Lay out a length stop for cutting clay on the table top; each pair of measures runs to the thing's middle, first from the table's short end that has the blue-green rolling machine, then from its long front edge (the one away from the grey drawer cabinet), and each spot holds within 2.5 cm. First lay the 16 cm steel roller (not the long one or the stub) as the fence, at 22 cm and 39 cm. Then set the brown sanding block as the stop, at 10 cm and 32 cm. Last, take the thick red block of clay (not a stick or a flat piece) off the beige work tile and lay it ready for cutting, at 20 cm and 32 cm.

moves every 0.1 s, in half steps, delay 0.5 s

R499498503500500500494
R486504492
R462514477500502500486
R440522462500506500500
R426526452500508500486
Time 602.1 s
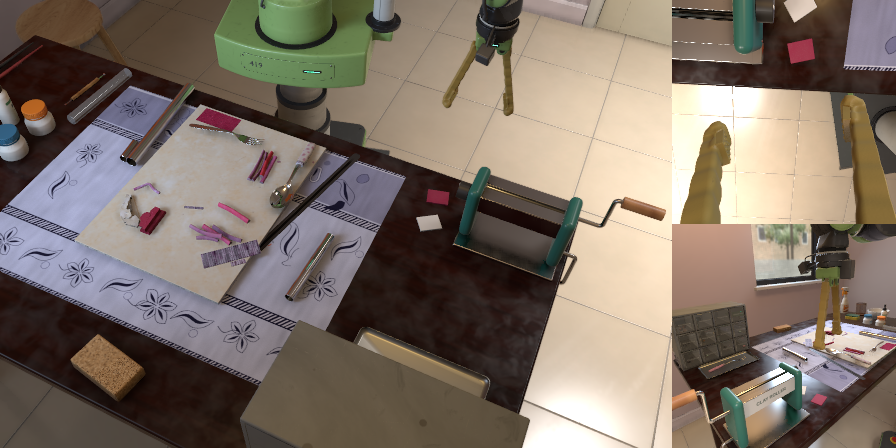C552 R567701479500600500402500517096e492567577

R419528448498508501500
R417528445498508501489
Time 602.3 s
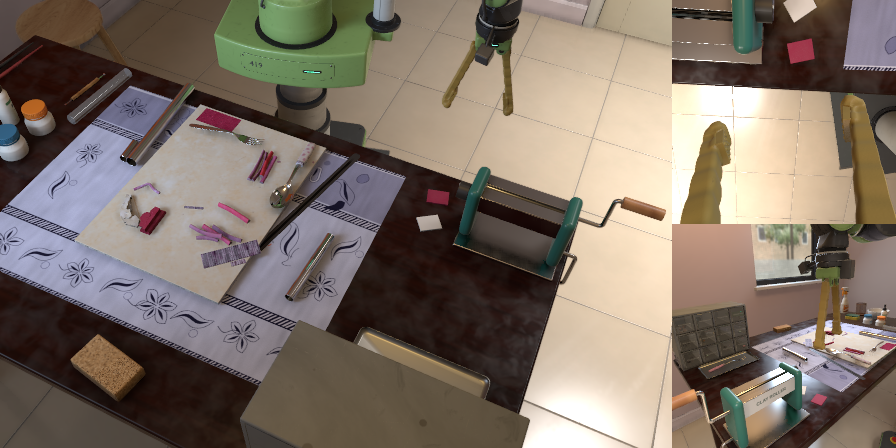C552 R566702478500600500402500517095e492567577

R418528447499508503500
R417530445499508503488
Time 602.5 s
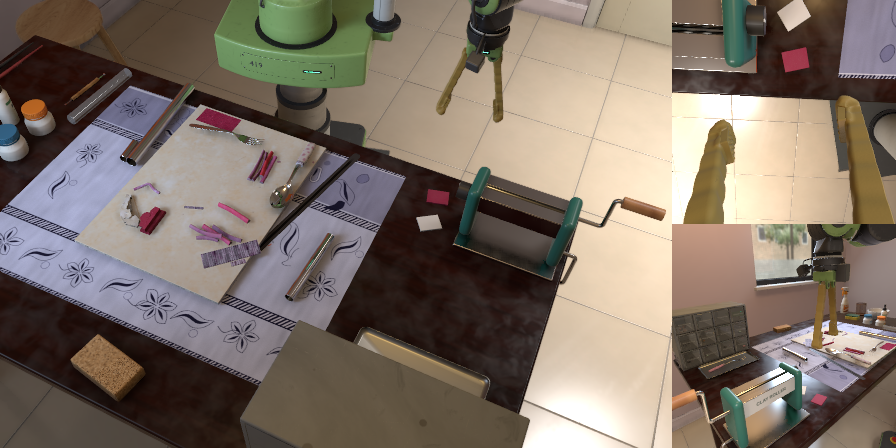C552 R557705472501600500402501520080e492567575

R418530447499508503500
R416530446499510503488
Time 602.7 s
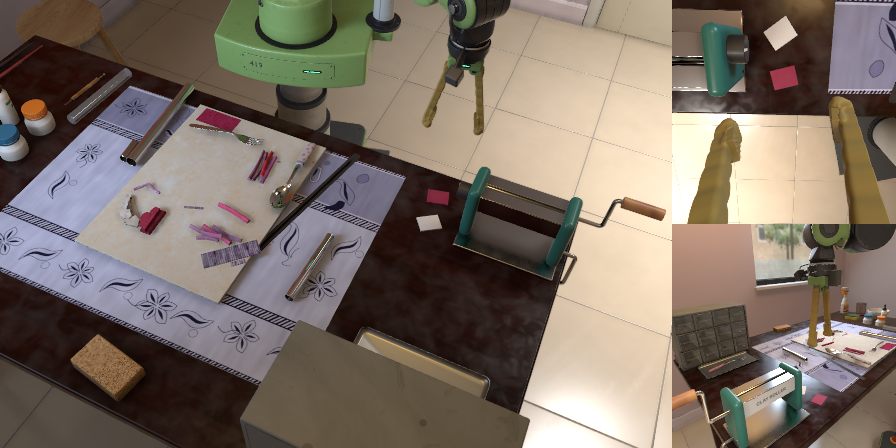C552 R548708467501600500403501523073e491568572

R417530445498510501500
R418528447498508501488
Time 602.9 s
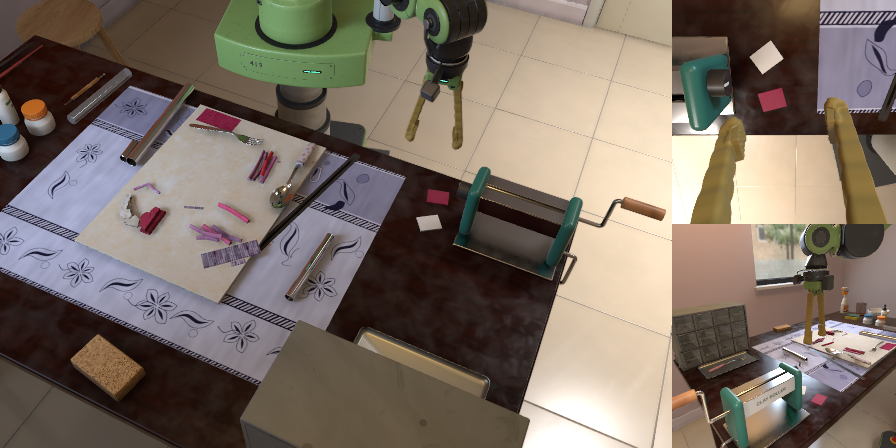C552 R542711462501600500403501525067e491568568

R418528447499508503500
R417530445499508503494
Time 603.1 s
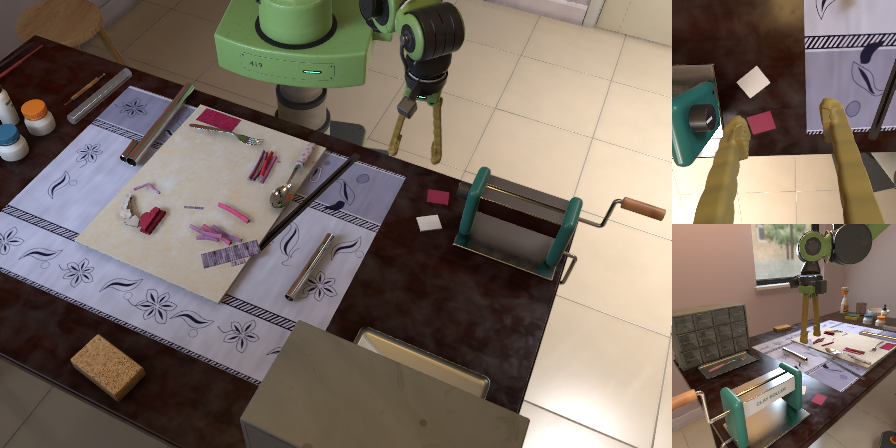C552 R530715454501600500404501529056e490569564

R418534447499508503500
R421536447499510503500
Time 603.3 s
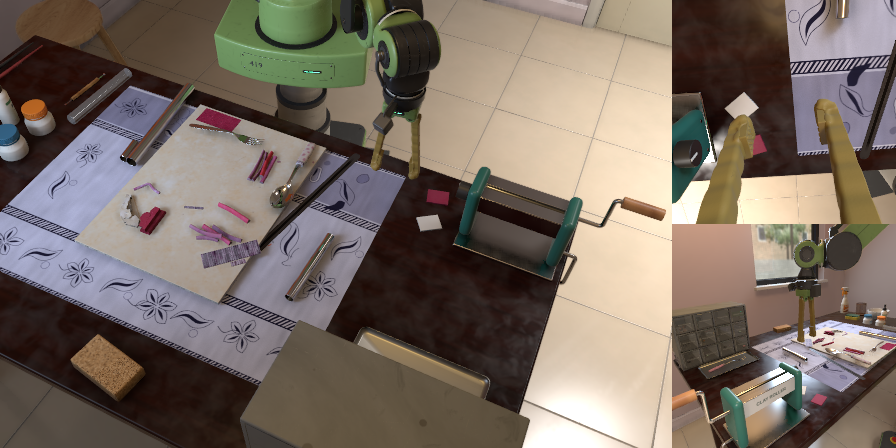C552 R521719448501600500405501532049e489571559

R428542451499508503500
R433550457498506501500
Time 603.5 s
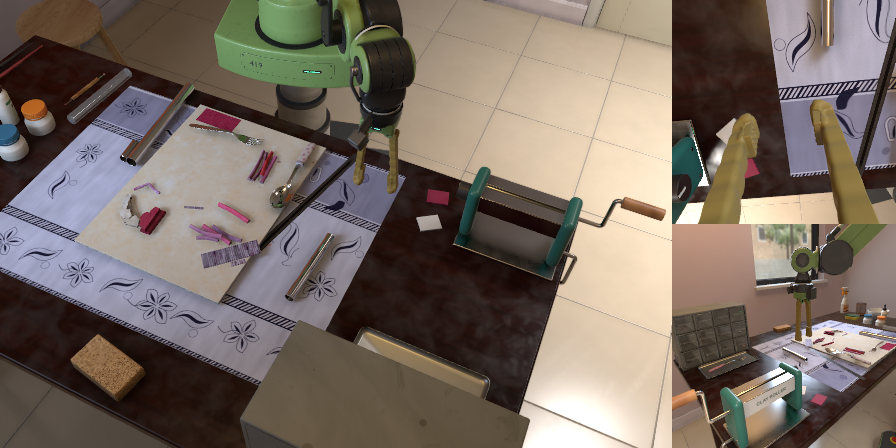C552 R513722442501600500406501535041e488573553

R451554469
R475554484
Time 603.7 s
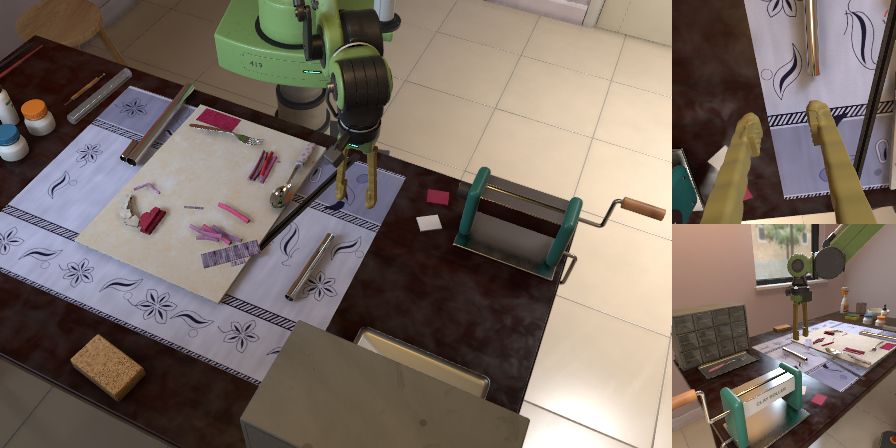C552 R504726436501600500408500538040e486575547

R493540495
R497516499
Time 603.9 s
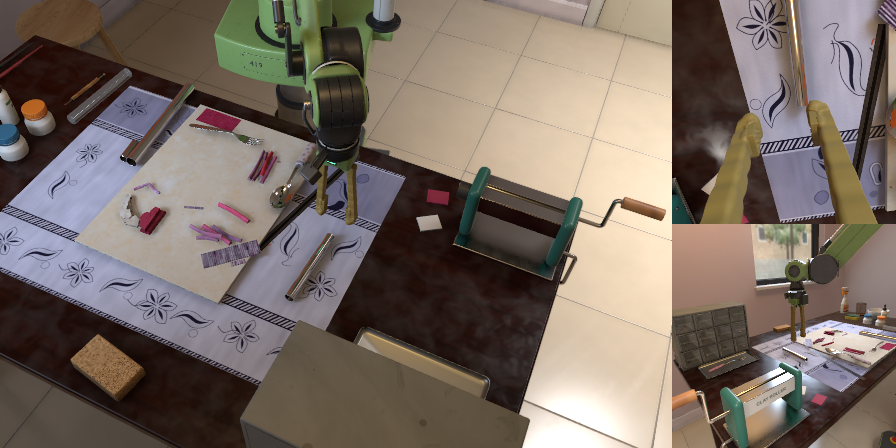C552 R498730432500600501409500540040e484578541

R499500503
hold
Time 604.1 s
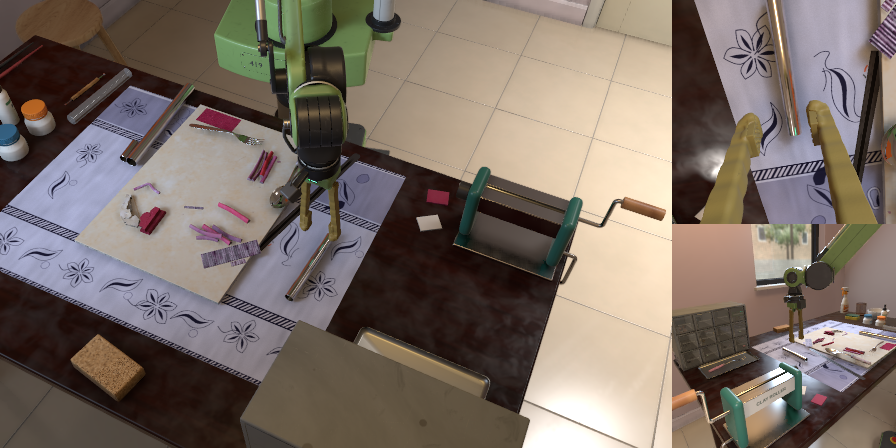C552 R492736428501600500409501542040e482581535

hold
hold
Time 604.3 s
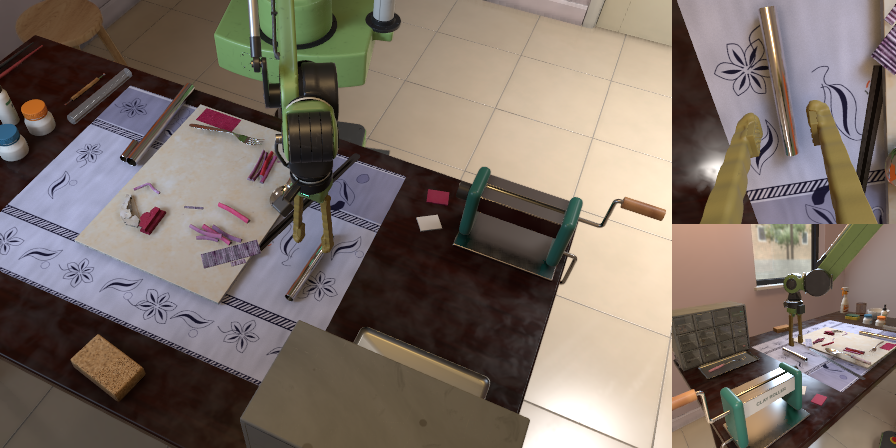C552 R491741427501600500409500542040e482583531

hold
R501496502
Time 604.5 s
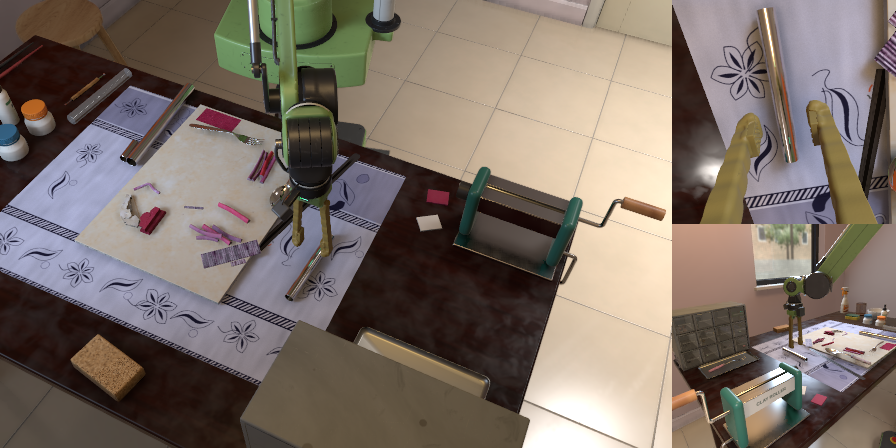C552 R491742427500600500409500542040e482584531

R502494504
hold
R501498502
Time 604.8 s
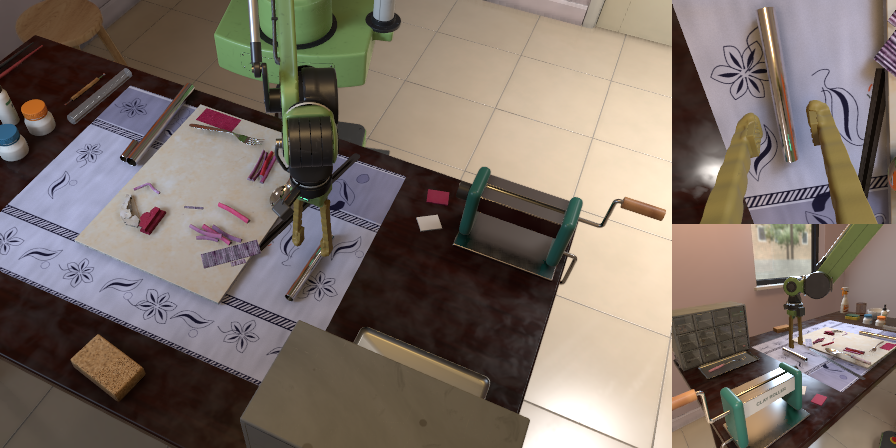C552 R491742427500600500409500542040e482584531

hold
R499502498
R499520489500506500500
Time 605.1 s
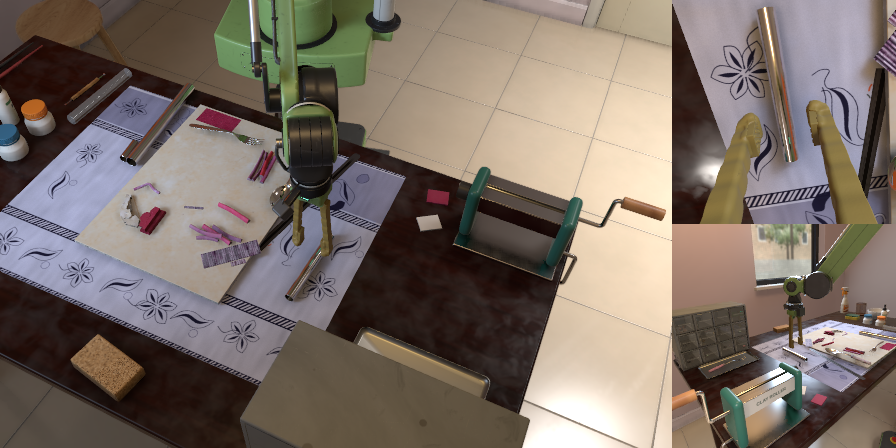C552 R491741427500600500409500542040e482583531

R498538483500508500500
R498546483500506500500
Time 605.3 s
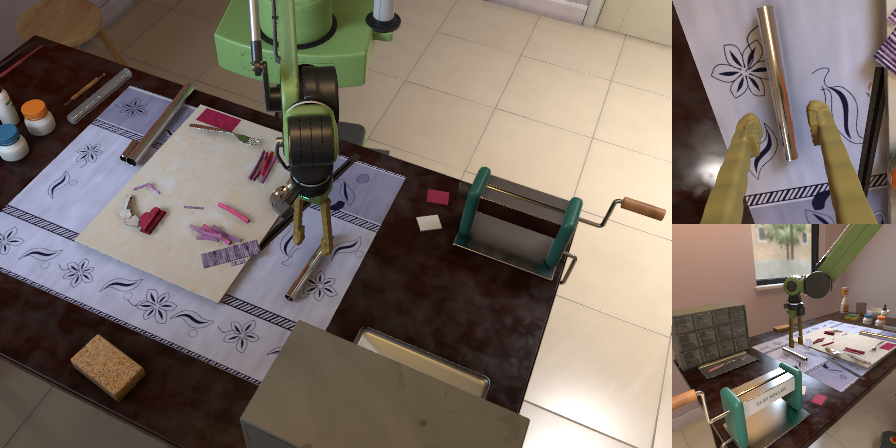C552 R491741428500600500409500542040e482583531

R498540492
R499532498
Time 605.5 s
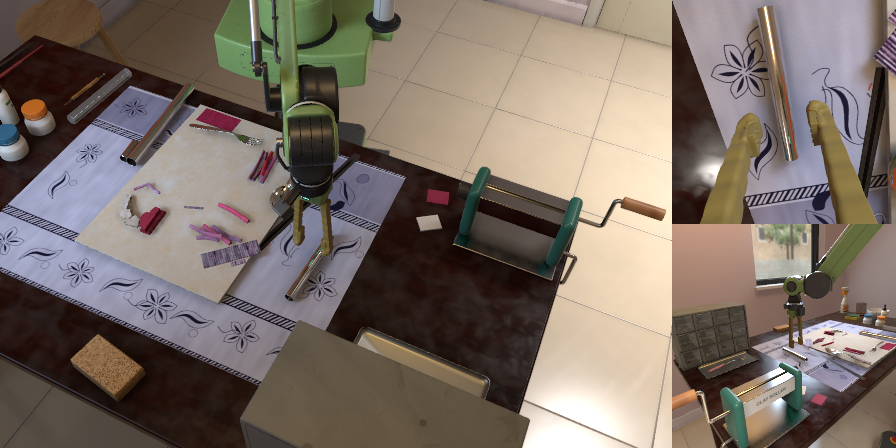C552 R491742427500600500409500542040e482584531

R500522500
hold
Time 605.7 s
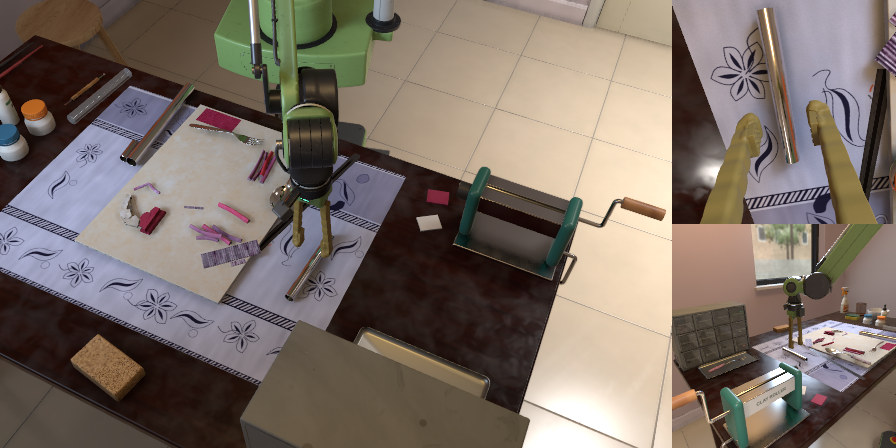C552 R491745426500600500410500544040e482586527

R501500502
R501498502500500500460
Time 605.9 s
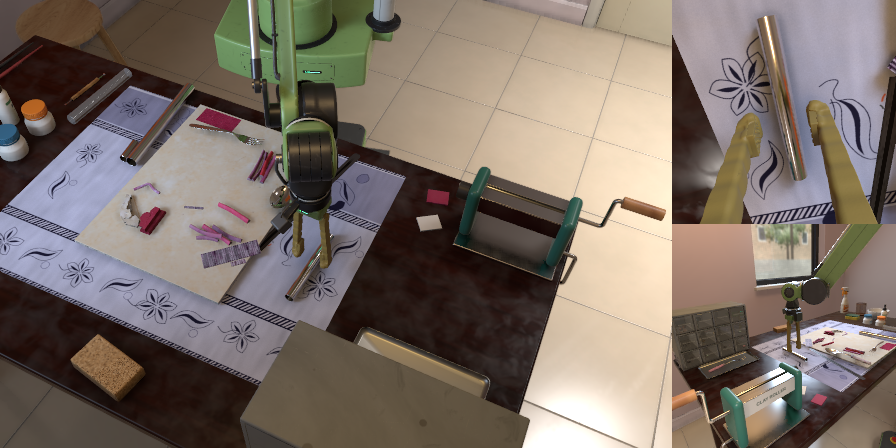C552 R490750424500600500411500546040e483589523

R501498502
hold
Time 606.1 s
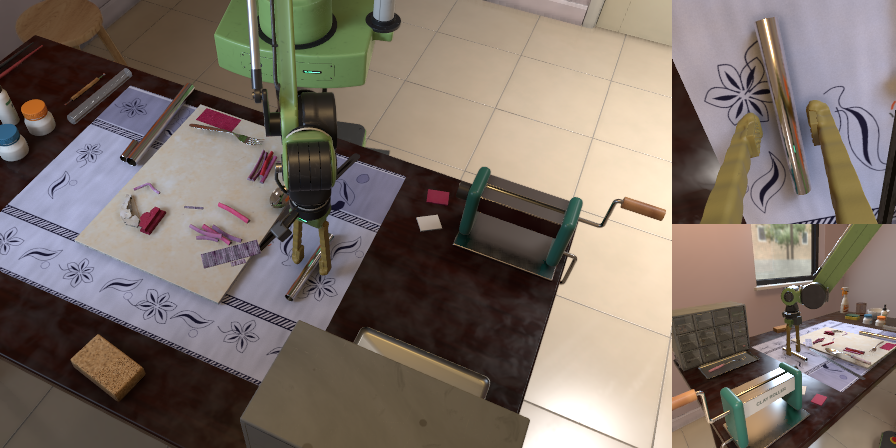C552 R490754424500600500411500546040e483591521

hold
hold
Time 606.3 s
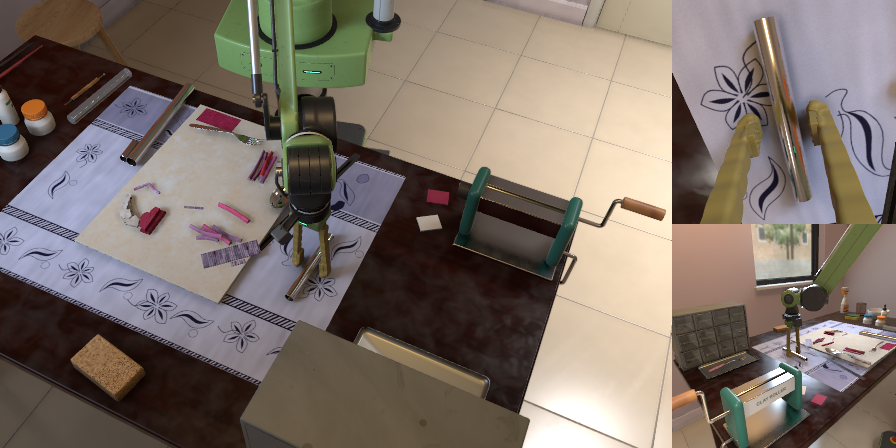C552 R490754424500600500411500546040e483591521

hold
hold
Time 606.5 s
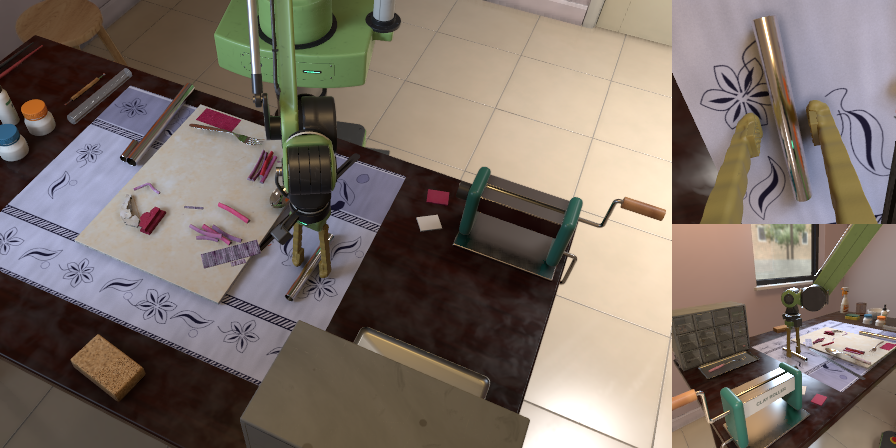C552 R490754424500600500411500546038e483591521

hold
hold
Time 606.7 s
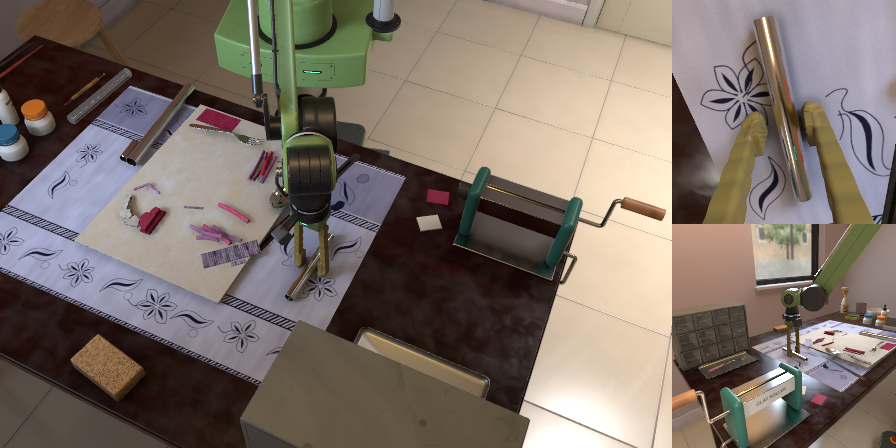C552 R490754424500600500411500546019e483591521

hold
R500478500
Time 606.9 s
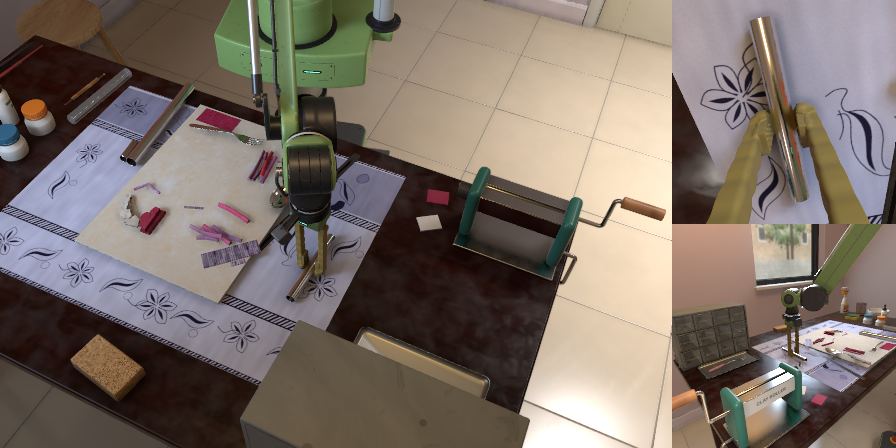C552 R490754424500600500411500546018e483591521

R500458500
R499444503
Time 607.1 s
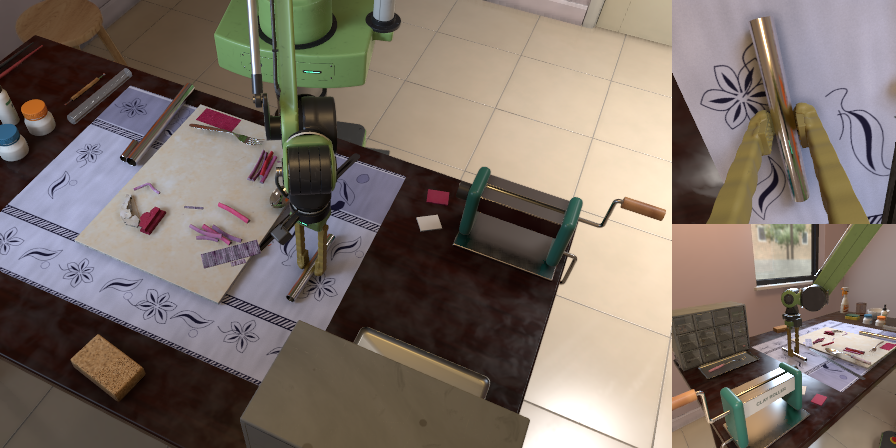C552 R490754424500600500411500546018e483591521

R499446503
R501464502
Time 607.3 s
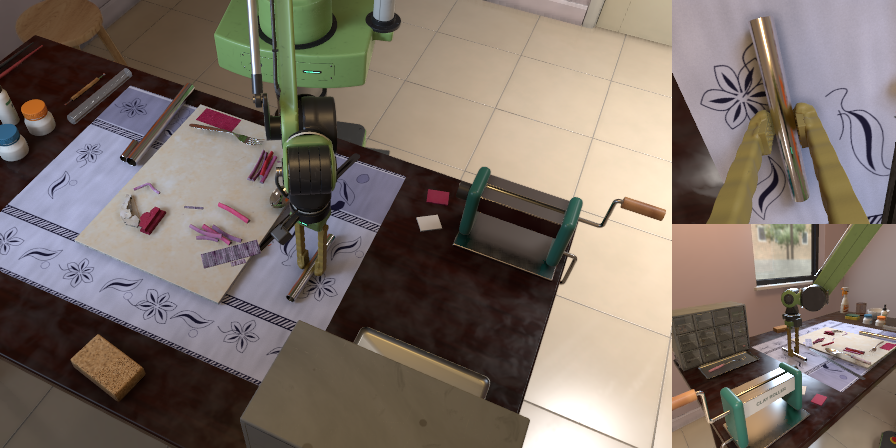C552 R490754424500600500411500546017e483591521

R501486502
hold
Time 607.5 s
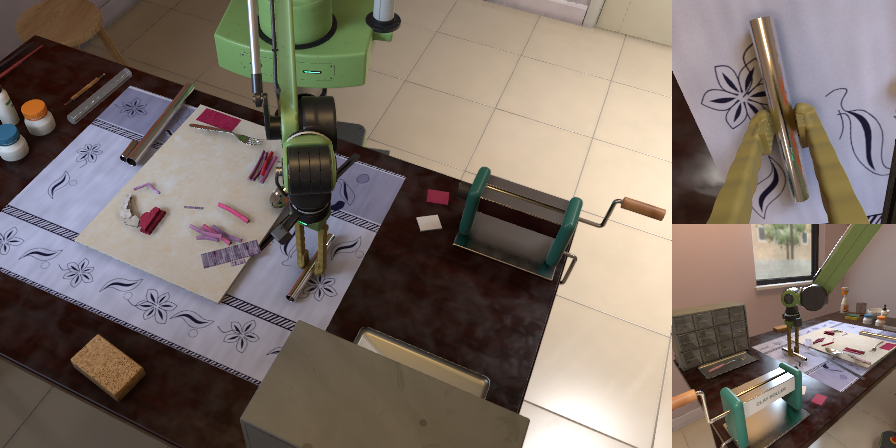C552 R490751424500600500411500546017e483589523

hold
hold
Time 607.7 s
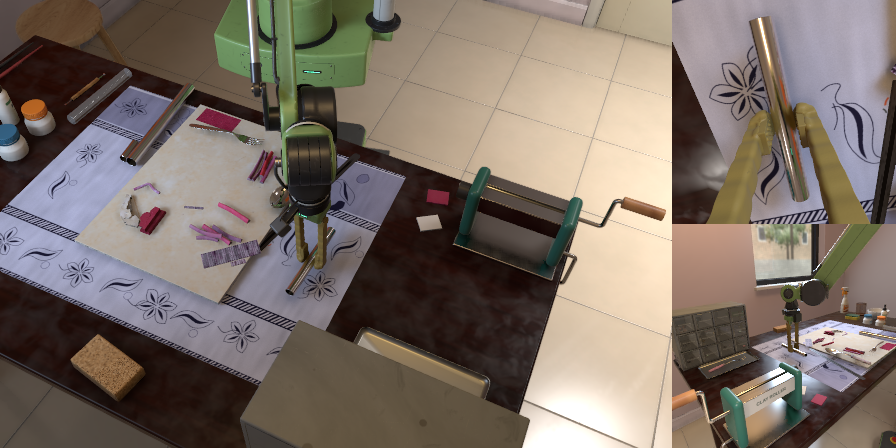C552 R490744424500600500411500546019e482586527

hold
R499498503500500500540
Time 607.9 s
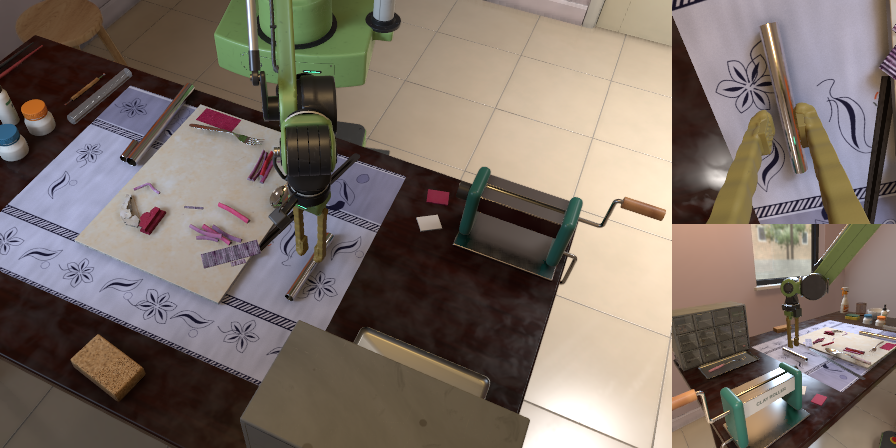C552 R490742424500600500411500546012e482585528

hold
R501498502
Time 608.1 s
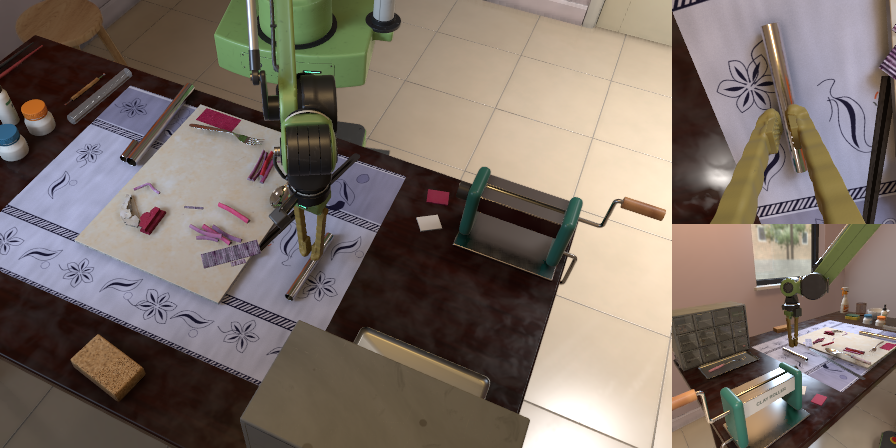C552 R490743424500600500411500546000e482585528

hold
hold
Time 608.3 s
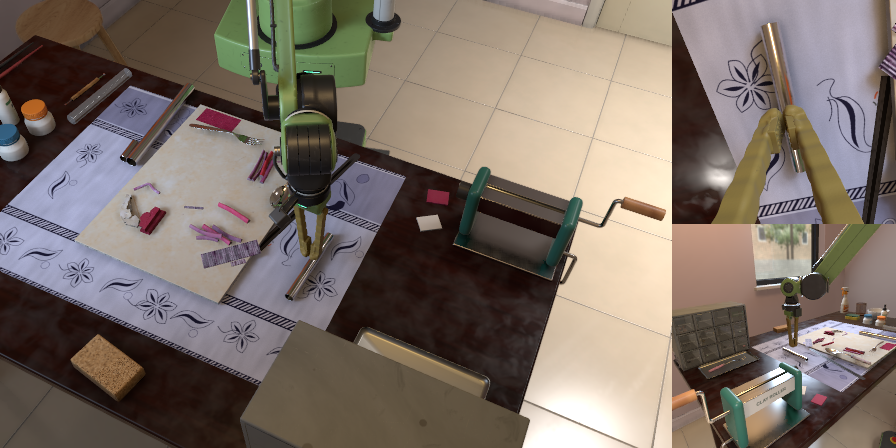C552 R490743424500600500411500546000e482585528

hold
hold
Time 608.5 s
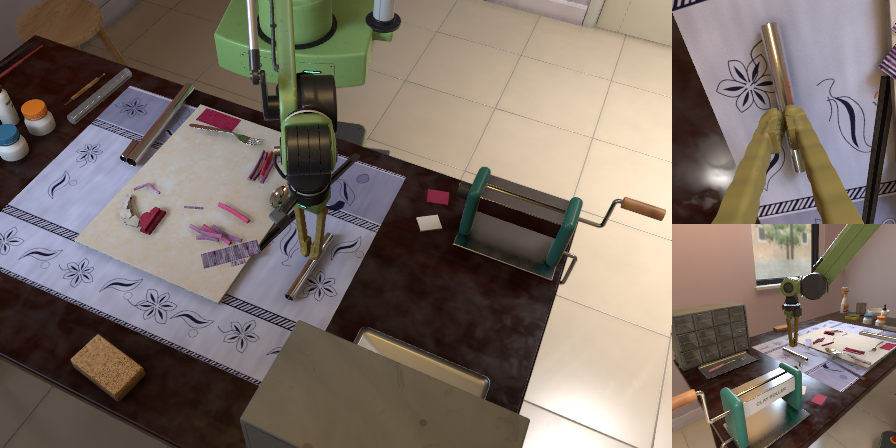C552 R490743424500600500411500546000e482585528

hold
R501500502
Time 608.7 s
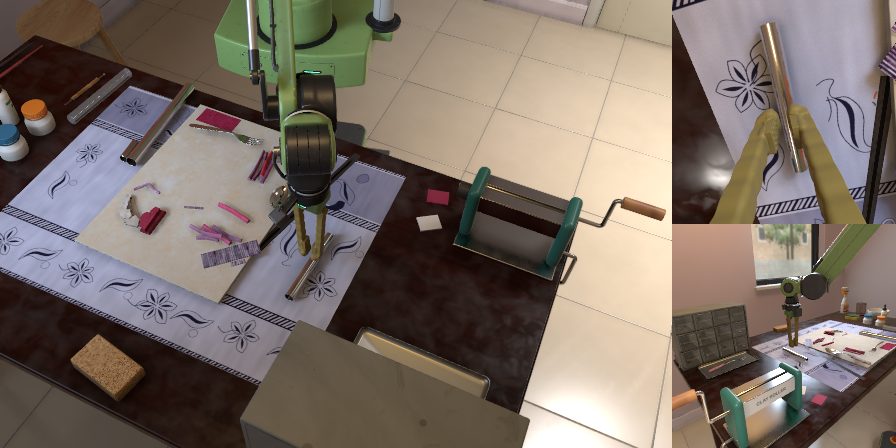C552 R490743424500600500411500546015e482585528

R499518503
R497538504
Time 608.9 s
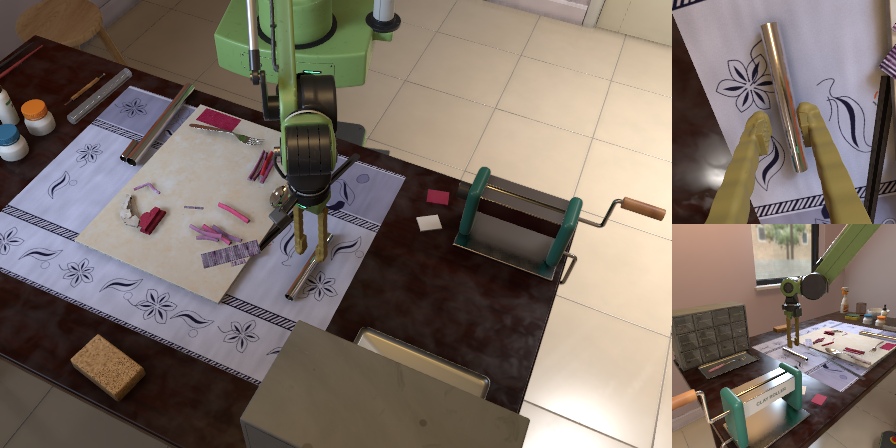C552 R490743424500600500411500546032e482585528

R496544502
R498540501
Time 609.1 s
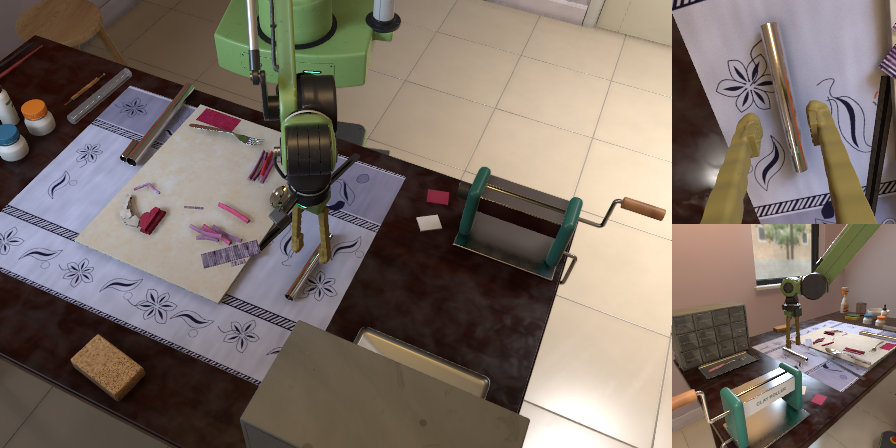C552 R490743424500600500411500546040e482585528

R499530503
R501522502
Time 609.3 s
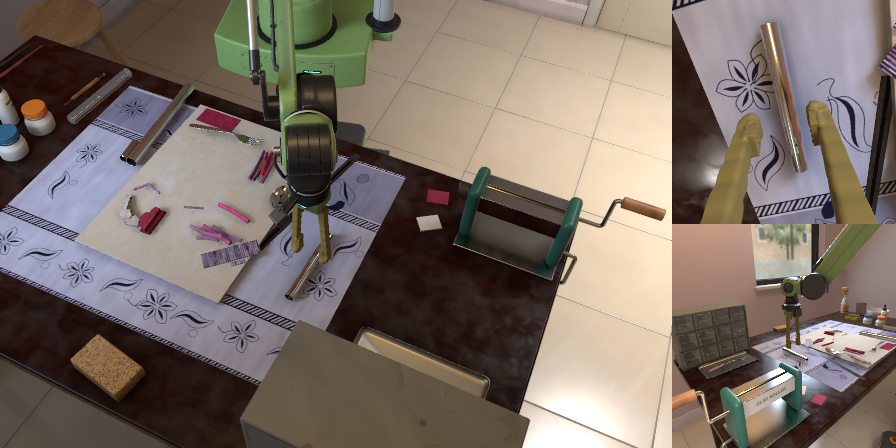C552 R490744424500600500411500546040e482586527

R501508502
hold
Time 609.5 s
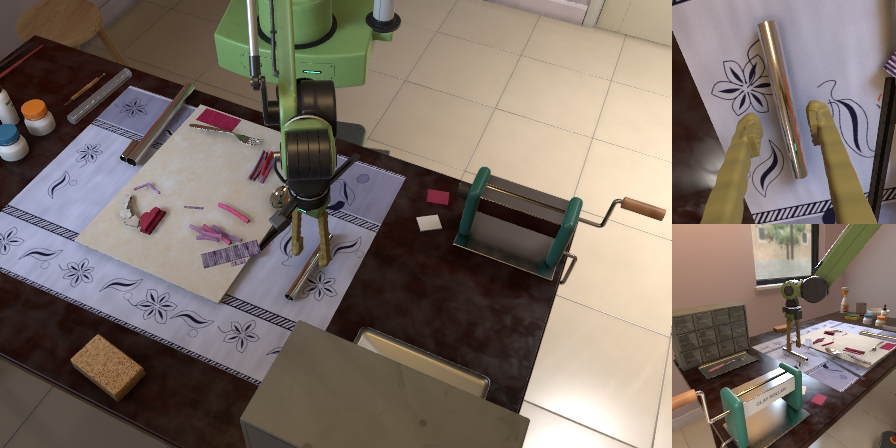C552 R490748424500600500411500546040e482588524

hold
R500500500500500500490
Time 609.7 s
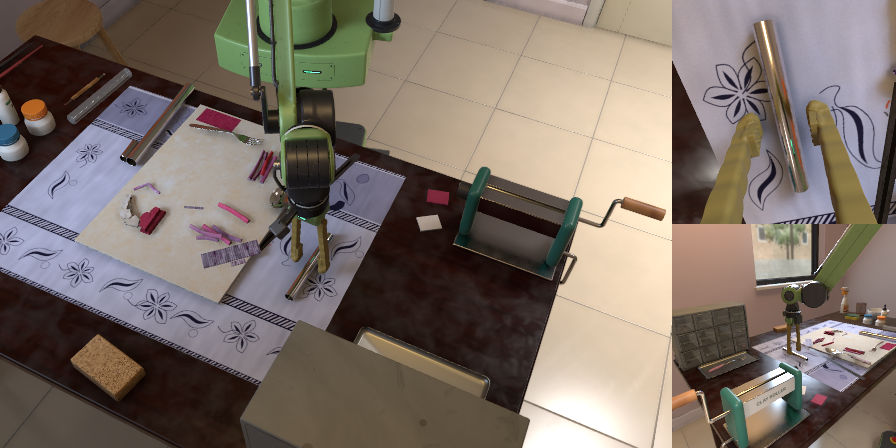C552 R489753424500600500411500546040e482590521

R500500500500500500490
R501500502500500500490
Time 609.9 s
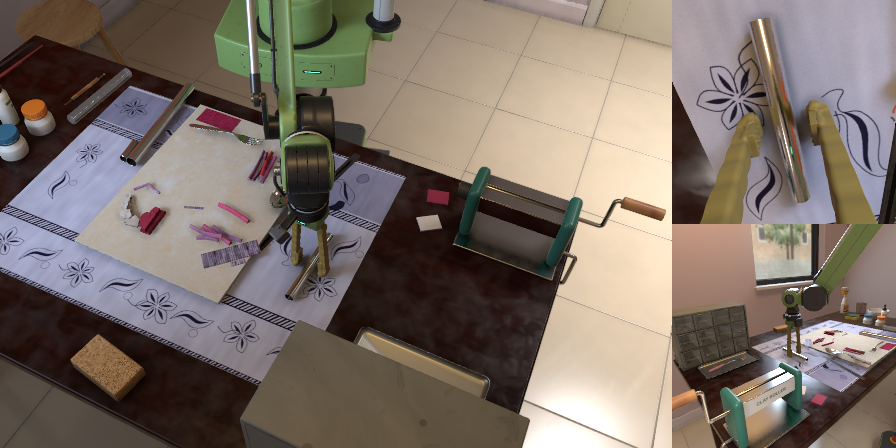C552 R489754425500600500411500546040e482591520

R501500502500500500490
R501500502500500500490
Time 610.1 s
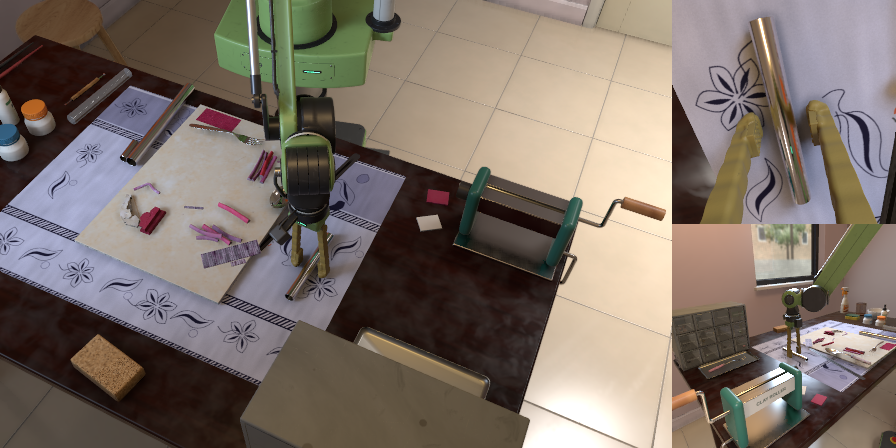C552 R489754425500600500411500546040e483591520

R501500502500500500490
R501500502500500500490
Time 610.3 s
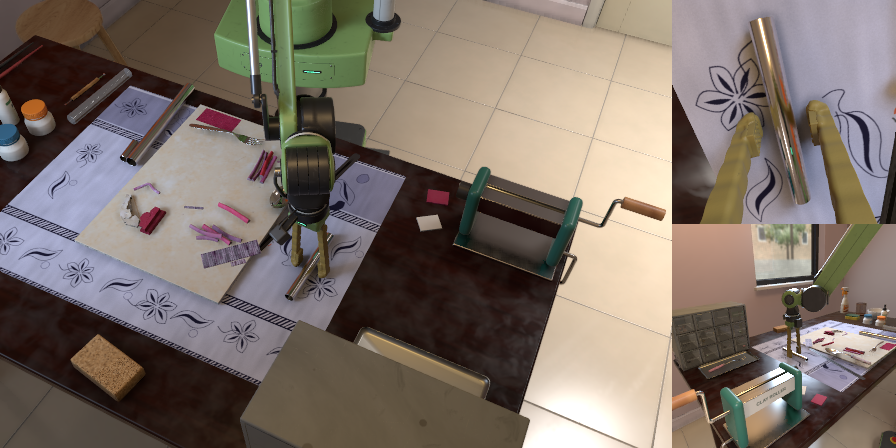C552 R489755424500600500411500546038e482591520

R500500500500500500491
R500500500500500500491
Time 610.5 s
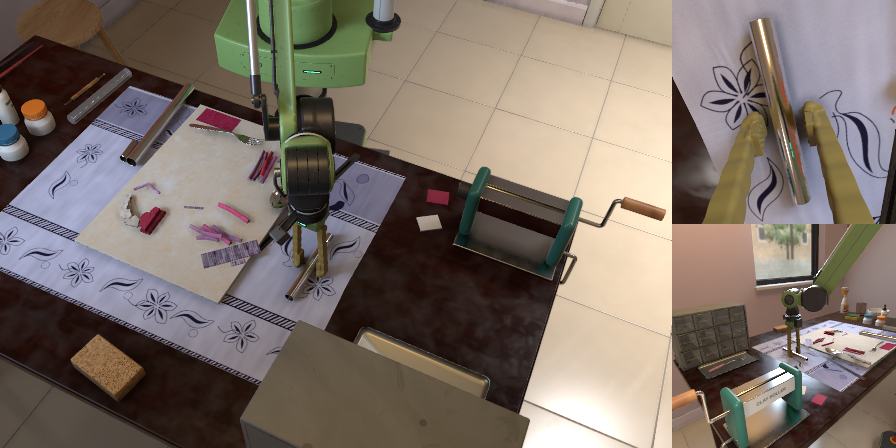C552 R489754425500600500411500546027e483591520

R501500502500500500491
hold
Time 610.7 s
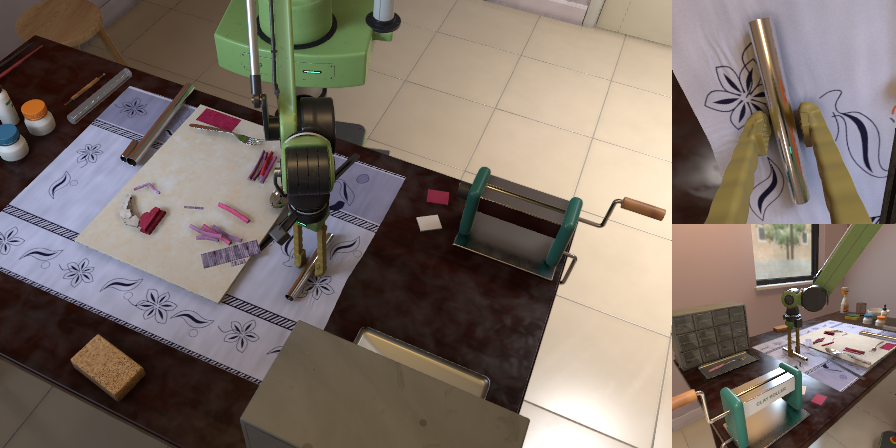C552 R490754425500600500411500546019e483591520

hold
hold
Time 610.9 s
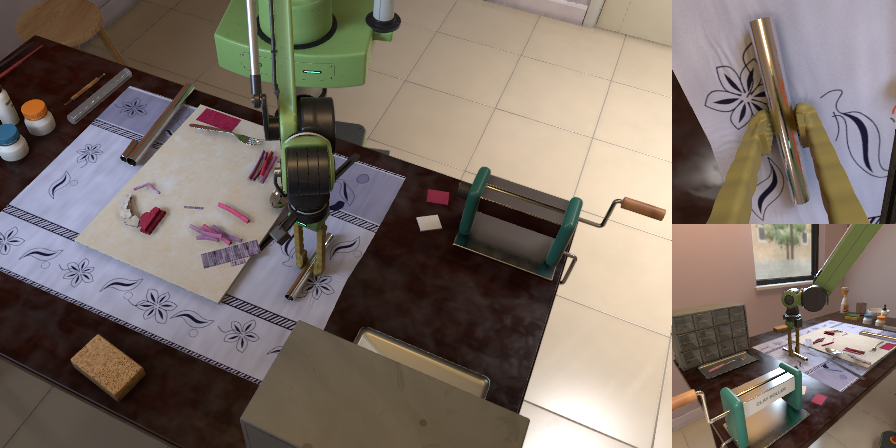C552 R490754424500600500411500546018e483591520

R499482503
R499462503
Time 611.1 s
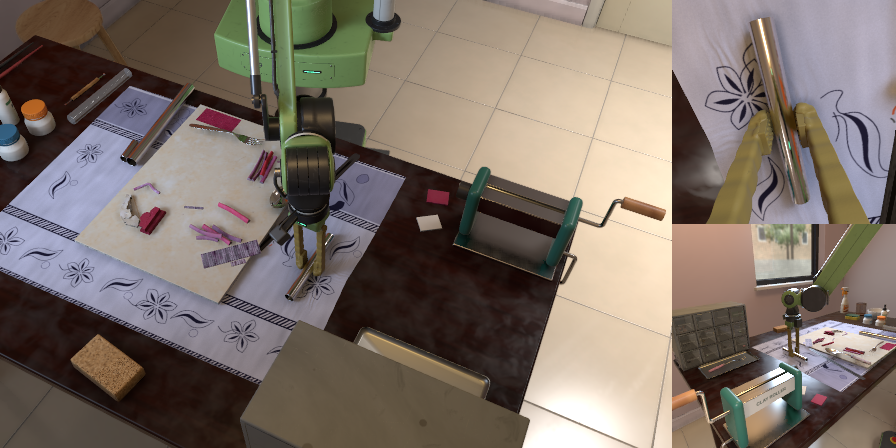C552 R490754424500600500411500546018e483591520

R501444502
R501444502
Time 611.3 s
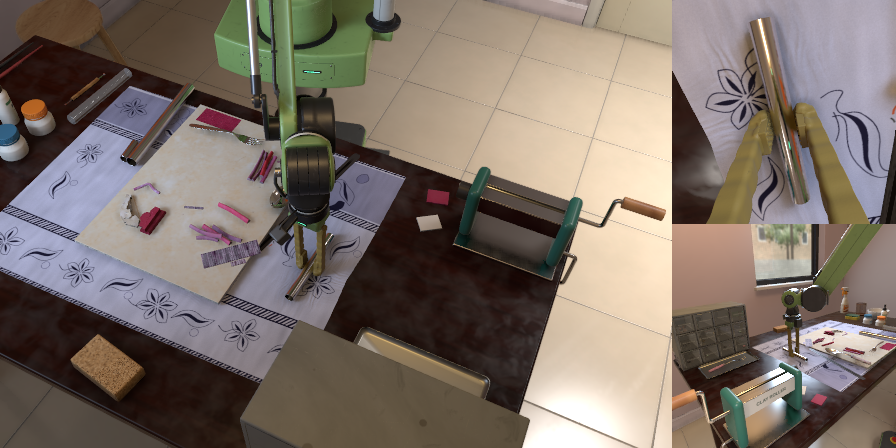C552 R490754424500600500411500546017e483591520

R501462502
hold
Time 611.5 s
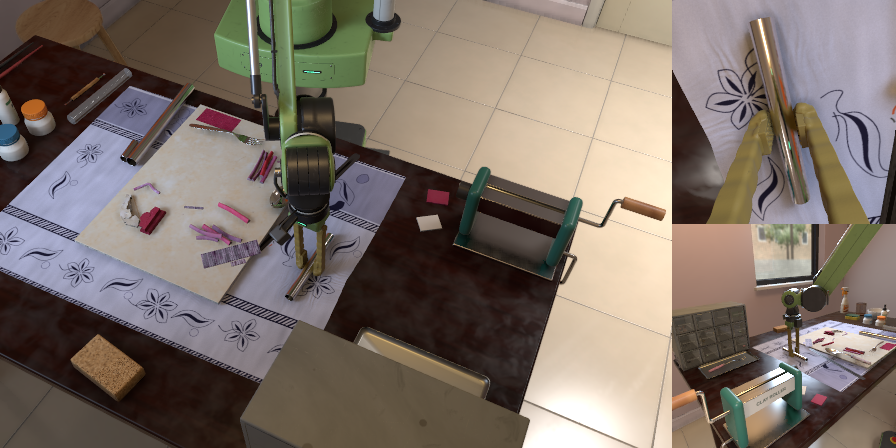C552 R490754424500600500411500545017e482590521

hold
hold
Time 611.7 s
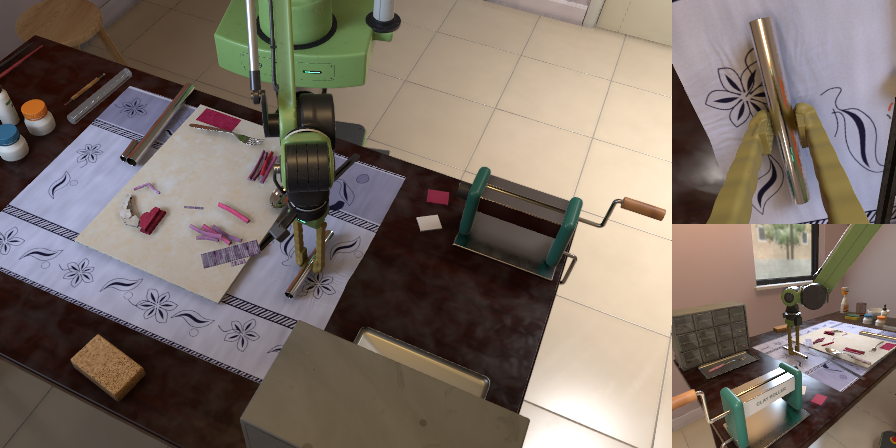C552 R489749425500600500411500546017e482588525

R518488490498484501500
R535478476500470500500
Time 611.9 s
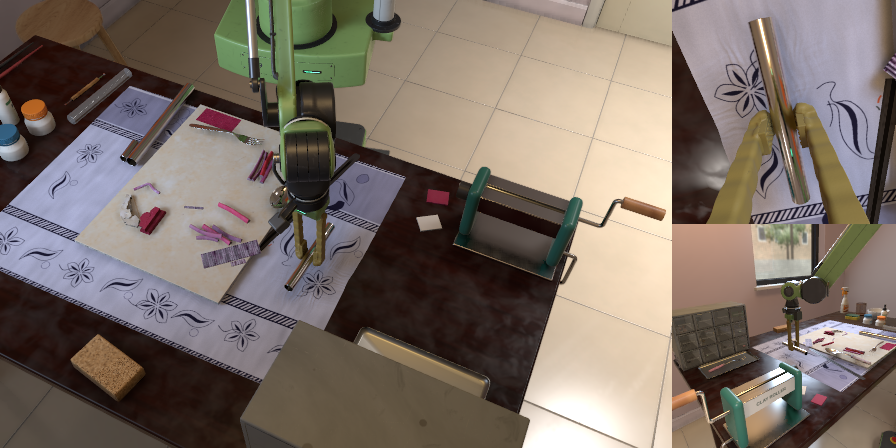C552 R489744425500600500411500546017e482586528

R538478474500464500500
R535484476500462500500
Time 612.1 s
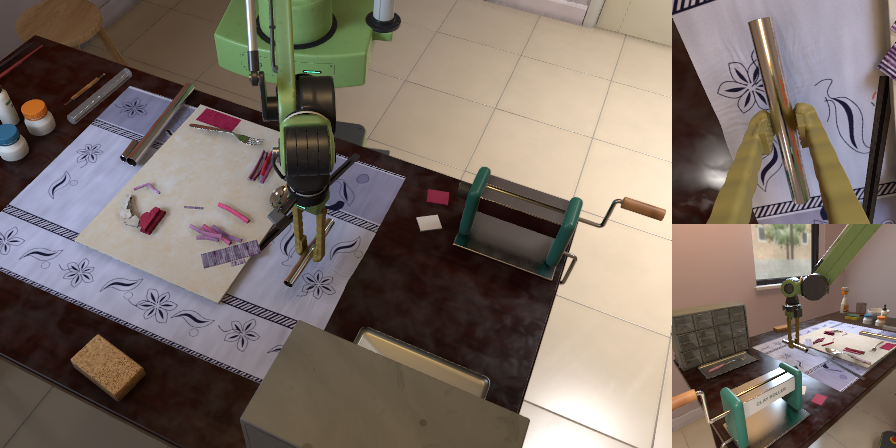C552 R490744424500600500411500546017e482586528

R532490480499462498500
R533492477499462498500
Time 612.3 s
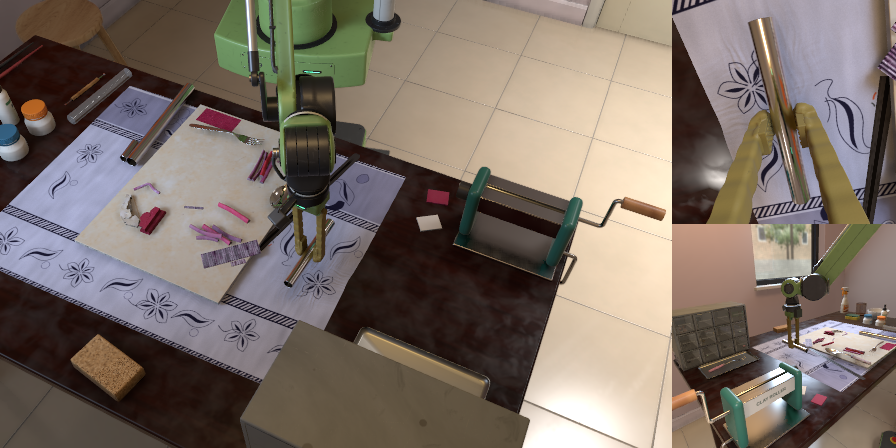C552 R491743424500600500409500542017e482586528

R533492477499460498500
R536494478498460501500
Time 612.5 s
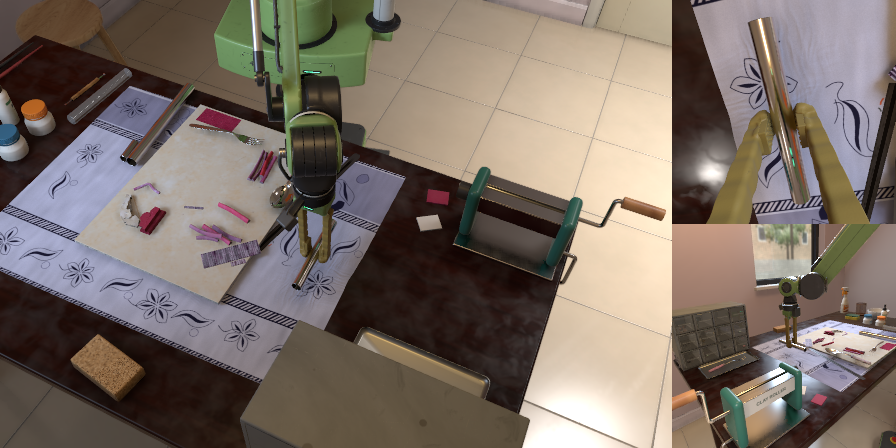C552 R494741421500600500405500532017e484586527

R534496479498462501500
R534496479499462498500
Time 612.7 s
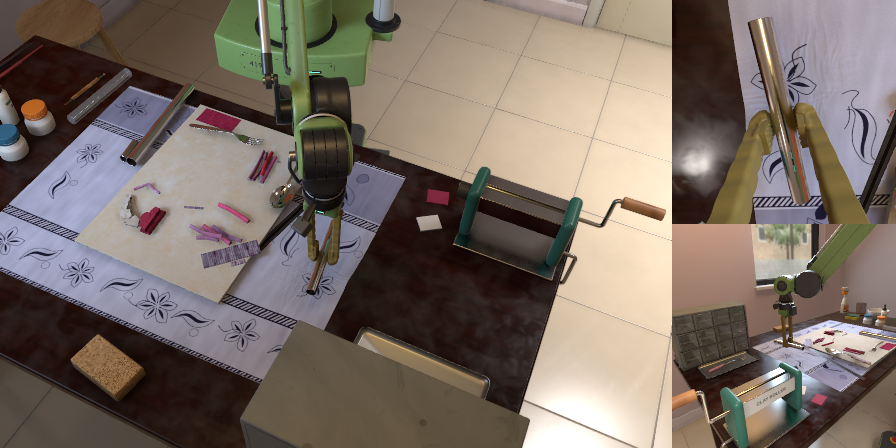C552 R498740419500600500402500519017e486587526

R534498479499462498500
R533498477500462500500
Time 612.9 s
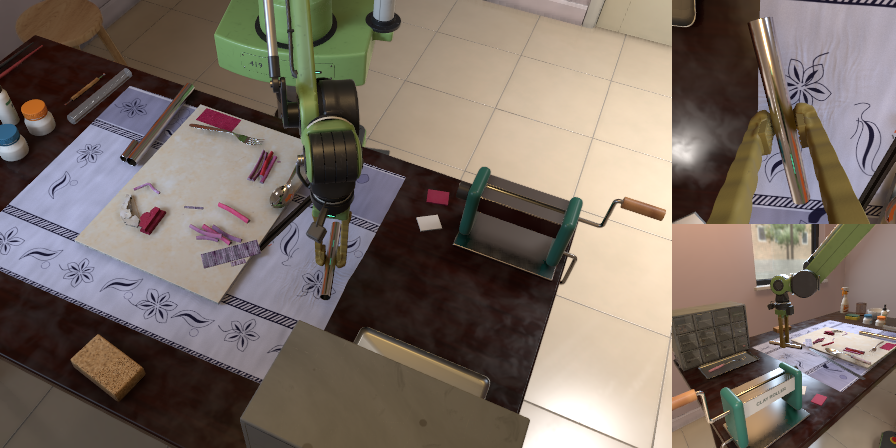C552 R501739416500600500400500504017e487588525

R531500478500462500500
R532500480499460498500
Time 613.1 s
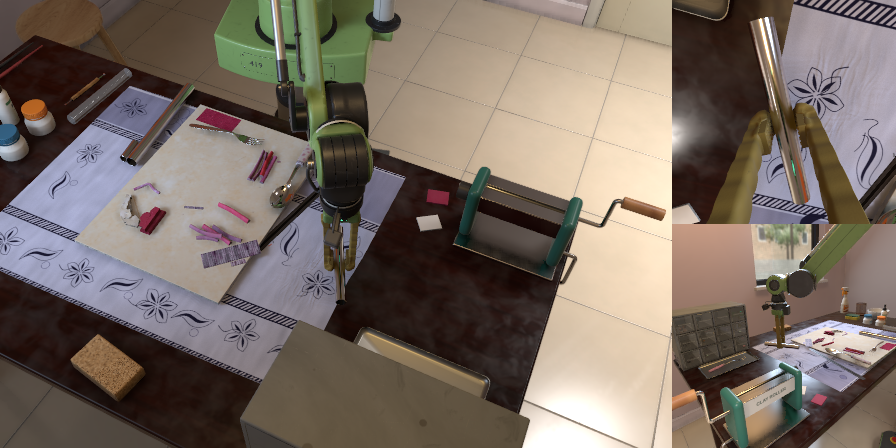C552 R505739414500600500401500489017e489589524

R534502479499462498500
R534502479500462500500
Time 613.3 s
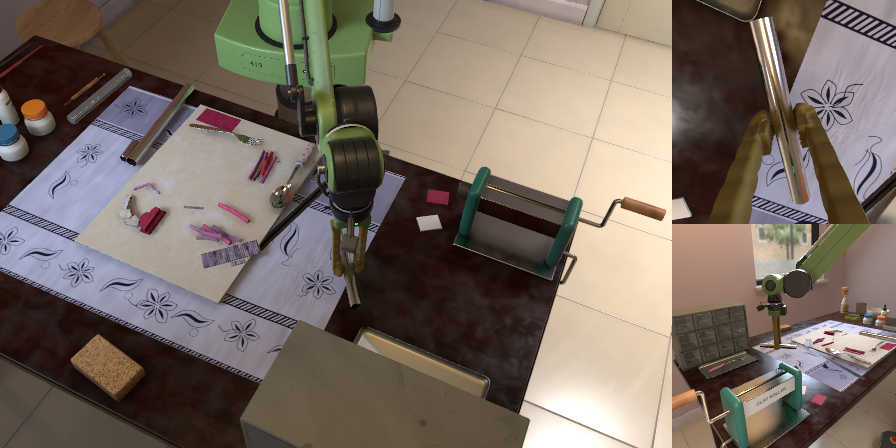C552 R509739411500600500403500475017e490590522

R533504477500462500500
R533504477497462499500
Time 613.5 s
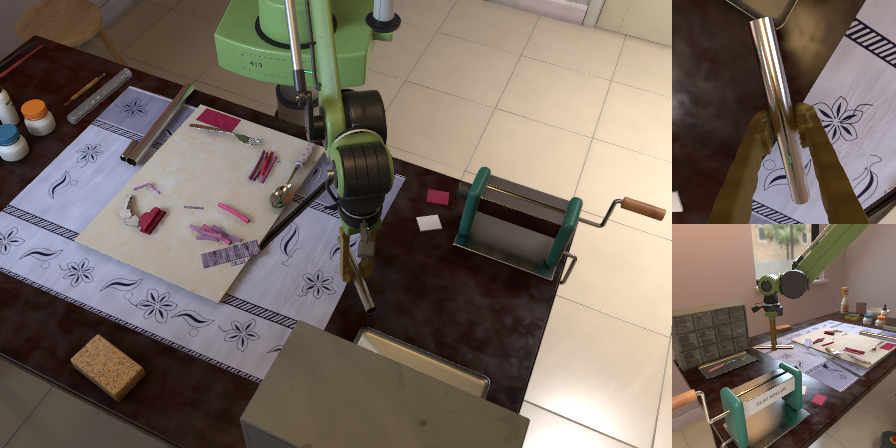C552 R512739409500600500408500462017e492592520

R532504480497462499500
R534506479500460500500
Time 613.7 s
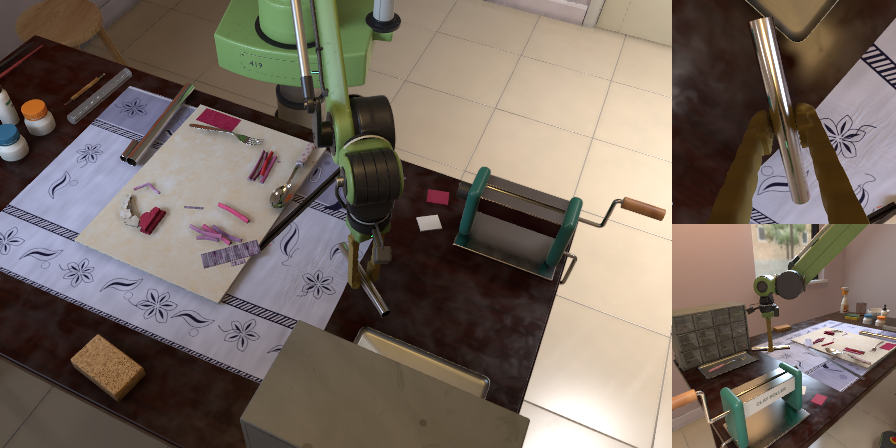C552 R516740406500600500414500448017e493593519

R535512476500462500500
R538520474500464500500
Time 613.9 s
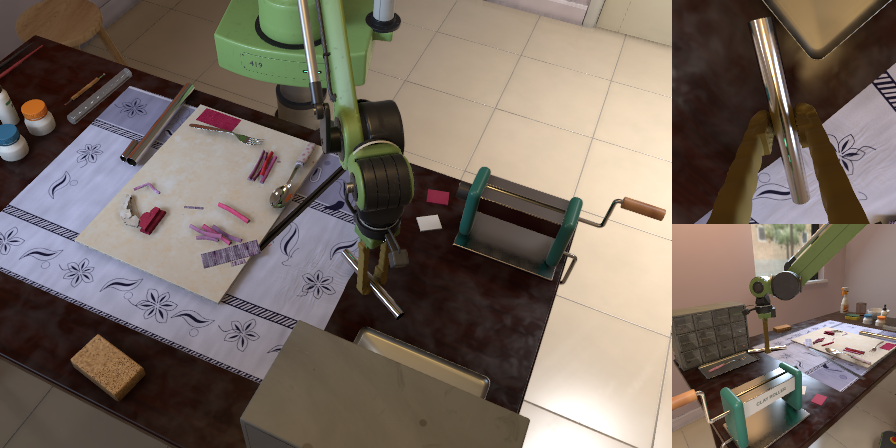C552 R520740403500600501425500434017e495596517

R538536474499476498500
R533550477
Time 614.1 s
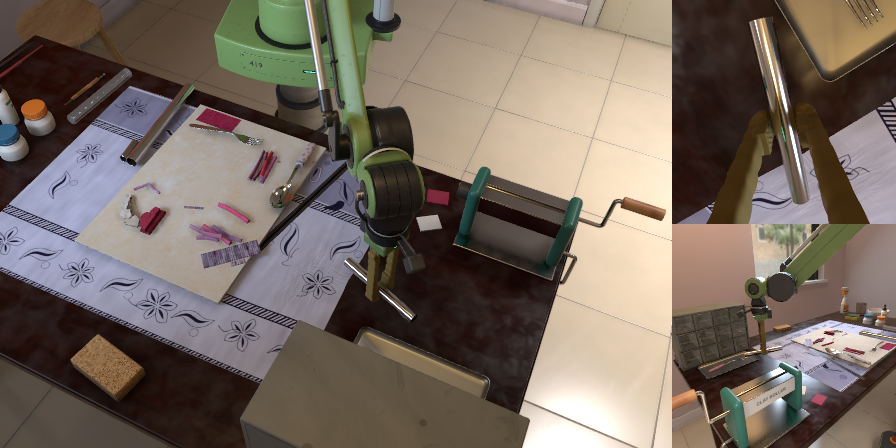C552 R524741401500600500435500424017e497597515

R518548488
R508536498498500501500
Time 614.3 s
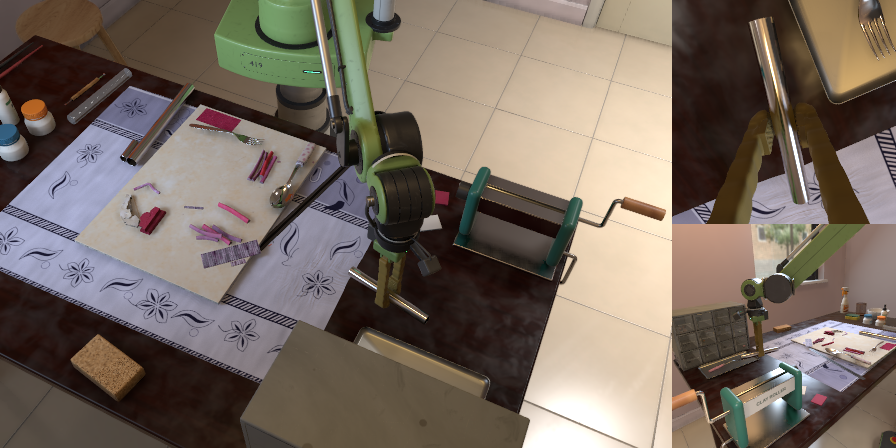C552 R526742399500600500444500417017e499600513

R501518502
R501504502500500500500
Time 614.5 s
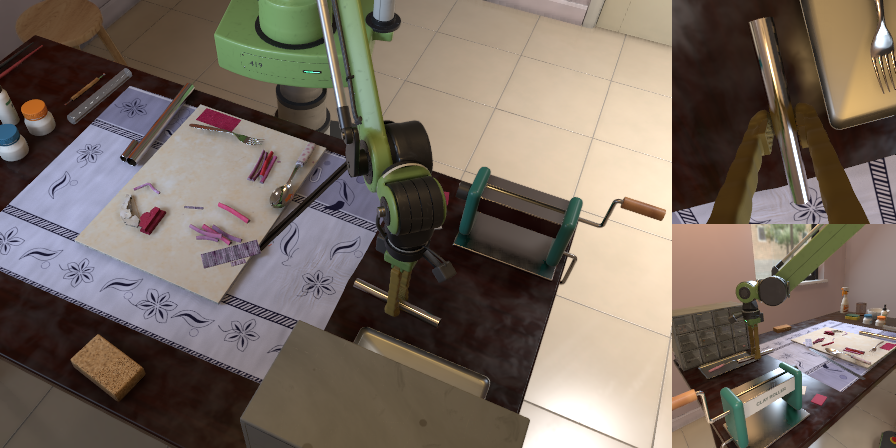C552 R531745396500600500455500411017e501604509

hold
hold
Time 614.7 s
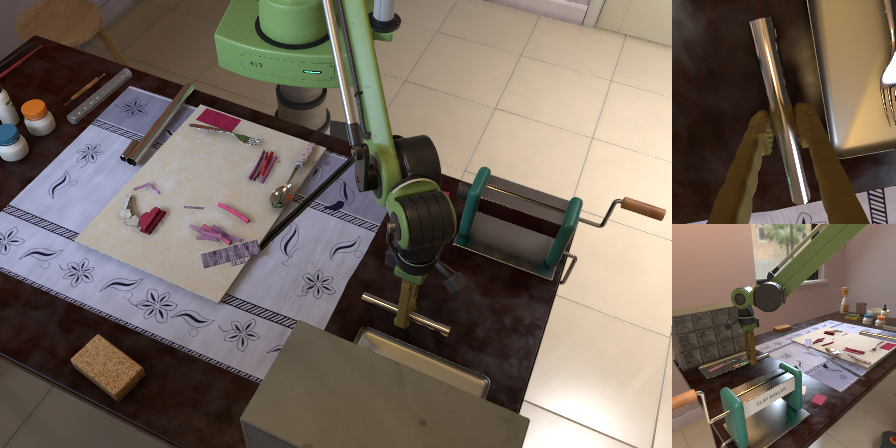C552 R534752393501600500457500410017e503608506

R501498502500500500511
hold
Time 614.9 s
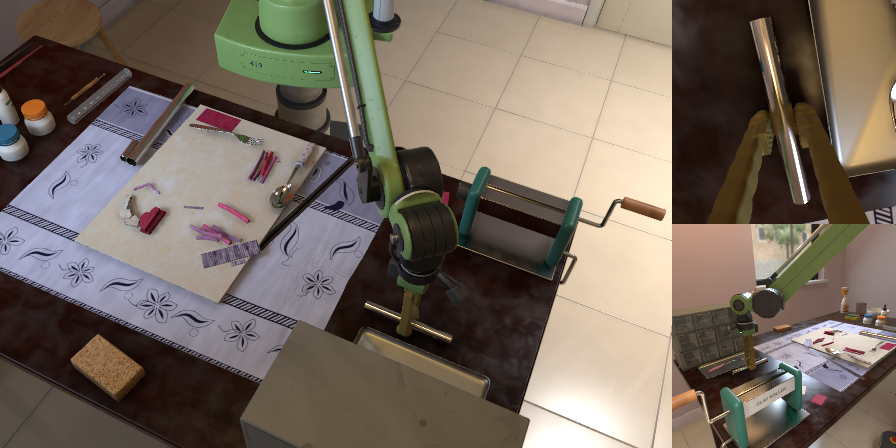C552 R534755393500600500457500410017e503609505

hold
hold
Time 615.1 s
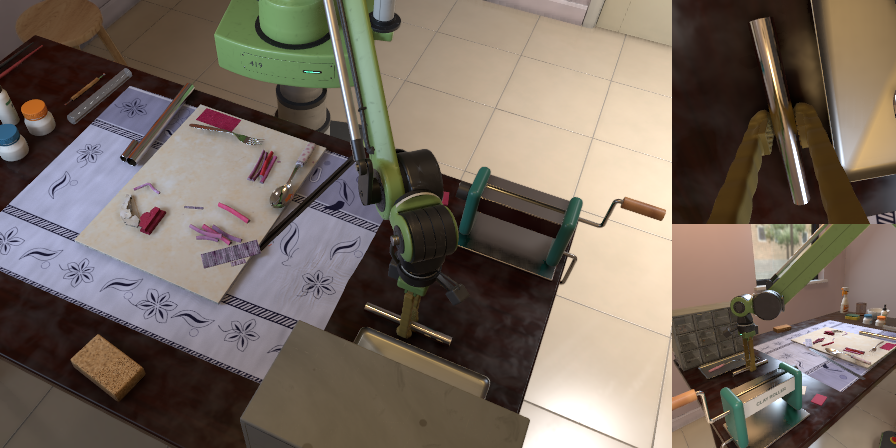C552 R534755393500600500457500410017e503609505

hold
hold
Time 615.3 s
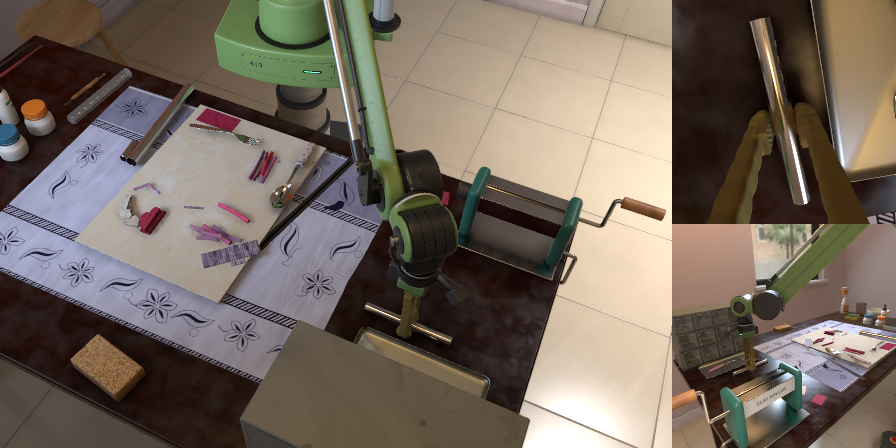C552 R534755393500600500457500410017e503609505

hold
hold
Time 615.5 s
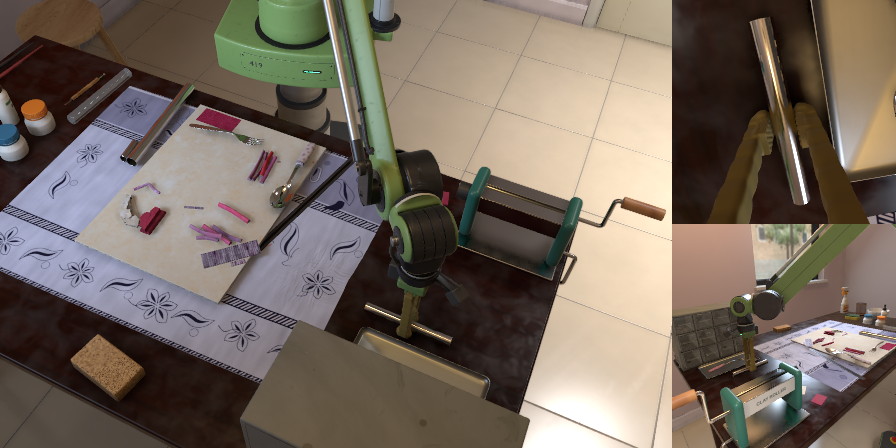C552 R534755393500600500457500410024e503609505

R498466501
R495432503
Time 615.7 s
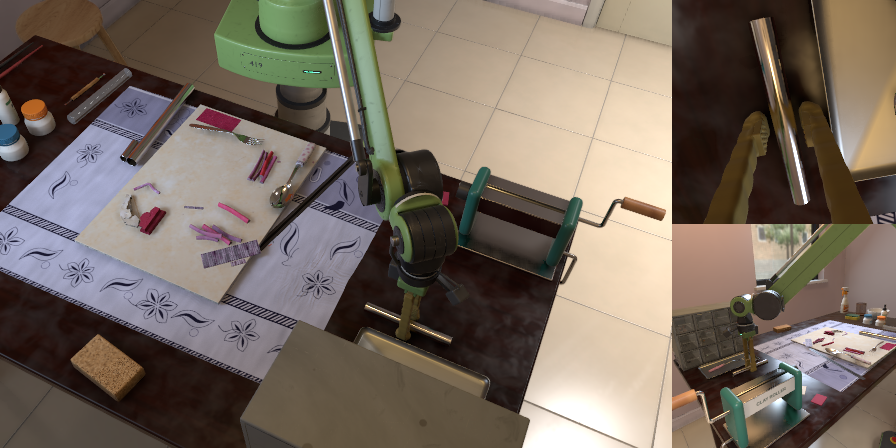C552 R534755393500600500457500410029e503609505

R479412507
R457414510500500500507
R428430514500502500500
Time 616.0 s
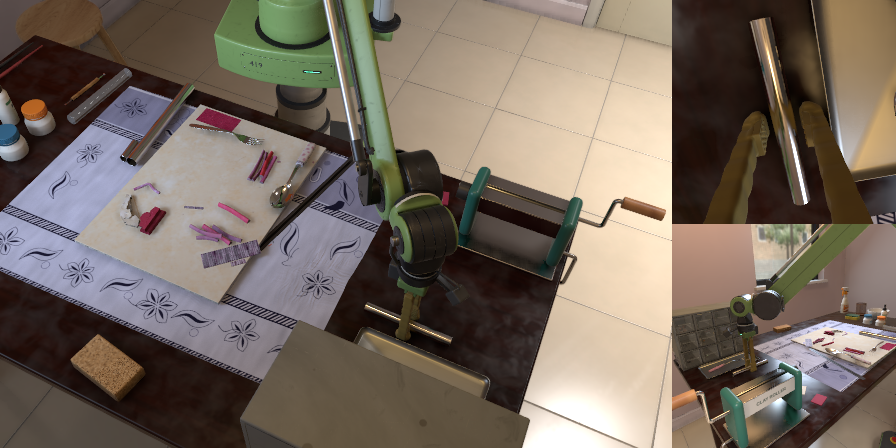C552 R534755393500600500457500410029e503609505

R409456520500504500513
R397478520500504500500
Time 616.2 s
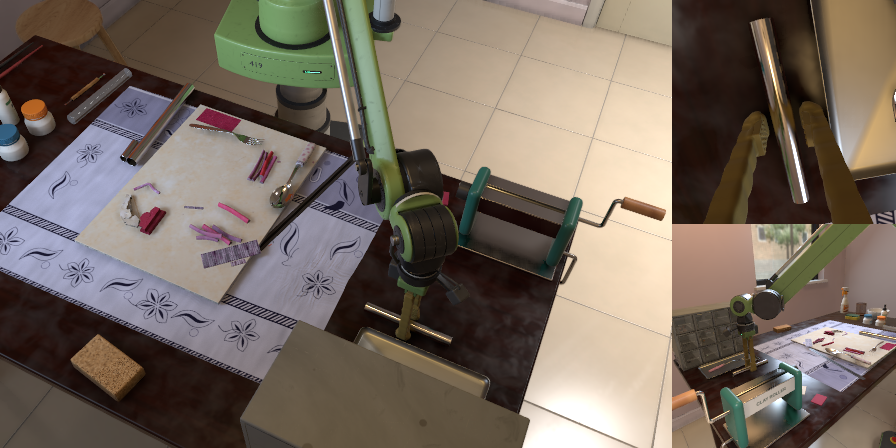C552 R534750393500600500457500410029e502606508

R395490521500504500507
R395496521501504502500
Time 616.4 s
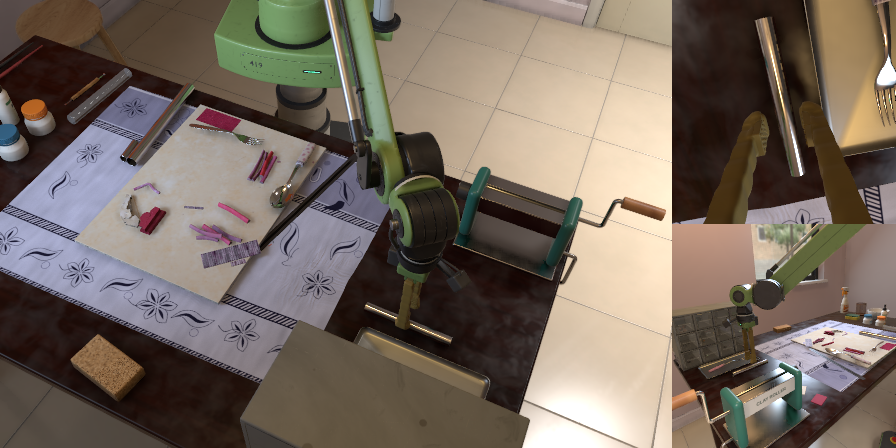C552 R531741394500600500457500410029e499601512

R392496520499504503507
R392494511499504503500
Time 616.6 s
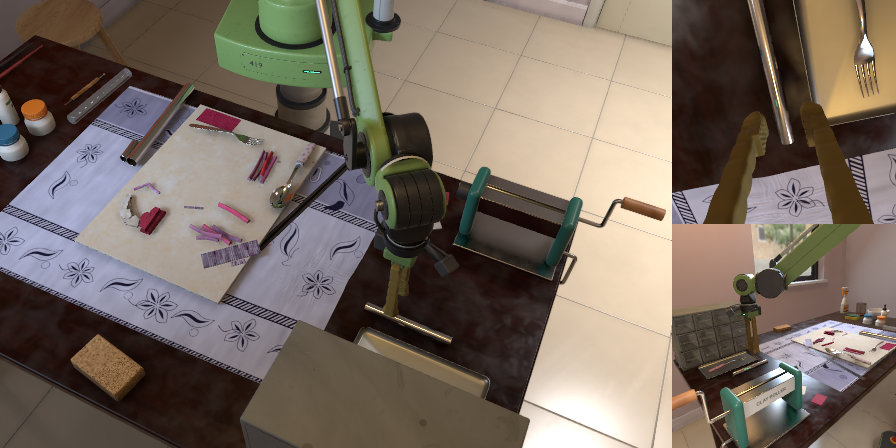C552 R522735395500600500456500410036e494596516

R390496503501504502507
R392500490501504502500
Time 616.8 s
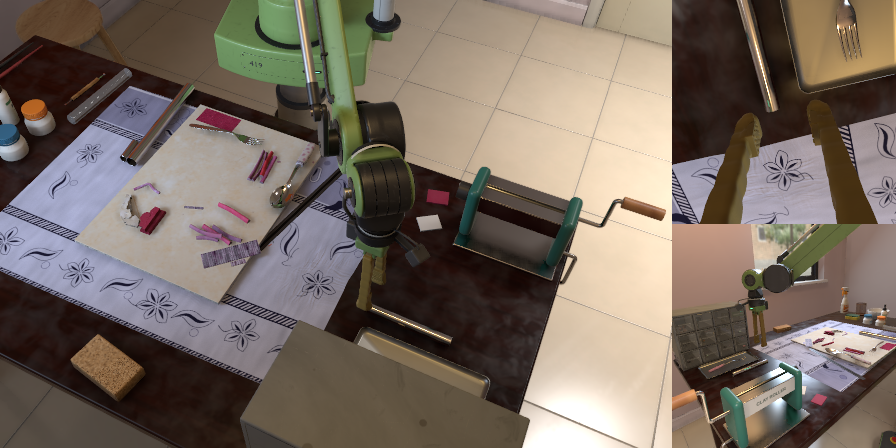C552 R511733397501600500455501411043e489594518

R395498482500504500507
R393498472500506500500
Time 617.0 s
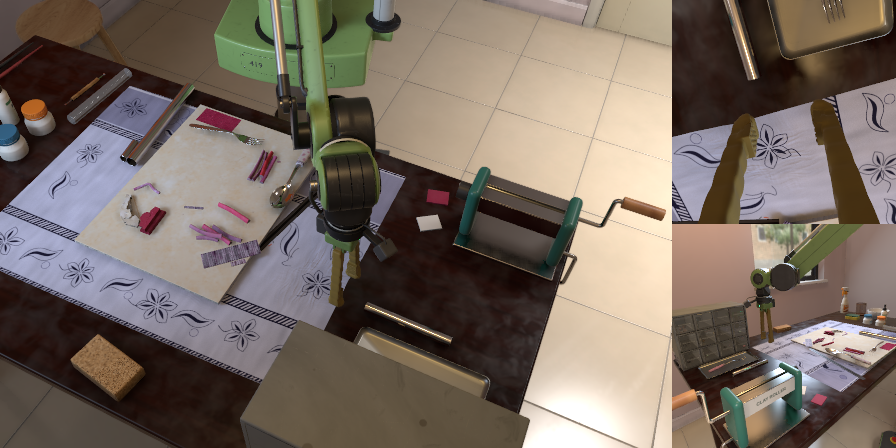C552 R497733400501600500453500412052e485592520

R396498463499506503507
R399498462499504503500
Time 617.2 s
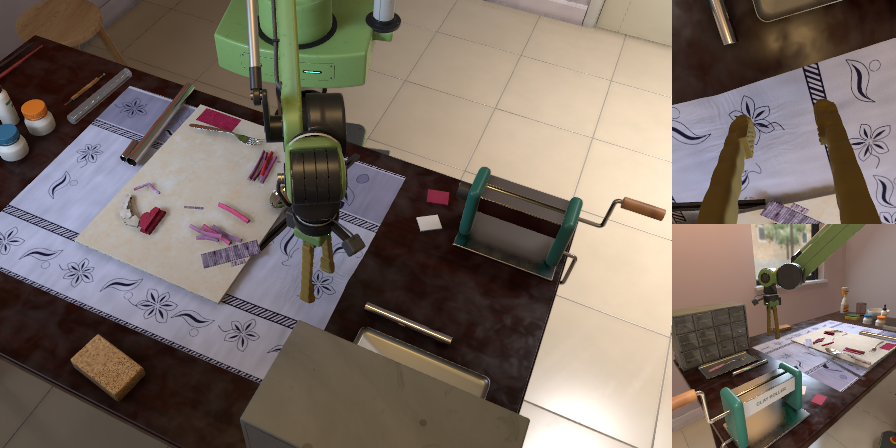C552 R488732400500600500452500412054e480591520

R399498462499504503507
R397500461
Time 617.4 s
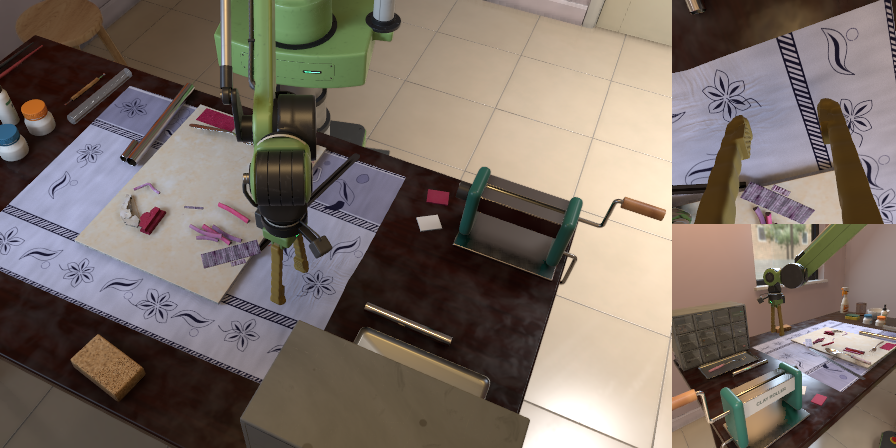C552 R476733399501600500451500413060e475592519

R399500462498504501507
R399498462498504501500
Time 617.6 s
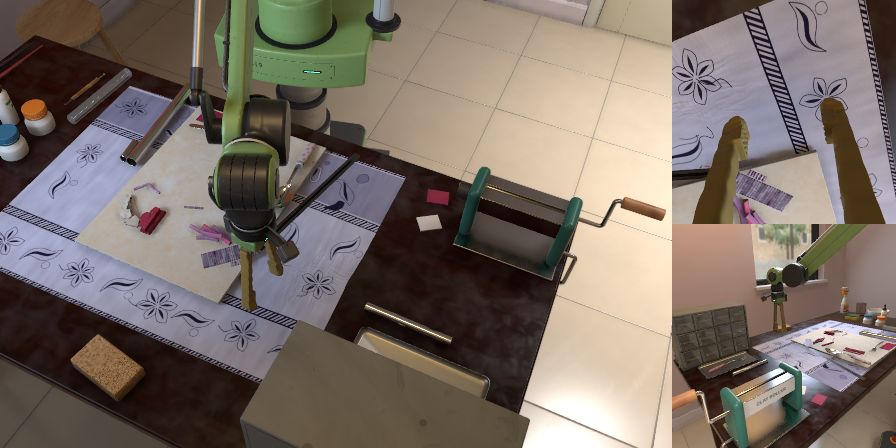C552 R465733395501600500449501414065e470594516

R399498462498504501507
R399500462498504501500
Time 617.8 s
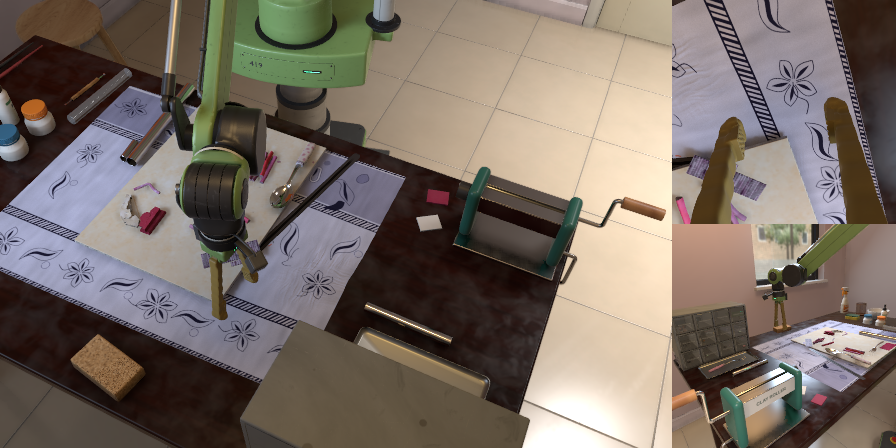C552 R454733391501600500448501415071e466597513

R399502462498504501500
R405512463499504503500
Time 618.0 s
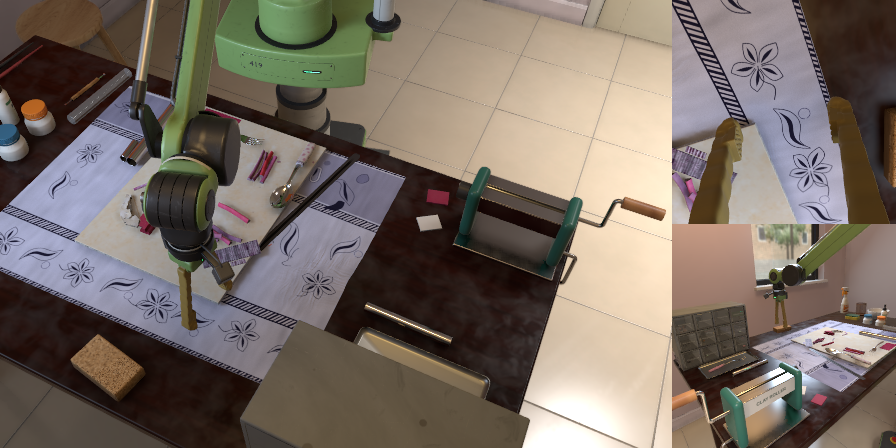C552 R443733386500600501446501416076e461601510

R414522467499504503500
R443538479
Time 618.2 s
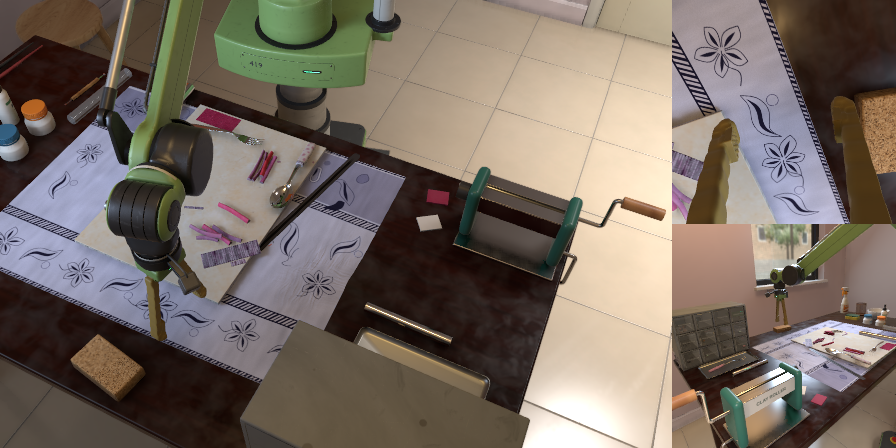C552 R429733381501600500445501417085e456605507

R469544489
R491530496
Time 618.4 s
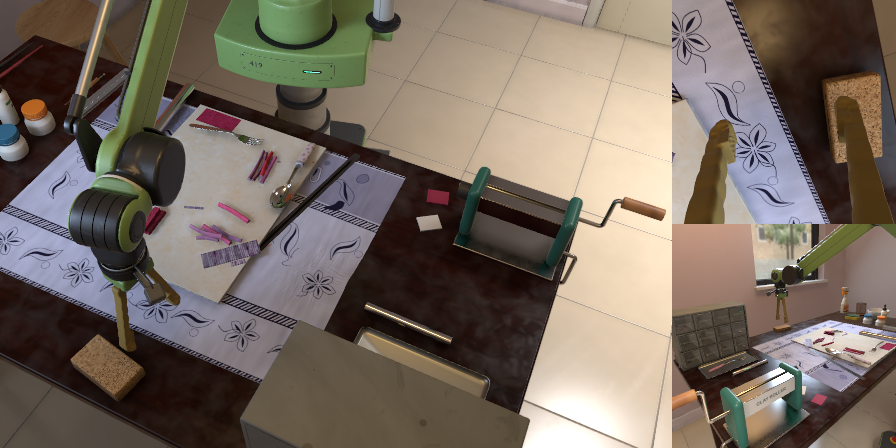C552 R418734376501600500444501417086e451610504

hold
hold
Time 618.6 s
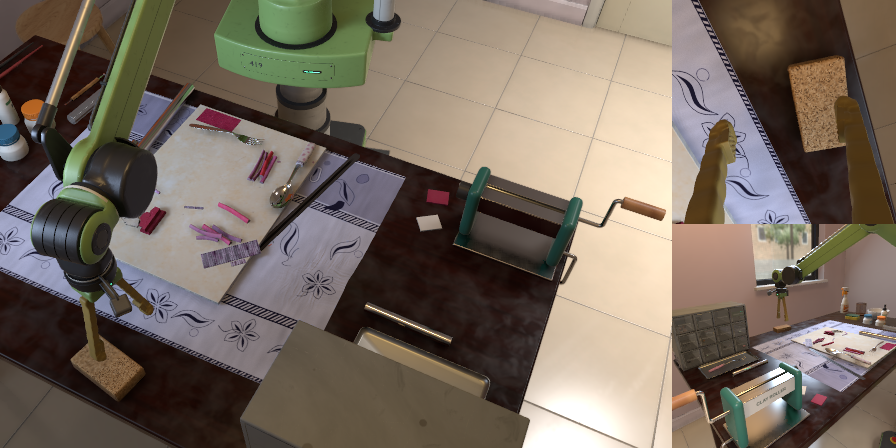C552 R411735373501600501443501418086e447616500

hold
R501518497
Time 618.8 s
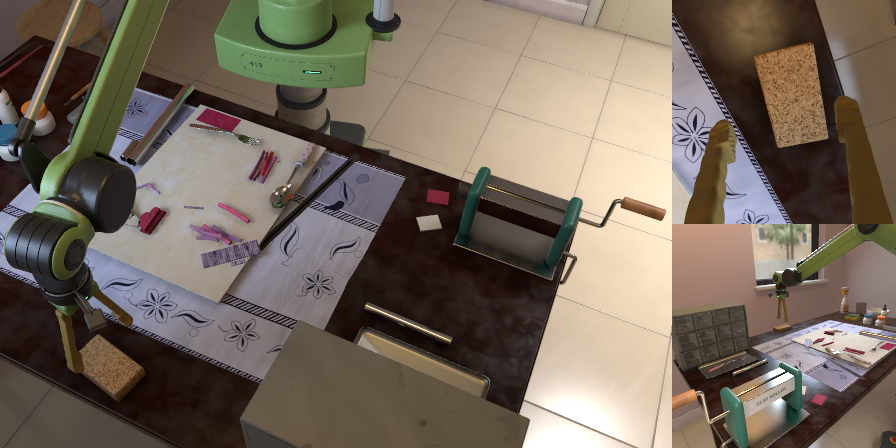C552 R405740371501600500442501418086e445620498

R503536494
R503540494
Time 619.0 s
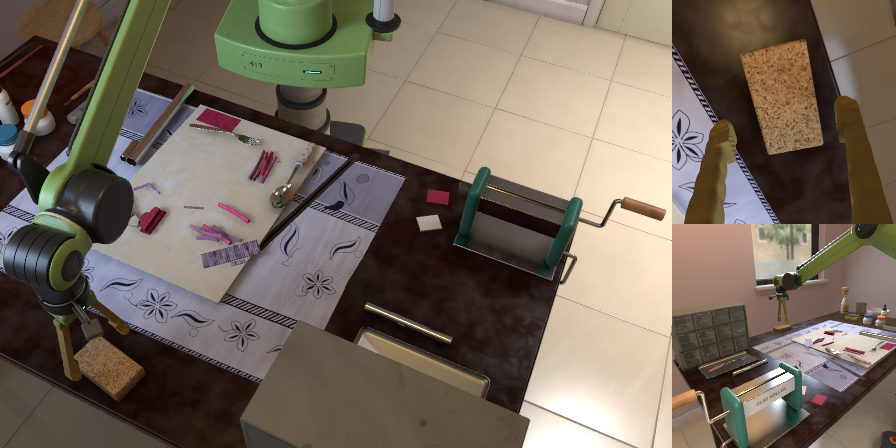C552 R405743371500600500442500418086e444621498

R503534496
R502526499
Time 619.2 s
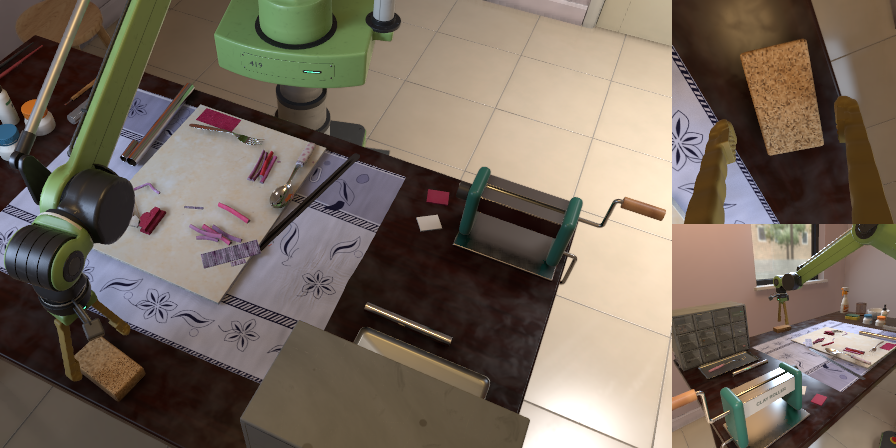C552 R405743371500600500442500418086e444621498

R500518500
R501506502
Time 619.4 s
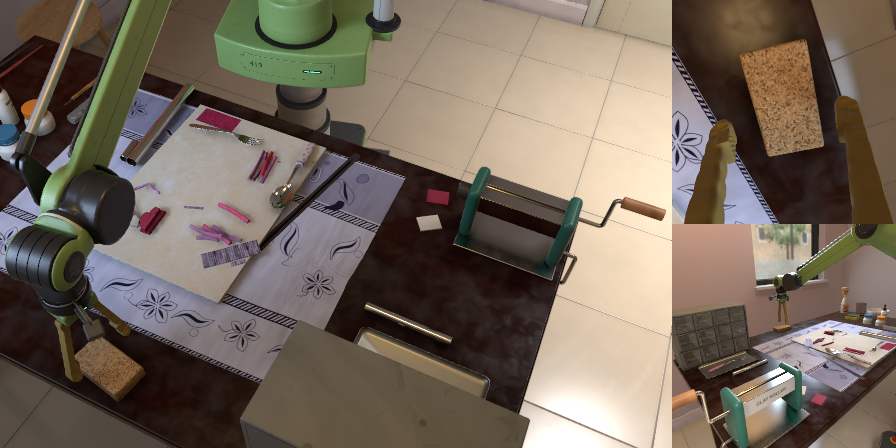C552 R405746371500600500442500418086e444623496

hold
R501498502500500500466
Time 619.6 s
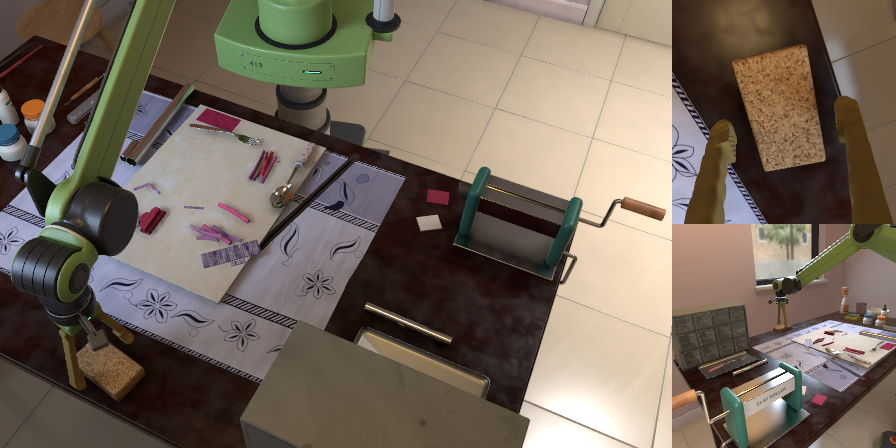C552 R405750370500600500442500418086e444626495

hold
hold
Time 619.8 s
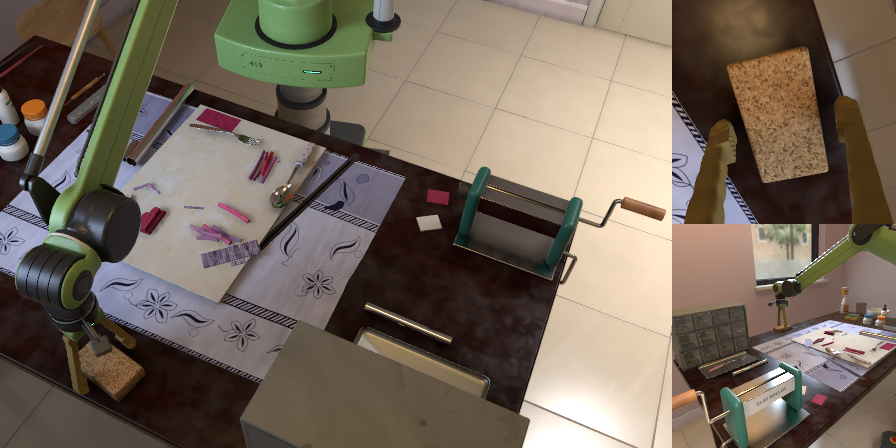C552 R405753370500600500442500418086e444627494

hold
hold
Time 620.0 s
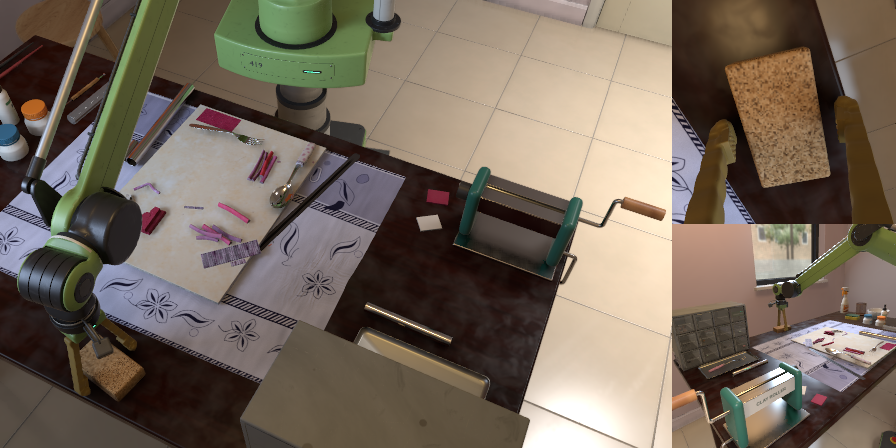C552 R405754370500600500442500418086e444627494

hold
hold
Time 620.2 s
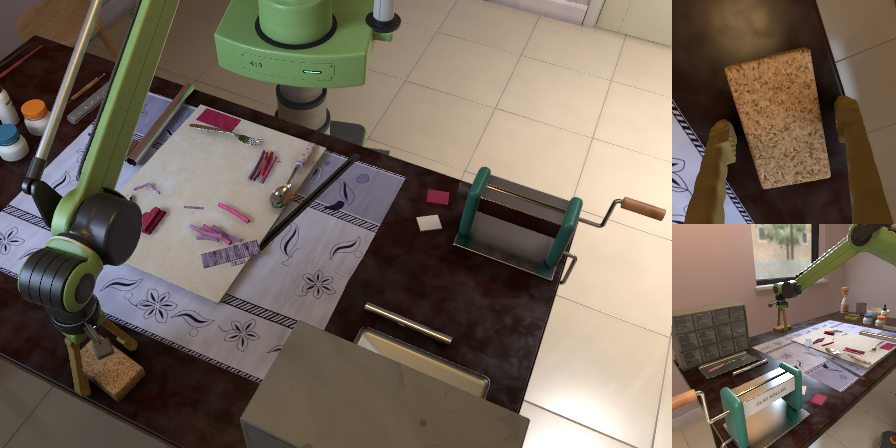C552 R405754370500600500442500418084e444627494

hold
hold
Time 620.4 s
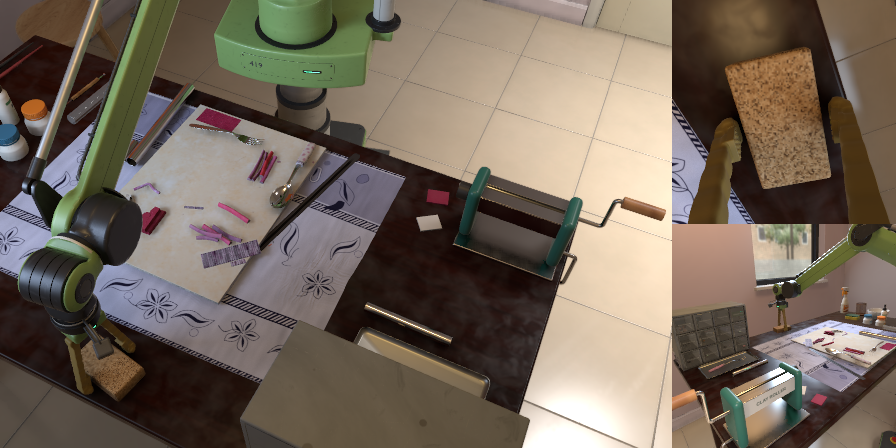C552 R405754370500600500442500418064e444627494

hold
R500478500
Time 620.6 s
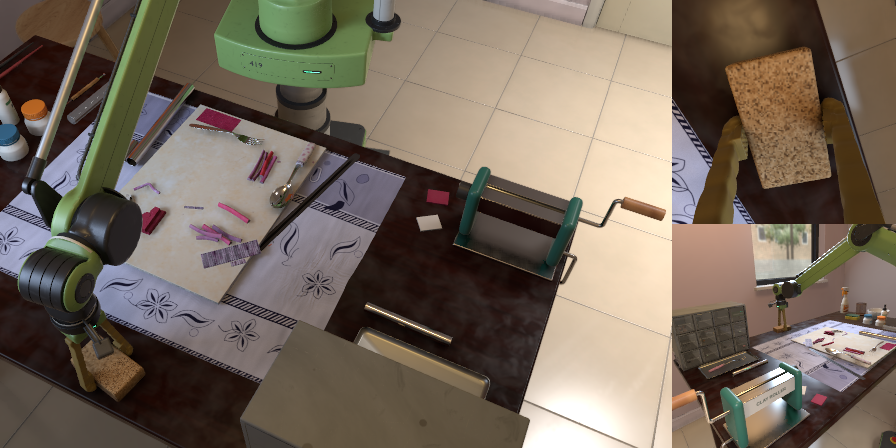C552 R405754370500600500442500418063e444627494

R500458500
R499444503
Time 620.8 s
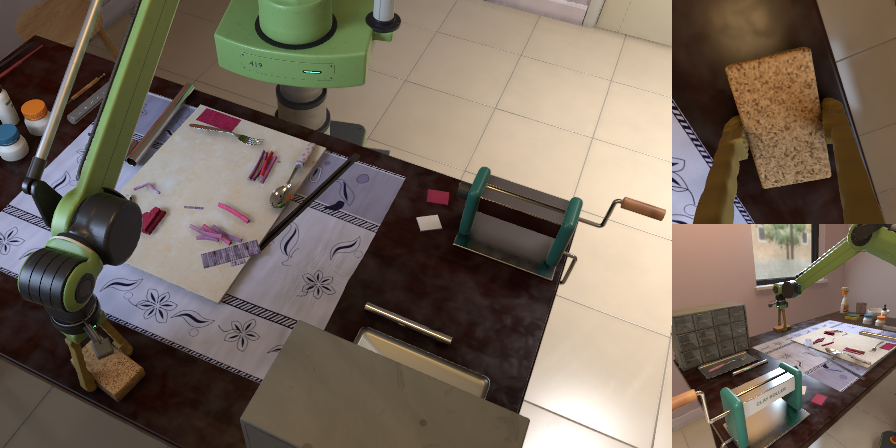C552 R405754370500600500442500418063e444627494

R499444503
R501462502
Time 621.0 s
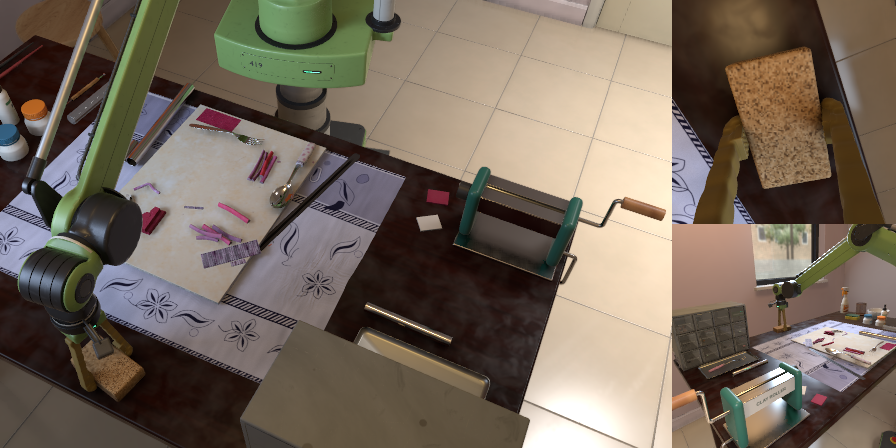C552 R405754370500600500442500418062e444627494

hold
hold
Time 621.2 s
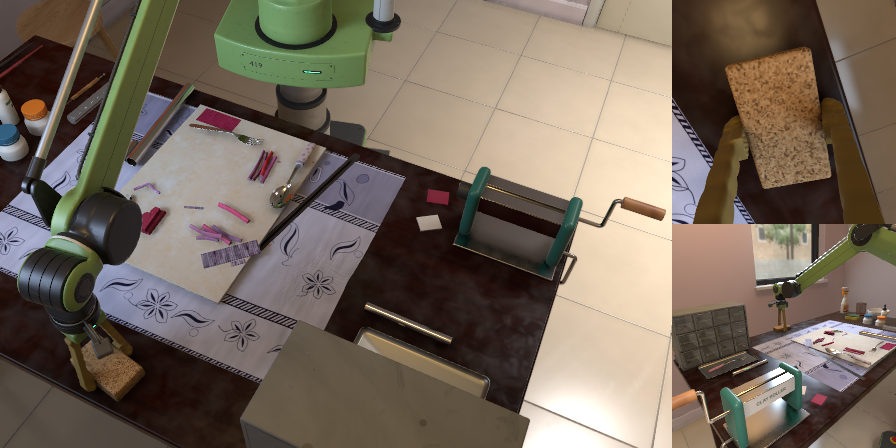C552 R405750370500600500442500418062e444625495

hold
R530494513
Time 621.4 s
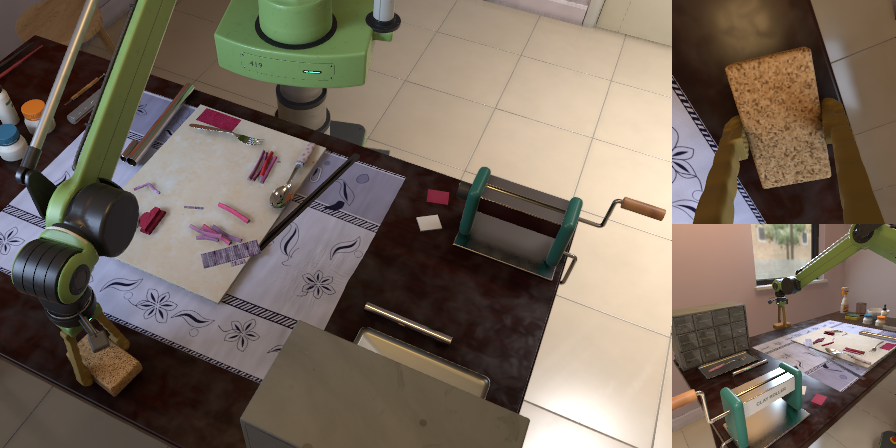C552 R405746370500600500442500418062e445622497

R563492527500498500500
R589488538
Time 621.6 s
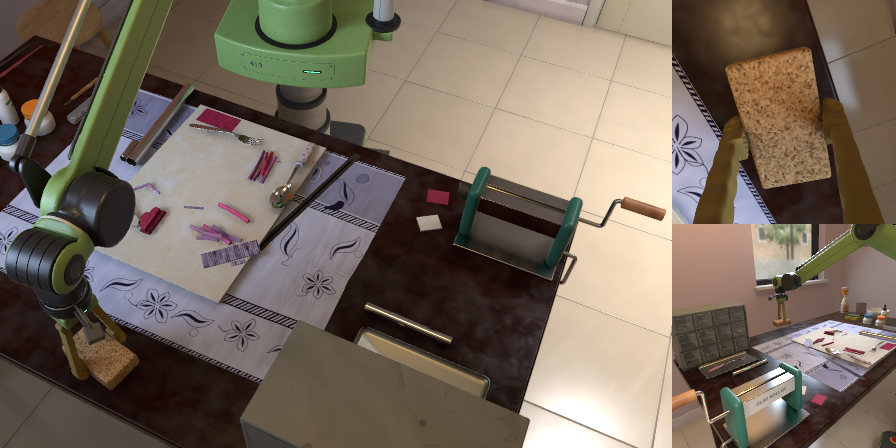C552 R405743370500600500442500418062e445622497

R595490541500498500500
R604490544502496499500
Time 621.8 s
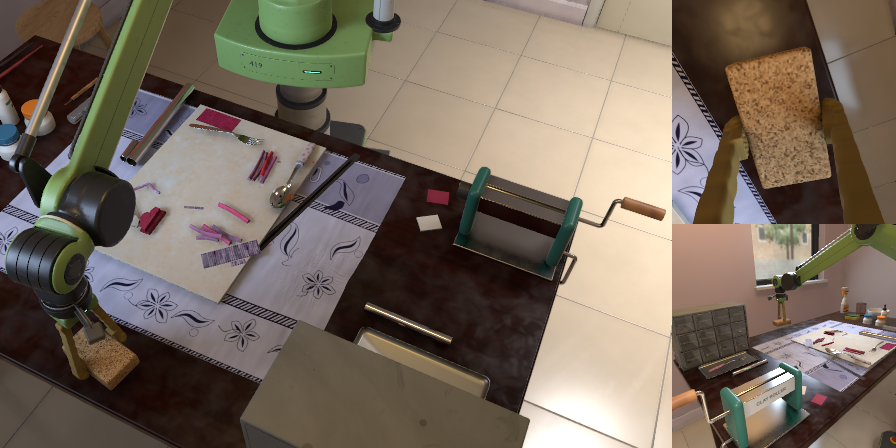C552 R405743370500600500442500418062e445622497

R605488546502496499500
R604490544501496497500
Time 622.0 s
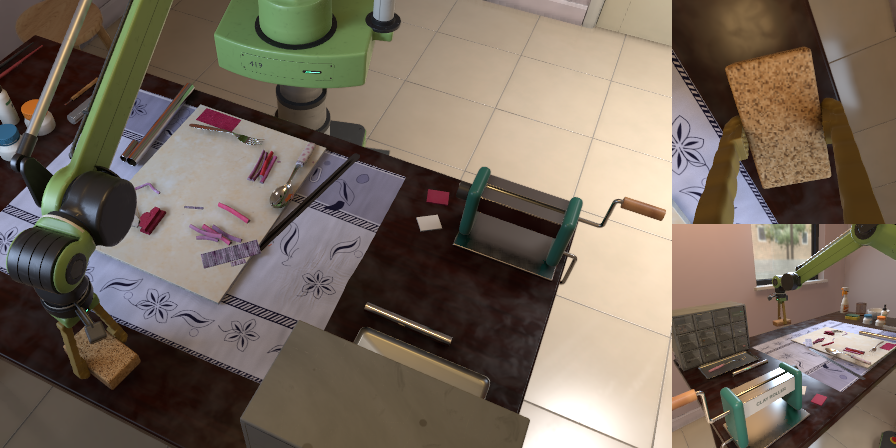C552 R410743371500600500442500418062e448617499

R605488546
R604488544502496499500
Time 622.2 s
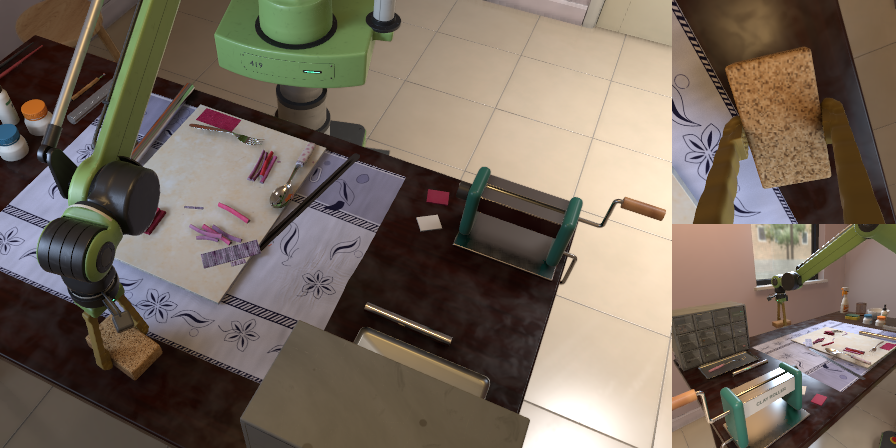C552 R422742377499600499443499418062e453612502

R604488544502496499500
R604488544502496499500
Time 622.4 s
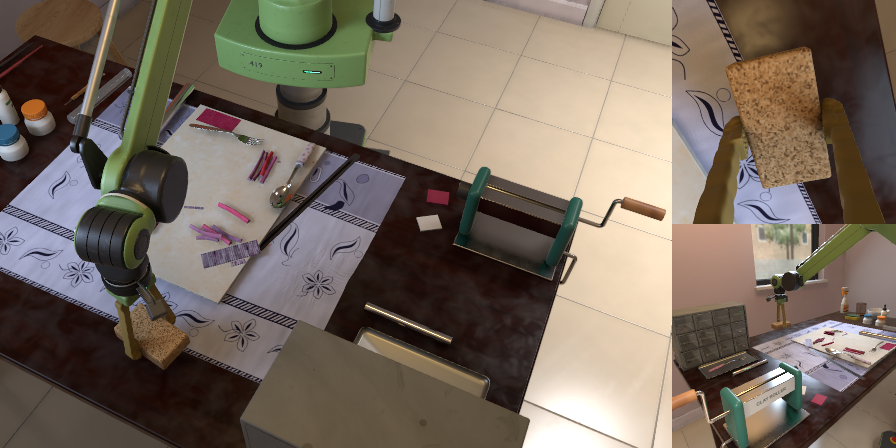C552 R431741380499600500444499417062e458607505

R604490544
R605492538501496497500
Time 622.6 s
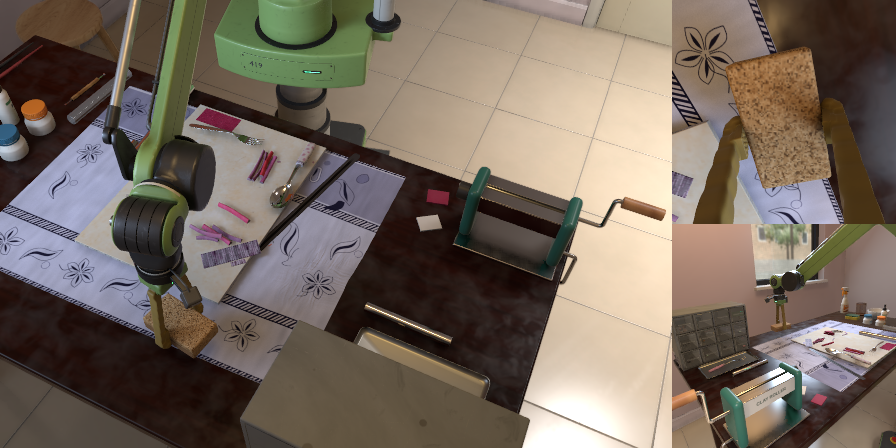C552 R442740385500600499445499416062e463602509

R607492533
R611494524500496500500
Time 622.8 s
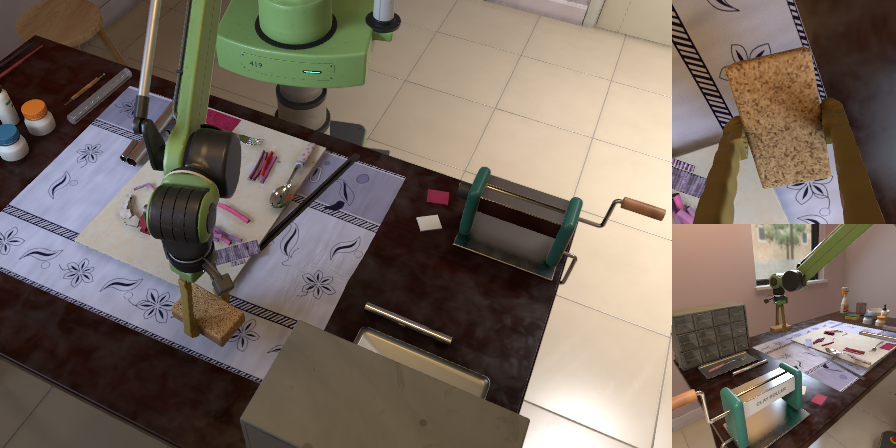C552 R456739391499600500447500415062e468598512

R614496517500496500500
R612500509
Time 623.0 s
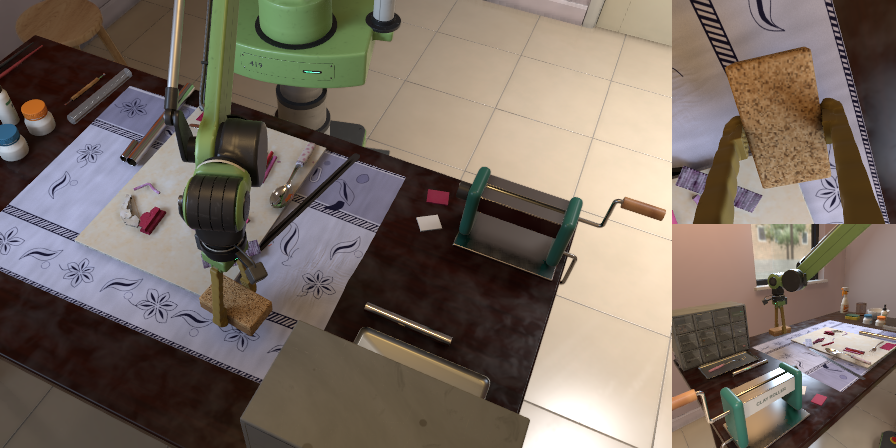C552 R464738395499600500448500415062e473595515

R610502501501496497500
R613504495
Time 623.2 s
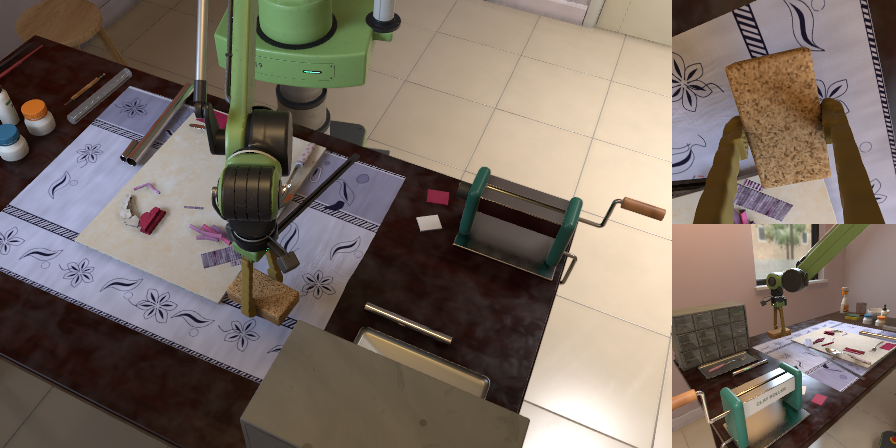C552 R478737399500600500449500414062e477593517

R614504492499496498500
R612502492499496498500
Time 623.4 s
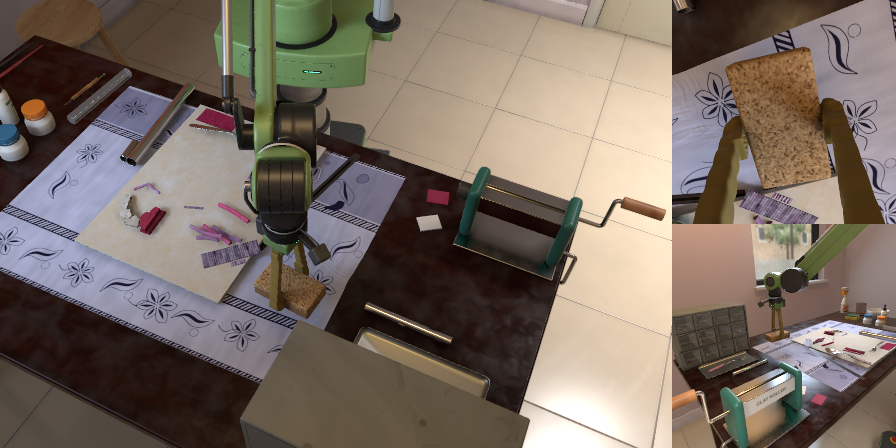C552 R491737401499600500450499413062e483593518

R613502493499496498500
R614504492499496498500
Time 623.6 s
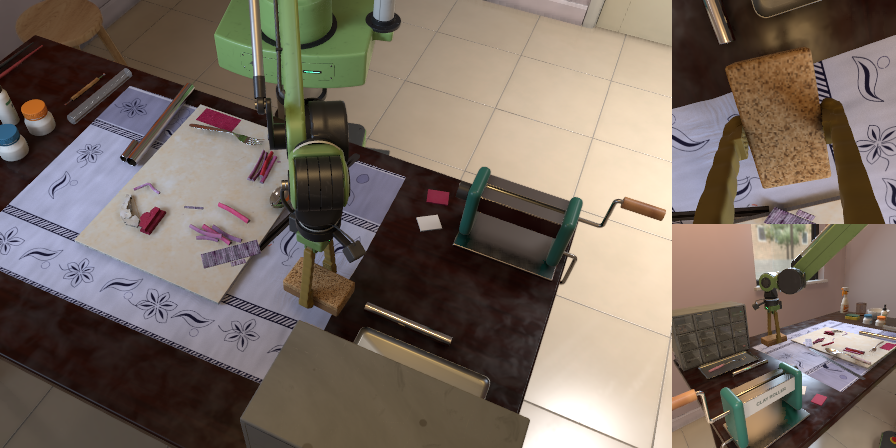C552 R500737401499600500451500413062e488593518

R613504493
R610504493499496498500
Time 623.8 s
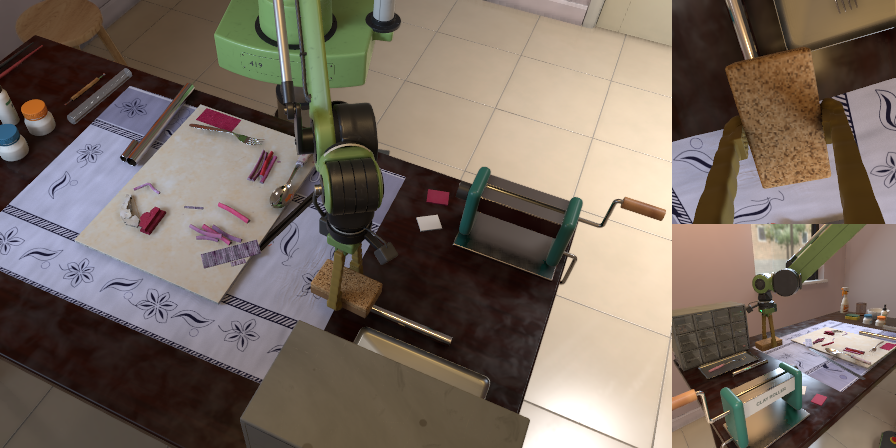C552 R512738401499600500452500412062e493595517

R612506492
R612514492500498500500
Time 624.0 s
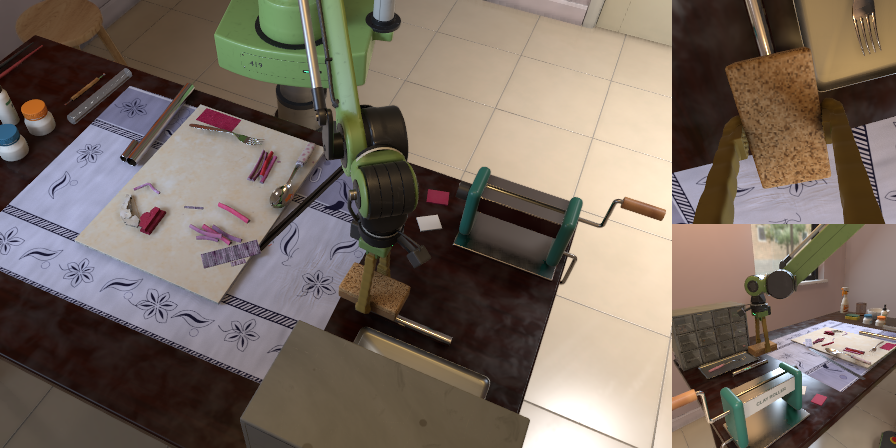C552 R527739399500600500454500411062e498597515

R601524493500498500500
R579538495
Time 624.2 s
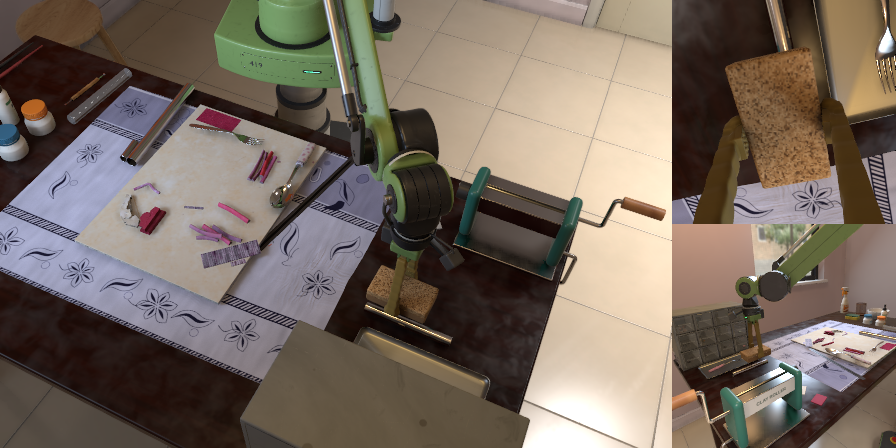C552 R536739399499600500455500411062e504600514

R554548498
R527546499
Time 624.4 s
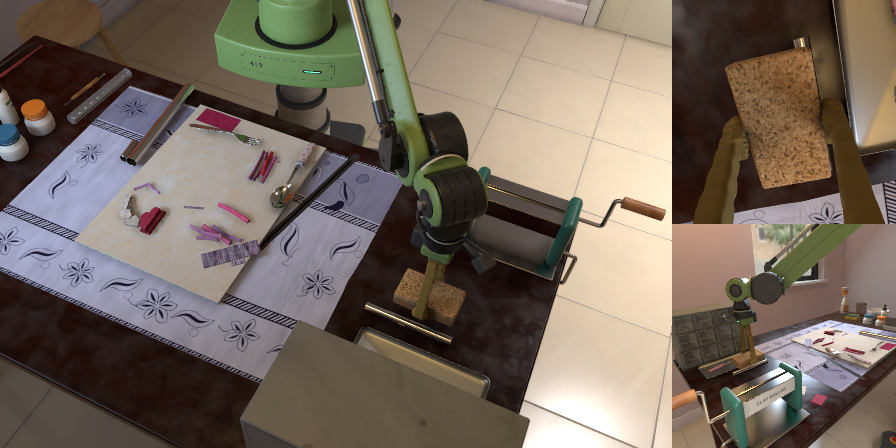C552 R548740398500600500456500410062e509603513

R507536501
R501518502
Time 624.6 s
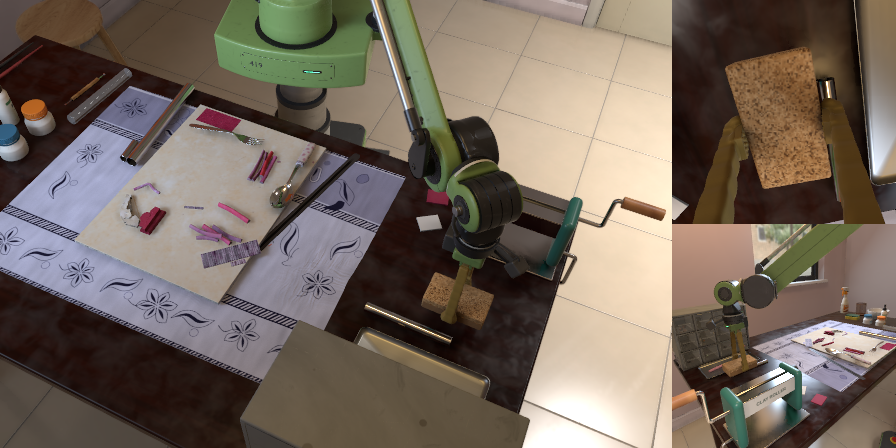C552 R560742397499600500456500410062e515608511

hold
R499498503
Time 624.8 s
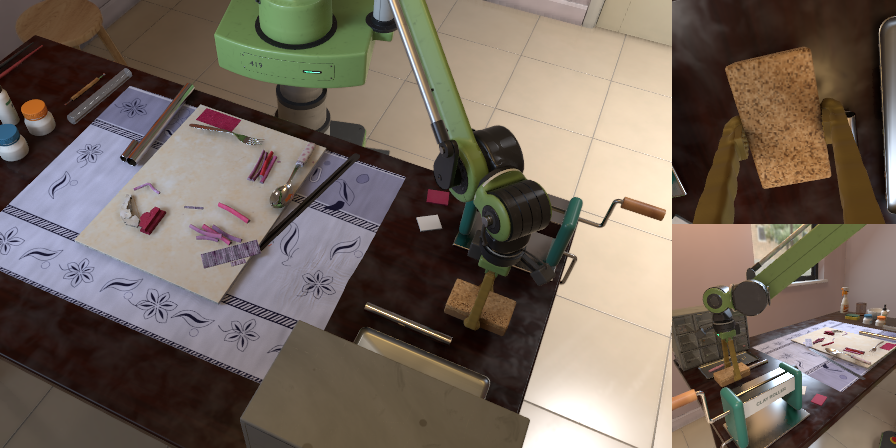C552 R568747396499600500457500410062e519613508

hold
hold
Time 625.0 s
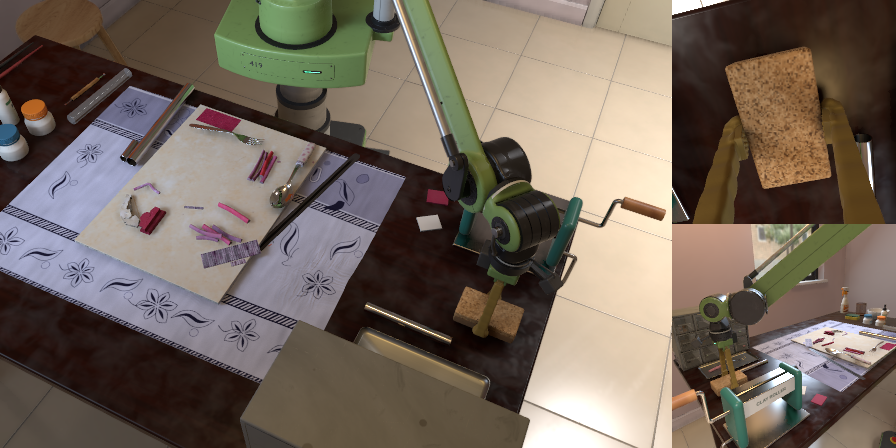C552 R570752396499600500457500410062e520615507

hold
R501498502500500500515
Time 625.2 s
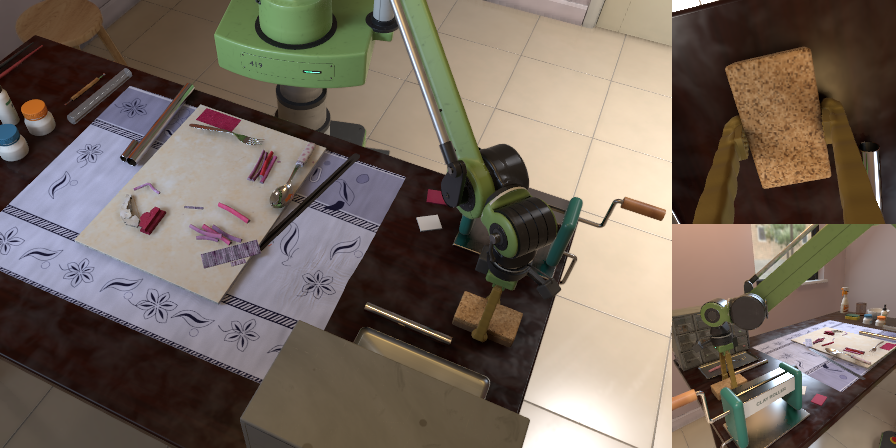C552 R570754396500600500457500410062e520615506

hold
hold
hold
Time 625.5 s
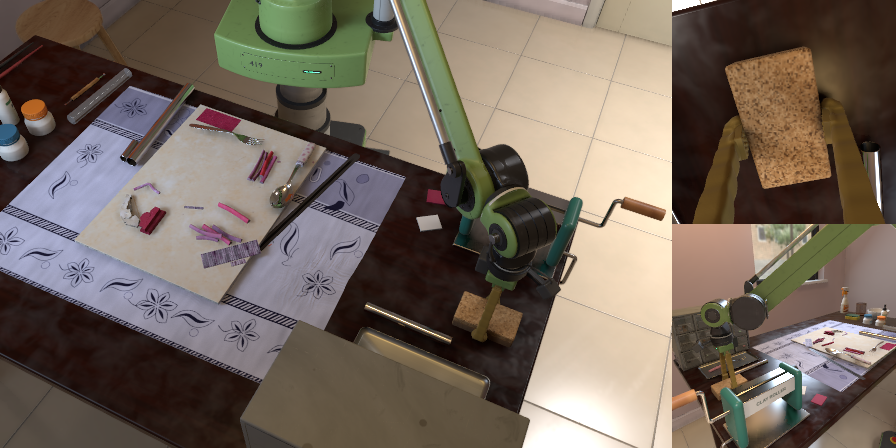C552 R570754396500600500457500410062e520615506

hold
hold
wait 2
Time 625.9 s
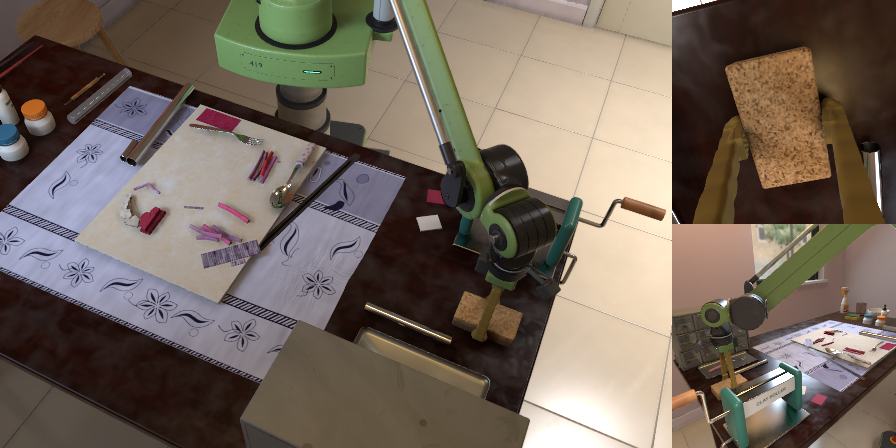C552 R570754396500600500457500410066e520615506

R498466501
R495434503
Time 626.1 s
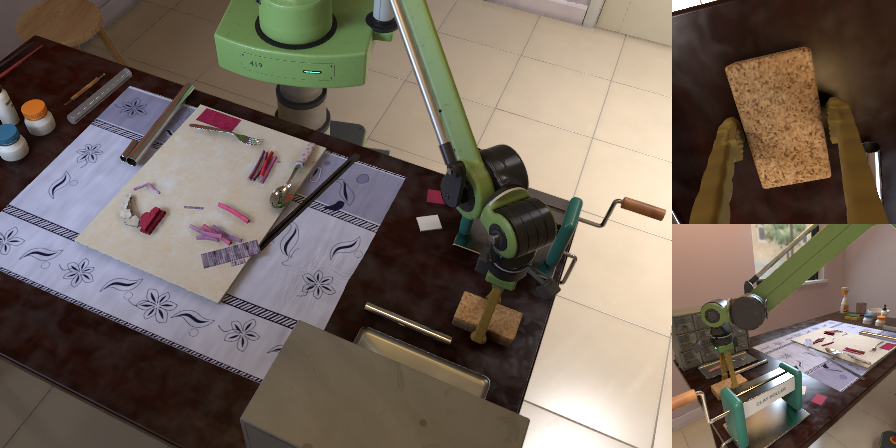C552 R570754396500600500457500410078e520615506

R478414510
R457418517
R428434526499498498500
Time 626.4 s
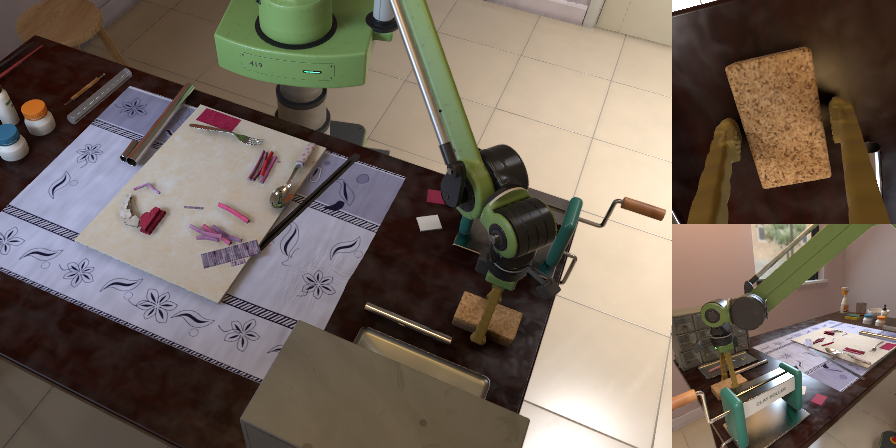C552 R570754396500600500457500410078e520615506

R411462533
R403484535
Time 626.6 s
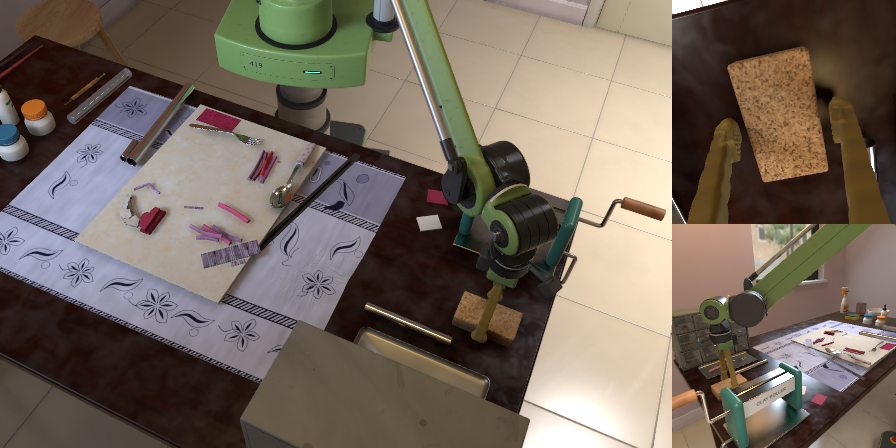C552 R569747396500600500457500410078e518612509

R399494537501498502500
R399498537
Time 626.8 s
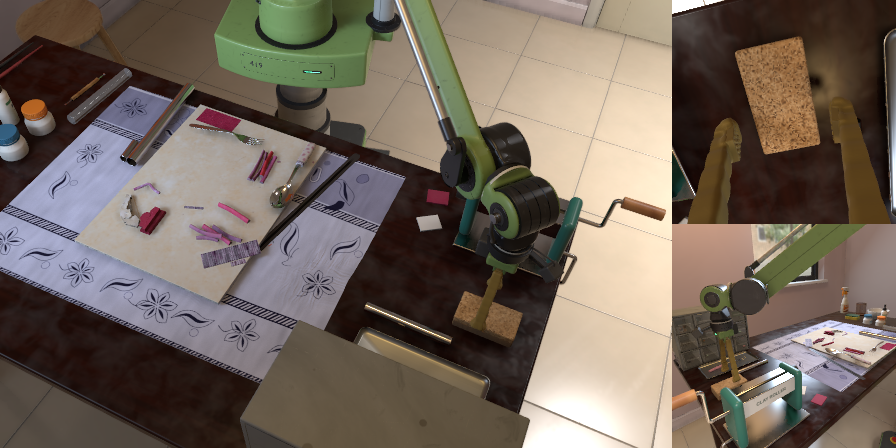C552 R563737398500600500457500410078e515606513

R397498536
R398498535501498502500
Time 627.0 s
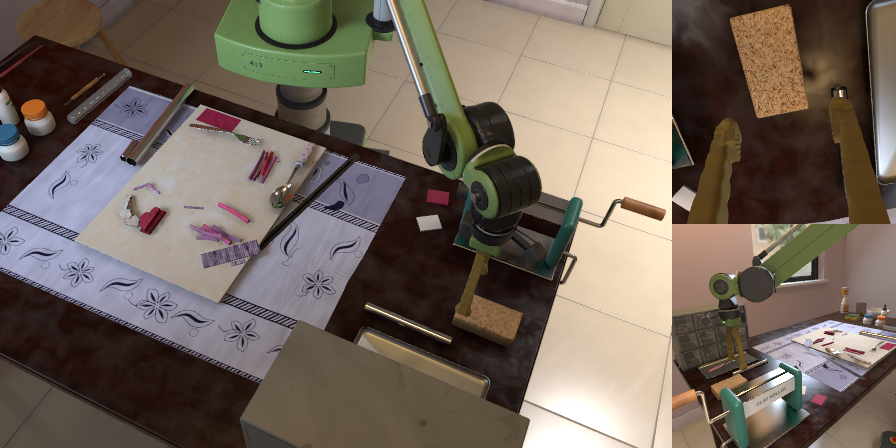C552 R552734402501600500458500409078e509600517

R398498538
R399498537501498502500
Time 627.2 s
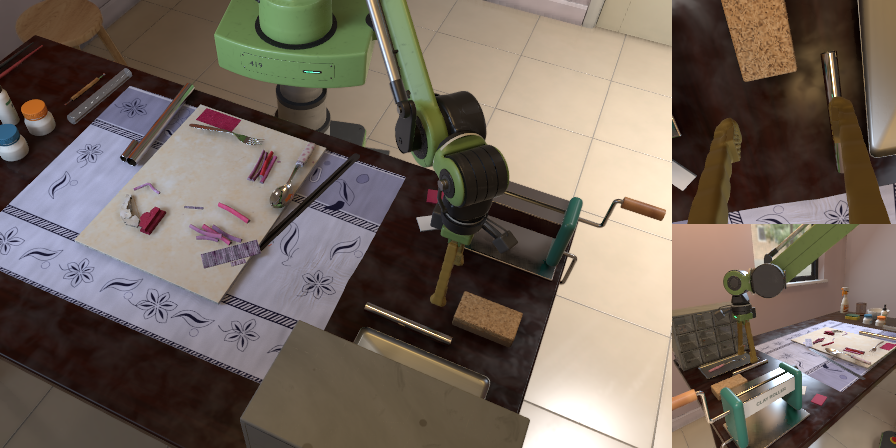C552 R541734406501600500458500409078e504595520

R399498537
R398498535501498502500
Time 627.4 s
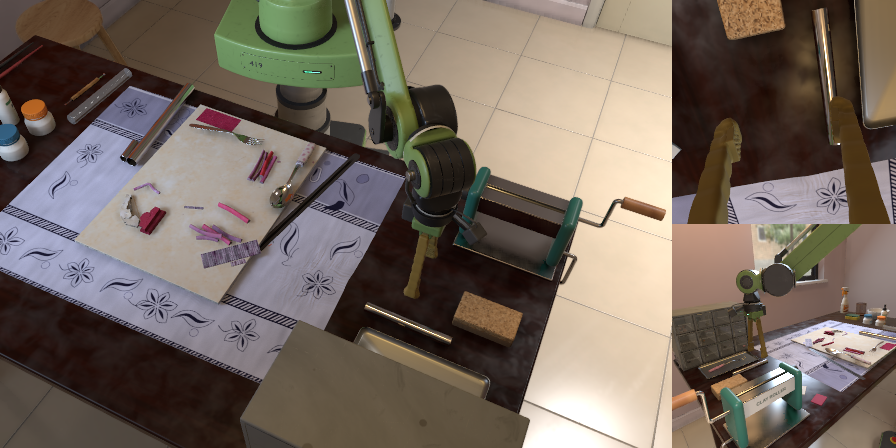C552 R533734408501600500458500409078e499592523

R399496537
R399496537
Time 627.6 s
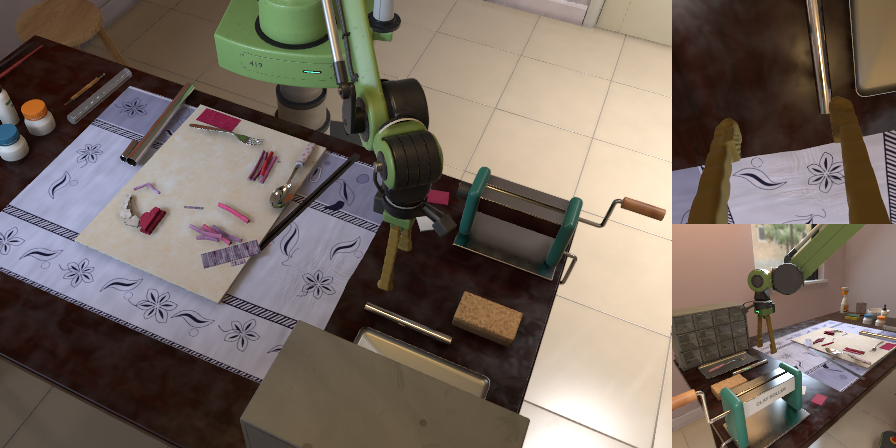C552 R522734412501600500459500409078e494589526

R397498536501498502500
R398498535
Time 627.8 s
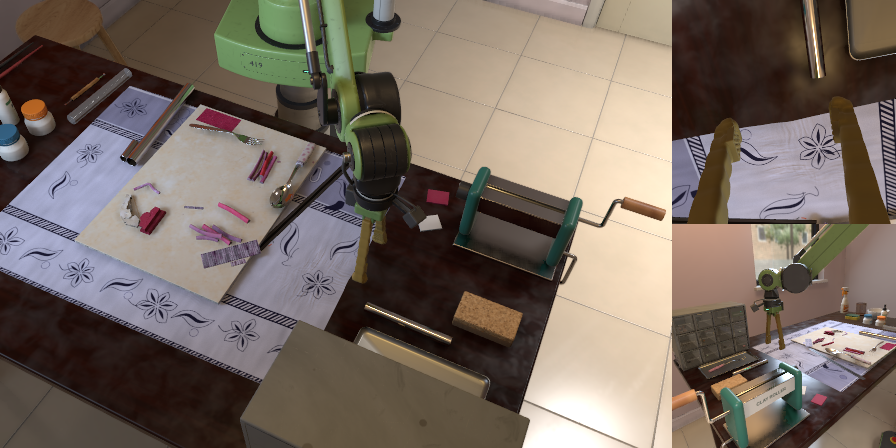C552 R511734416501600500460500408078e490586528

R399498537
R398498538499498503500
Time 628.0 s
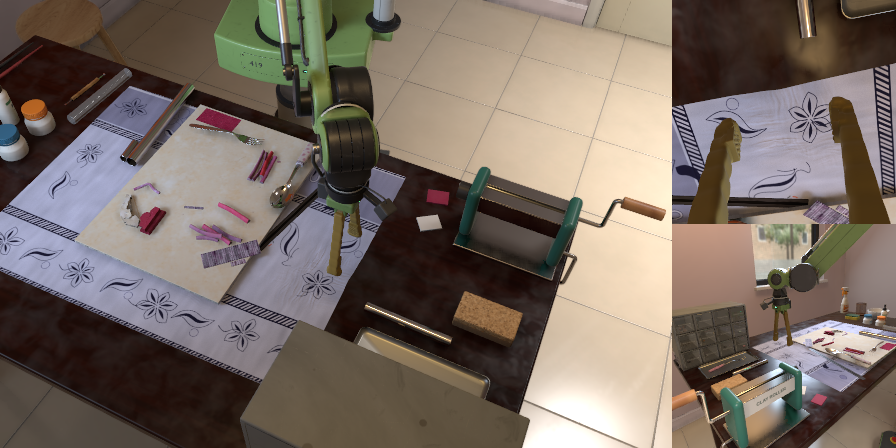C552 R500734420501600500460500408078e485584531

R397498536
R398498535501498502500
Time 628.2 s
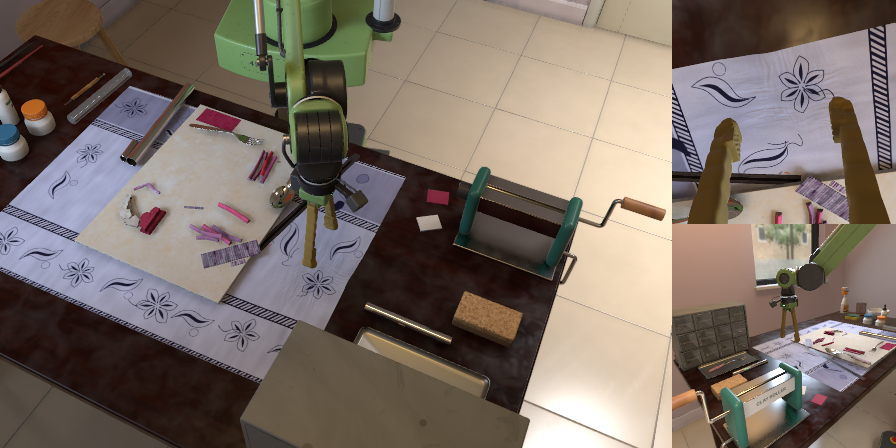C552 R489734423501600500461500408078e481582533

R399496537
R398498538501498502500
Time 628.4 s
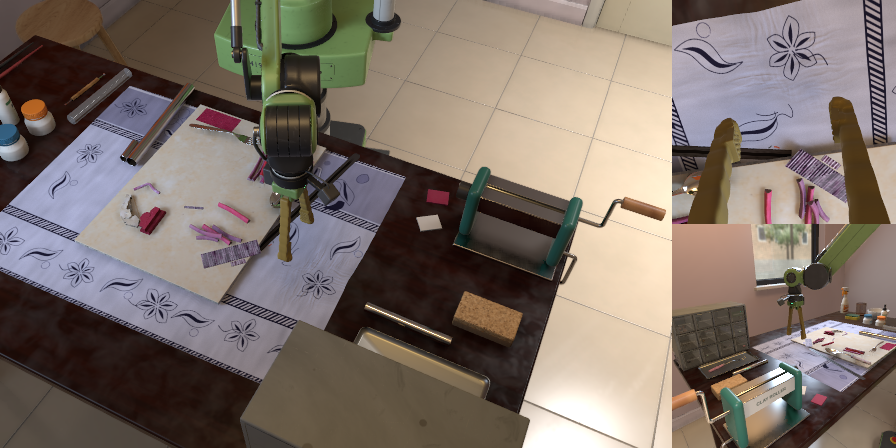C552 R478734427501600500461501408078e477580536

R399498537
R398498535501498502500
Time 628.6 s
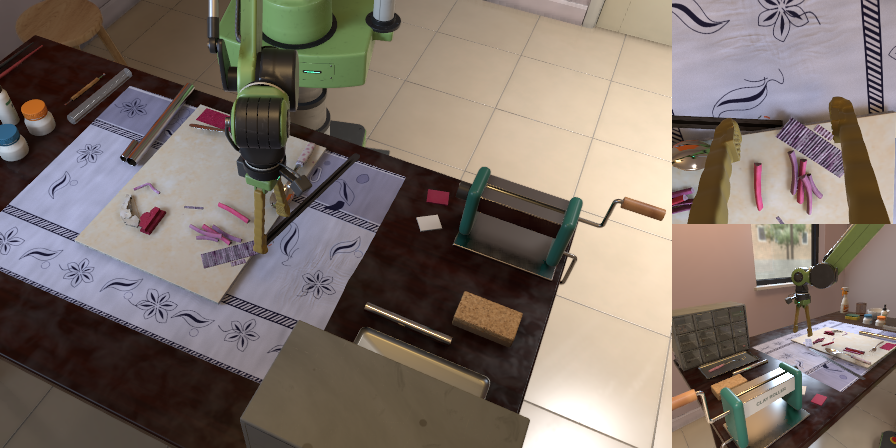C552 R467734431501600500462500407078e473579538

R397496536
R396498539499498503500
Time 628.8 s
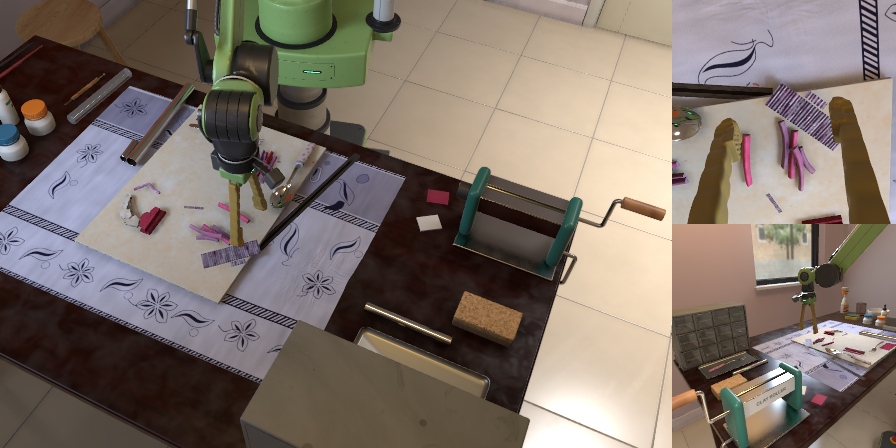C552 R456734435501600500463500407078e469578540

R398500538
R403508535501498502500
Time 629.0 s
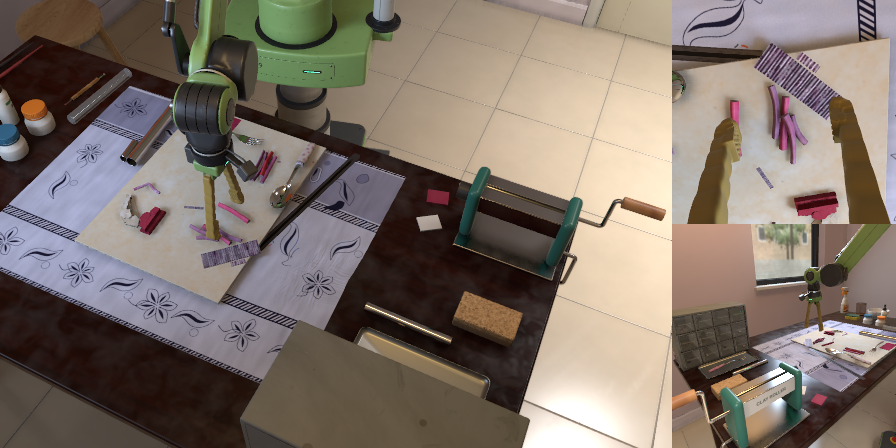C552 R442734439501600500463500407078e465578542

R412520530
R441536521
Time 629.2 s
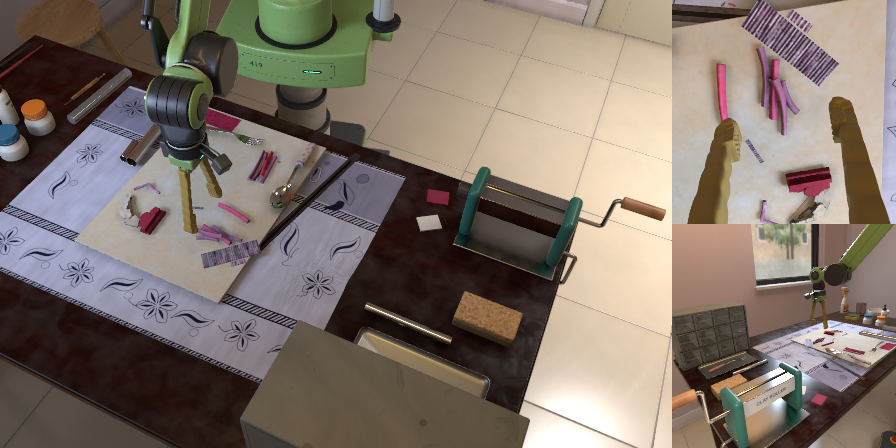C552 R434734442501600500464501407078e461577543

R470542512
R489530504
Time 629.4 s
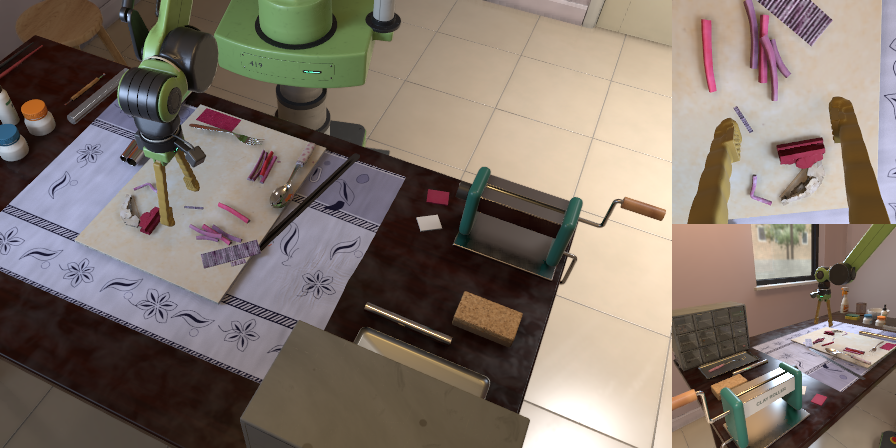C552 R423734446501600500465500406078e457577545

hold
hold
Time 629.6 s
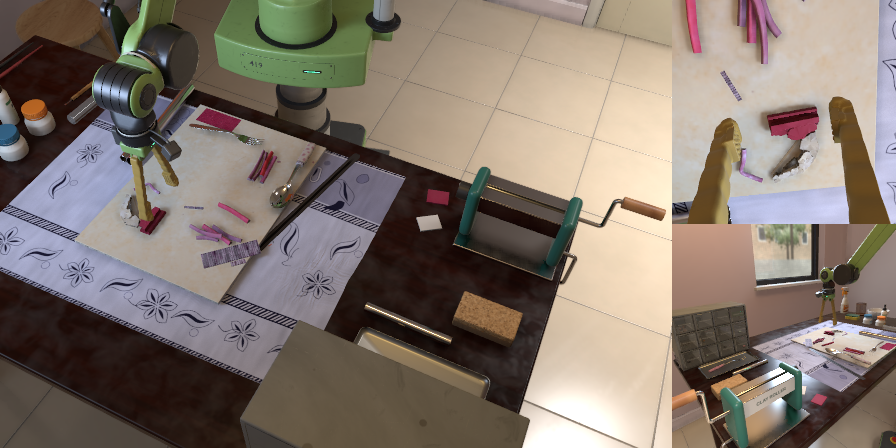C552 R413736449501600500465500406078e453578544

hold
R503522496500502500500
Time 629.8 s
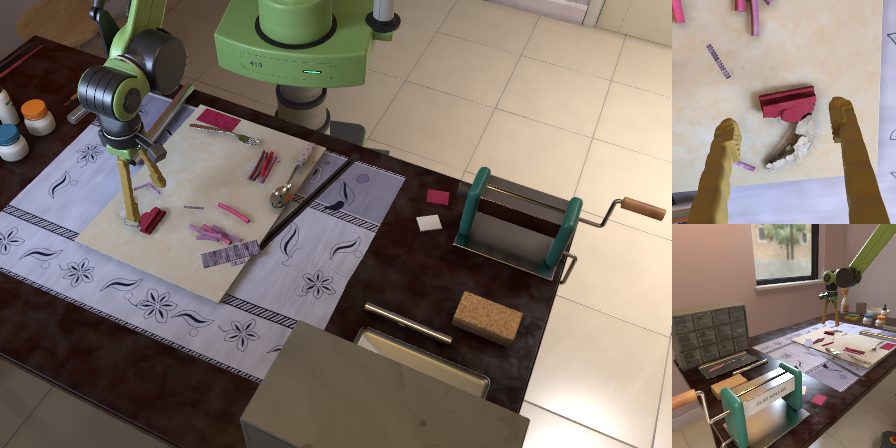C552 R409741450501600500465500406078e450580542

R505542493500506500500
R502544492
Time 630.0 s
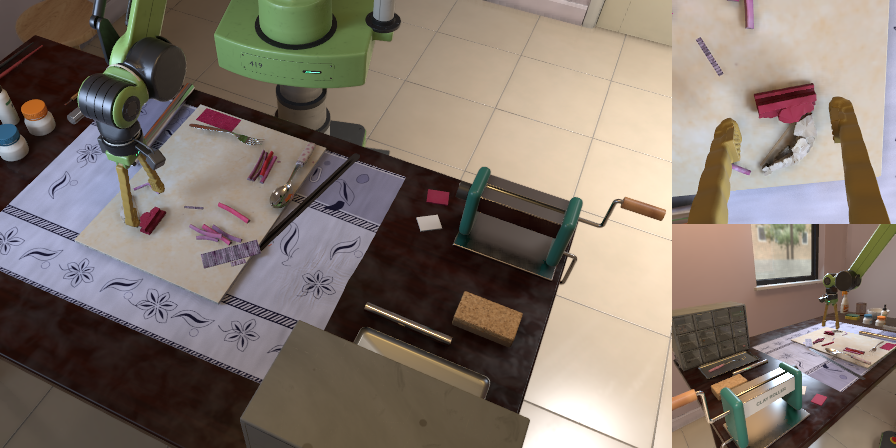C552 R408742451500600500465500406078e449581540

R502528499
R501514502
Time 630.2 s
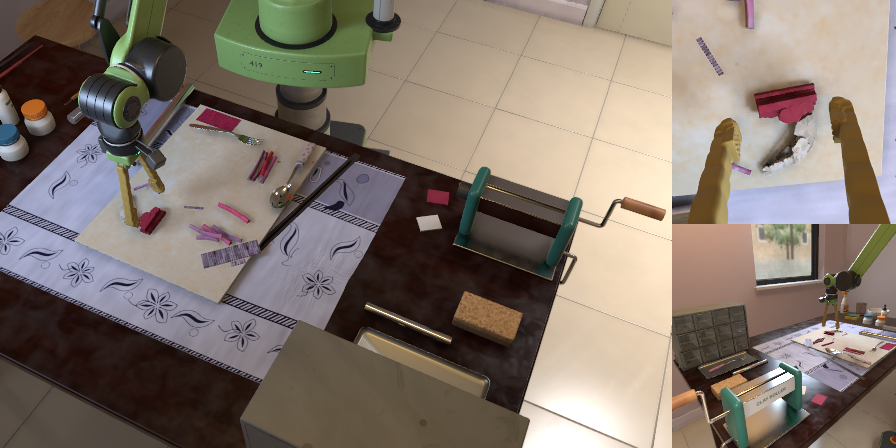C552 R409743450500600500465500406078e449581540

hold
hold
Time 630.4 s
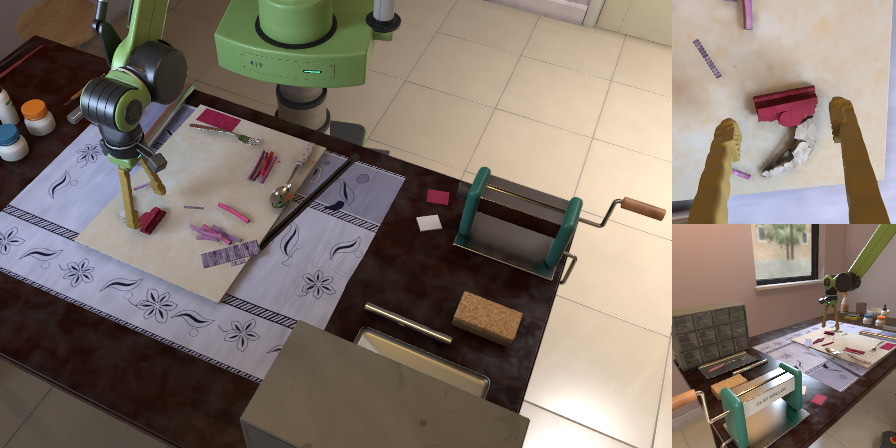C552 R409747450500600500463500407078e448583537

R501496502500500500479
hold
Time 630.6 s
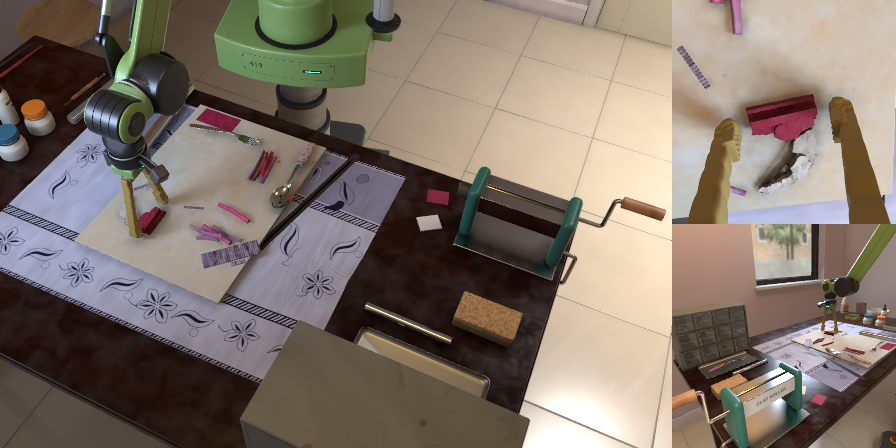C552 R409751449500600500463500407078e447585534

hold
hold
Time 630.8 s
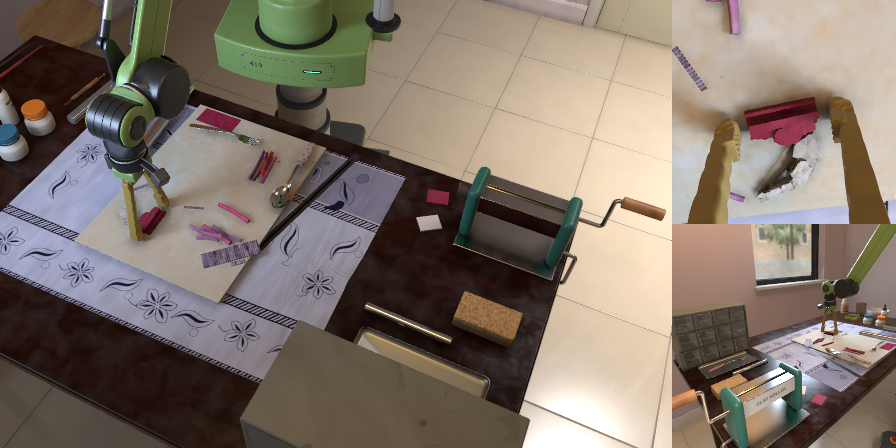C552 R409752449500600501463501407078e447586533

hold
hold
hold
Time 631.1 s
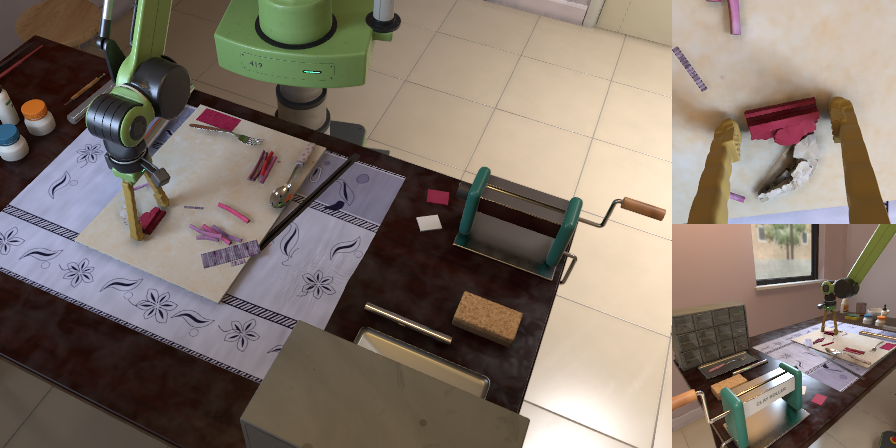C552 R409751449500600501463501407078e447586534

hold
R498480501
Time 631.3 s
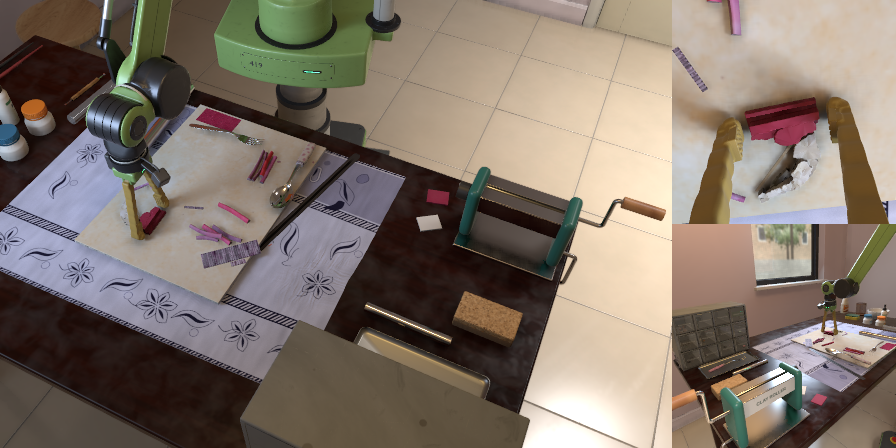C552 R409751449500600501463501407061e447586534

R498460501
R501446502
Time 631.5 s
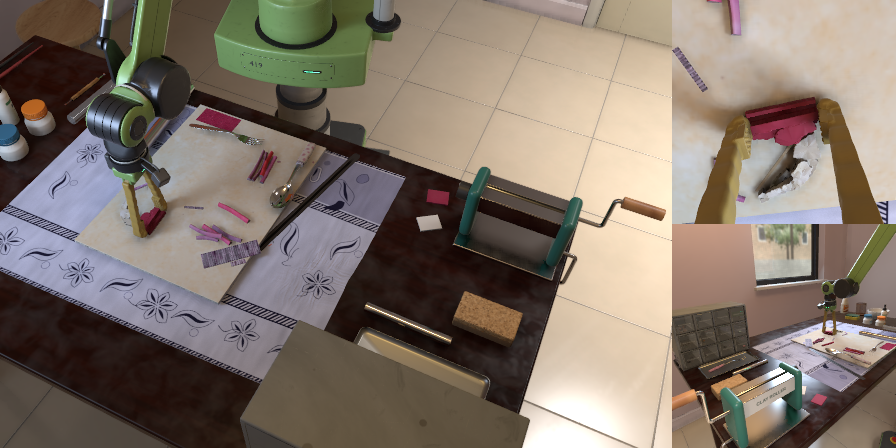C552 R409751449500600501463501407057e447586534

R501444502
R501462502
hold
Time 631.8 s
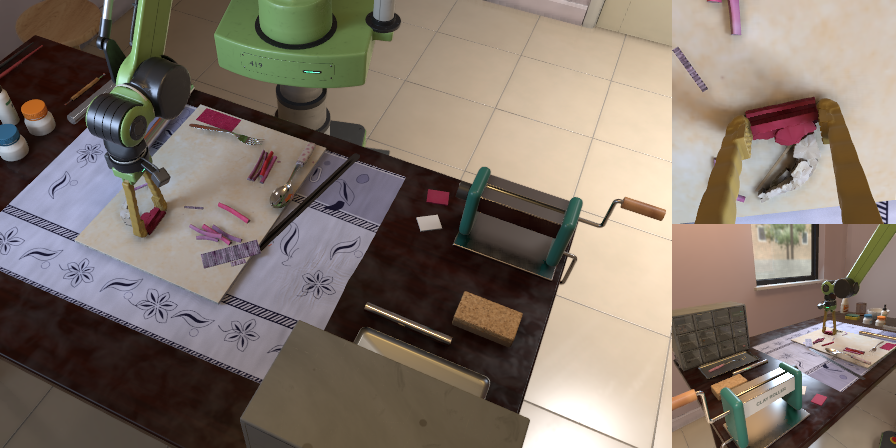C552 R409750449500600501463501407057e447585534

hold
hold
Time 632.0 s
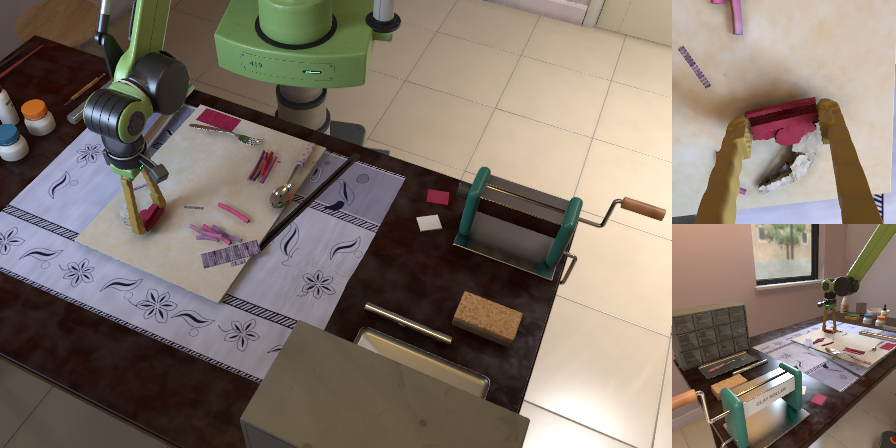C552 R409746449500600501463501407057e449582538

R532492492
R565486481
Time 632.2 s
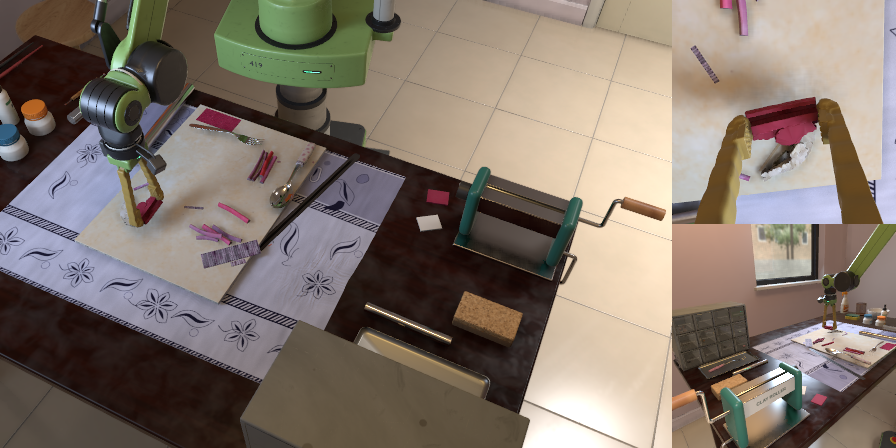C552 R409740449500600501463501407057e450580541

R590480474
R599480473498502501500
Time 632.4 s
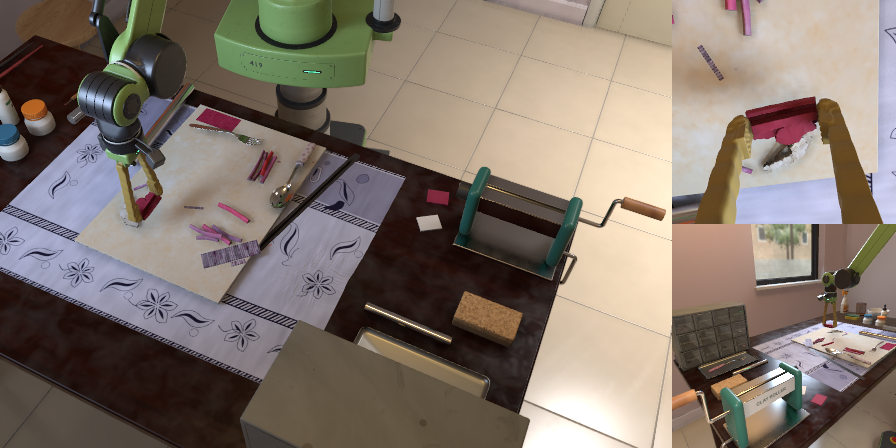C552 R409740449500600501463501407057e450580541

R609482470
R608484468499502498500
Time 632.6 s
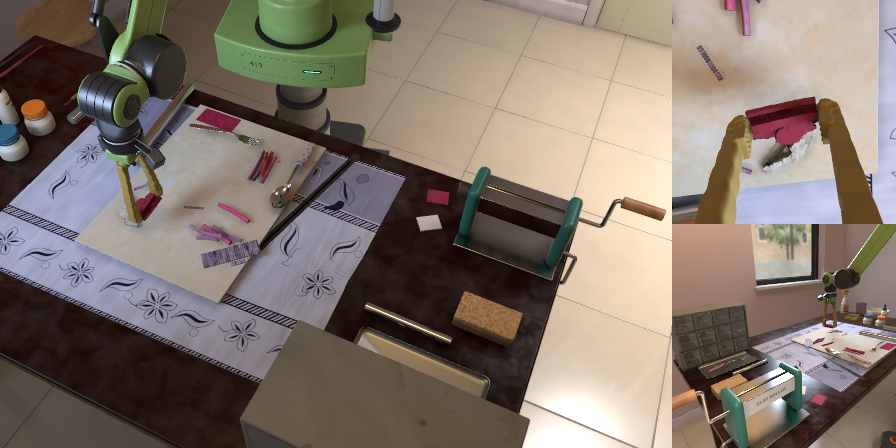C552 R410740449500600501463501407057e451580541

R605488468
R610490467
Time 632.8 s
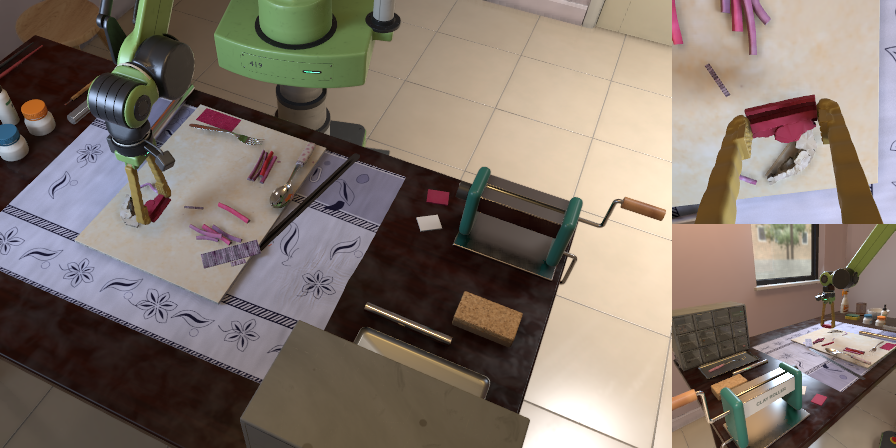C552 R421738445500600501463501407057e456579541

R608496468499502498500
R607500467
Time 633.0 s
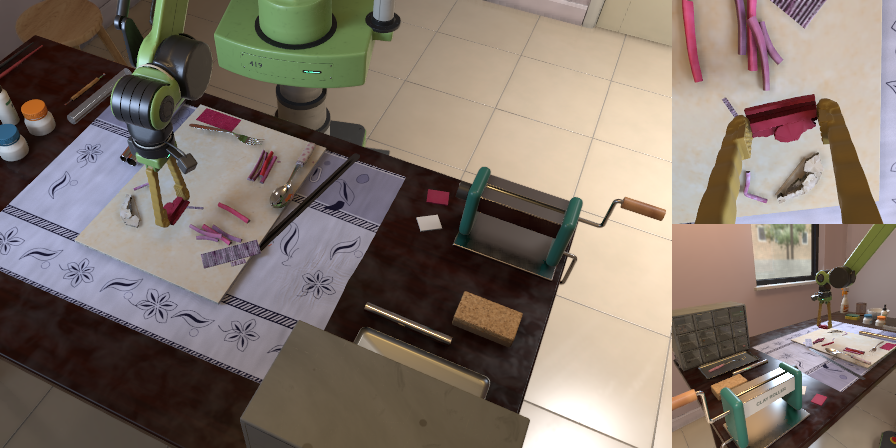C552 R433736442499600500462500408057e461578542

R608500468
R608502468
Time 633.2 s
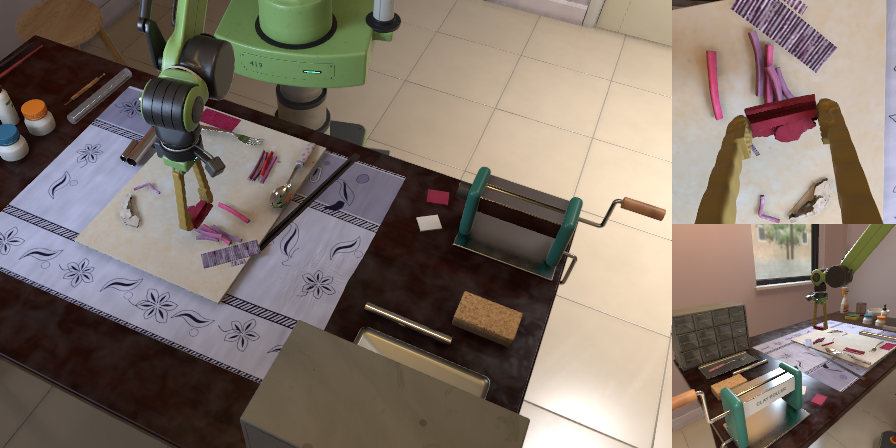C552 R441735439499600500461500408057e465578541

R608502468499502498500
R607504467
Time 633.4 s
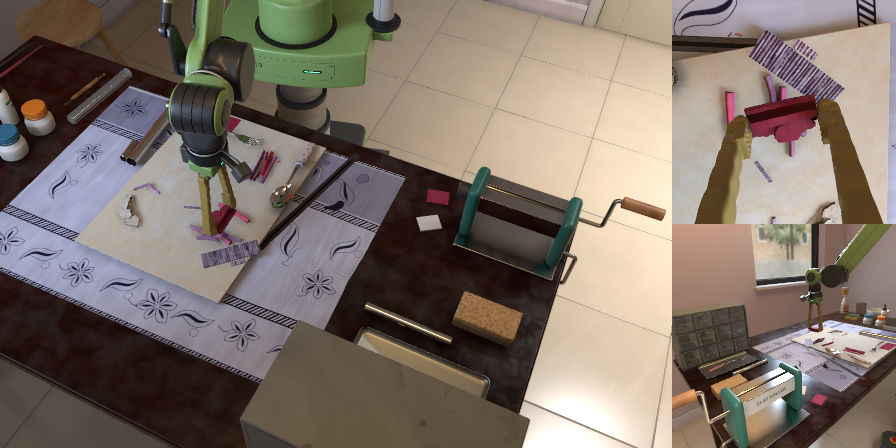C552 R453735436499600500461500408057e469578540

R608504468499502498500
R608504468
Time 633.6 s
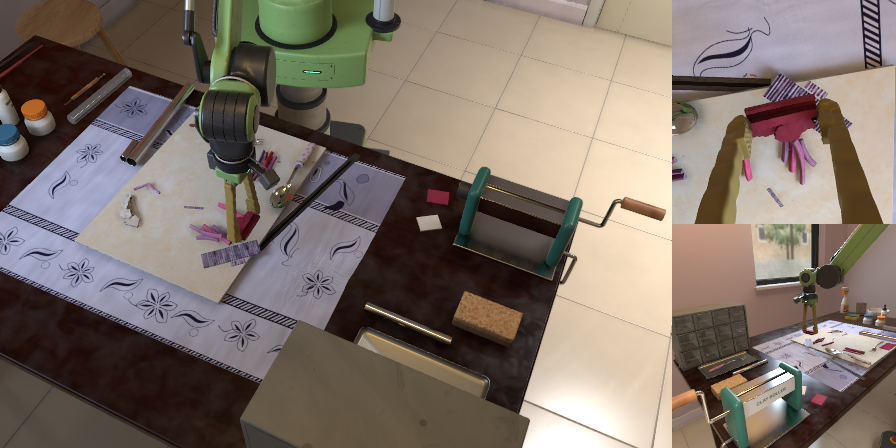C552 R465735432499600500460500408057e473579537

R610502467499502498500
R610502467
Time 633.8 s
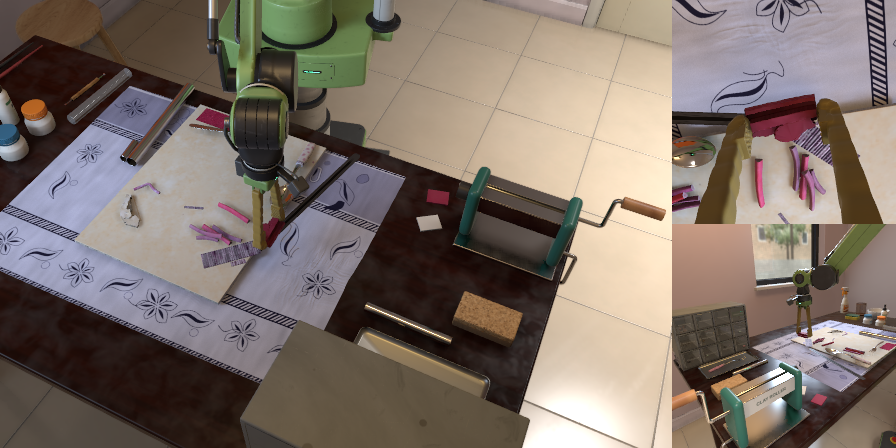C552 R476735429499600500460500408057e478581535

R606502469
R606502469499502498500
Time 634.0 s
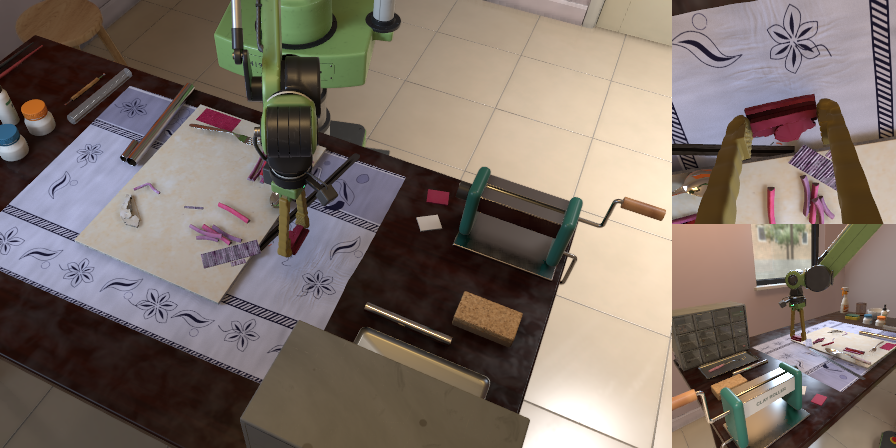C552 R488736425499600500460500409057e482583532

R608504468
R608508468
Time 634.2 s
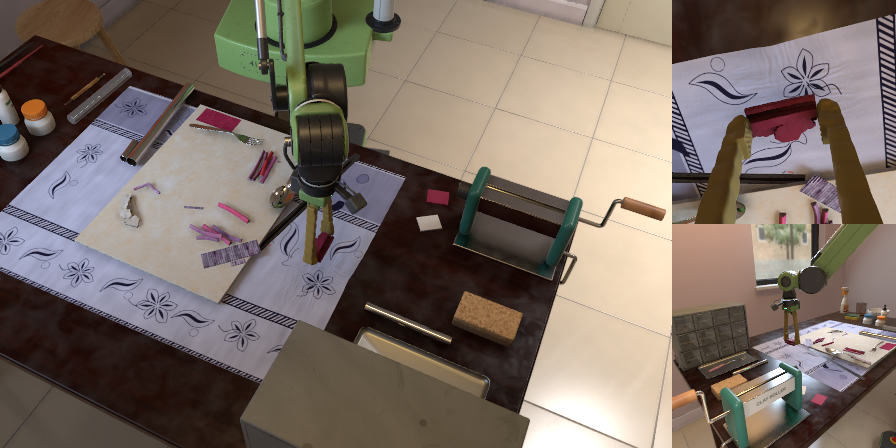C552 R500737422499600500459500409057e487585529

R604520469499502498500
R594534472
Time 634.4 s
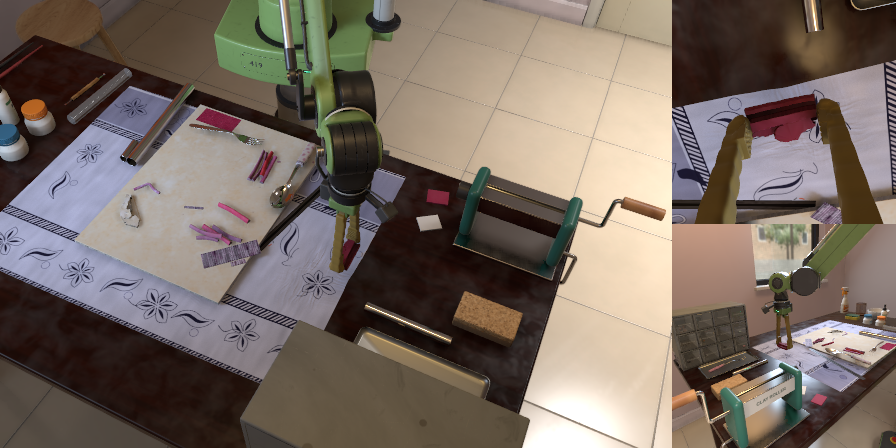C552 R514737417499600500459500409057e492587527

R569550481
R540560490
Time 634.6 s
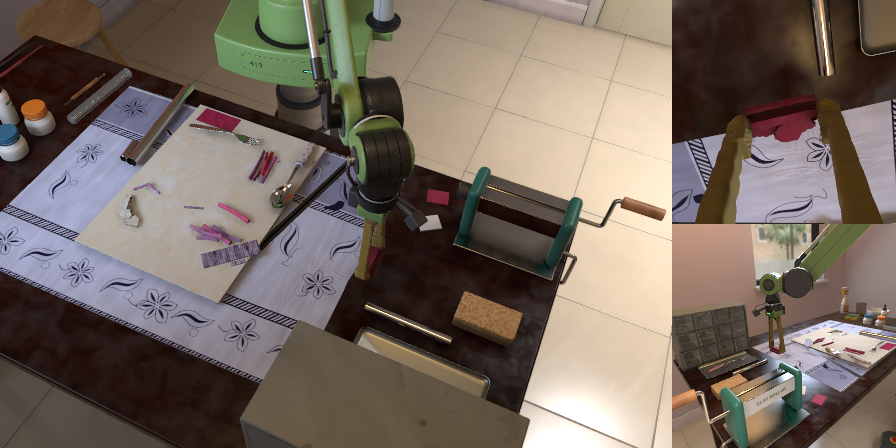C552 R526738414499600501458500409057e497590524

R516554496
R504538500
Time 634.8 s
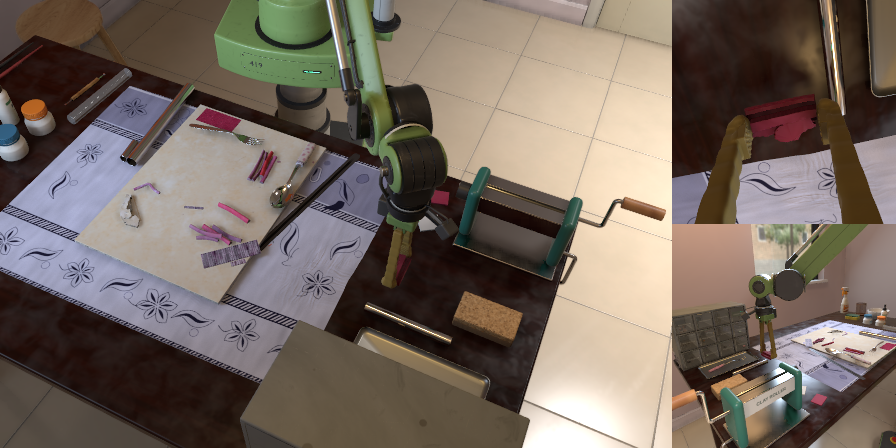C552 R534739411499600501458500409057e502594520

R499516503499500498500
R499504503
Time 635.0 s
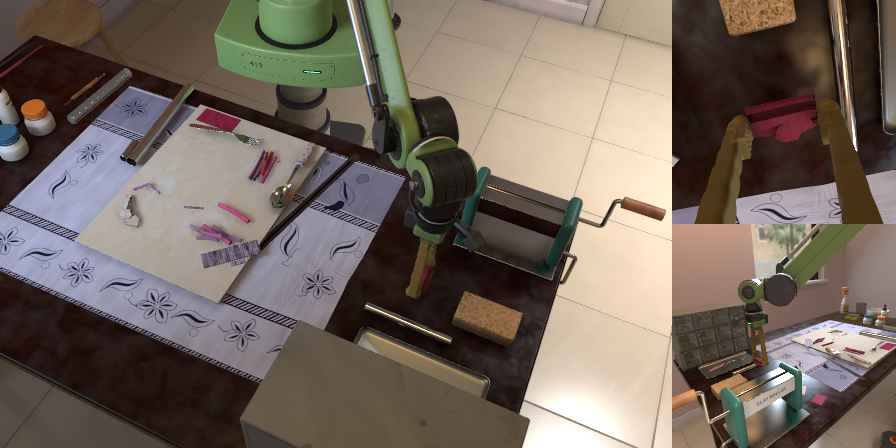C552 R544744408499600501457500410057e507599516

hold
R500498500
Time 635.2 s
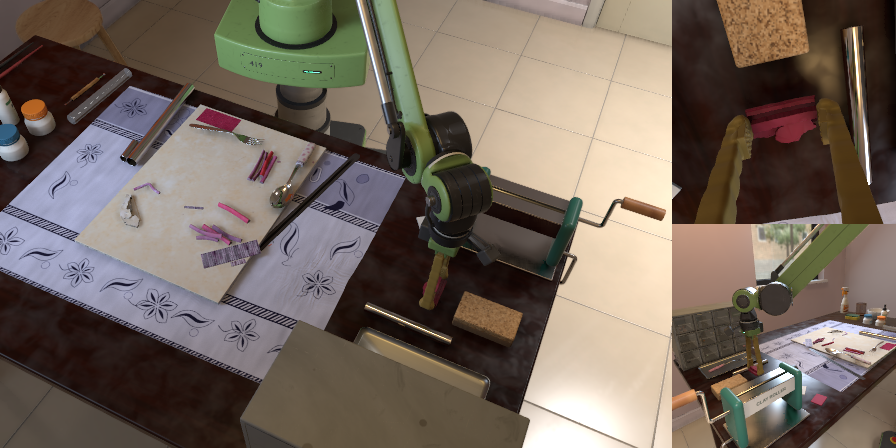C552 R547751407499600500457500410057e509603513

hold
hold
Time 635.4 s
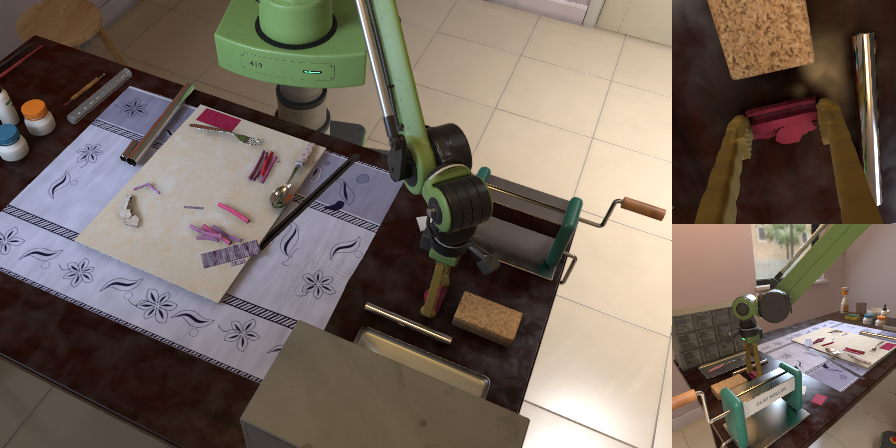C552 R547754407500600500457500410057e509604512

R501498502500500500513
hold
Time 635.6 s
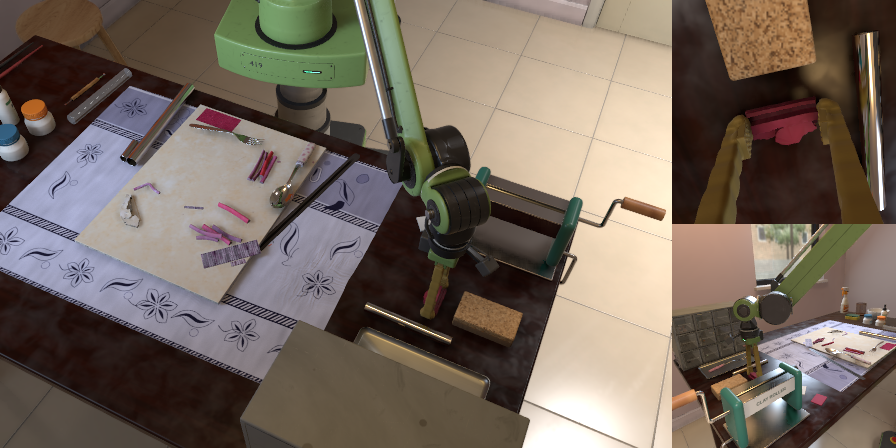C552 R547755407500600500457500410057e509604512

hold
hold
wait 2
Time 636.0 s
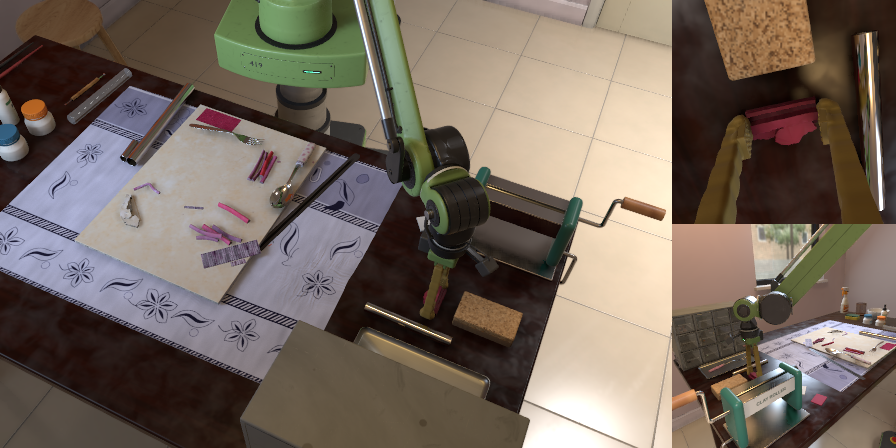C552 R547755407500600500457500410057e509604512

R501480502
R499450503
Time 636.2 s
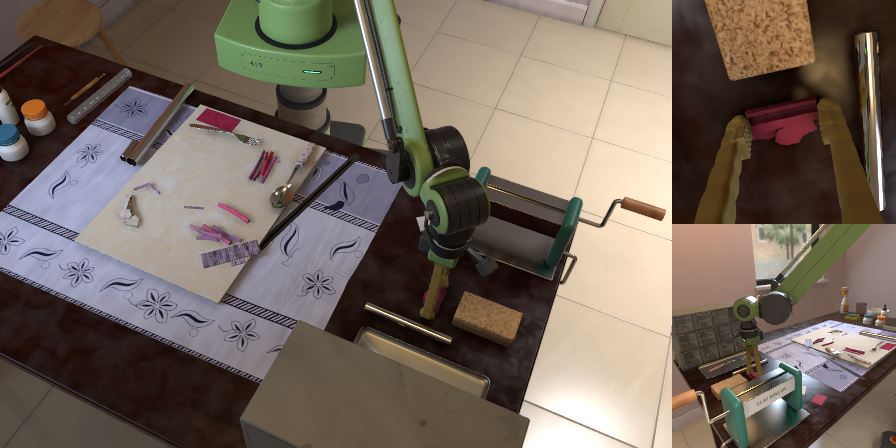C552 R547755407500600500457500410064e509604512

R495422507
R490406510
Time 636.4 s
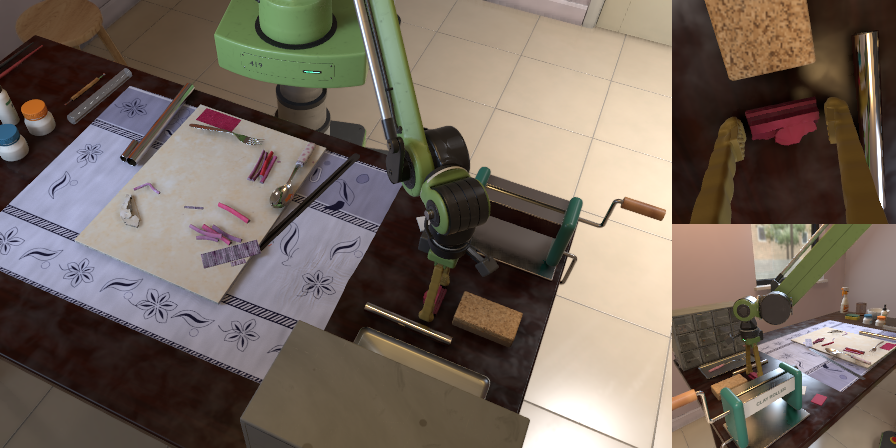C552 R547755407500600500457500410070e509604512

R484402516
R477410524
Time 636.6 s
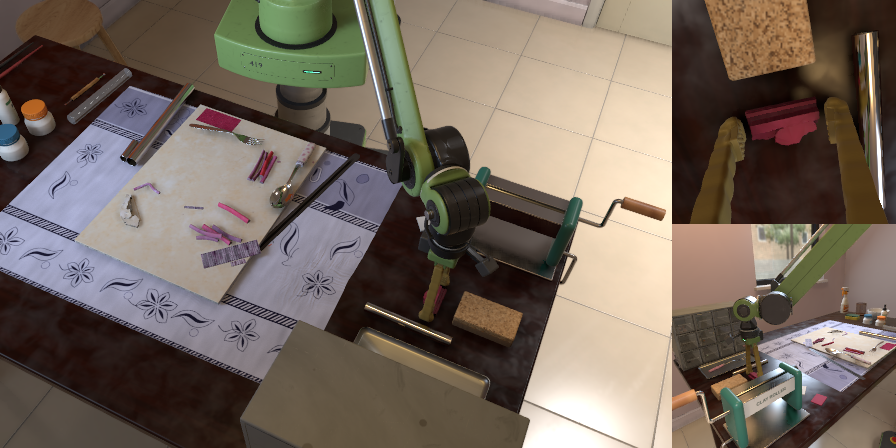C552 R547754407500600500457500410070e509604512

R475426525
R480442522
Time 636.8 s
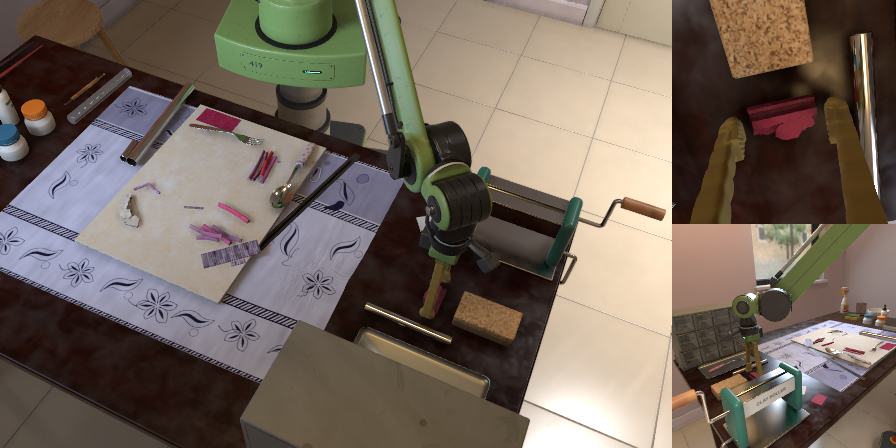C552 R547748407500600500457500410070e507600516

R486464517
R493484508
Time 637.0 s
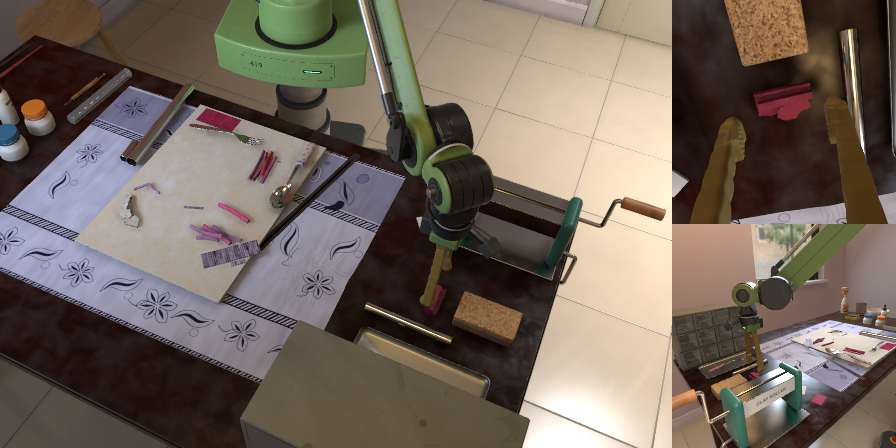C552 R546738408500600500457500410070e505594521

hold
hold
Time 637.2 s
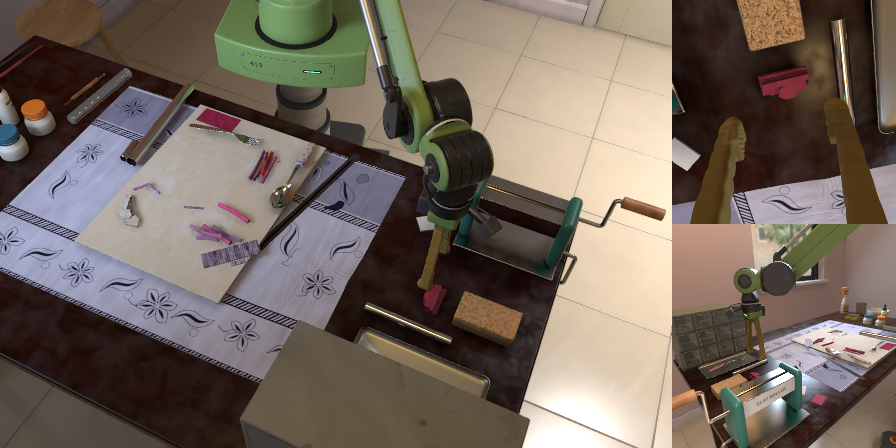C552 R542727411500600500457500410070e502589527

R501498502
hold
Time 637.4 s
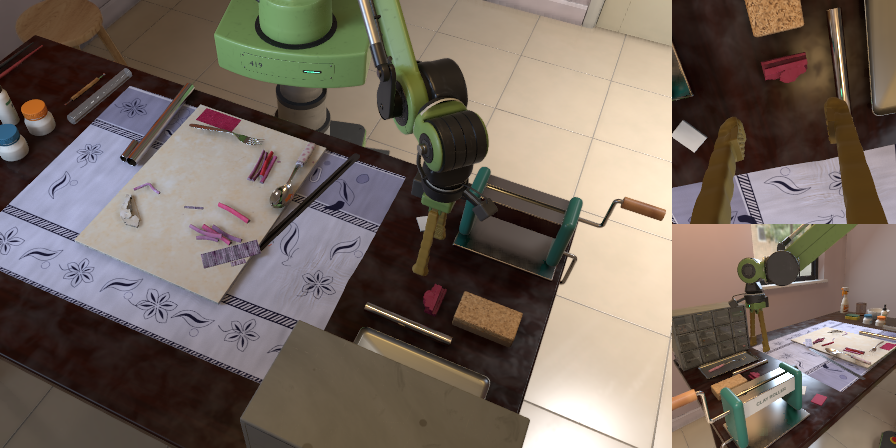C552 R541723413500600500457500410070e501587530

hold
hold
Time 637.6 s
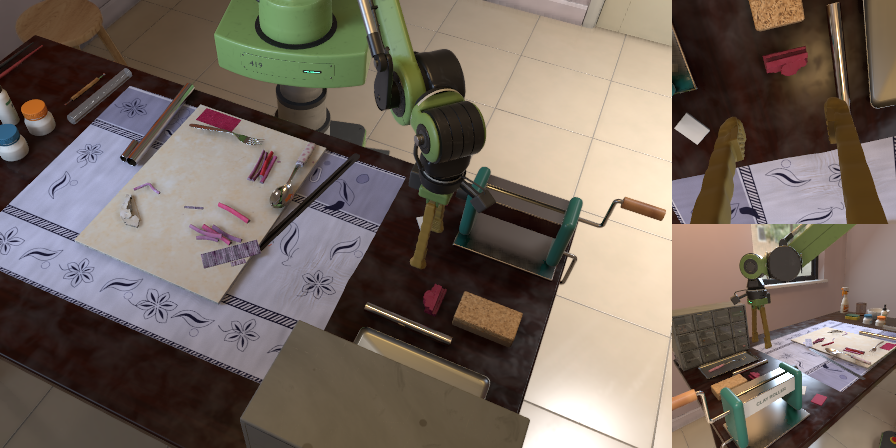C552 R540722413500600500457500410070e500587530

hold
hold
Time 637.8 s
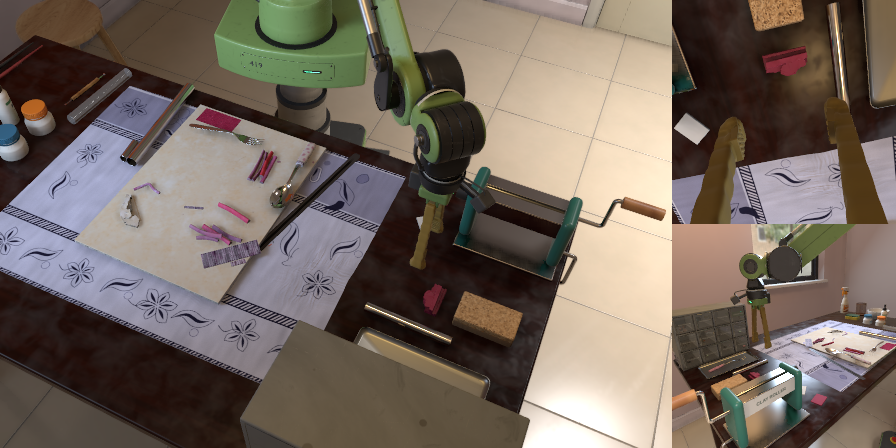C552 R540722413500600500457500410070e500587530

hold
hold
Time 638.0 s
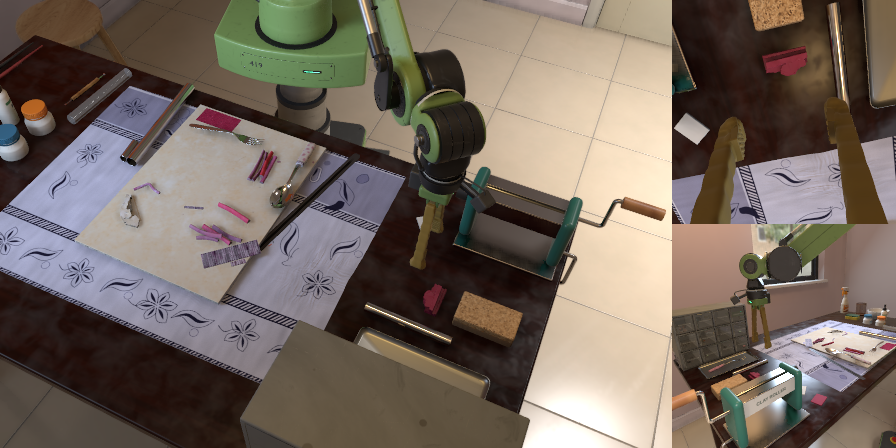C552 R540722413500600500457500410070e500587530

hold
hold
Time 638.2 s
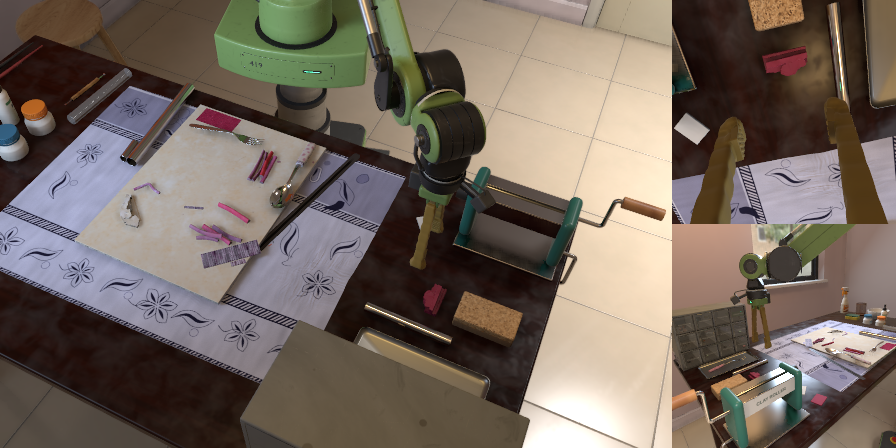C552 R540723413500600500457500410070e500587530

hold
hold
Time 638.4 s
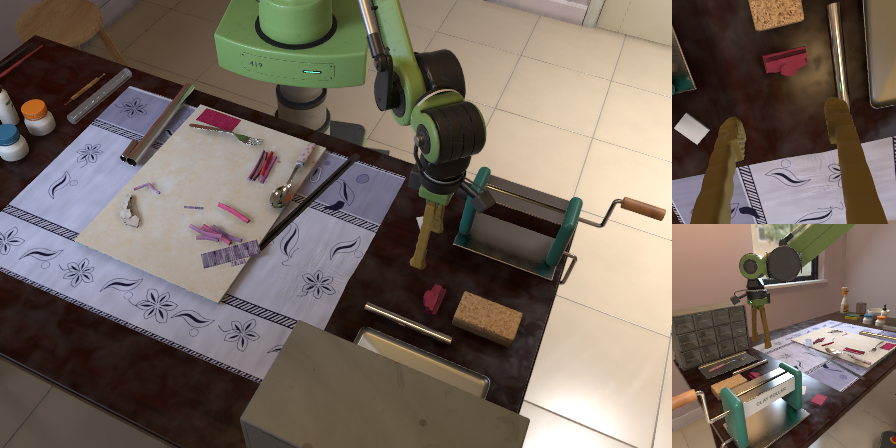C552 R540723413500600500457500410070e500587530

done
